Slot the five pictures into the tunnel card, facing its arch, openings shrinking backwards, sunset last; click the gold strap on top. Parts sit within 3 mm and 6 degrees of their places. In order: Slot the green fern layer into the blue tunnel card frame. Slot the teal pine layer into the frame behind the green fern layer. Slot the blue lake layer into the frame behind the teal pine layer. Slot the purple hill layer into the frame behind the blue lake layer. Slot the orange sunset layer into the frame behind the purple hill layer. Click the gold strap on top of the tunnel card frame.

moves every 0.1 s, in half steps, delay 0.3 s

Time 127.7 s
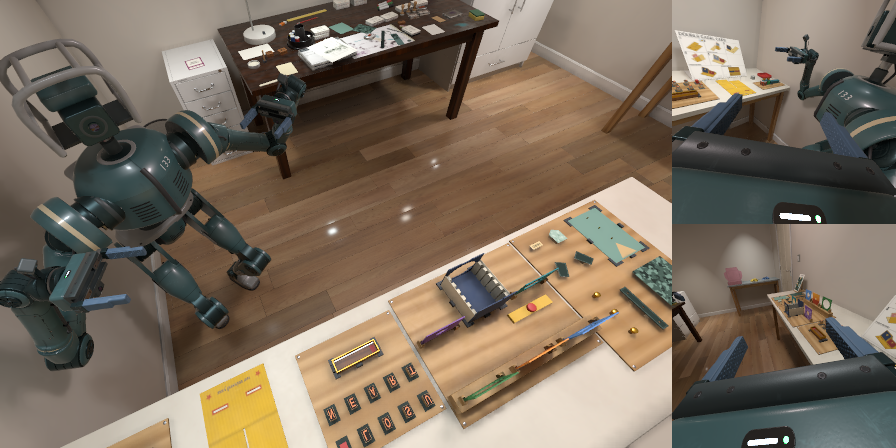C554 R388636325598507517518485403110e313703303 L434637440459506409409500542110e425701503

hold
R500496500 L500496500
R500486500e500486500 L500486500e500486500
R500472500e499472503 L500472500e500472500
R500460500e500460500 L500460500e500460500
R500452500e502452495 L500452500e503454501
R500450500e502448493 L500450500e503452503
R500456500e499456498 L500456500e501458502
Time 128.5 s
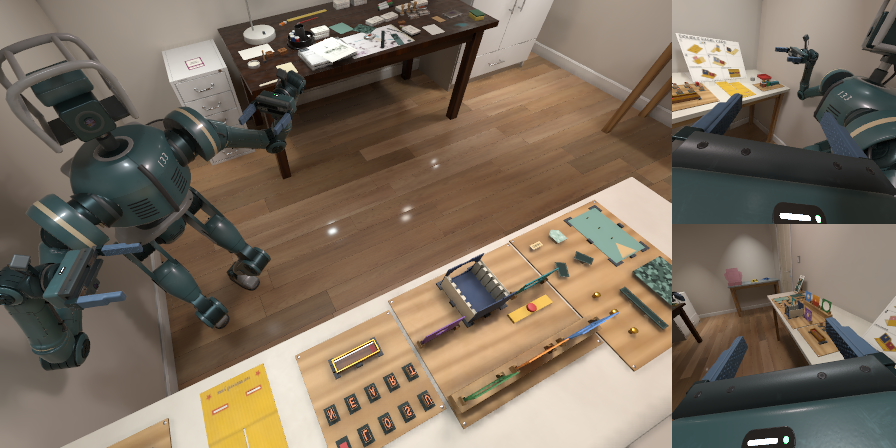C554 R388632325598507517518485403110e313700303 L434633440458506409409500542110e425697503

R500458500e500458500 L500458500e500458500
R500460500e501460502 L500460500e500460500
R500462500e501462502 L500462500e499462498
R500460500e500460500 L500460500e500460500
R500458500e500458500 L500460500e500460500
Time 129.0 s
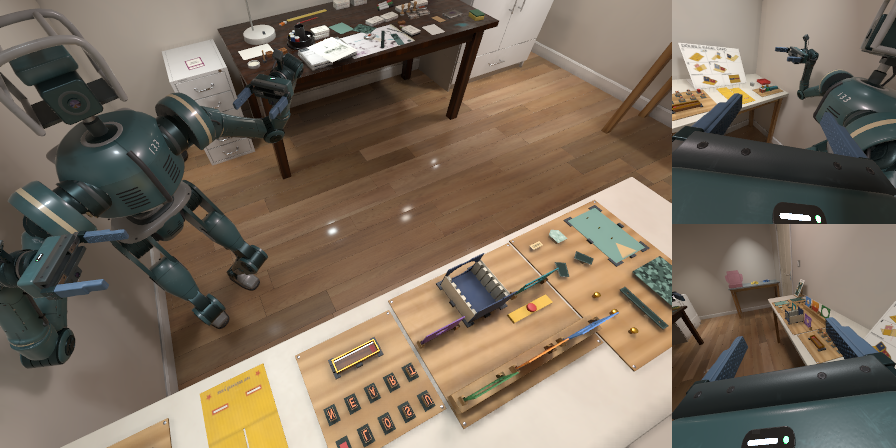C554 R388618325598507517518485403110e313687301 L434619440458506409409500542110e426684503

R500458500e500460500 L500460500e500460500
R500462500e501462502 L500460500e500460500
R500466500e500466504 L500464500e497464499
R500474500e496476512 L500474500e492472497
R500486500 L500488500
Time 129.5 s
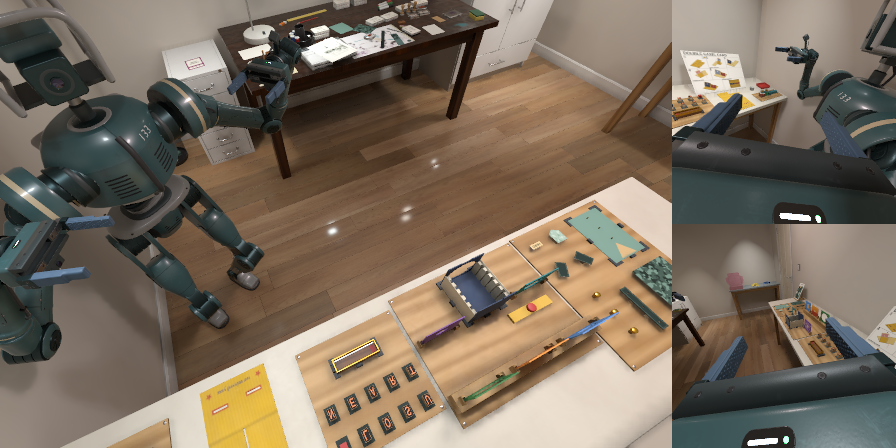C554 R388607325598507517518485403110e313675301 L434608440458506409409500542110e426673503

hold
hold
hold
hold
hold
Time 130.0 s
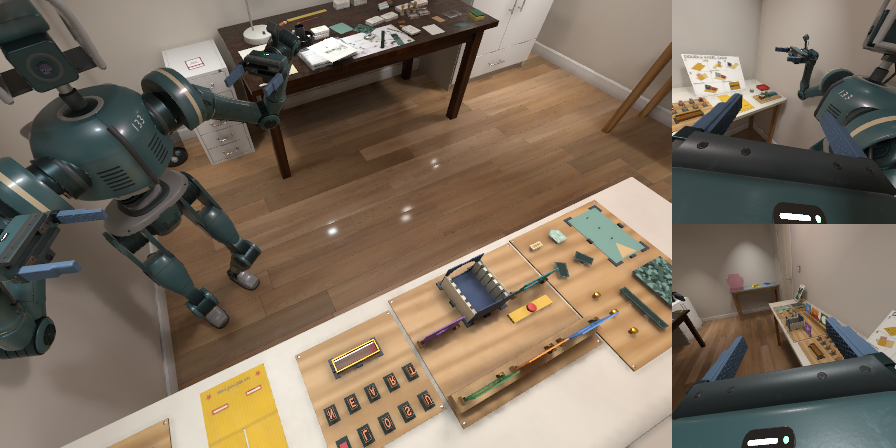C554 R388603325598507517518486403110e313670303 L434604440459506409409500542110e425667503

B500501500
B501502499
B503504497
B504506496
B505509495
B507511493
B508512492
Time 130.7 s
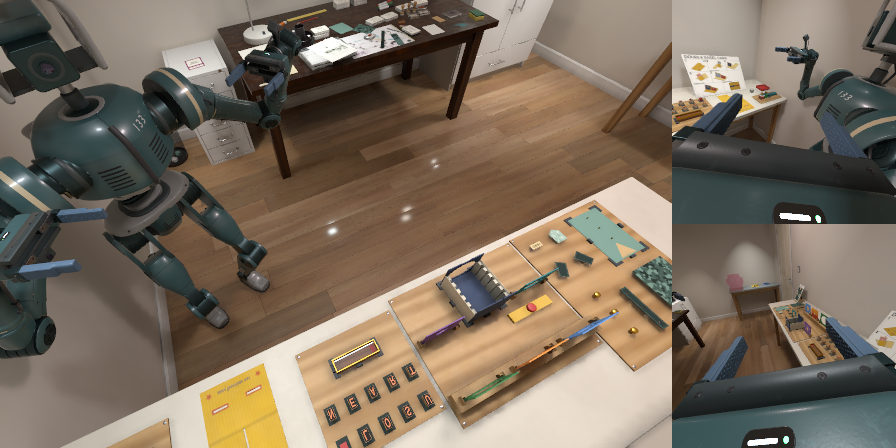C554 R389603325598507516517485403110e313670303 L435604441458506409409500542110e426667503

B509514491
B510516490
B511518489
B512520488
B514521487
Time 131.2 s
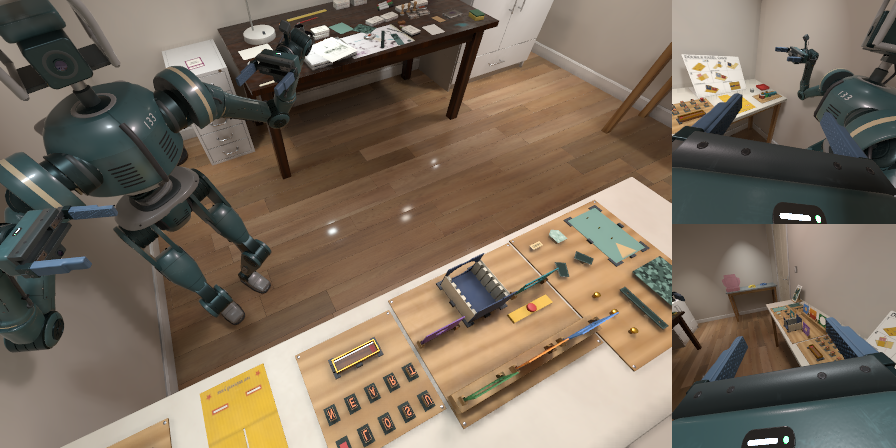C554 R393603327599507514515486402110e317670307 L442604441456506411410500544110e435667504

B515523486
B515525484
B516526483
B518527483
B519529482
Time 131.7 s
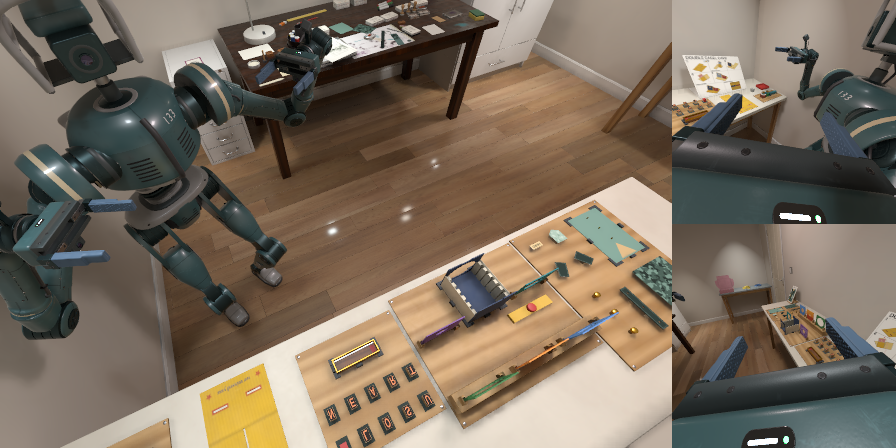C554 R400603330599507509510486402110e323670314 L456604441451506413413500549110e451667504

B520531481
B520532480
B521533479
B521533479
B522534478
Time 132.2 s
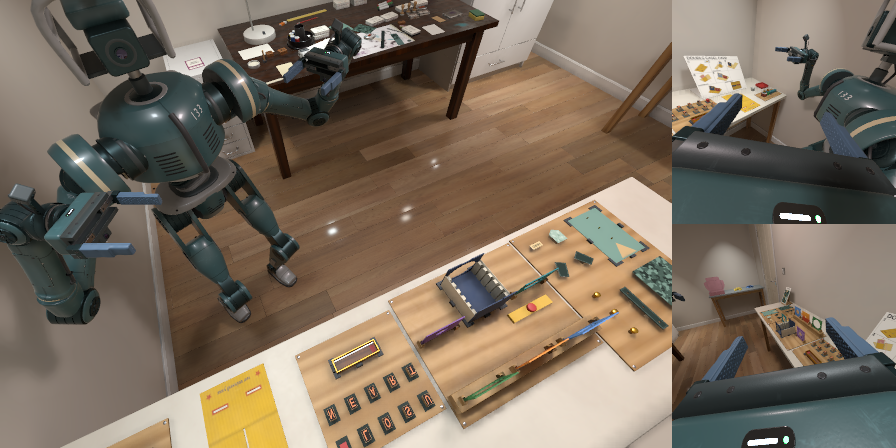C554 R411603333600507502503485401110e333670322 L474604441445506416416500555110e474667504

B523536478
B524537477
B524537477
B524537476
B524538476
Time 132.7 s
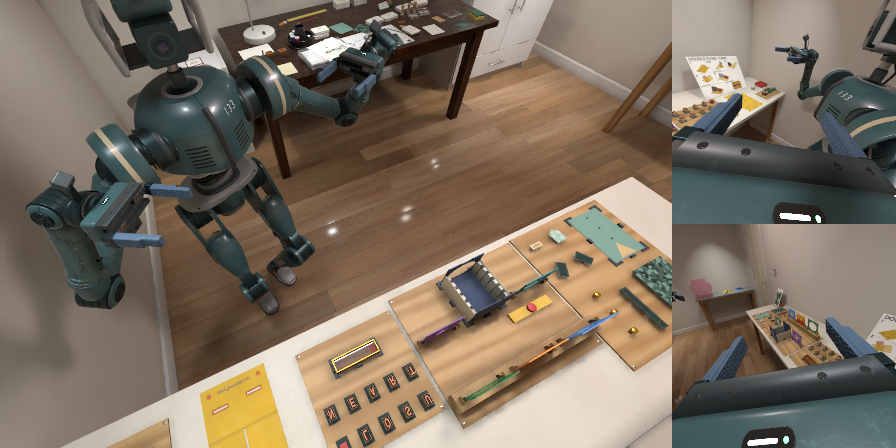C554 R424603336600507494495485401110e346670332 L496604438439506421421500561110e501667501

B525539476
B525539475
B525538475
B525539476
B526539476
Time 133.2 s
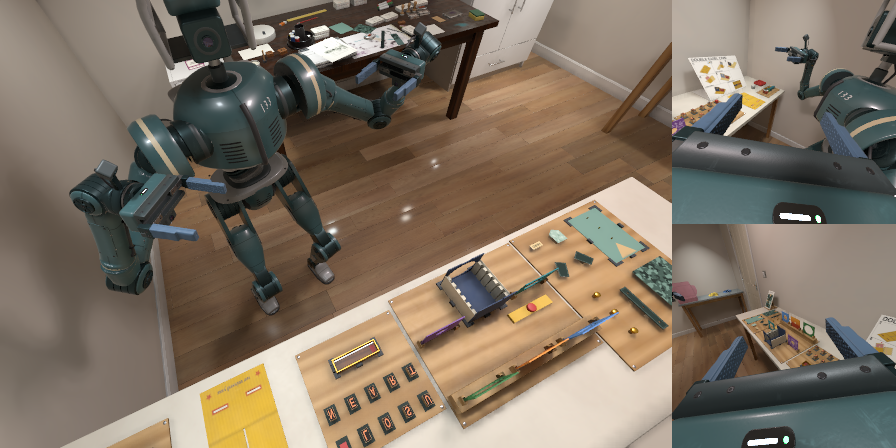C554 R439603339599507484485485402110e361670342 L520604433432506427427500569110e531667495

B525539475
B525539475
B525538476
B525538476
B524537477
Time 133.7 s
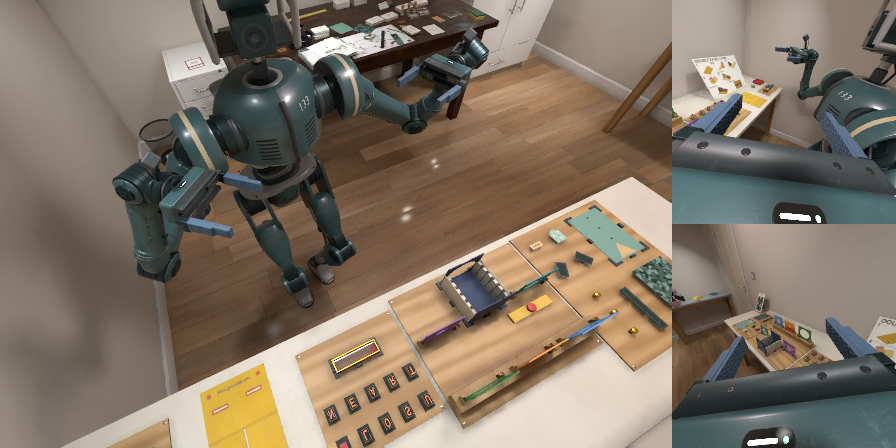C554 R455603339597507475476485404110e377670350 L544604426425506434434500575110e561667487

B523537477
B523536477
B523535478
B522535479
B521534479
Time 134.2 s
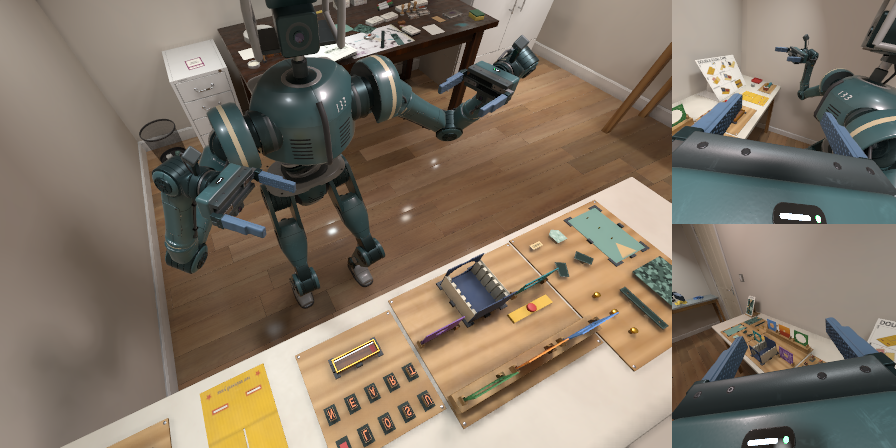C554 R470603339594507466467485407110e393670356 L567604416419506442441500581110e589667475

B521532479
B520531480
B519530481
B518528482
B517527483
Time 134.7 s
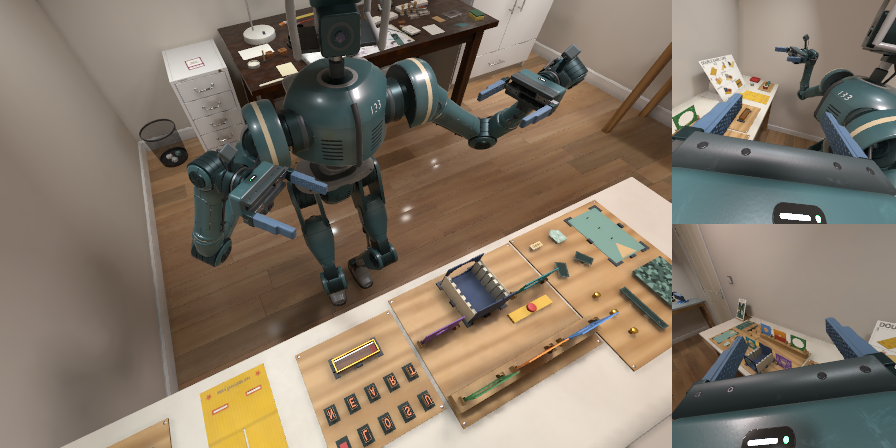C554 R483602337591507458460485410110e408670361 L587604406415506448448500586110e614667463

B516526484
B516524485
B515523486
B513521487
B512519488
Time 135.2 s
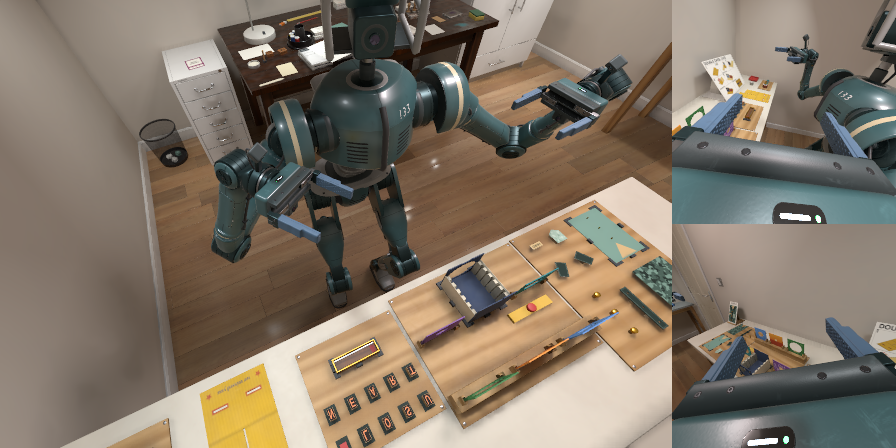C554 R494603335588507452453485413110e421670364 L602604396411506455454500589110e633667452

B511517489
B510516490
B508514492
B507512493
B506509494
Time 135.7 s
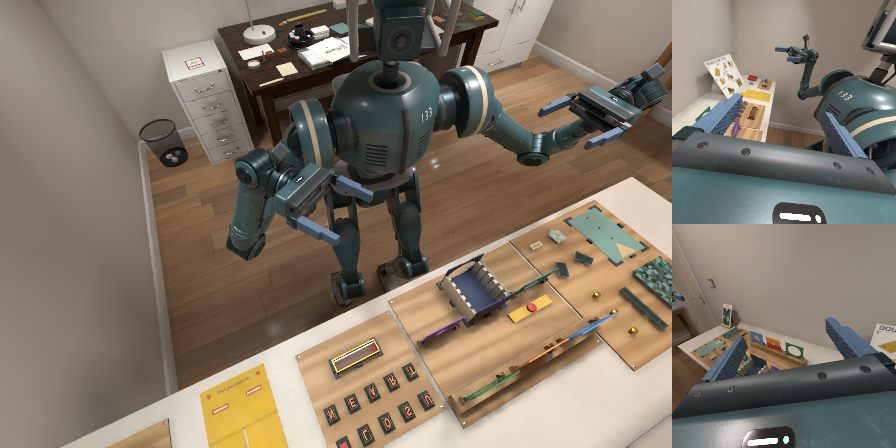C554 R502603332585507448449485415110e430670365 L613604389409506459459500591110e647667442

B505508495
B504506496
B502504498
hold
hold
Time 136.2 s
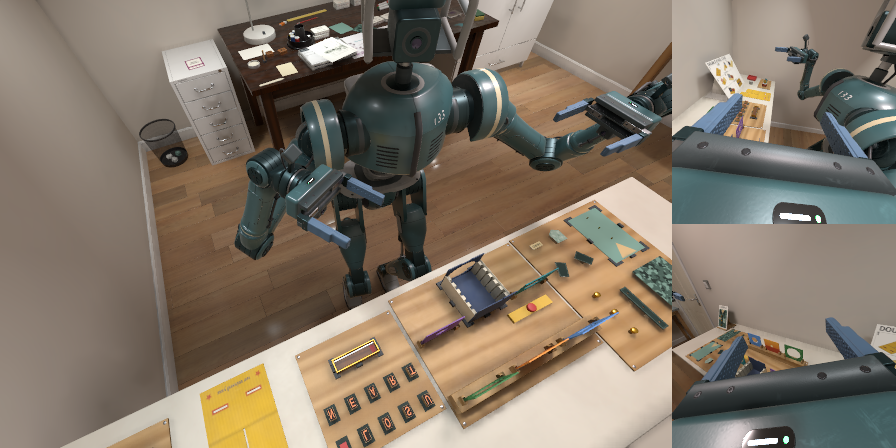C554 R506603331584507446447486416110e436670366 L618604384408506461461500592110e654667437

hold
hold
L495508487501500497460
L489516472502500495460
L480528450504500490460
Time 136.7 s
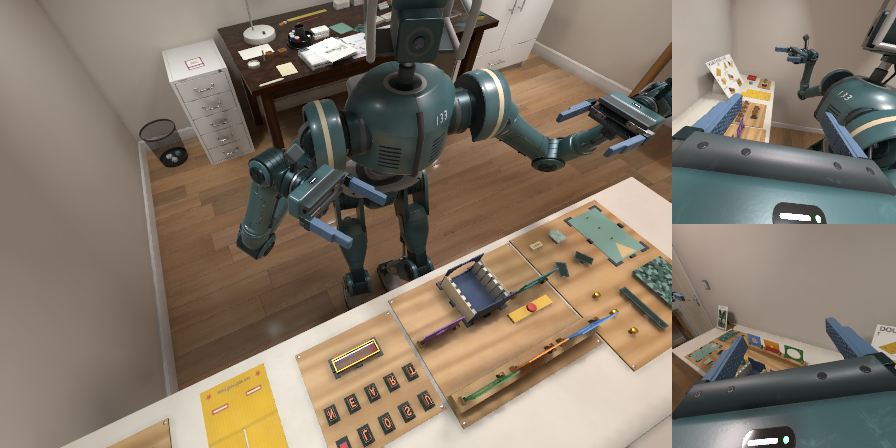C554 R507603331583507445447485417110e436670366 L619604384408506462462500592110e655667436

L474538429505498485461
L469546417507498484500
L468548414509498484500
L467550412508498482500
L467550412508498482500
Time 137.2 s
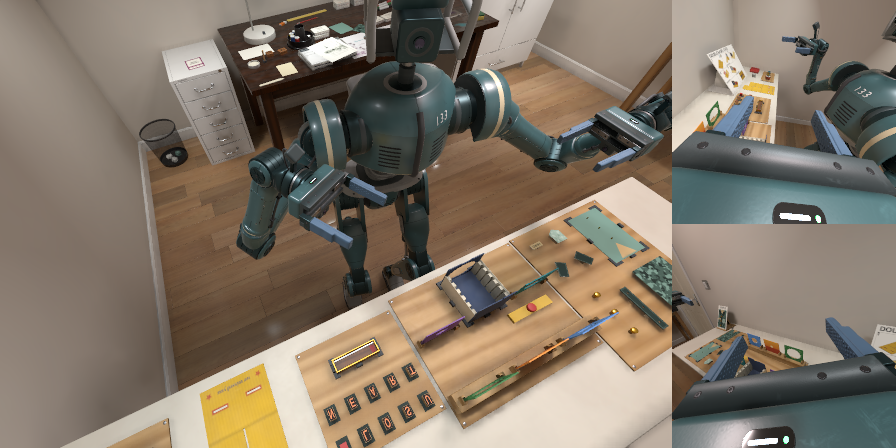C554 R507603331583507445447485417110e436670366 L615610373409514462461500592077e656665434

L467548412508498482500
L469548411508498482500
L469550411506498483500
L467550412506498483500
L467548412508496482500
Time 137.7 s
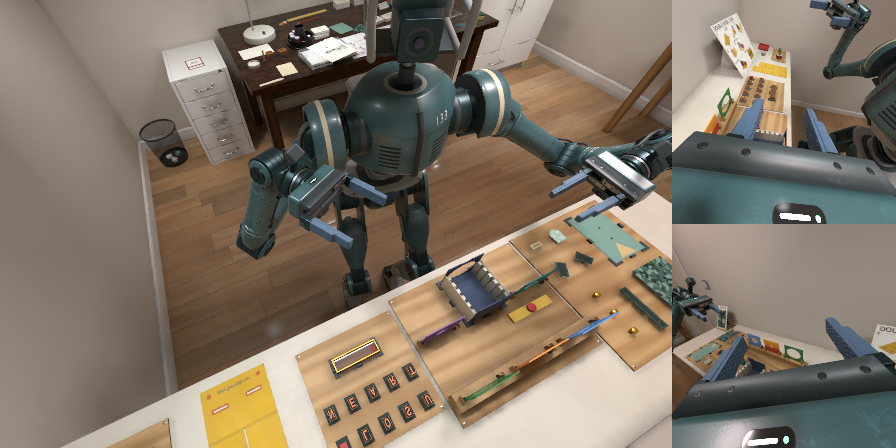C554 R507603331583507445447485417110e436670366 L606623349413532463461499592056e657659422

L467548412508496482500
L467548410508498482500
L469548411508498482500e456486427
L469548411508498482500
L467546412506498483500
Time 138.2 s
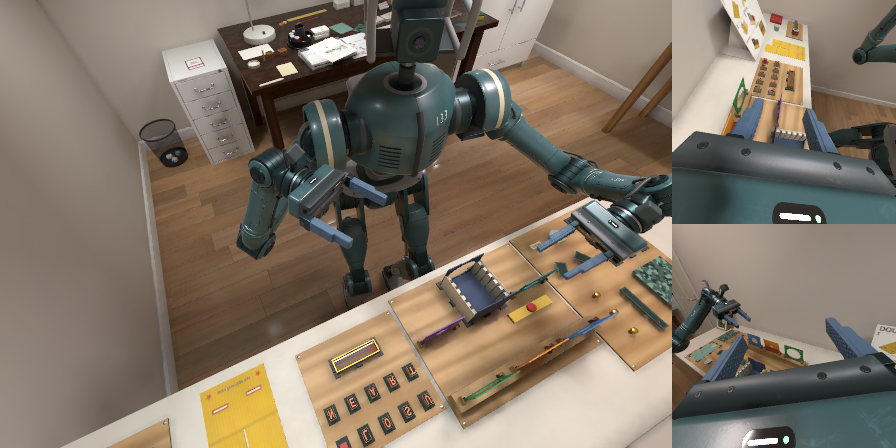C554 R507603331583507445447485417110e436670366 L597637325420549465459499591056e651656403

L467546412506498483500
L469550411506498483500
L470556419504498488500
L473562431502498493500
L482562454
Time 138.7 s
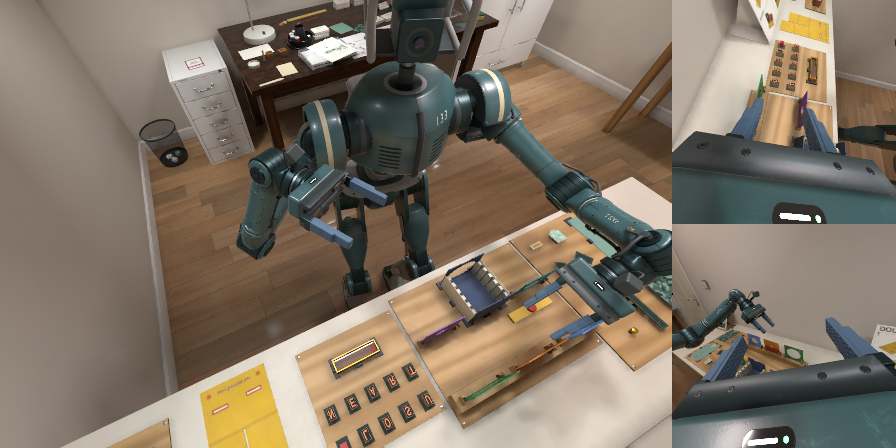C554 R507603331583507445447485417110e436670366 L588650300430564468459499591056e637650383

L490556474
L496540489
L499522496
L500512500
L500506500
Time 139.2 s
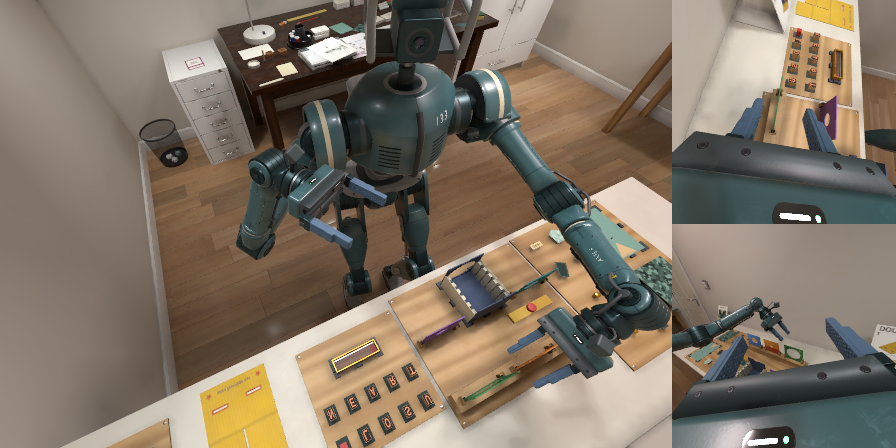C554 R507603331583507445447485417110e436670366 L582666285434569469458500591056e625647374

L500502500
hold
hold
hold
L497508497500500500468
L493520494
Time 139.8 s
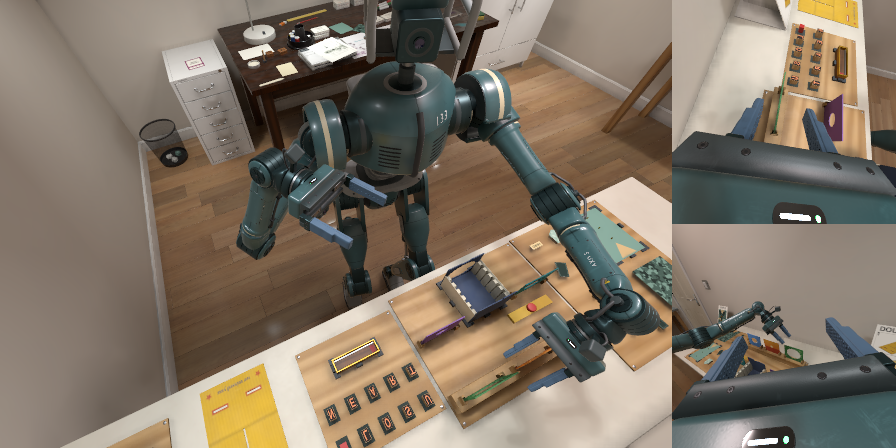C554 R507603331583507445447485417110e436670366 L582669284434569469457500591056e625649374

L489534489500498500500
L488542485500498500469
L485544489
L486536491
L490524496
L495514498
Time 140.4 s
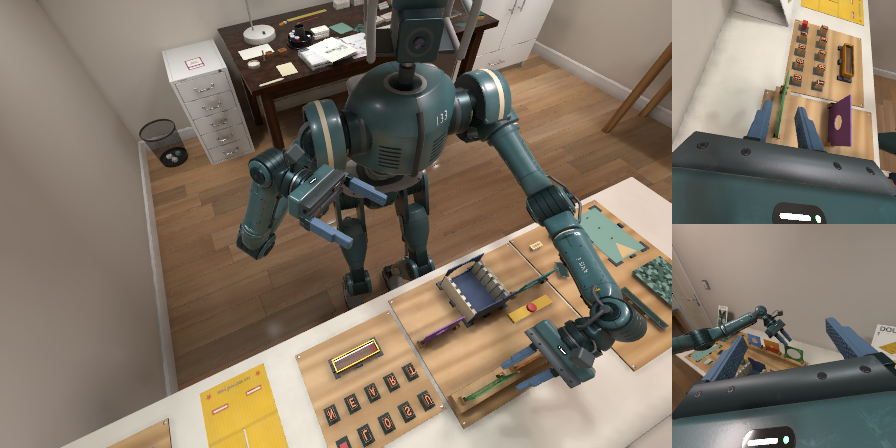C554 R507603331583507445447485417110e436670366 L580676282435569469457500590028e622650373

L499506498
hold
hold
L500500500500500500485
hold
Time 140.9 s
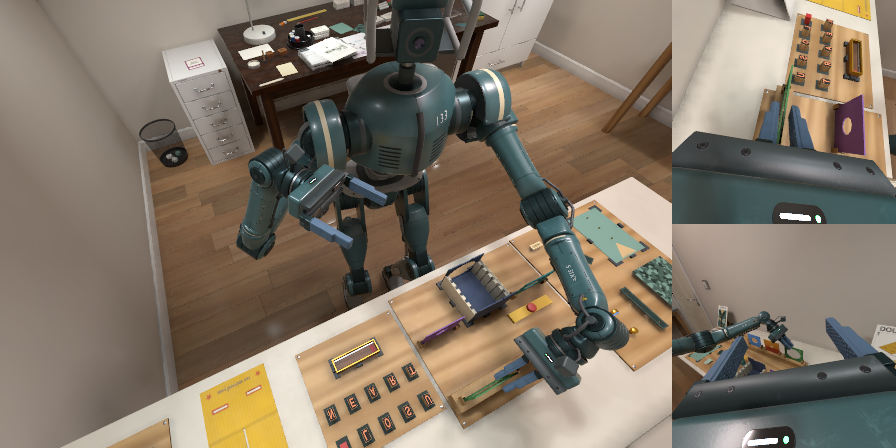C554 R507603331583507445447485417110e436670366 L577682281435569469457500590015e619652373

hold
hold
hold
L501500497
hold
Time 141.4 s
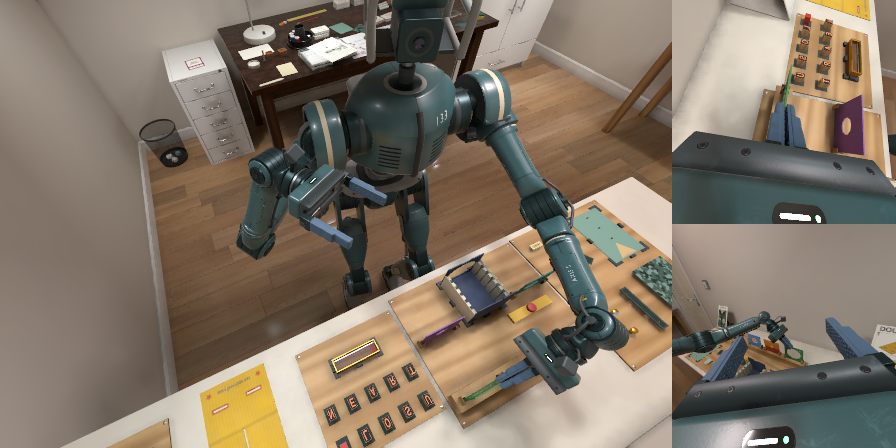C554 R507603331583507445447485417110e436670366 L577682281434569469457500590002e619652373

hold
L501484497
L501464497
L501434497
L503414501
L503418529e528492511
L504436559
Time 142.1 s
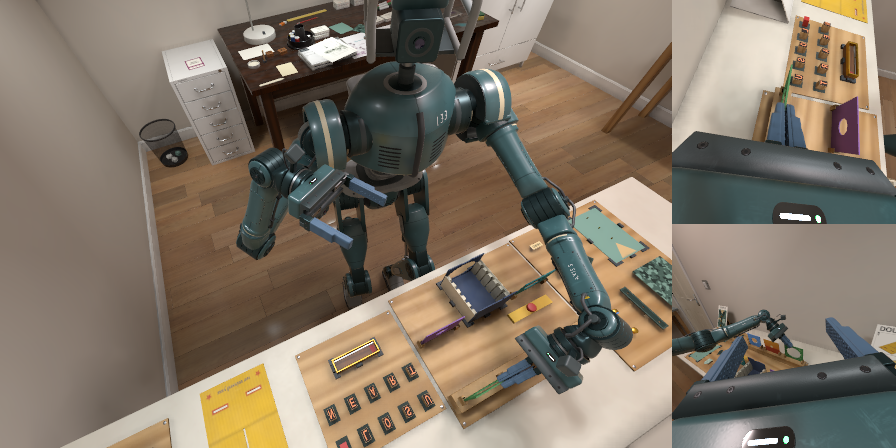C554 R507603331583507445447486417110e436670366 L577679281434569469457499590001e619650372

L510464584
L510488601
L509502608
L509504610
L509502610
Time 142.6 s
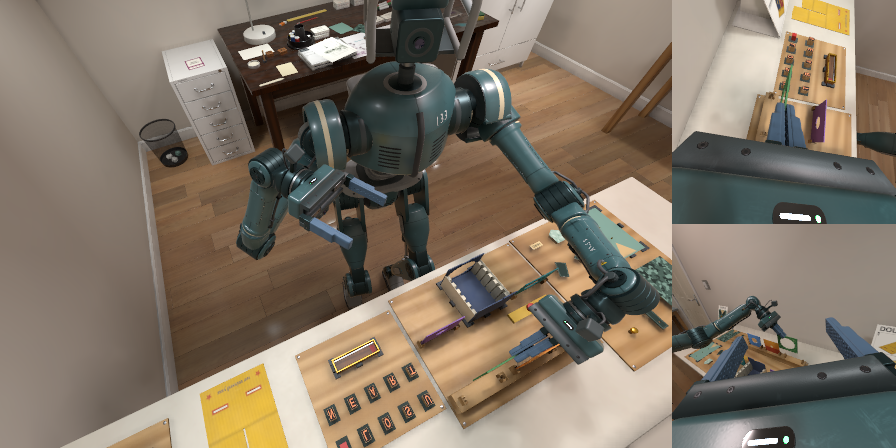C554 R507603331583507445447485417110e436670366 L578660292435569468456501590001e630650378

L509502610e545528577
L509502608
L508502607
L508500607
L509502604
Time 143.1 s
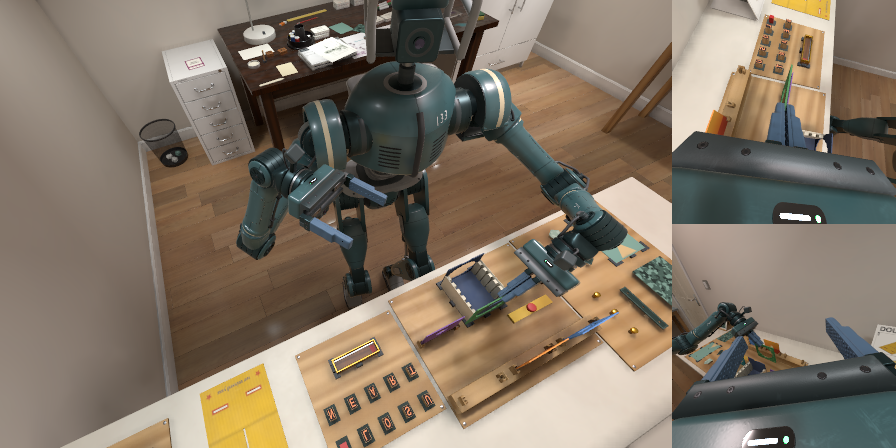C554 R507603331584507445447485417110e436670366 L581660322435569468456501590001e646660398

L508514579
L504526548
L501526523
L501518508
L501510502
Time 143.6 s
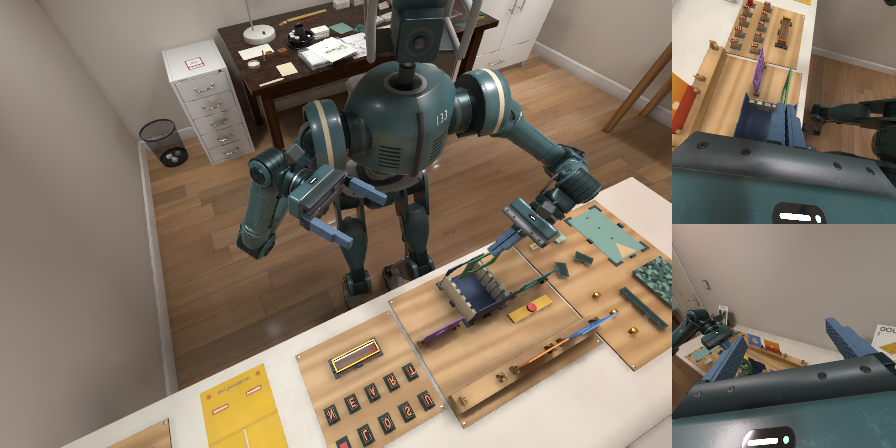C554 R507602331584507445447485417110e436670366 L584661349435569468457501590001e656661421

hold
L500502500
hold
hold
L501514502
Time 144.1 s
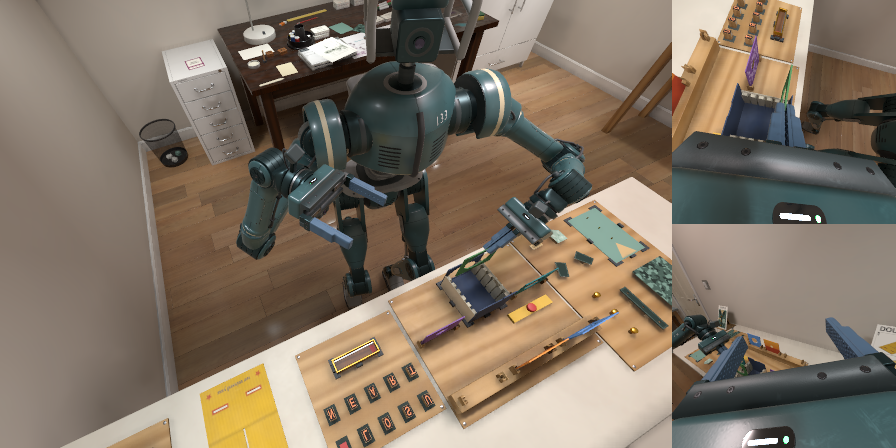C554 R507603331583507445447485417110e436670366 L584666352435569469457500590001e657661426

L502528506
L502536506498500501500
L502538506
L501534504
L501528502
L500526500
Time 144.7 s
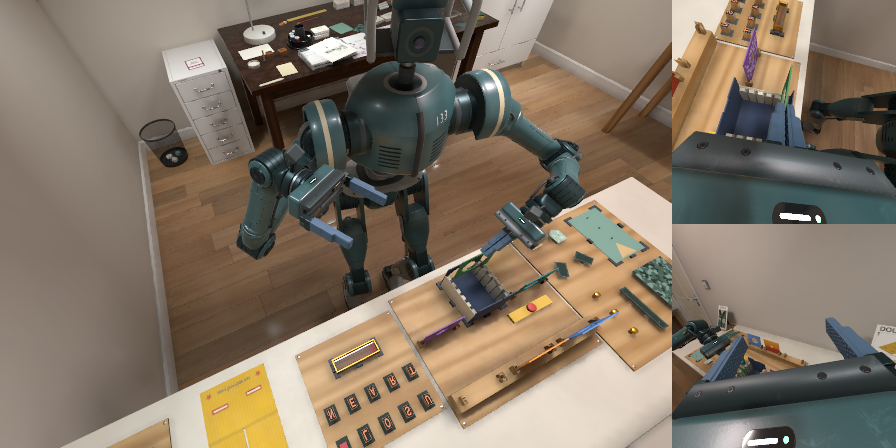C554 R507603331583507445447485417110e436670366 L584672353434568468457501590001e657662429

L500530500
L500540500
L500548500
L500546500
L498538501
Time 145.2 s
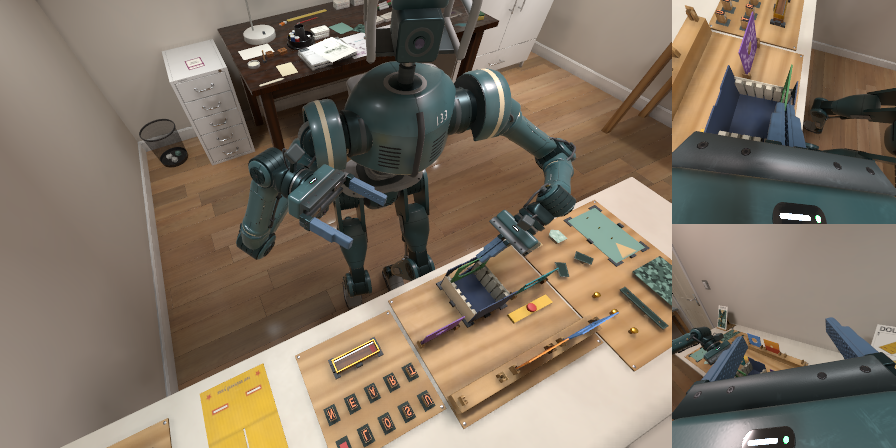C554 R507603331583507445447485417110e436670366 L585681353435568468457501590001e656664433

L500526500
L500516500
L500508500
hold
hold
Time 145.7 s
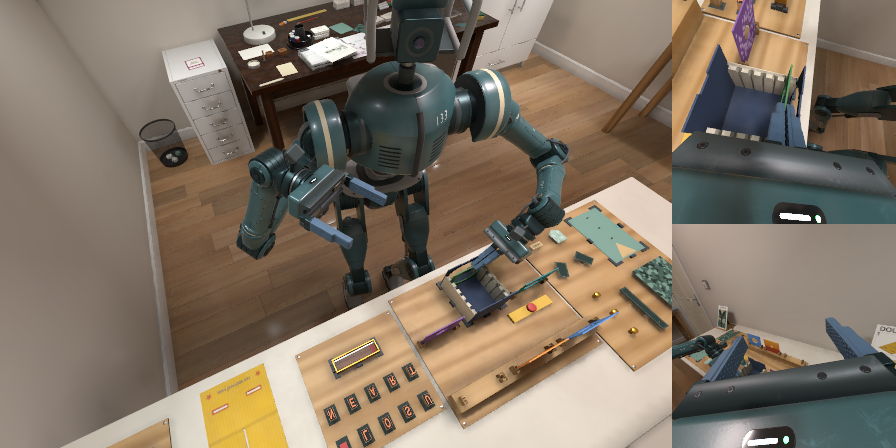C554 R507603331583507445447485417110e436670366 L585691353435569468457501590001e655667437

L500500500501500502510
L500500500501500502507
L500500500500500500500
hold
hold
hold
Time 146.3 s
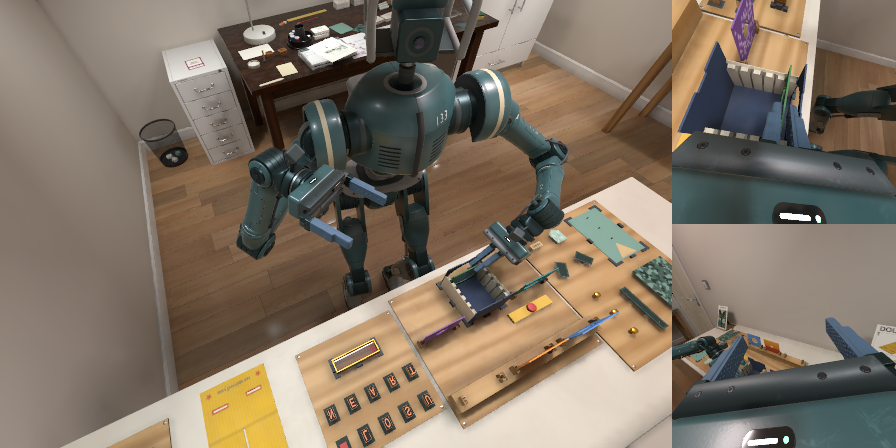C554 R507603331583507445447485417110e436670366 L584692353434568468457500590007e654668437

hold
hold
hold
L500486500
L502470499
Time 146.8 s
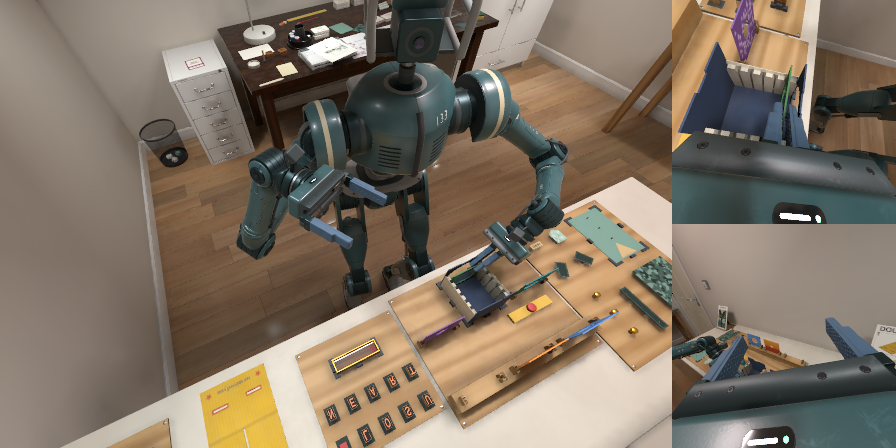C554 R507603331583507445447485417110e436670366 L584691353434568468457501590007e654668437

L514452499e508488493
L533444498
L562462495501500497500
L587488491503500497519
L596500492503500497500
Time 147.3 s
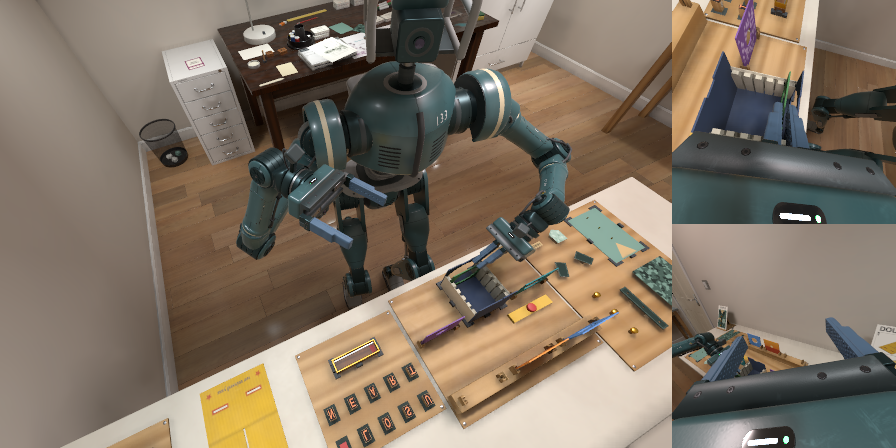C554 R507603331583507445447485417110e436670366 L586685353434568468457501590007e656666436

L598502491504500494500
L598502491504500494500
L598502491502500495500
L594502493502500495500
L583504493502500495500
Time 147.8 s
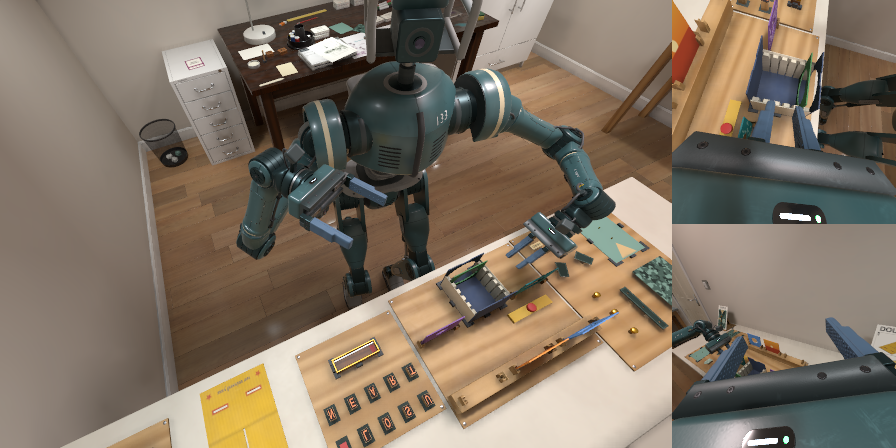C554 R507603331583507445447485417110e436670366 L609680351437571470457500590026e661657439

L556516495
L529522497
L511520500
L504514499
L500508500
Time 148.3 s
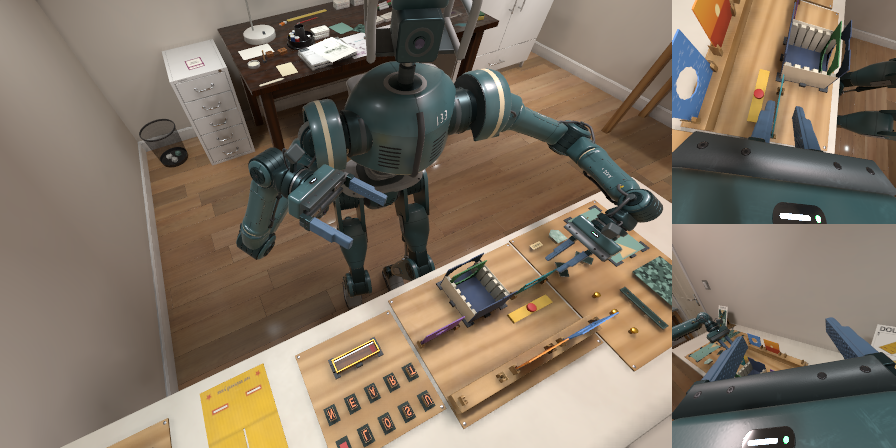C554 R507603331583507445447485417110e436670366 L632682349439574471457500590026e662653439

L500504500
hold
hold
hold
L495508498500500500489
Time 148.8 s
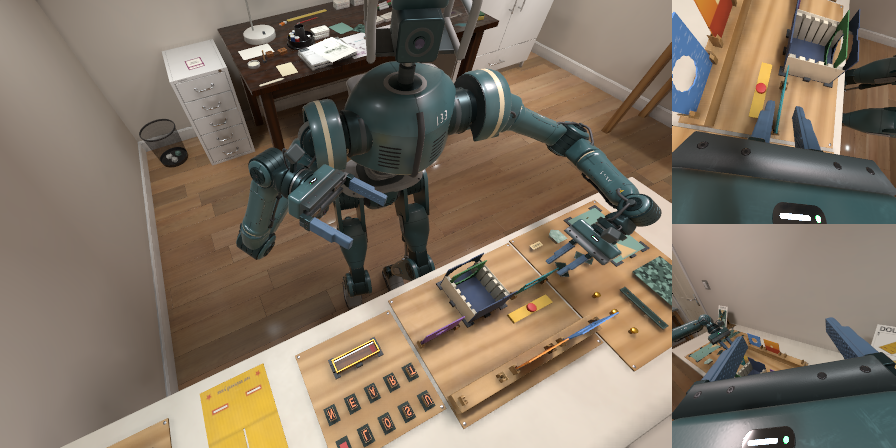C554 R507603331583507445447485417110e436670366 L633685349440574471457500590026e662654440

L492518497
L490528496
L487532494
L490526496
L495516498
L497506499
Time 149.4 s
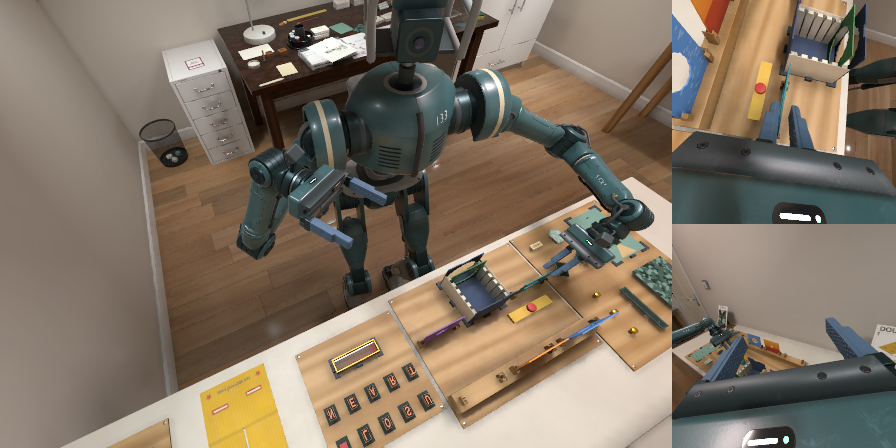C554 R507603331583507445447485417110e436670366 L631690348440574471457500590015e661656439

hold
L500500500500500500485
L500500500
hold
hold
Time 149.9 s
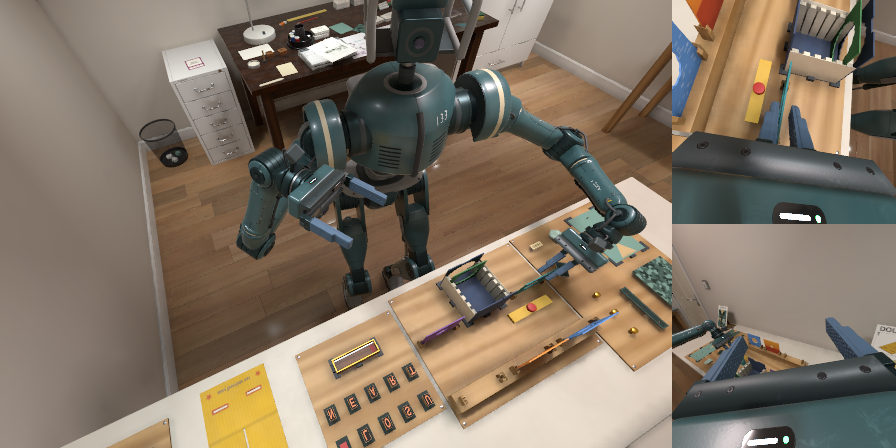C554 R507603331583507445447485417110e436670366 L630693348440574471457500590015e660658439

hold
hold
L500486500
L500468500
L502442499
L500422500
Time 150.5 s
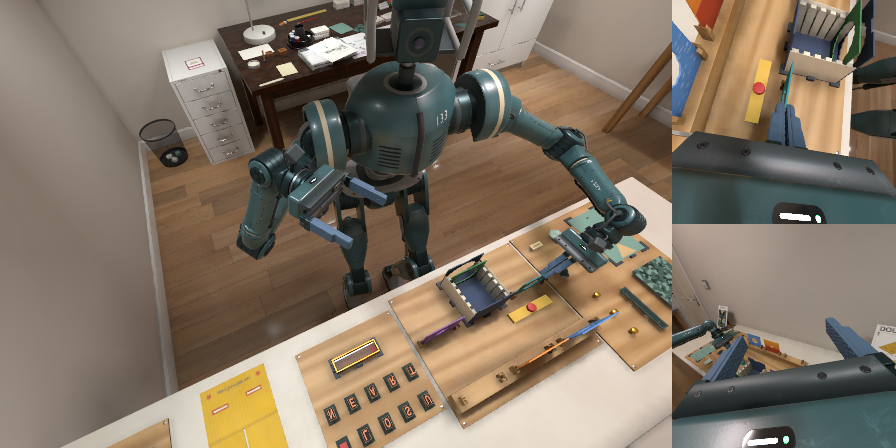C554 R507603331583507445447485417110e436670366 L630693348440574471457500590001e660658439

L500408500
L493406498
L466422501
L436446502
L415472502
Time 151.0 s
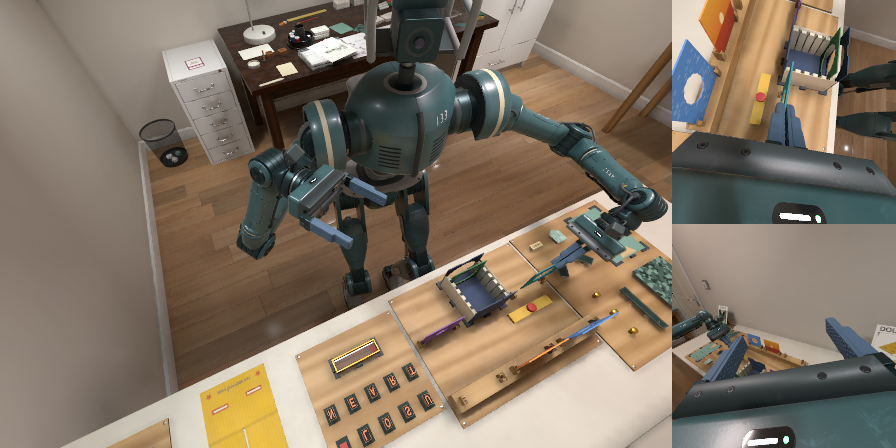C554 R507603331583507445447485417110e436670366 L630676348440574471457500590001e663652437

L403492500
L399500501499500503500e484528470
L400500503
L404506501
L412512500
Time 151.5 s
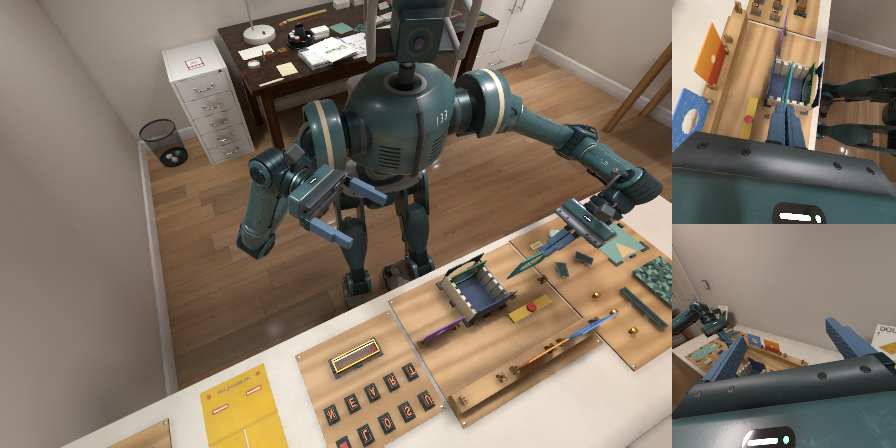C554 R507603331583507445447485417110e436670366 L612663348440575471457500590001e663652431

L441522502
L471530503
L487526501
L497516499
L500510500
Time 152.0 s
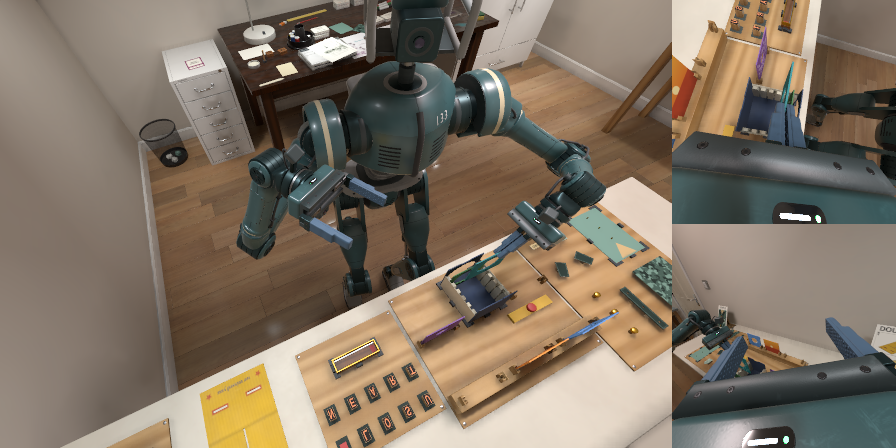C554 R507603331583507445447486417110e436670366 L588666349439574471457500590001e657659422

hold
hold
hold
L503506501497498503500
L505514502497498508500
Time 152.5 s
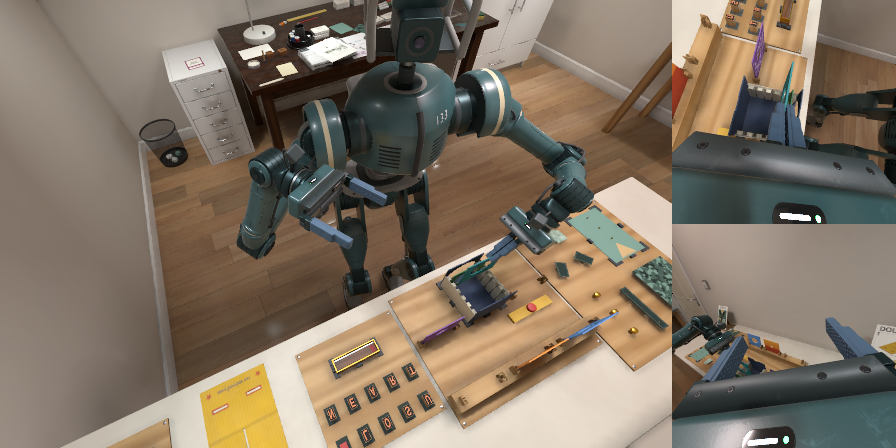C554 R507603331583507445447485417110e436670366 L587670349439574471457500590001e657661423

L506522504497500508500
L505526502498500505500
L503526501
L500524500
L500526500
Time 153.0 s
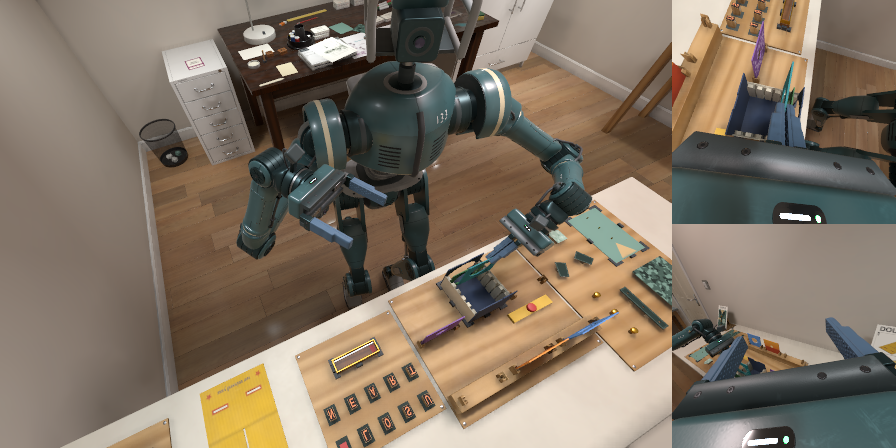C554 R507603331583507445447485417110e437670366 L588674349436570469456500590001e657662427

L500530500
L498540501
L498548501
L500544500
L501554502502500499500
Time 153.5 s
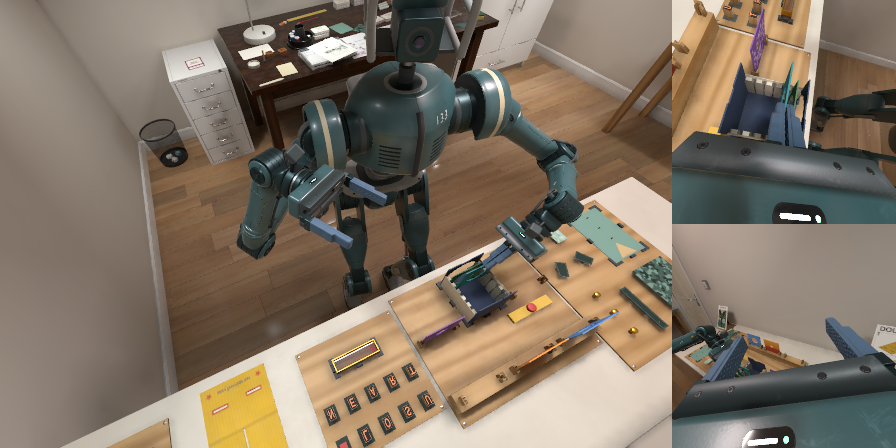C554 R507603331583507445447485417110e437670366 L588682349436570469456500590001e656664431

L501560502
L502560499
hold
L500542500
hold
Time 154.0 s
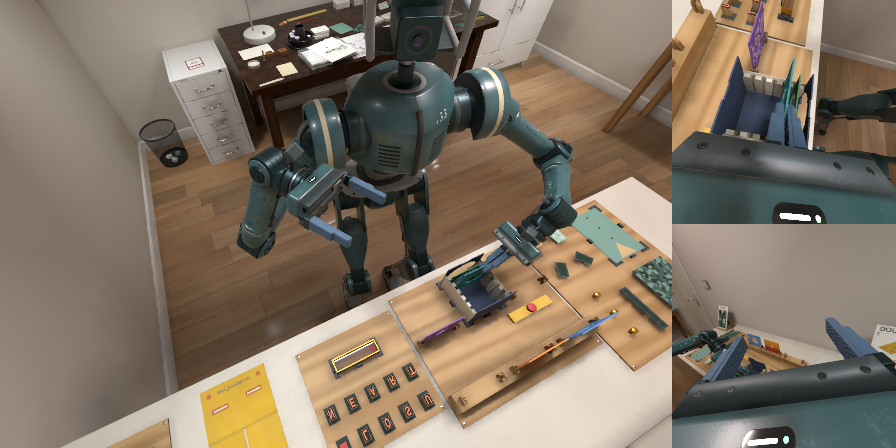C554 R507603332583507445447485417110e437670366 L588686349434567467456502590002e655665434

hold
hold
L500532500
L499522498507500495500
L497516499506500493500
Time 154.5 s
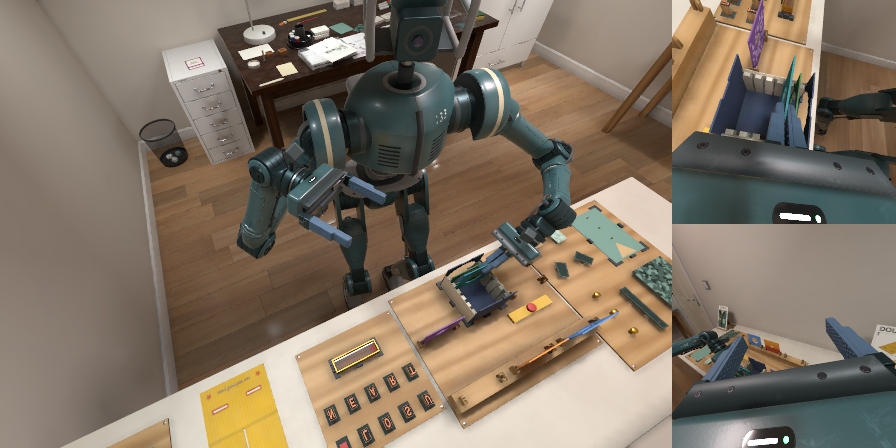C554 R507602332583507445447485417110e437670366 L588687349434568467456501590002e655666434

L497508499
L497504499504500494500
L497500497502500493500
L496496495500500496500
L497494499501500497500
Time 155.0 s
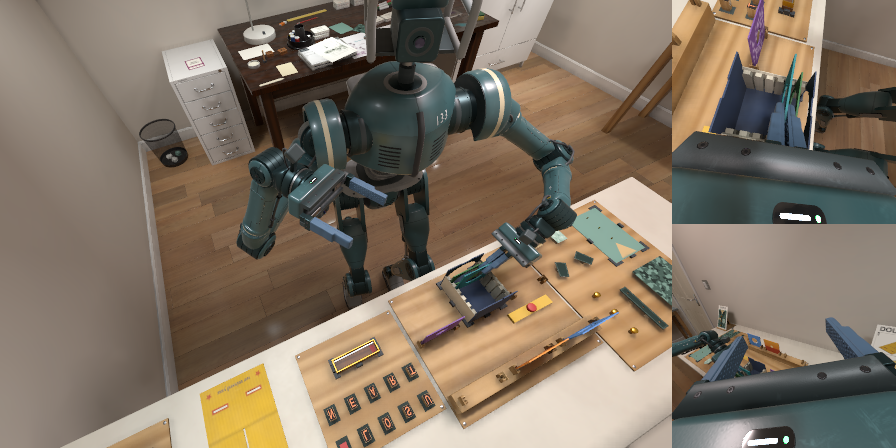C554 R507602331583507445447485417110e436670366 L588687349435569468456500590002e655666433

L497496499
L499498498
hold
hold
hold
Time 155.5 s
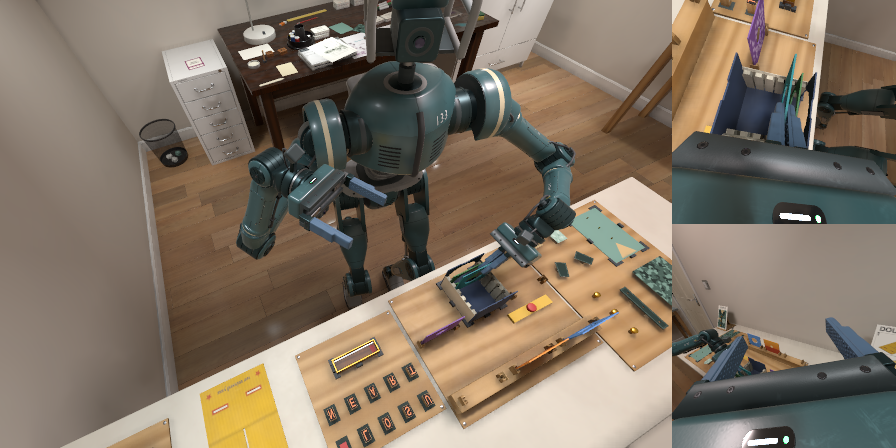C554 R507602331583507445447485417110e436670366 L587687349438572469456501590002e655666430

L500508500
L500518500500500500500
L500530500
L500534500
L500530500
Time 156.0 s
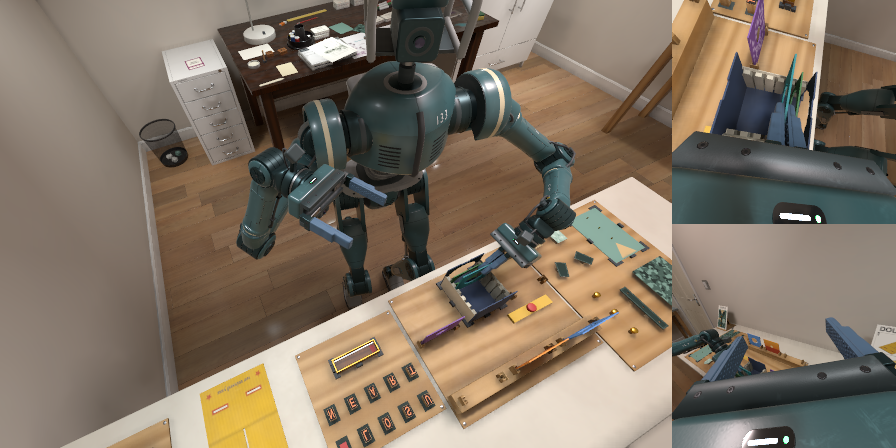C554 R507602331583507445447485417110e436670366 L587688349438572470457501590002e655666430

L500522500
L500516500
L500512500
hold
hold
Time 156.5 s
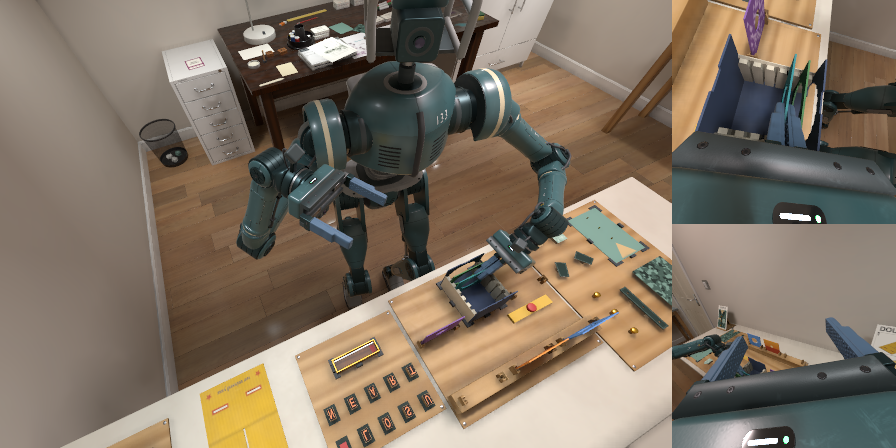C554 R507602331583507445447485417110e436670366 L587695349438572470457501590002e654668432

L500504500500500500510
L500504500500500500506
hold
hold
hold
hold
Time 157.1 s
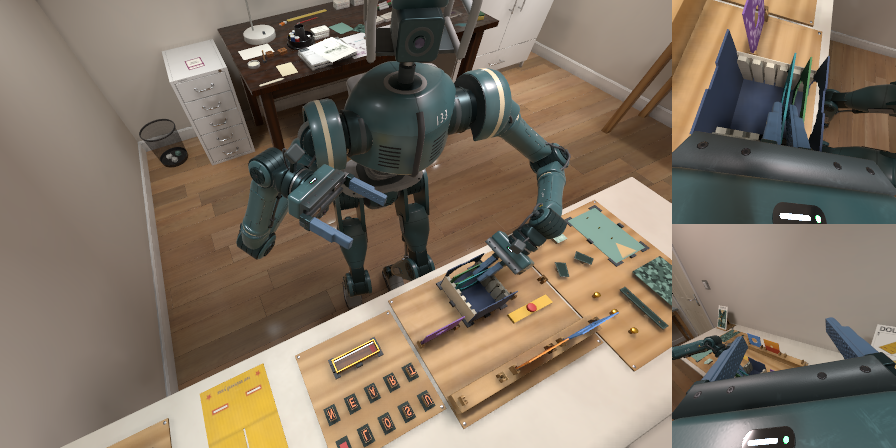C554 R507603331583507445447485417110e436670366 L587696349438573470457501590006e653668432

hold
hold
hold
L500486500
L500468500
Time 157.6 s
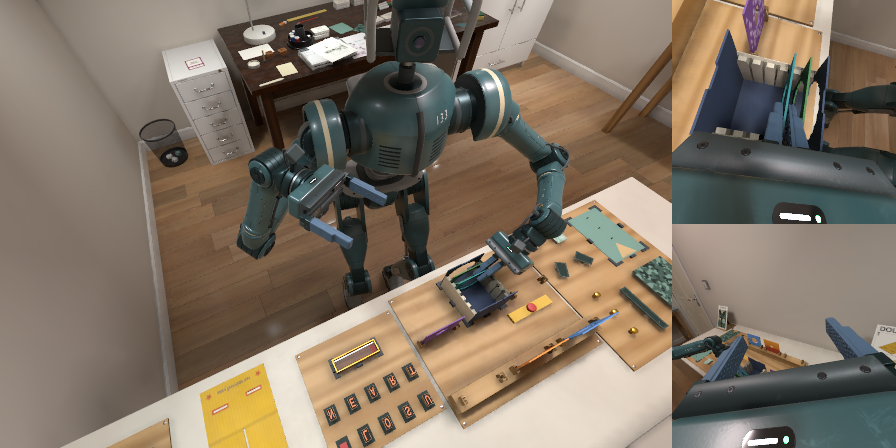C554 R507603331583507445447485417110e436670366 L587696349438572470457501590006e653668432

L504442499
L512424493
L541436477
L570460464501500502520
L586478455
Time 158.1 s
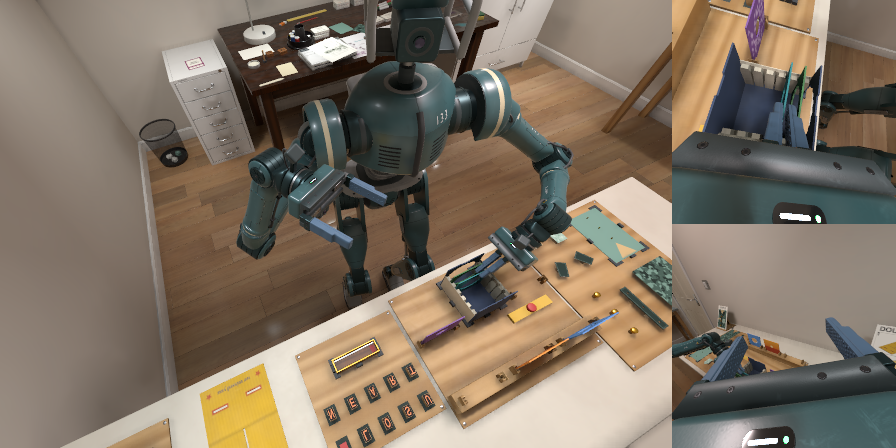C554 R507603331583507445447485417110e436670366 L587689349438572470457501590006e655666431

L589484454
L589486454
L591486453
L589488454498500501500
L589488452499500503500
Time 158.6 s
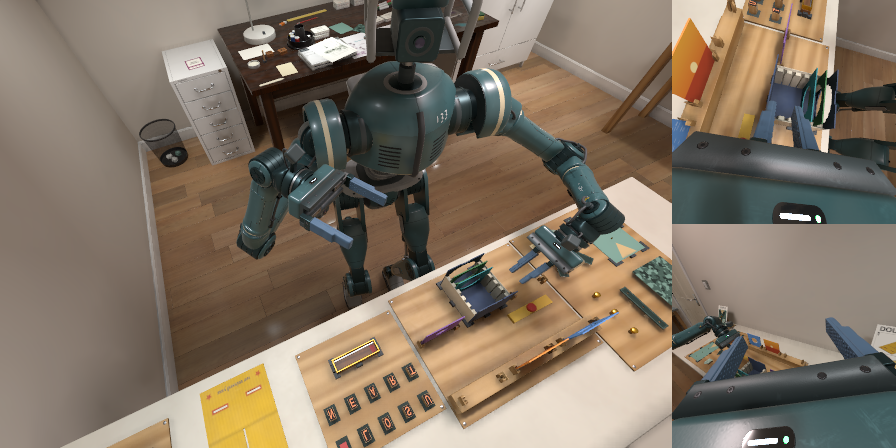C554 R507603331583507445447485417110e436670366 L606678339437572470457500590026e658660425

L589488452
L589486452
L587488455
L581490459500498500500
L559500470
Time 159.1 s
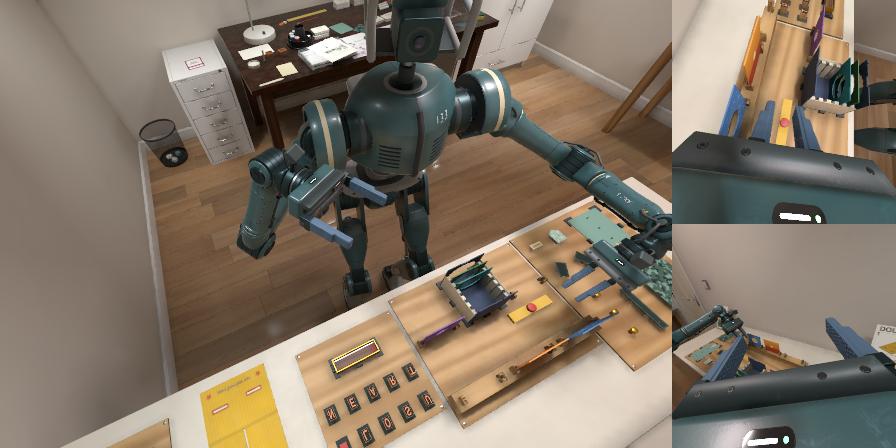C554 R507603331583507445447485417110e436670366 L631674326436571470457500590026e657655414

L538510481
L519514488
L507512495
L502508499
L500504500
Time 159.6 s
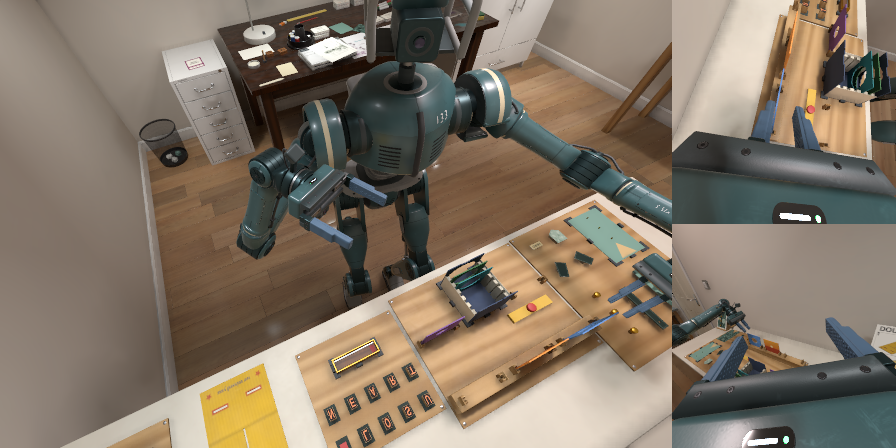C554 R507603331583507445447485417110e436670366 L649673316436570469457500590026e654647401

L500502500
hold
hold
L497508497500500500489
L491516493
L487524490
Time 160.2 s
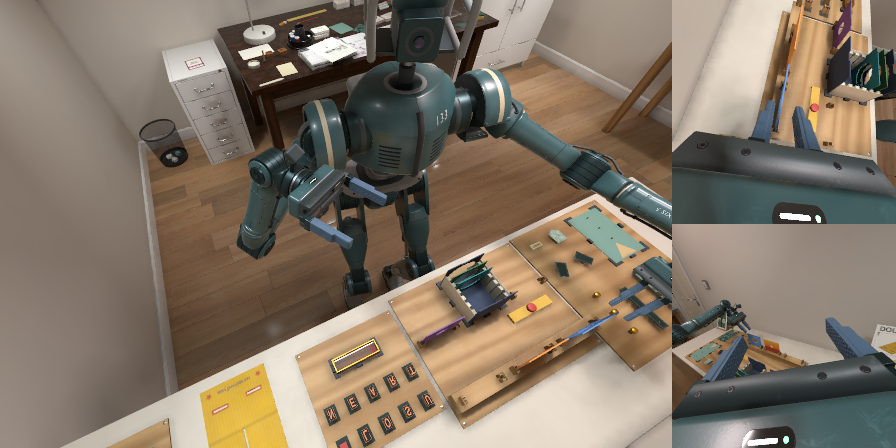C554 R507603331583507445447485417110e436670366 L650674316436571469456500590026e653647400

L487526490
L488520492
L492512497
L497506499
hold
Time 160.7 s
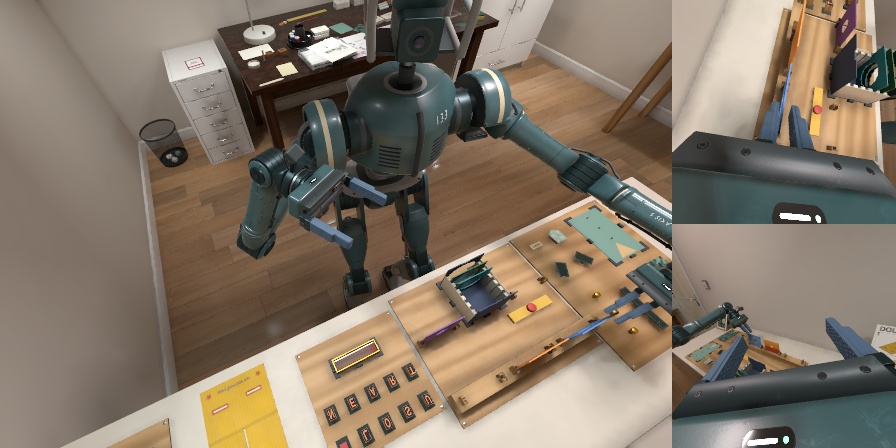C554 R507603331583507445447485417110e436670366 L648679314436571469456500590015e652649399

hold
L500500500500500500485
hold
hold
hold
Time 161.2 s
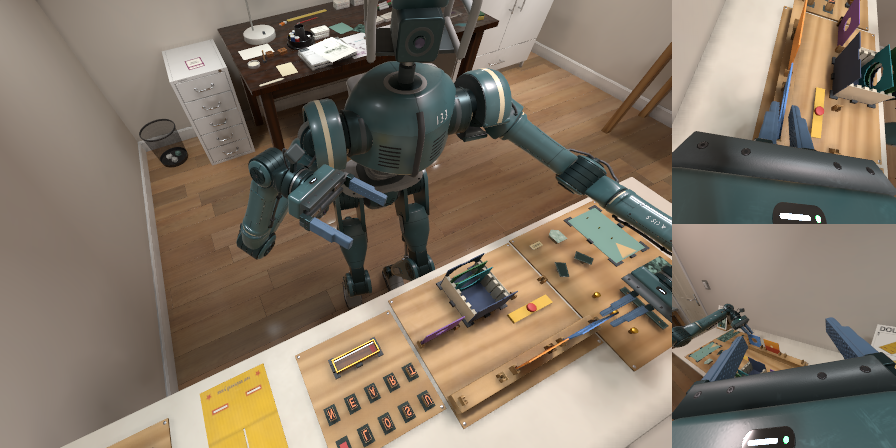C554 R507603331583507445447485417110e437670366 L647681313436571469456500590015e651650399

hold
L499500498
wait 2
L499488498
L499470498
L500444500
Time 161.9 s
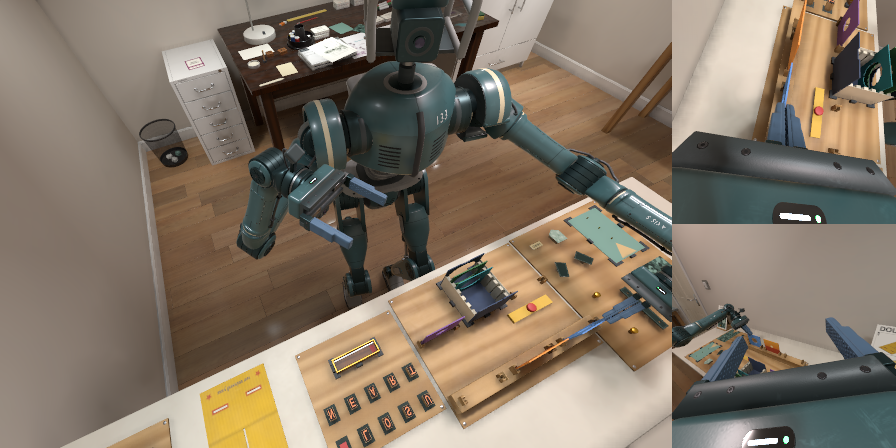C554 R507603331583507445447485417110e437670366 L647681313436571469456500590001e651650399

L494426502
L470434516e512502519
L442454532
L424478541
L414492545
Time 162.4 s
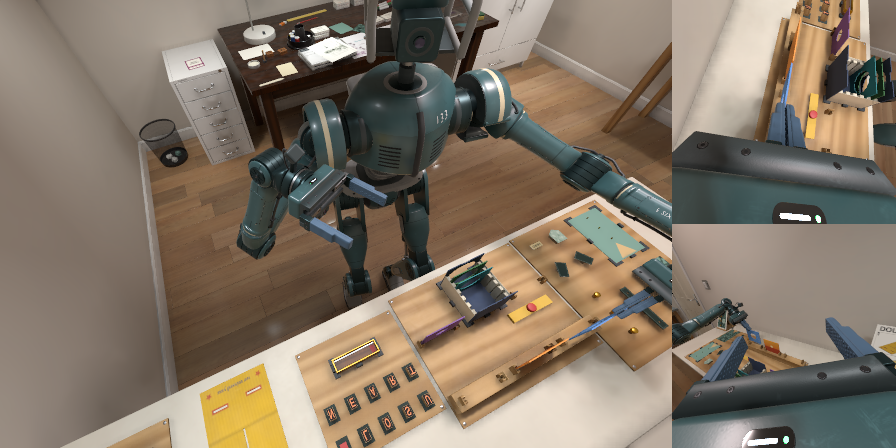C554 R507603331583507445447485417110e436670366 L646670313436571469456500590001e653646399

L413500545
L411502546
L411502546
L413500545
L413500547499500503500
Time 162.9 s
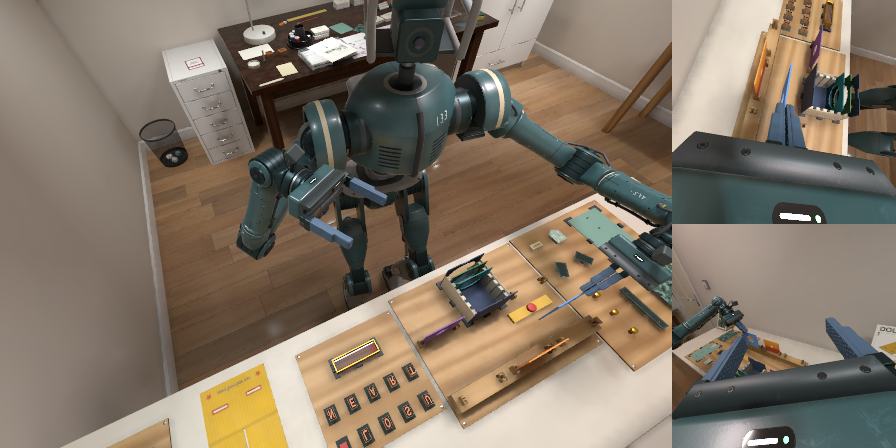C554 R507603331583507445447485417110e436670366 L625663324437571469456500590001e657653411

L414502545
L418506543
L425514538
L450524526
L475530514
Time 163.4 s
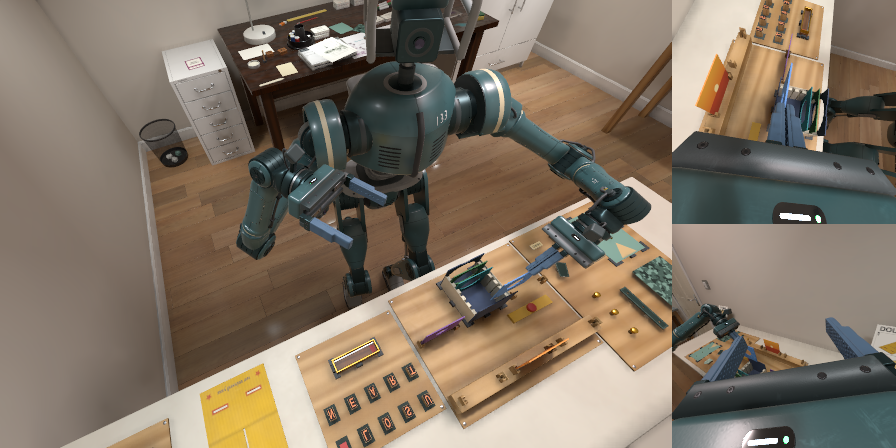C554 R507603331583507445447485417110e436670366 L601663337436570468456500590001e657658419

L491524506500502500500
L498514501
L500508500
L500506500
Le496508501
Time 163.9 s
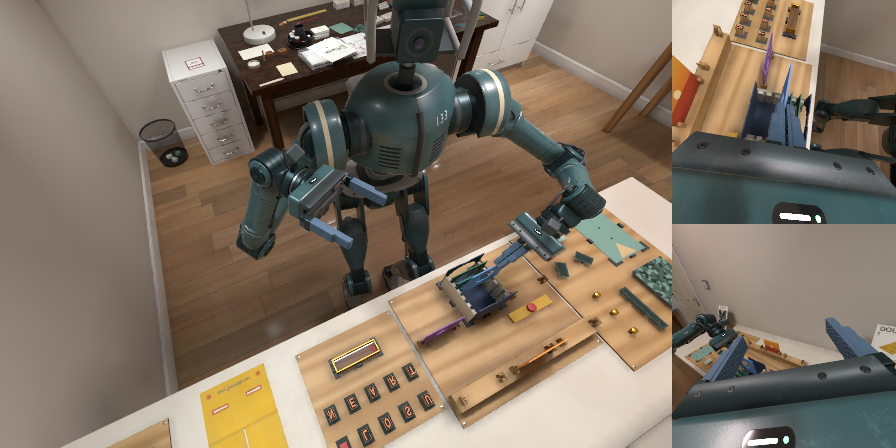C554 R507603331583507445447485417110e436670366 L589669344436570469456500590001e656661422

hold
hold
hold
L505502502
L509506507
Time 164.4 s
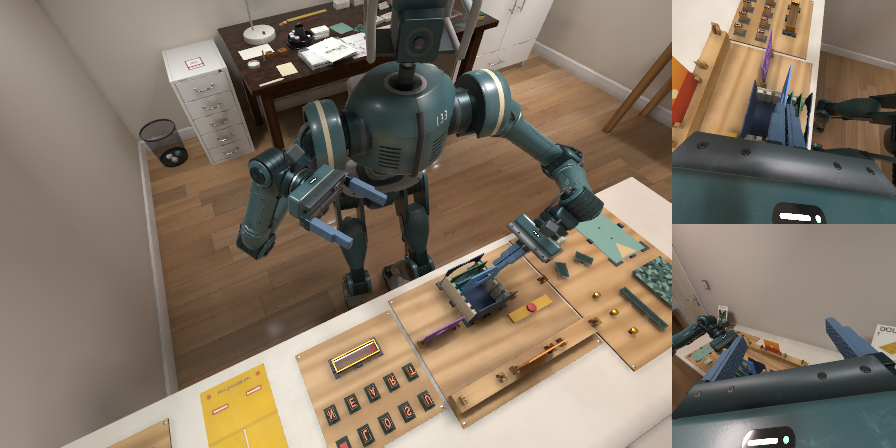C554 R507603331583507445447485417110e436670366 L589671344436570469457500590001e656662422

L507512506
L503518503
L500522500
L500522500
L500526500
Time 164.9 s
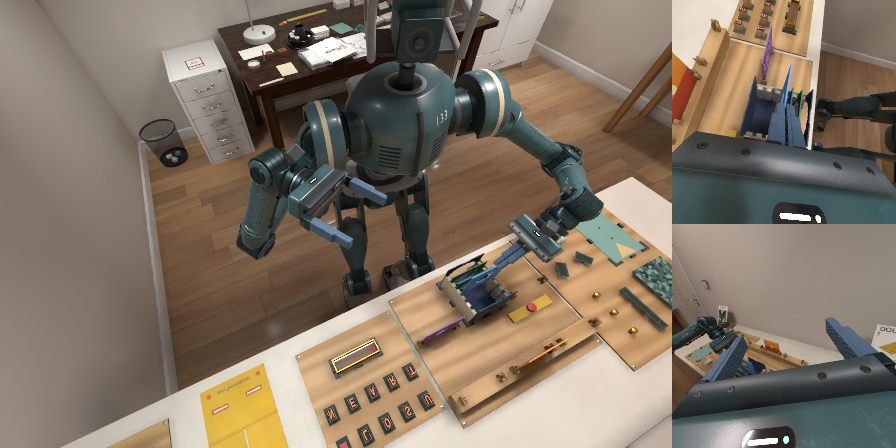C554 R507603331583507445447485417110e436670366 L590673345436570469457500590001e656662424

L500532500
L500542500
L500548500
L498542501
L498530501
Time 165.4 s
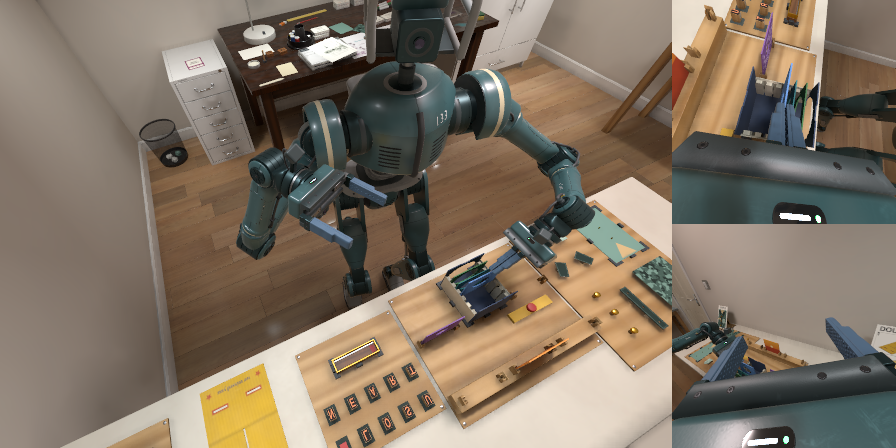C554 R507603331583507445447485417110e436670366 L590680345436570469457500590001e656664427

L500520500
L500512500
L500506500
hold
hold
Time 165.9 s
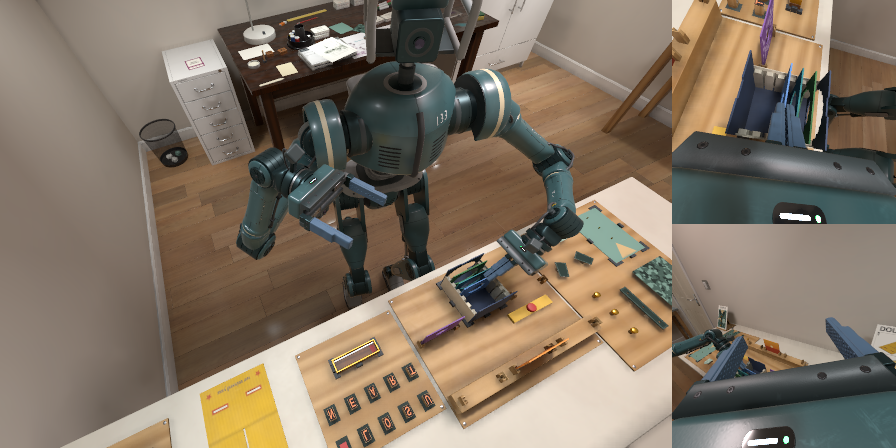C554 R507603331583507445447485417110e436670366 L590689345436570469457500590001e654667429

L500500500500500500510
L500500500500500500508
hold
hold
hold
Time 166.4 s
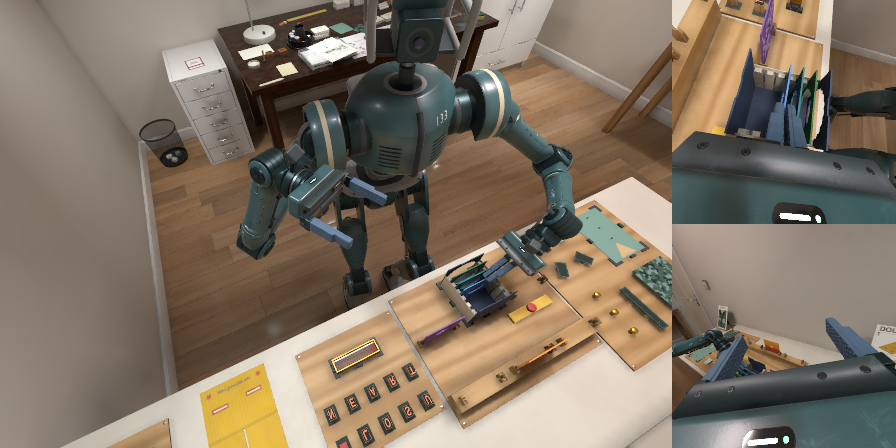C554 R507603331583507445447485417110e436670366 L590690345436570469457500590008e654667430

hold
hold
L500488500
L499472496
L488458485
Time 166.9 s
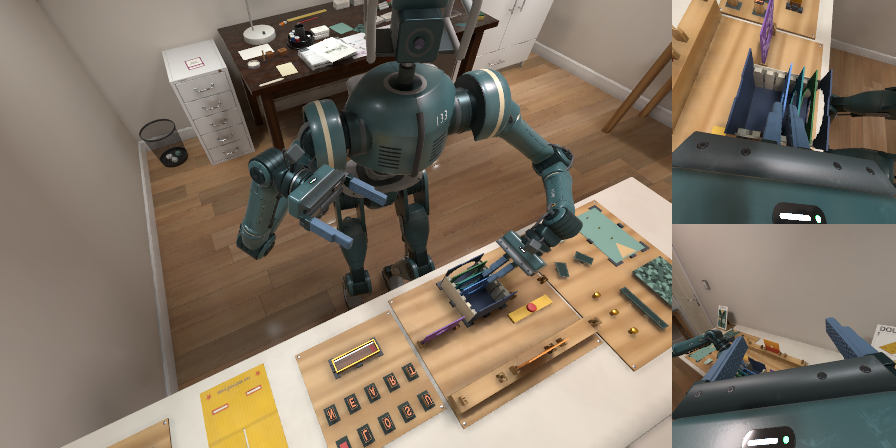C554 R507603331583507445447485417110e436670366 L590690345436570469457500590008e654667430

L472452468
L454470449
L440490436499500498518
L436500431
L437500428
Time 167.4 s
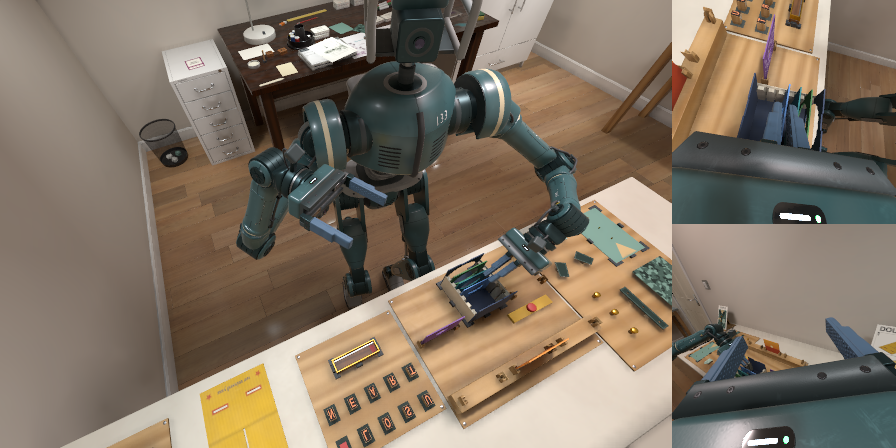C554 R507603331583507445447485417110e436670366 L586681340436570469457500590008e653666423

L440502431502500499500
L447504441
L462512459499498498500
L480520478
L494518491
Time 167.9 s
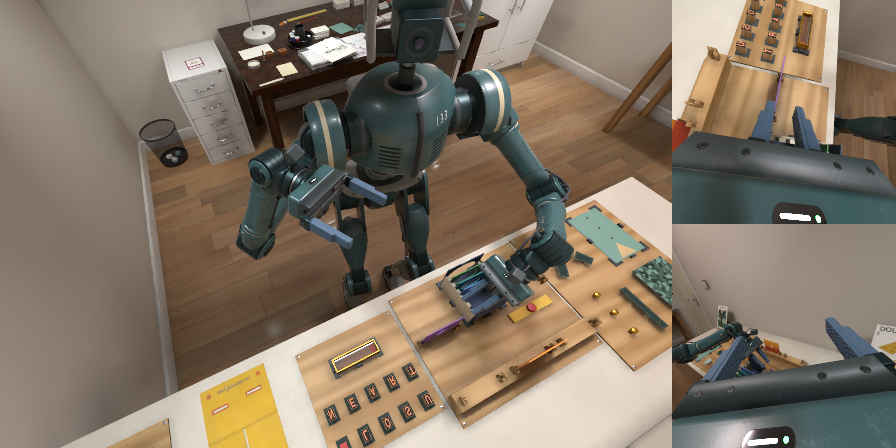C554 R507603331583507445447485417110e436670366 L569681321436571470457499590026e640669400

L499512498
L500506500
L500504500
hold
hold
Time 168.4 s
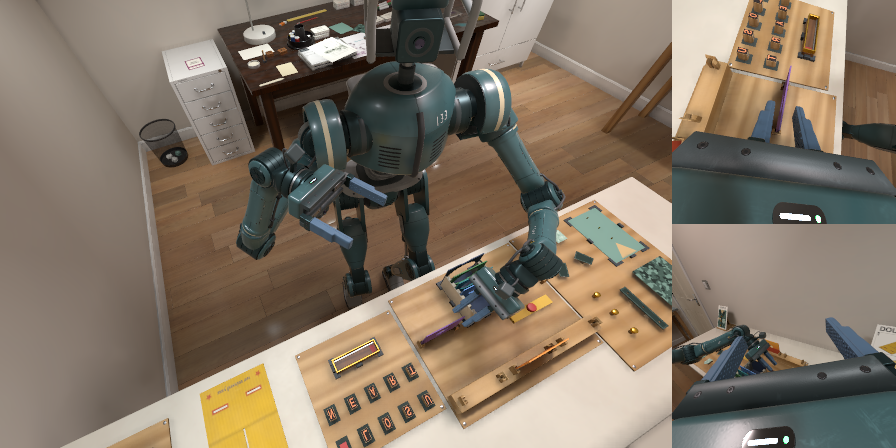C554 R507603331583507445447485417110e436670366 L565684316437571469456500590026e634670395

hold
L495508498500500500489
L488520496
L481530497
L479534495
L483526496
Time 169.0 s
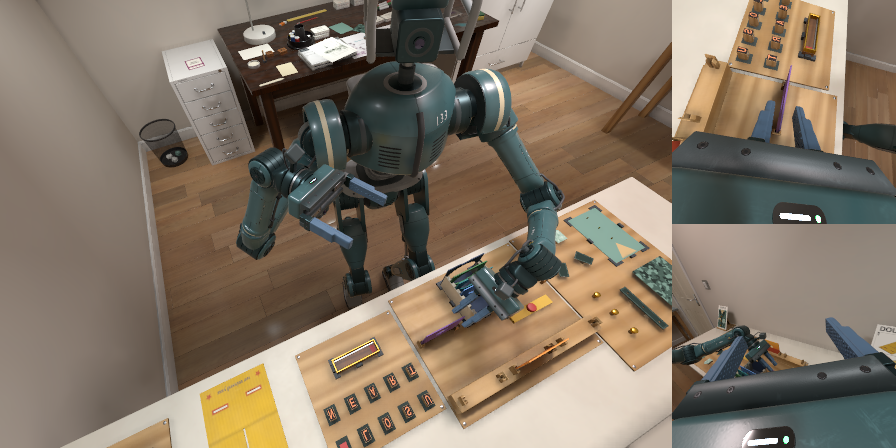C554 R507603331583507445447485417110e436670366 L564685316437571469456500590026e634670395

L490516497
hold
hold
L500500500500500500485
hold
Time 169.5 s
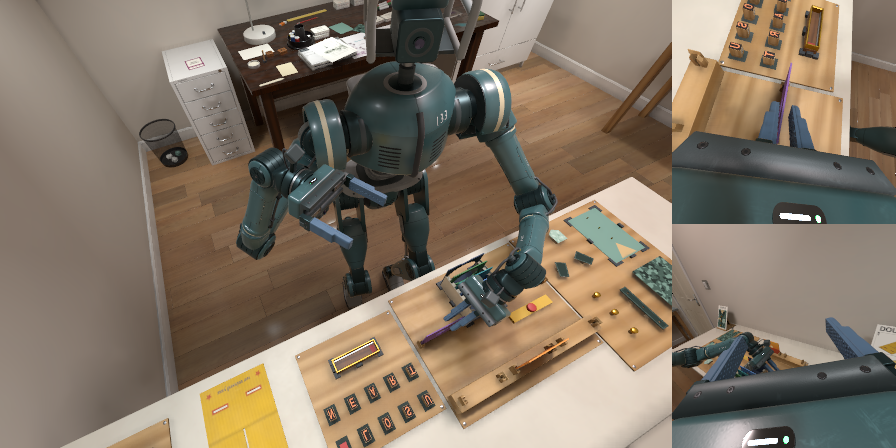C554 R507603331583507445447485417110e436670366 L560693315437571469456500590015e631673395

hold
hold
hold
hold
L500484500
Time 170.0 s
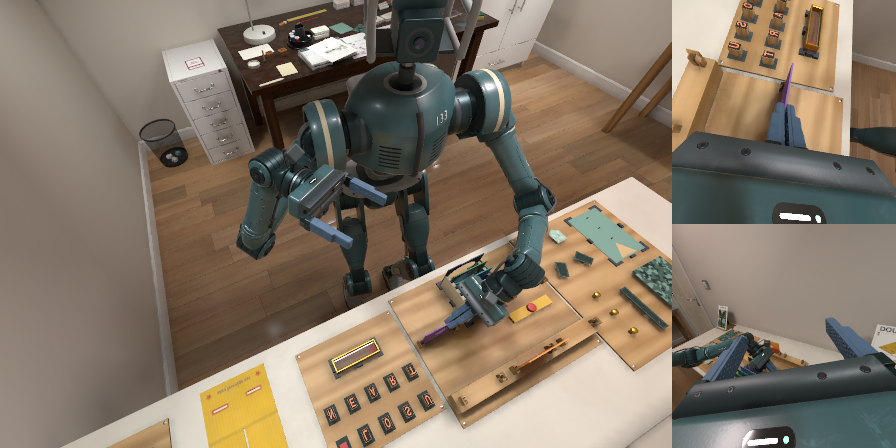C554 R507603331583507445447485417110e436670366 L560693315437571469456500590001e631673395

L500464500e499492492
L502436499e502482482
L502412499
L503398501
L511400506
L537430528
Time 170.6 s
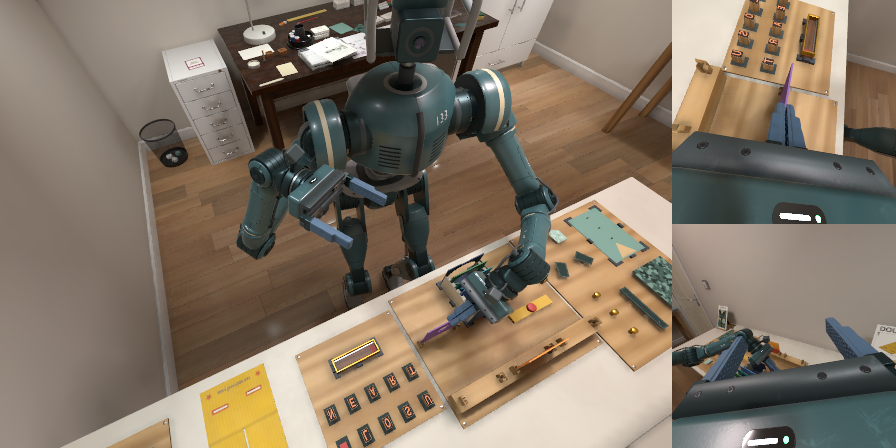C554 R507603331583507445447485417110e436670366 L560685315437571469456500590001e631671393

L566462552501500502500
L581486563
L584496566e556506577
L584502566501502502500
L578508562
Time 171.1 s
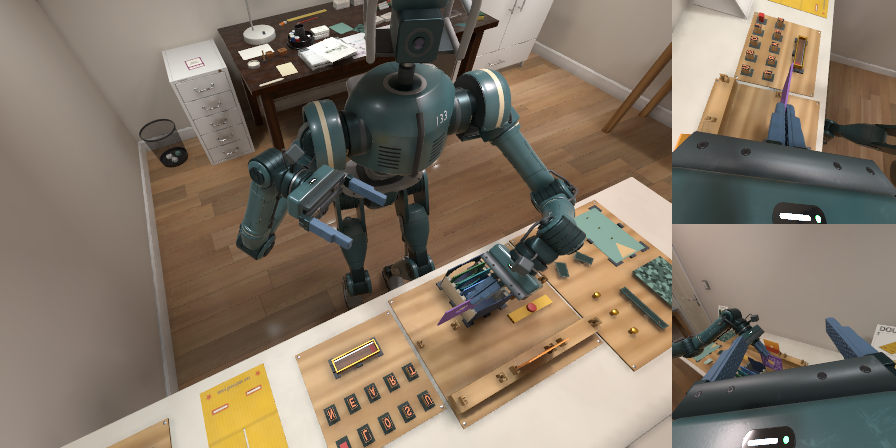C554 R507603331583507445447485417110e436670366 L568663321437571469456500590001e639662392

L559524546
L536536527
L516532513
L504520505
L503512501
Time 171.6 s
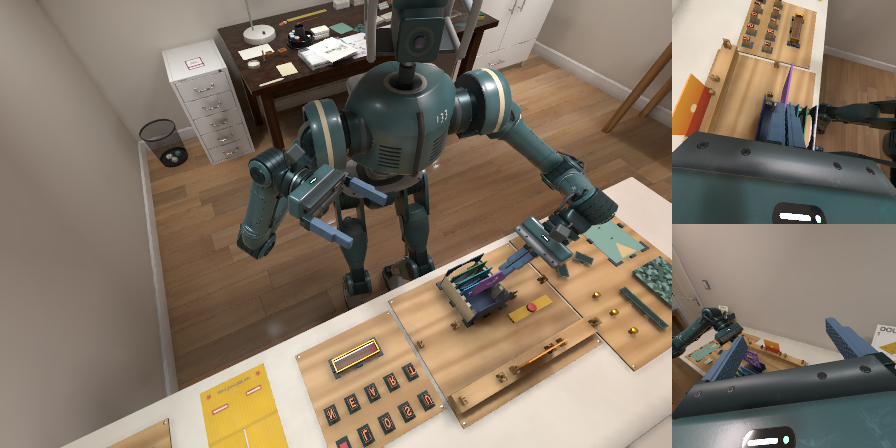C554 R507603331583507445447485417110e437670366 L589665338436571470457500590001e653662414

L502506499
hold
hold
L497510499
L497520499
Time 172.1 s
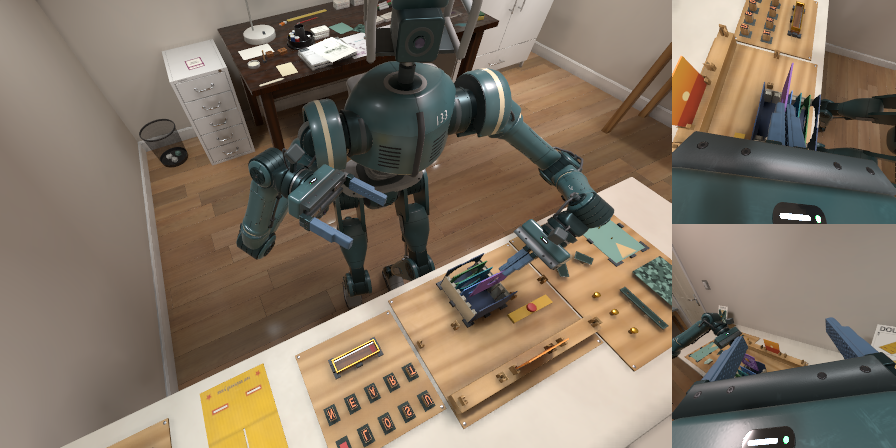C554 R507603331583507445447485417110e436670366 L591670339436571470457500590001e654664418

L498524501
L500522500
L500522500
L500522500
L500526500
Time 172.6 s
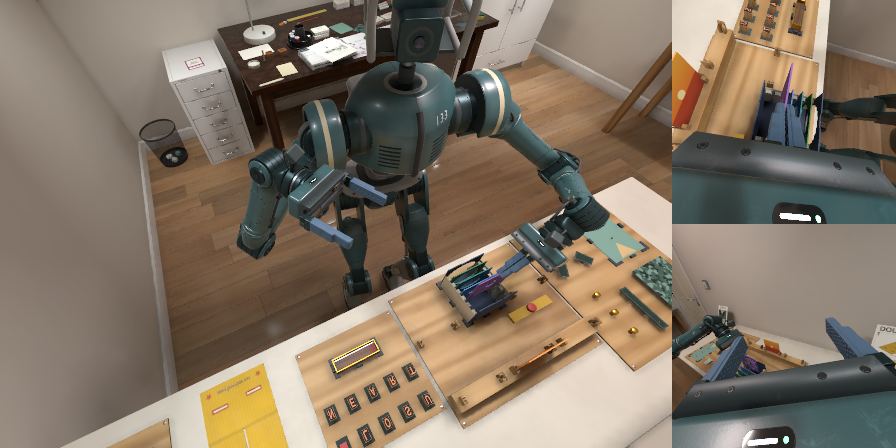C554 R507603331583507445447485417110e436670366 L591674339436571470457500590001e653665419

L500530500
L498540501
L498548501
L498546501
L500538500
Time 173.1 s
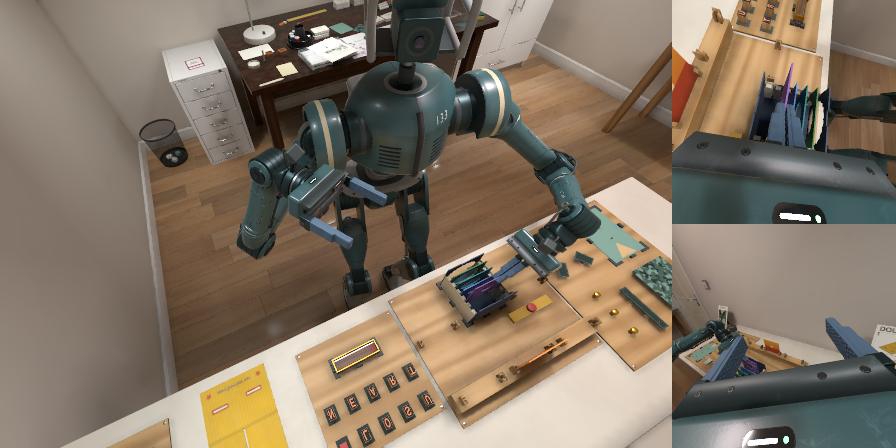C554 R507603331583507445447485417110e436670366 L591681339436571470457500590001e652667422

L500526500
L500514500
L500506500
hold
hold
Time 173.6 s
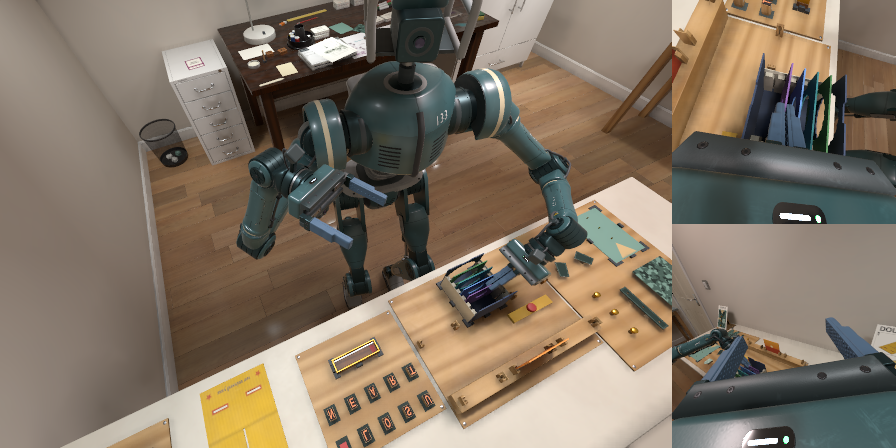C554 R507603331583507445447485417110e436670366 L591691339436571470457500590001e651670425

L500500500500500500510
L500500500500500500508
hold
hold
hold
hold
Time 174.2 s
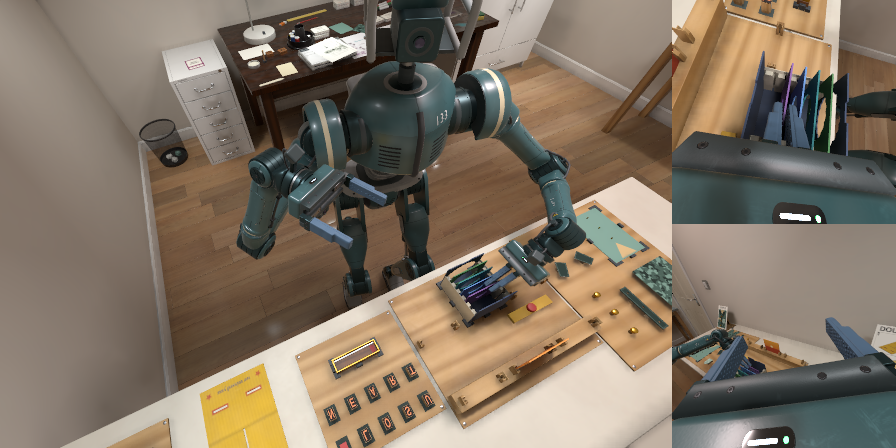C554 R507603331583507445447485417110e436670366 L591692339436571470457500590009e651670425

L500488500
L502472499
L505450491
L512436480
L528448457
L544466431500500500517
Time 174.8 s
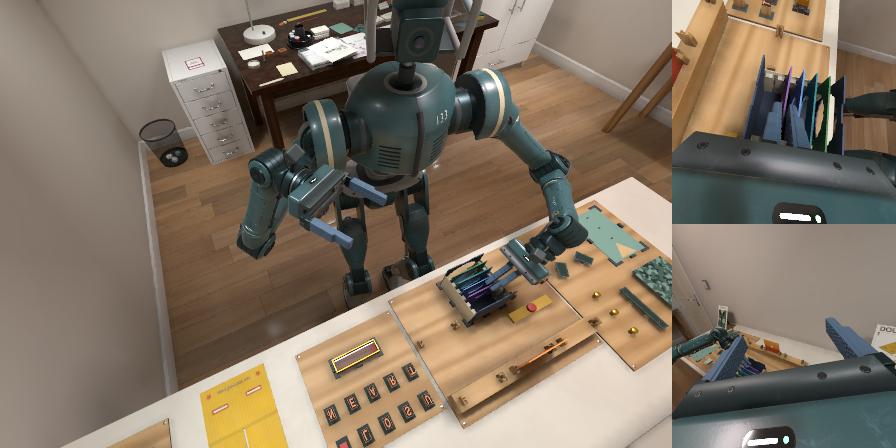C554 R507603331583507445447485417110e436670366 L591689339436571470457500590008e651669424

L550478420
L552482419498500501500
L553482421e479480435
L551482422
L548484425
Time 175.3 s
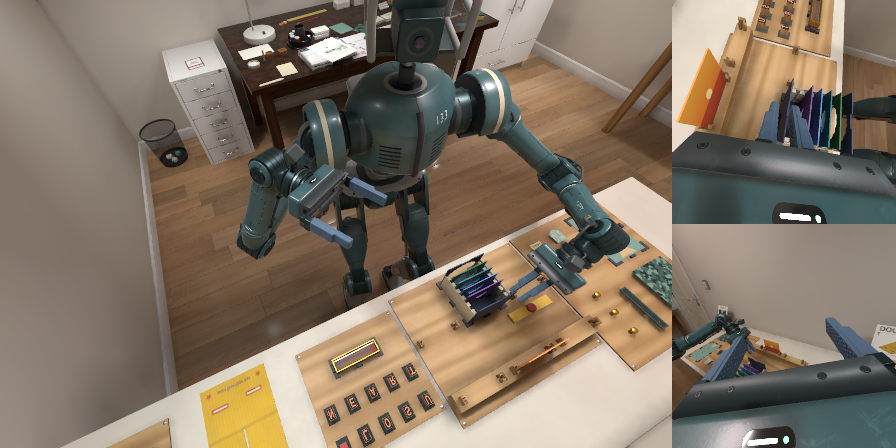C554 R507603331583507445447486417110e436670366 L600677325436571470457499590020e650664411

L544488433
L531498453500498500500
L519510473
L510514487
L503510497
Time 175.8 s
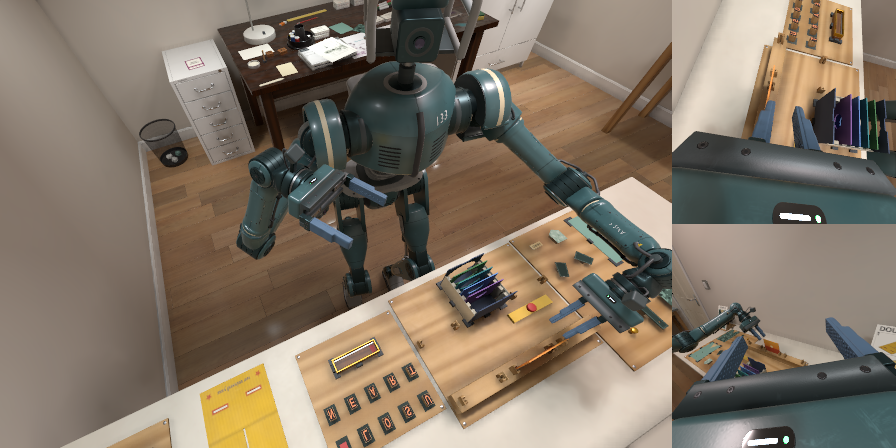C554 R507603331583507445447485417110e436670366 L613672304435570470457500590025e644656393

L500506500
L500504500
hold
hold
hold
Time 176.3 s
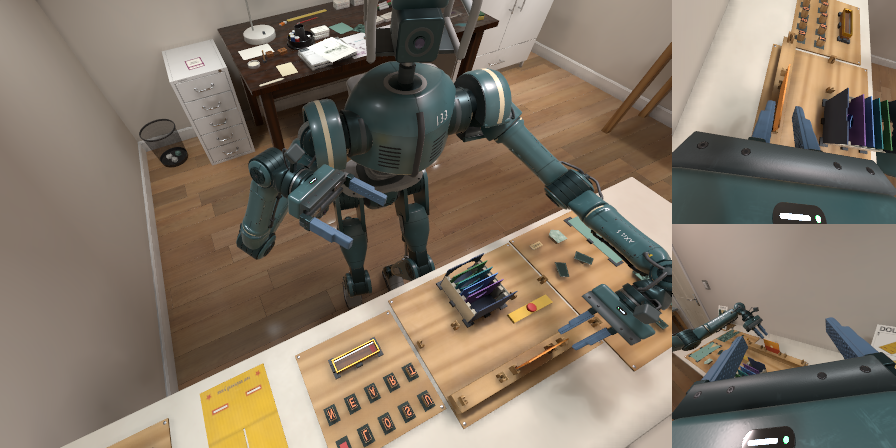C554 R507603331583507445447485417110e436670366 L616675301435570469457500590025e642654390

L492510497500500500489
L485522495
L478530494
L477532492
L482528492
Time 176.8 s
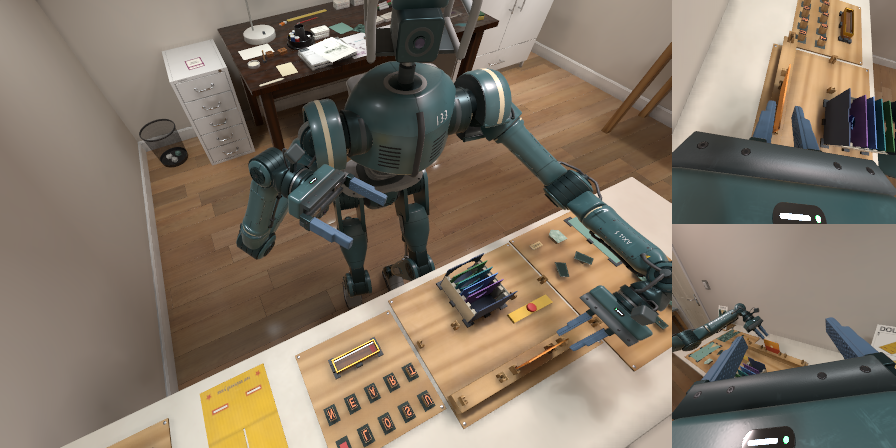C554 R507603331583507445447485417110e436670366 L615676300436570469457500590019e642655390

L490516496
L495506498
hold
hold
L502500499500500500485
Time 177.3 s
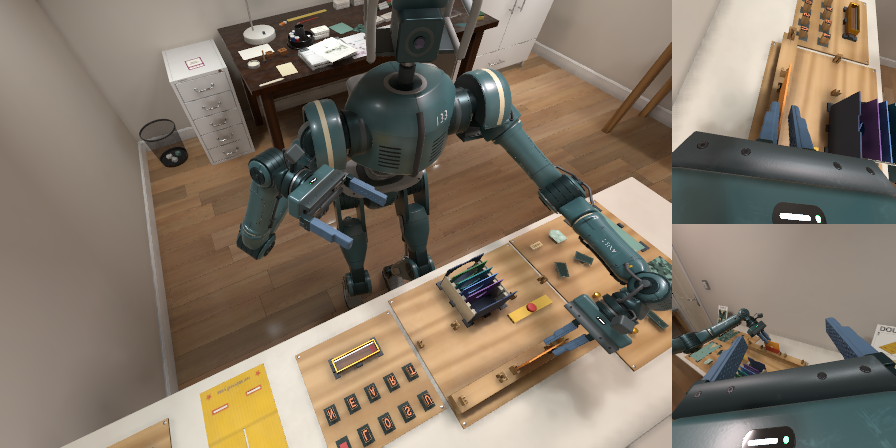C554 R507603331583507445447485417110e436670366 L610683299436570469457500590014e639657389

hold
hold
hold
hold
hold
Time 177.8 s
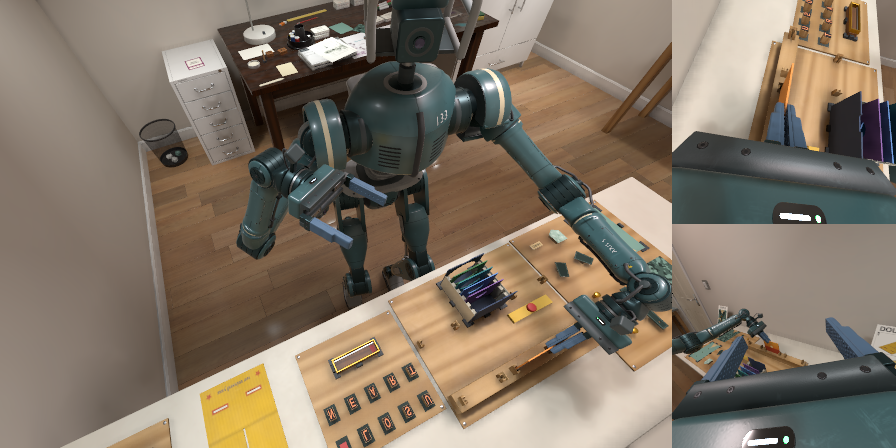C554 R507603331583507445447485417110e436670366 L610683298436570469456500590002e639657389

L499486503
L499470503
L499444503
L498426505
L488424524
L477436546
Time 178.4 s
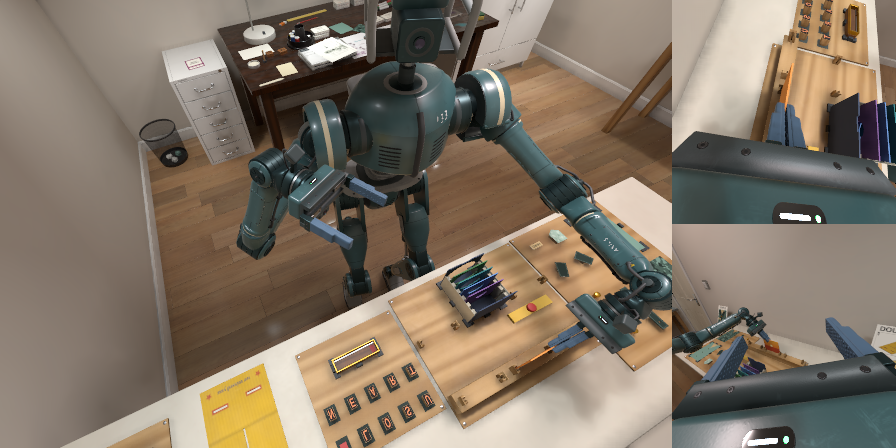C554 R507603331583507445447486417110e436670366 L610680298436570469457501590001e640656389

L469464568e526524544
L461488582
L459500587
L460502589499502503500
L460508585
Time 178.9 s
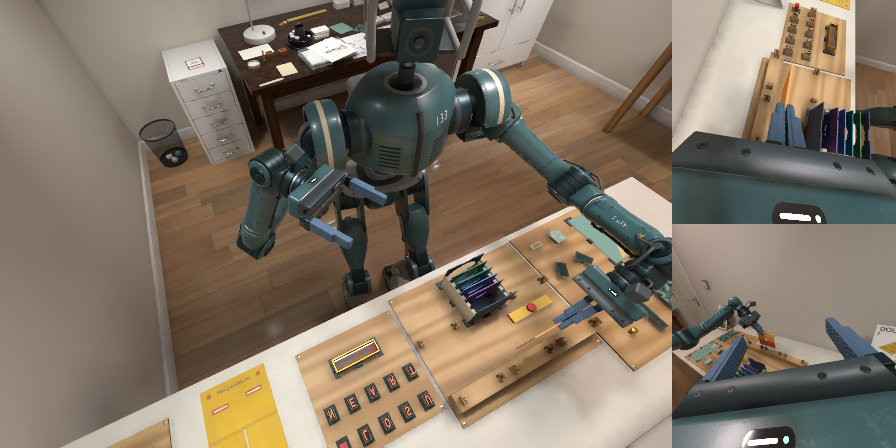C554 R507603331583507445447485417110e436670366 L606663308436570469456500590001e645655394

L463514575
L475524551
L488530524
L495526509
L499516503
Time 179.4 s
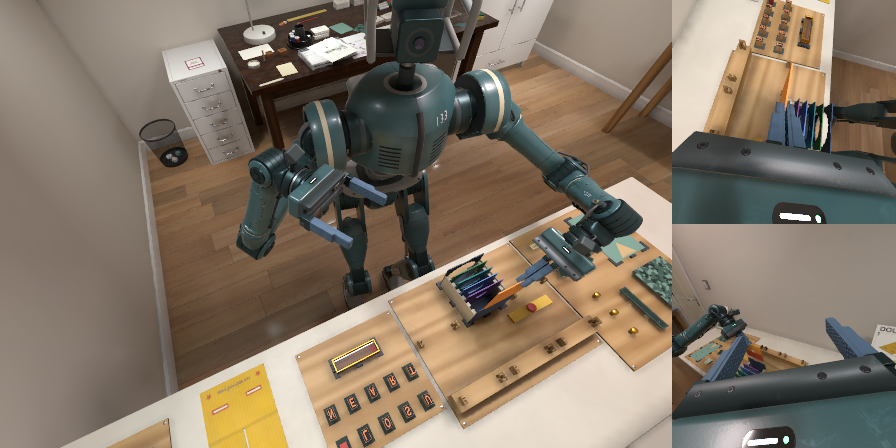C554 R507603331583507445447485417110e436670366 L595664331435570469457500590001e652662411

L501510502
hold
hold
hold
L500510500
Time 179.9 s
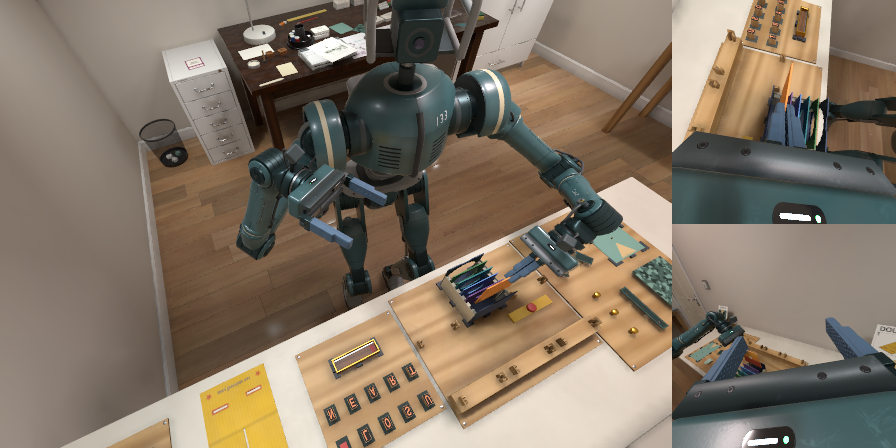C554 R507603331583507445447485417110e436670366 L593670335435569469457500590001e653664416

L498520501
L498524501
L500522500
L500522500
L500524500
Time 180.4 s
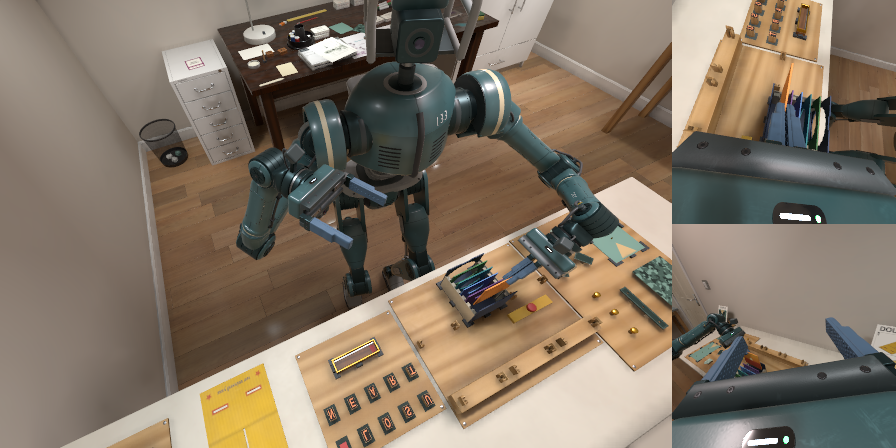C554 R507603331583507445447485417110e436670366 L593673335435569469457500590001e652665417

L500526500
L500528500
L498540501e489518511
L498550501
L500546500
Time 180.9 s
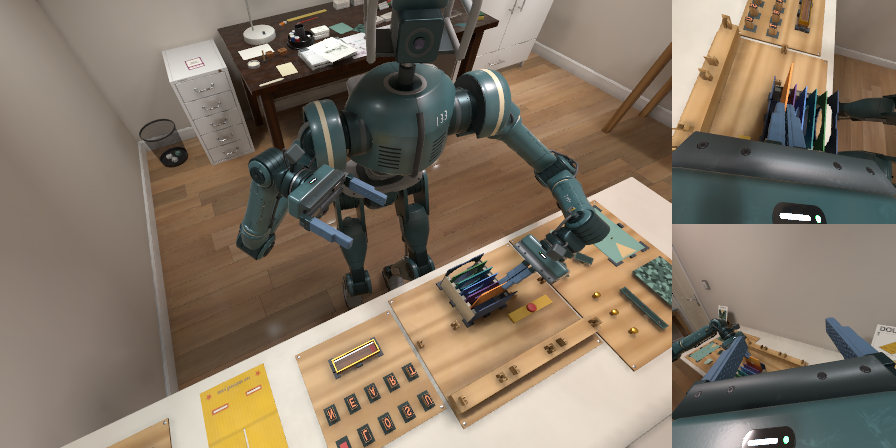C554 R507603331583507445447485417110e436670366 L593680335435569469457500590001e652667419

L500538500
L500526500
L500516500
hold
hold
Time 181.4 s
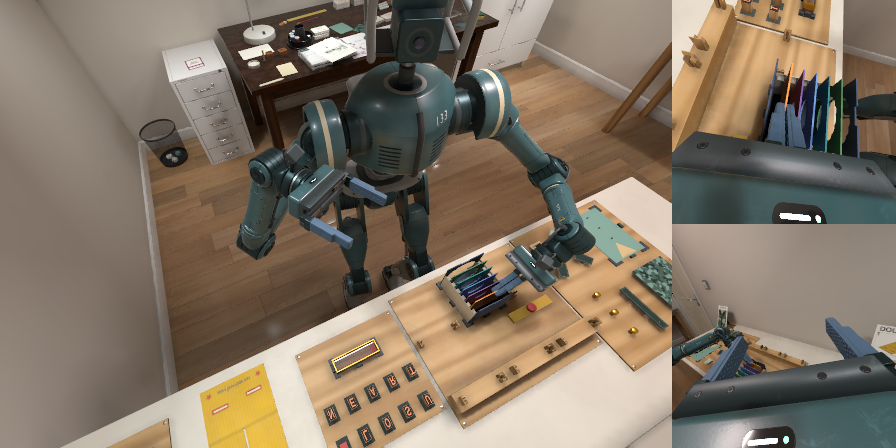C554 R507603331583507445447485417110e436670366 L593691335435569469457500590001e649671422

L500504500502500499510
L500504500503500501508
hold
L498498501498500501500
hold
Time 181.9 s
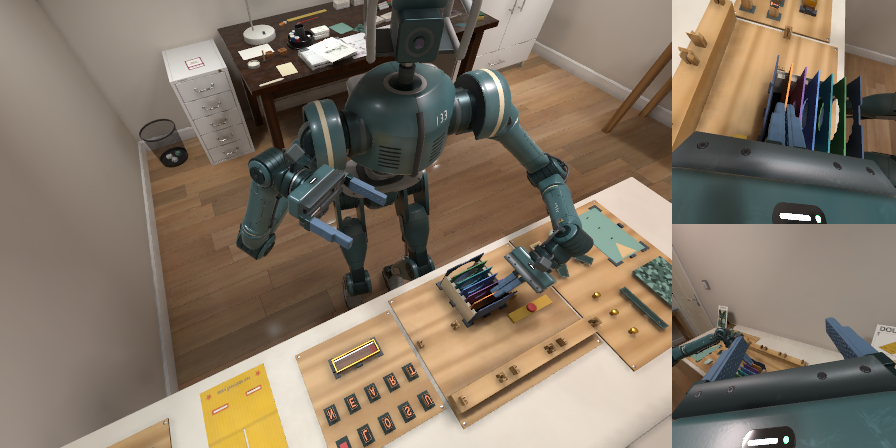C554 R507603331583507445447485417110e436670366 L593692335435570469457500590005e649671422

hold
L502500499
hold
hold
L500486500
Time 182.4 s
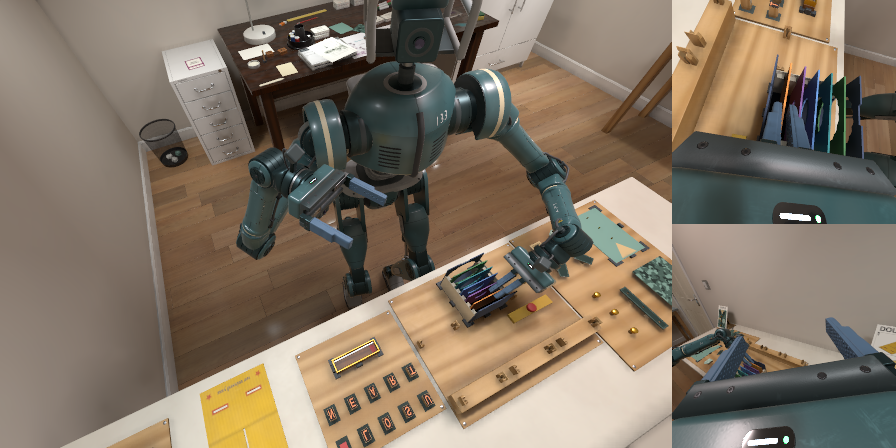C554 R507603331583507445447485417110e436670366 L593693335435569469457500590008e649671422

L502468499
L512450497502496499500
L525442497502490499500
L530460495502476499500
L533486491504460499527
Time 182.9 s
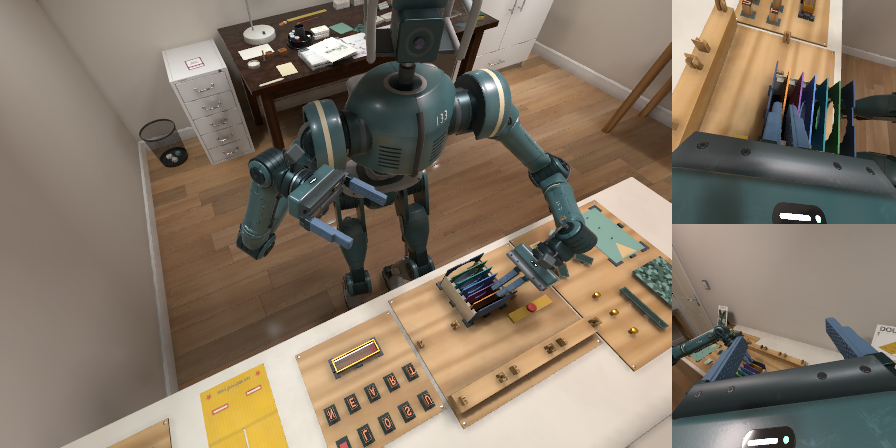C554 R507603331583507445447485417110e436670366 L594688335435569469456500590008e650670421

L533498491504452499500
L536500492503452497500
L536502492503452497500e503500525
L536502492503452497500e500504517
L536500492503452497500
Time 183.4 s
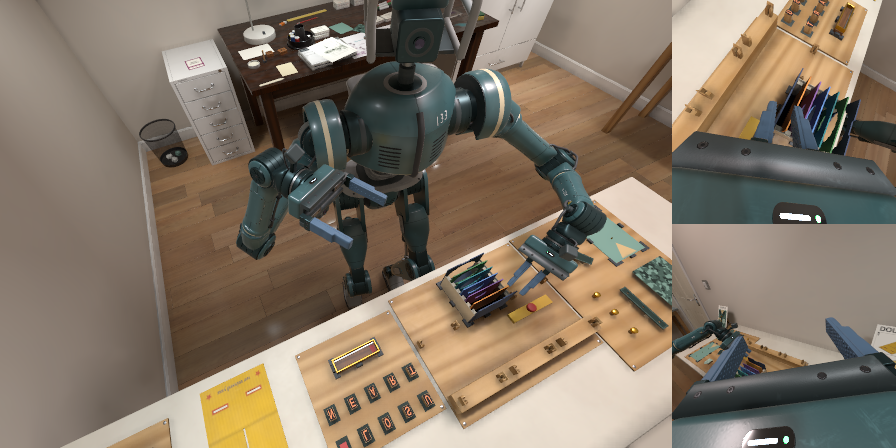C554 R507603331583507445447485417110e436670366 L602681333449571452430498572026e654666425

L536500494504452499500
L537500496504452499500
L538502498503452497500
L537504496503452497500
L535510497504454499500
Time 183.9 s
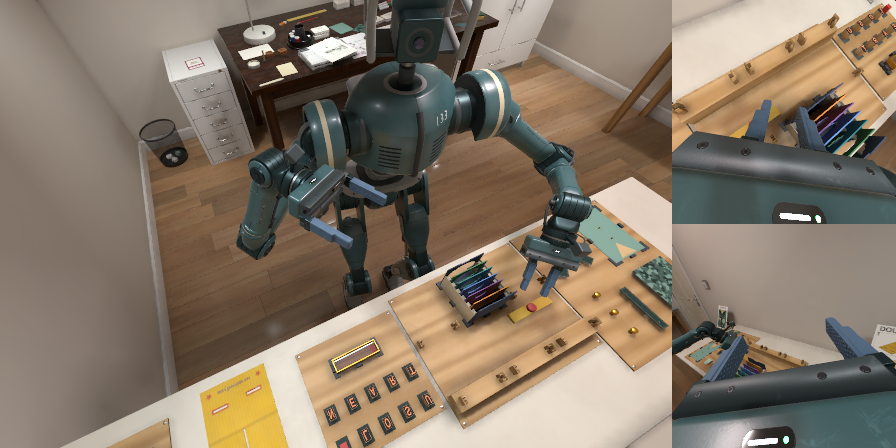C554 R507603331583507445447485417110e436670366 L613681331477574437406498533035e655666430

L536526499504464499500
L532546498502476499500
L519564499502488499500
L506572500
L500558500
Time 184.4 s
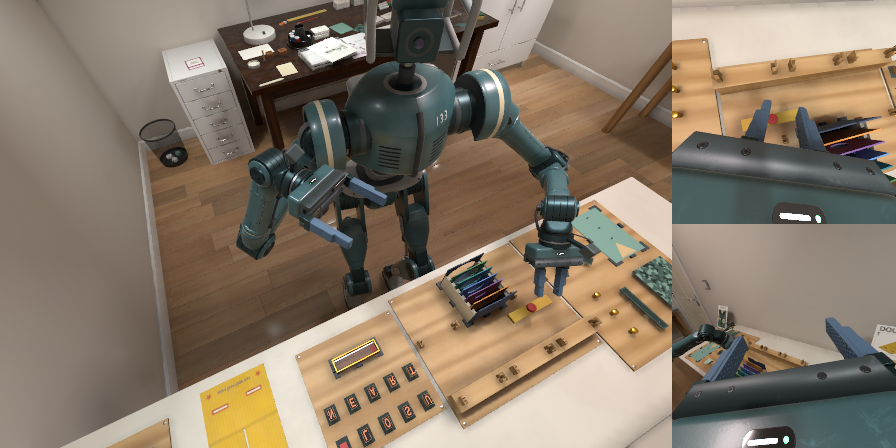C554 R507603331583507445447485417110e436670366 L623685330504577436400500494035e652669428

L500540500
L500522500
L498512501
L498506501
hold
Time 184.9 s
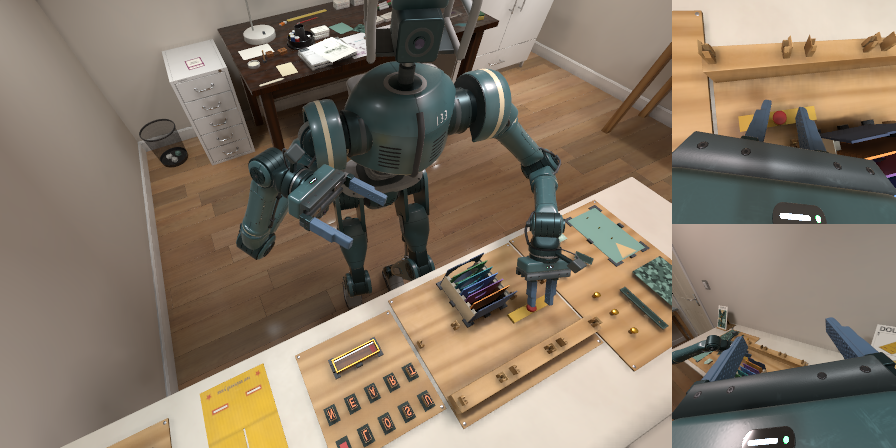C554 R507603331583507445447485417110e436670366 L624700330506577436400500490035e649674433

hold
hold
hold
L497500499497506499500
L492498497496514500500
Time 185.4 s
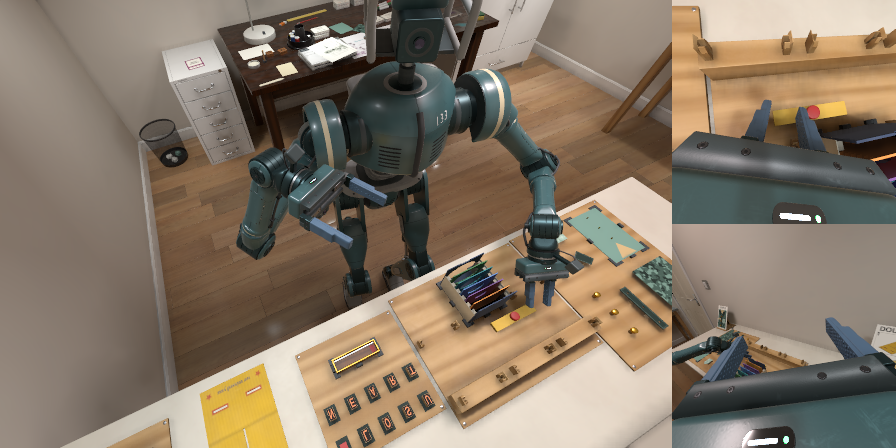C554 R507603331583507445447485417110e436670366 L624702330506577436400500491035e649674433

L486498493494524502500
L481500490494534500500
L482504492494538500500
L483508494494534500497
L487520494496520500500
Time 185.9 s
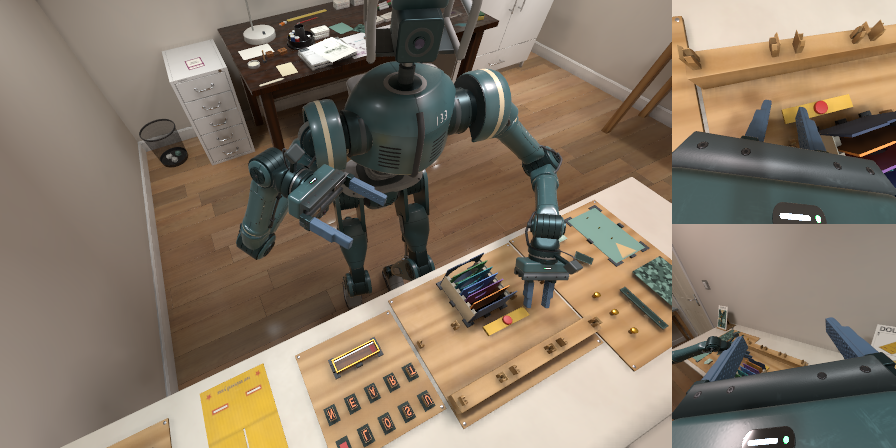C554 R507603331583507445447485417110e436670366 L622701329497575434400499505035e650673434

L492534497498508501500
L496532500
L498520501
L500510500
hold
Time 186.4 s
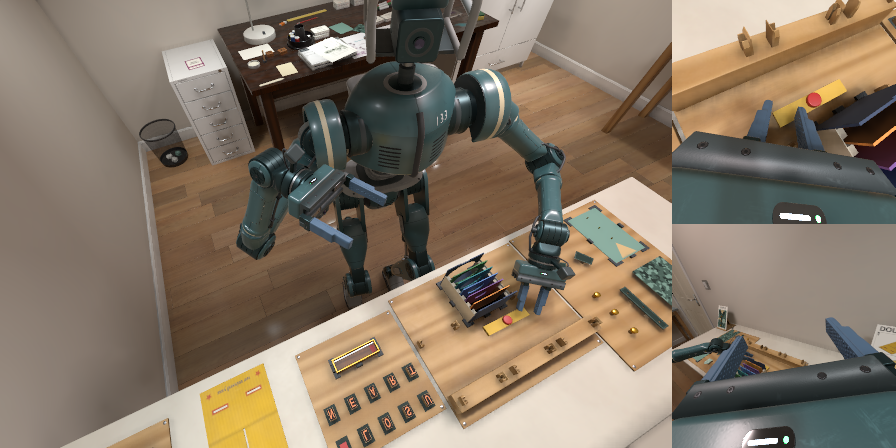C554 R507603331583507445447486417110e436670366 L618707327483572433403500525032e652671435

hold
hold
L500484500500500500503
L499468498
L491464495500510500500
L483466490500520500500
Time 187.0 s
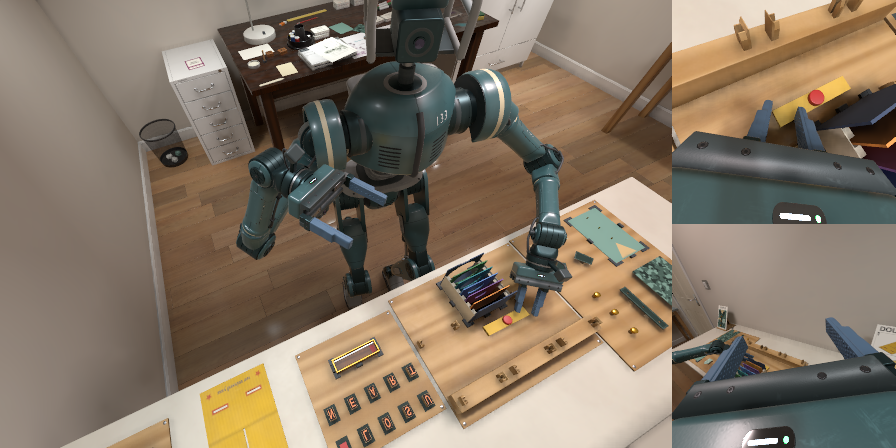C554 R507603331583507445447485417110e436670366 L618709327483572433403500525032e651672436

L480480488500530500500
L482492492500538500500
L483498494501542502500
L483500496501542502500
L483500496500542500500
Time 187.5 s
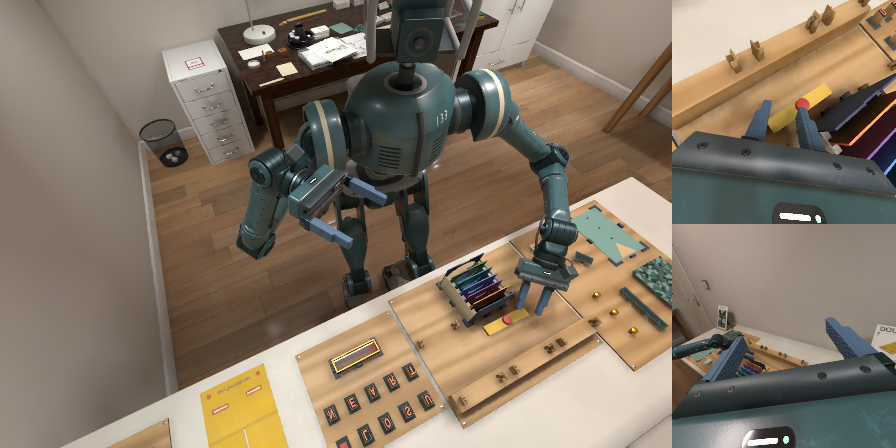C554 R507603331583507445447485417110e436670366 L615701325473572436408500538035e654668432

L481500497500542500500
L481498497500542500500
L483500496500542500500
L483500496500542500500
L486500497500540500500
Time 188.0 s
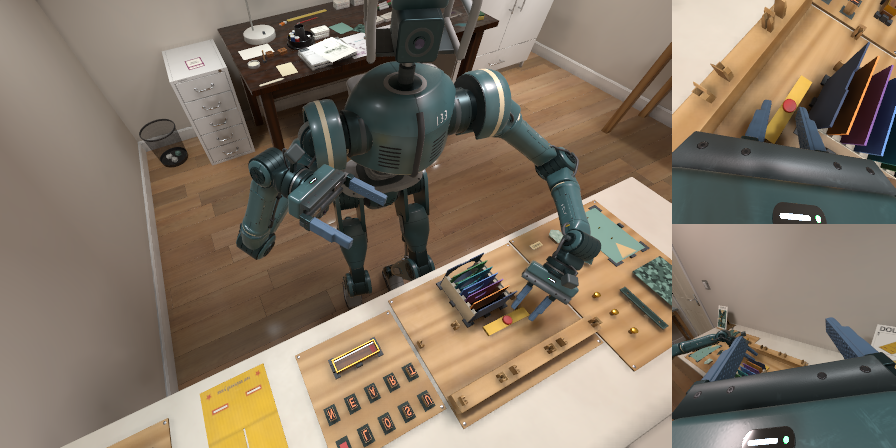C554 R507603331583507445447485417110e436670366 L610700324450572451430500571035e654666424

L487500499500540500500
L487500499500540500500
L490500496500530500500
L491502495500520500500
L492504497499510498500
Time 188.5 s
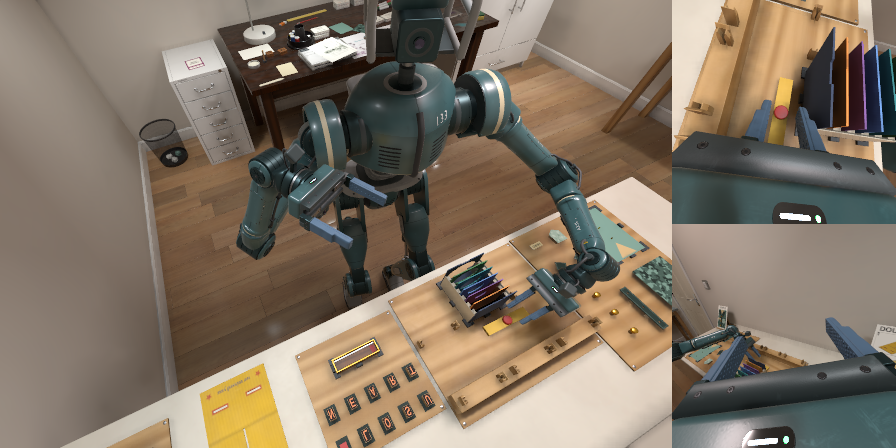C554 R507603331583507445447485417110e436670366 L606700323435572475463500593035e650666412

L494506496
L497506499500500500500
L500504500
L500502500
hold
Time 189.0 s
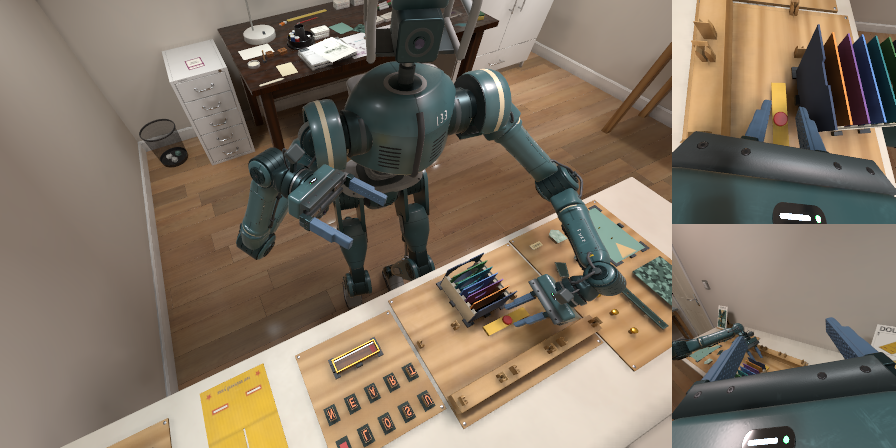C554 R507603331583507445447485417110e436670366 L603701322432572486480500598035e646665405

hold
L500508500500500500497
L501518502
L499526503
L500528500
L500522500
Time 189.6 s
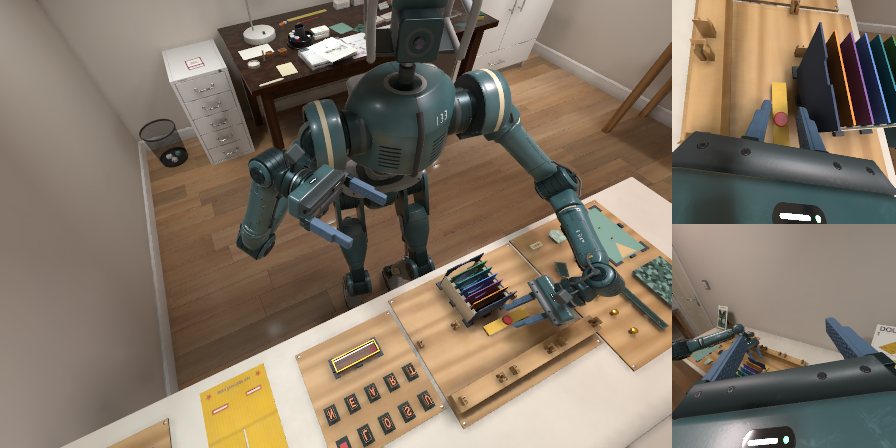C554 R507603331583507445447485417110e436670366 L603702322432572486480500598034e646666405

L500512500
L500506500
hold
hold
hold
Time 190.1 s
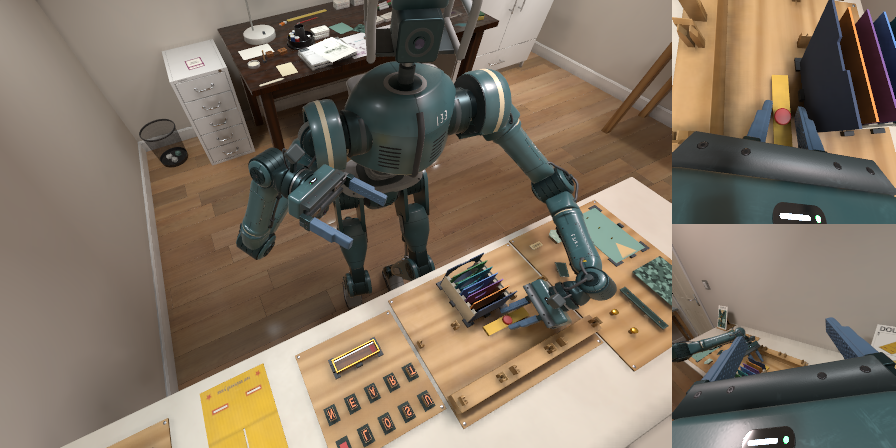C554 R507603331583507445447485417110e436670366 L603708322432572486480500598032e645667405

L500498500500500500467
hold
hold
hold
hold
hold
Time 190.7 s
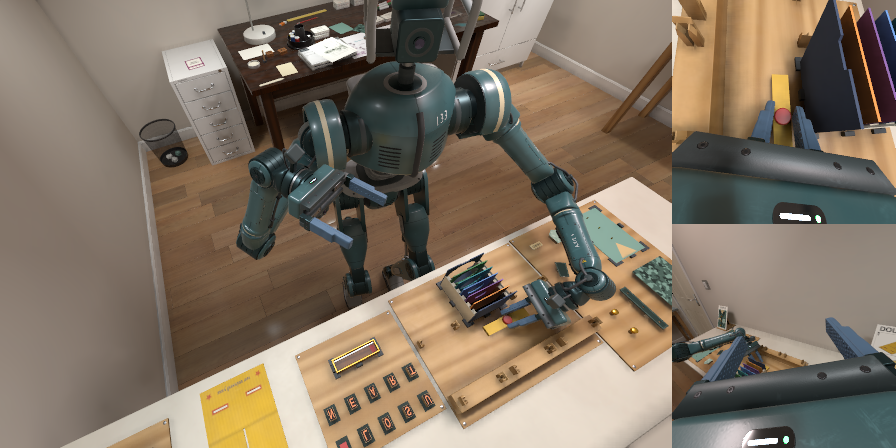C554 R507603331583507445447485417110e436670366 L603708322432572486480500598022e645667405

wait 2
L500486500
L500466500
L500436500
L500414500
L499406498500496500500
L499410498500488500500
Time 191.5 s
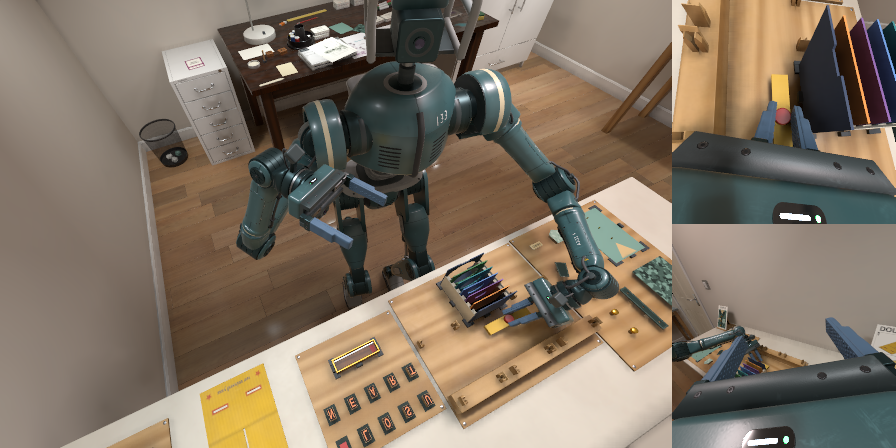C554 R507603331583507445447485417110e436670366 L603704322432572486480500598021e646666405

L497430499500470500500e519488520
L494454500500452500500e521500541
L486476508501444502500
L481488516501444502500
L476494520500444500500
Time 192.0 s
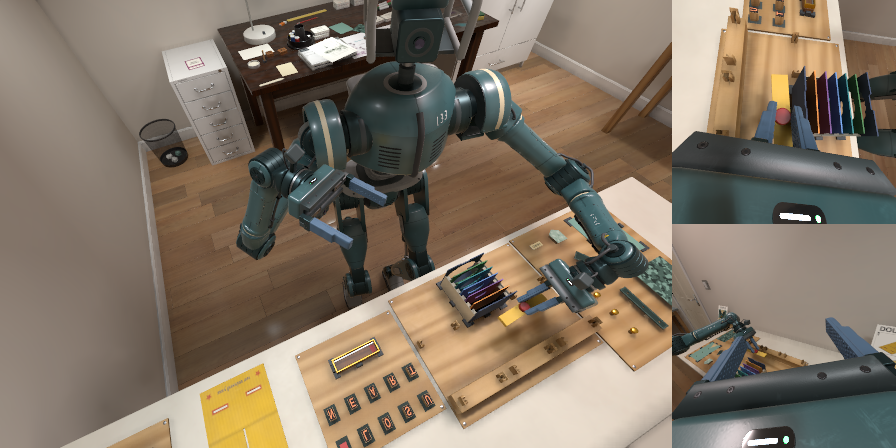C554 R507603331583507445447486417110e436670366 L603681322435572478468500595021e651660407

L477498522500444500500
L477502524500446500500
L479502523500446500500
L479500523500444500500
L479500523500442500500
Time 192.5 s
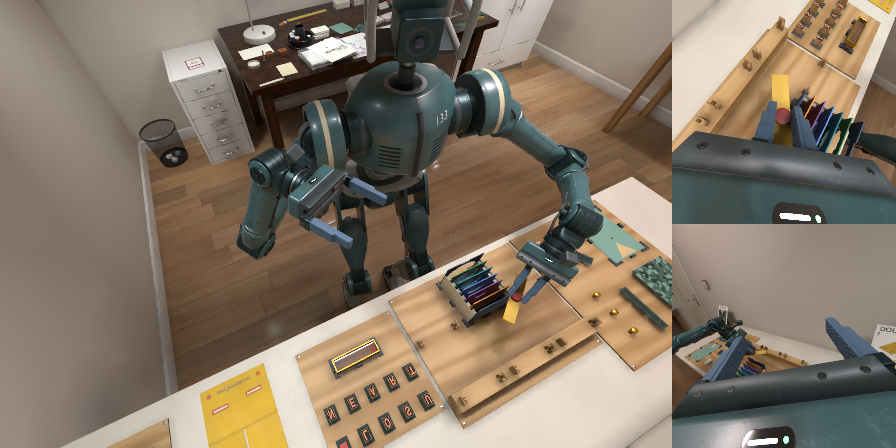C554 R507603331583507445447485417110e436670366 L598678327455572447424500565021e656660419

L482498524500442500500
L481498527500442500500
L482498526498446501500
L482500524498450501500e453522447
L483504522500464500500e478494449
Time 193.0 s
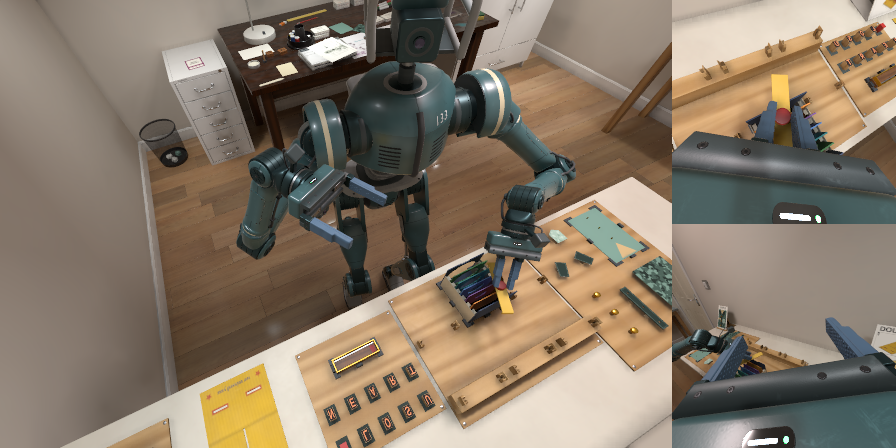C554 R507603331583507445447485417110e436670366 L592678334488572432402500518021e650668417

L486506519500478500500e496480463
L492510512e504482483
L496510506e507488495
L499508503e508488499
L500504500e507488497
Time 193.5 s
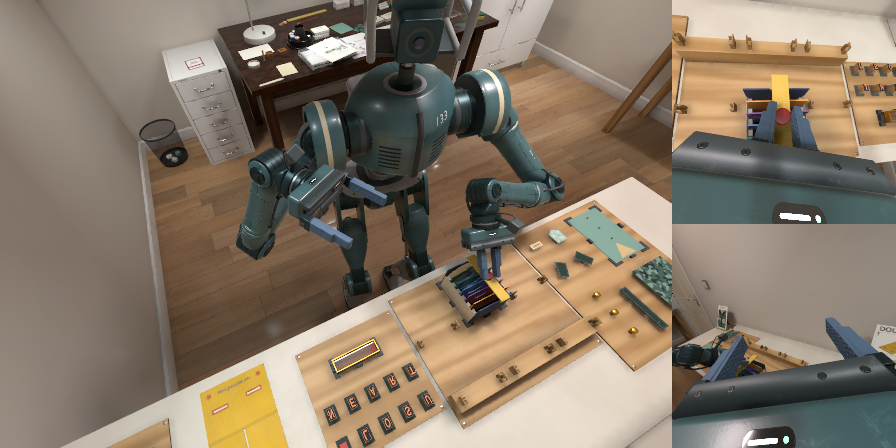C554 R507603331583507445447485417110e436670366 L587678340515572432402500479021e641671405

Le504494499
hold
hold
L502510499500498500500
L501520497502498499500e505496502
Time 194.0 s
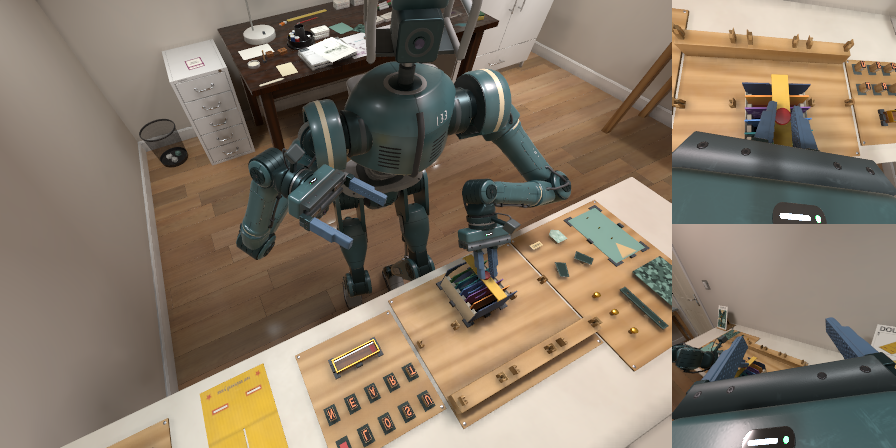C554 R507603331583507445447486417110e436670366 L586680341515572432402499478021e643669404

L499520498e511488500
L500518500e513484499
L500516500e513486499
L502514499e510486498
L500510500e507488497
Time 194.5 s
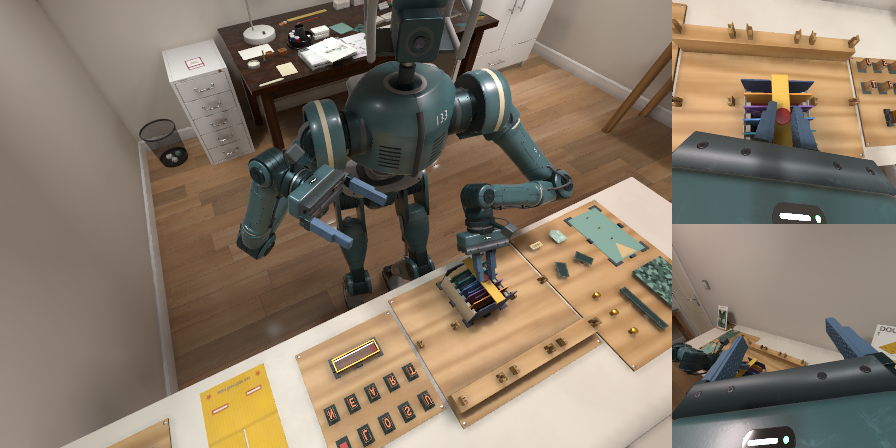C554 R507603331583507445447485417110e436670366 L586684341516572433403500477021e644668405

L500510500e507490497
hold
hold
hold
L500504500e503494497
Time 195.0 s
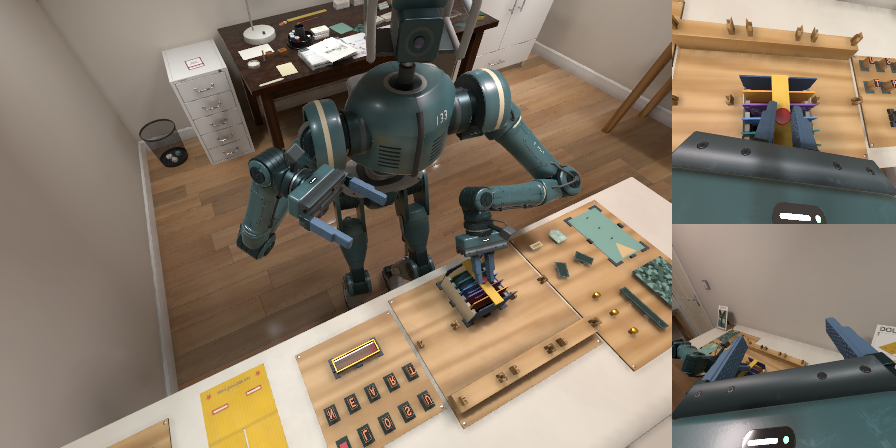C554 R507602331583507445447485417110e436670366 L587686341516572432403500477021e647664404

L500502500503500501513e504488494
Le502492495
L499500498
hold
L500496500
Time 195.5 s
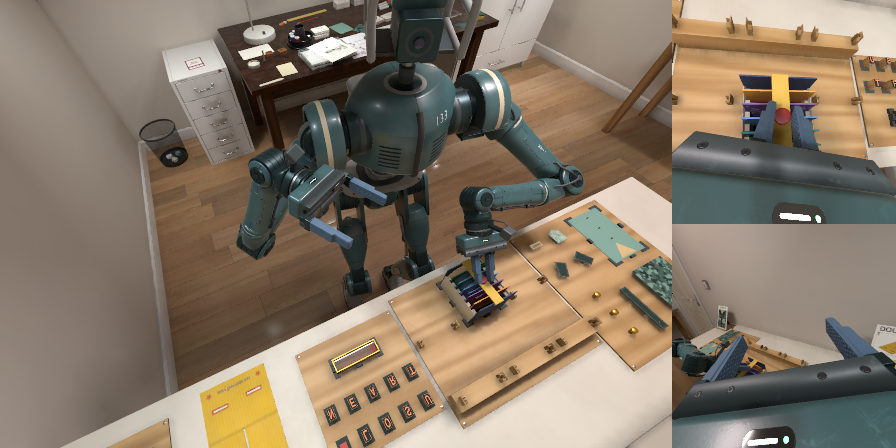C554 R507603331583507445447485417110e436670366 L587686341515572433403499477027e647662403

L501486502e505482491
L503468501e510466483
L517444504e520458490
L530430510500504500516e532454509
L536444514500518500500
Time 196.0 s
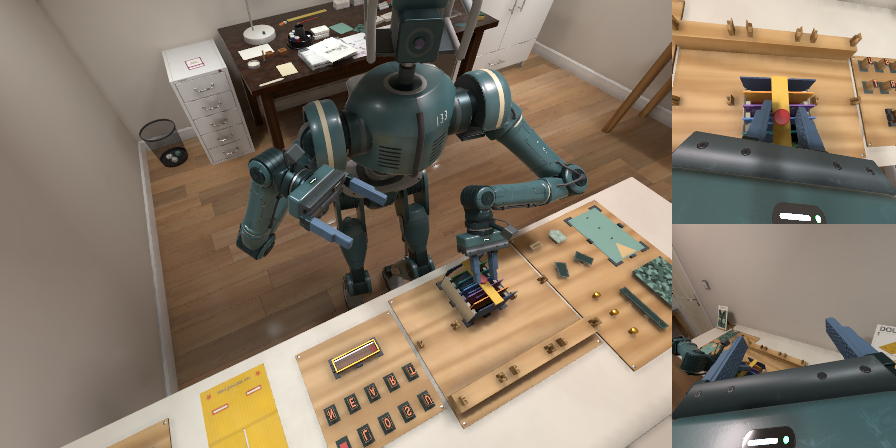C554 R507602331583507445447485417110e436670366 L587684341515572433403499477034e648660402

L537464513500530500500
L539472512500536500500
L538474515500538500500
L536476516500536500500
L538476515500536500500
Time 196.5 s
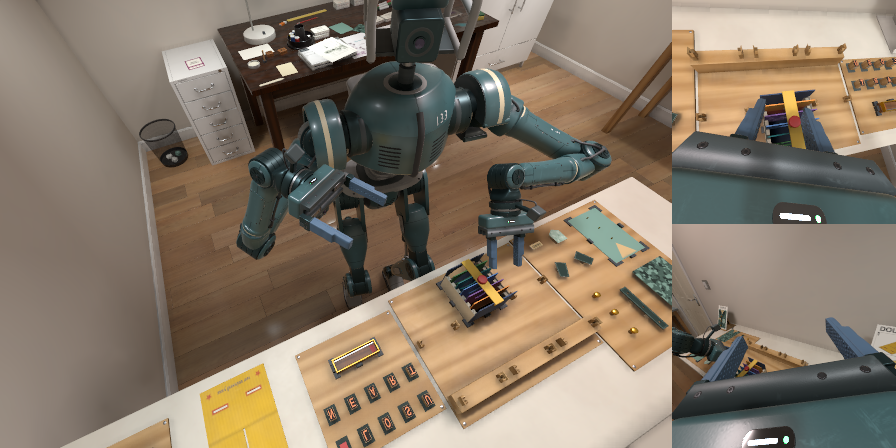C554 R507603331583507445447485417110e436670366 L595670344504572431400499493050e658648410

L536478516500534500500
L534478515500530500500
L523484510500524500500
L515490505500516500500
L508496503500508500500
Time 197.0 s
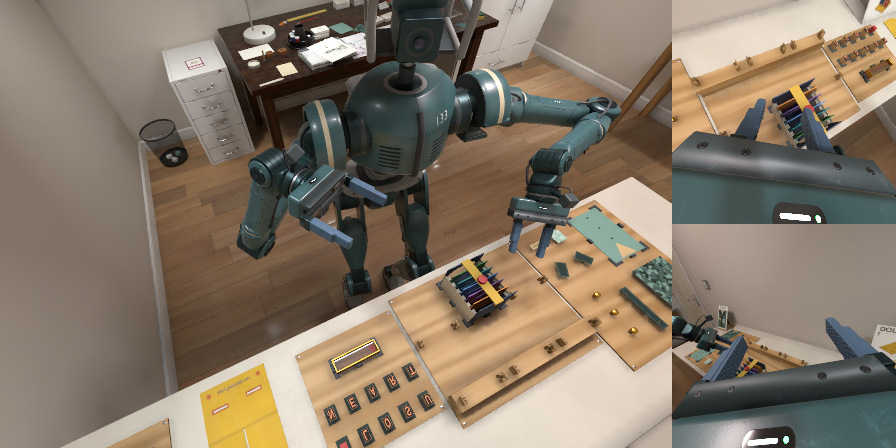C554 R507603331583507445447485417110e436670366 L606663348481572433404500527050e668633436

L505498502500504500500
hold
hold
hold
hold
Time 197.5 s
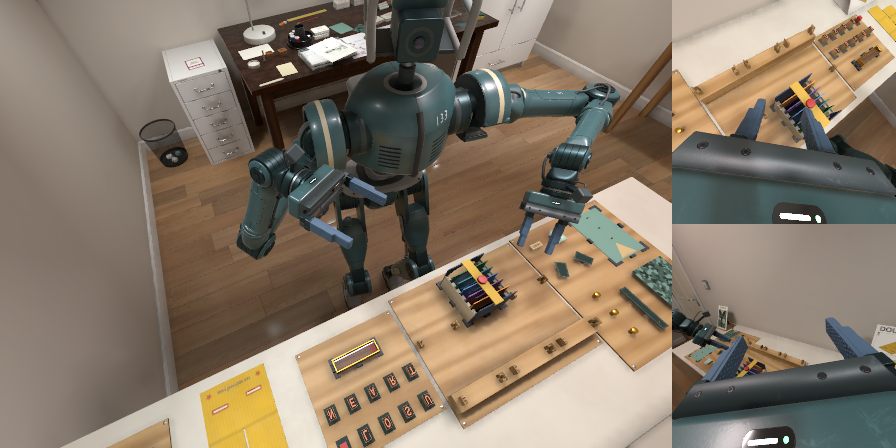C554 R507603331583507445447485417110e436670366 L609661349474572436407500537050e668628445

hold
hold
hold
hold
hold
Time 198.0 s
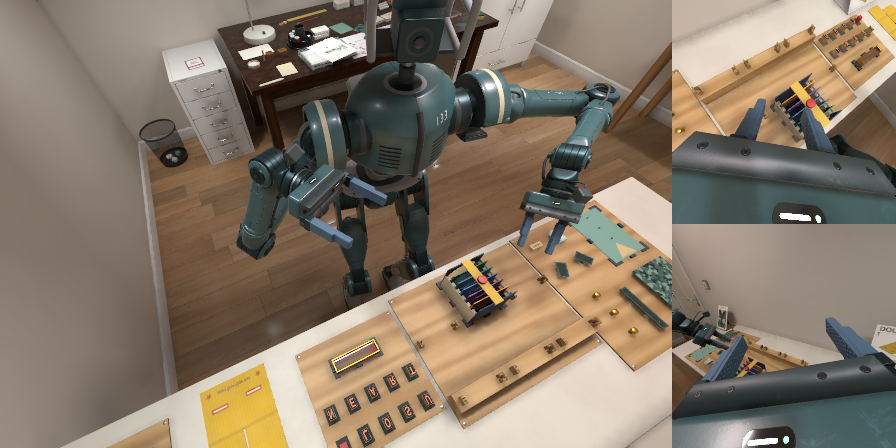C554 R507603331583507445447485417110e436670366 L609661349474572436407500537050e668628445

hold
hold
hold
hold
hold
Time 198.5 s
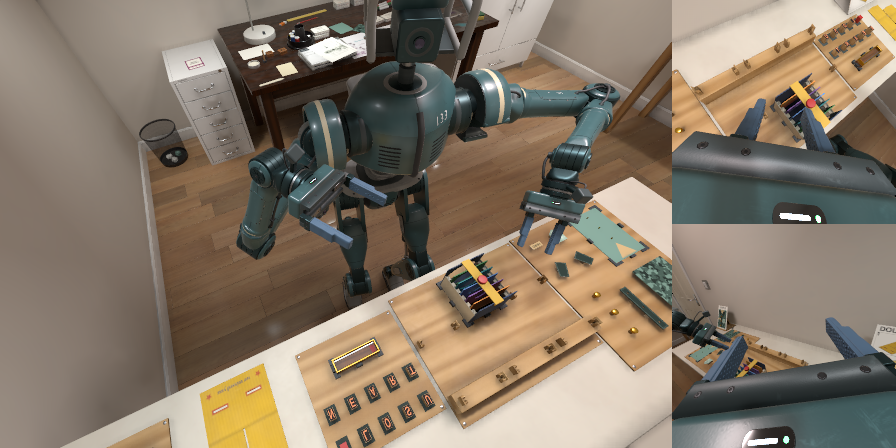C554 R507603331583507445447485417110e436670366 L609661349474572436407500537050e668628445

done
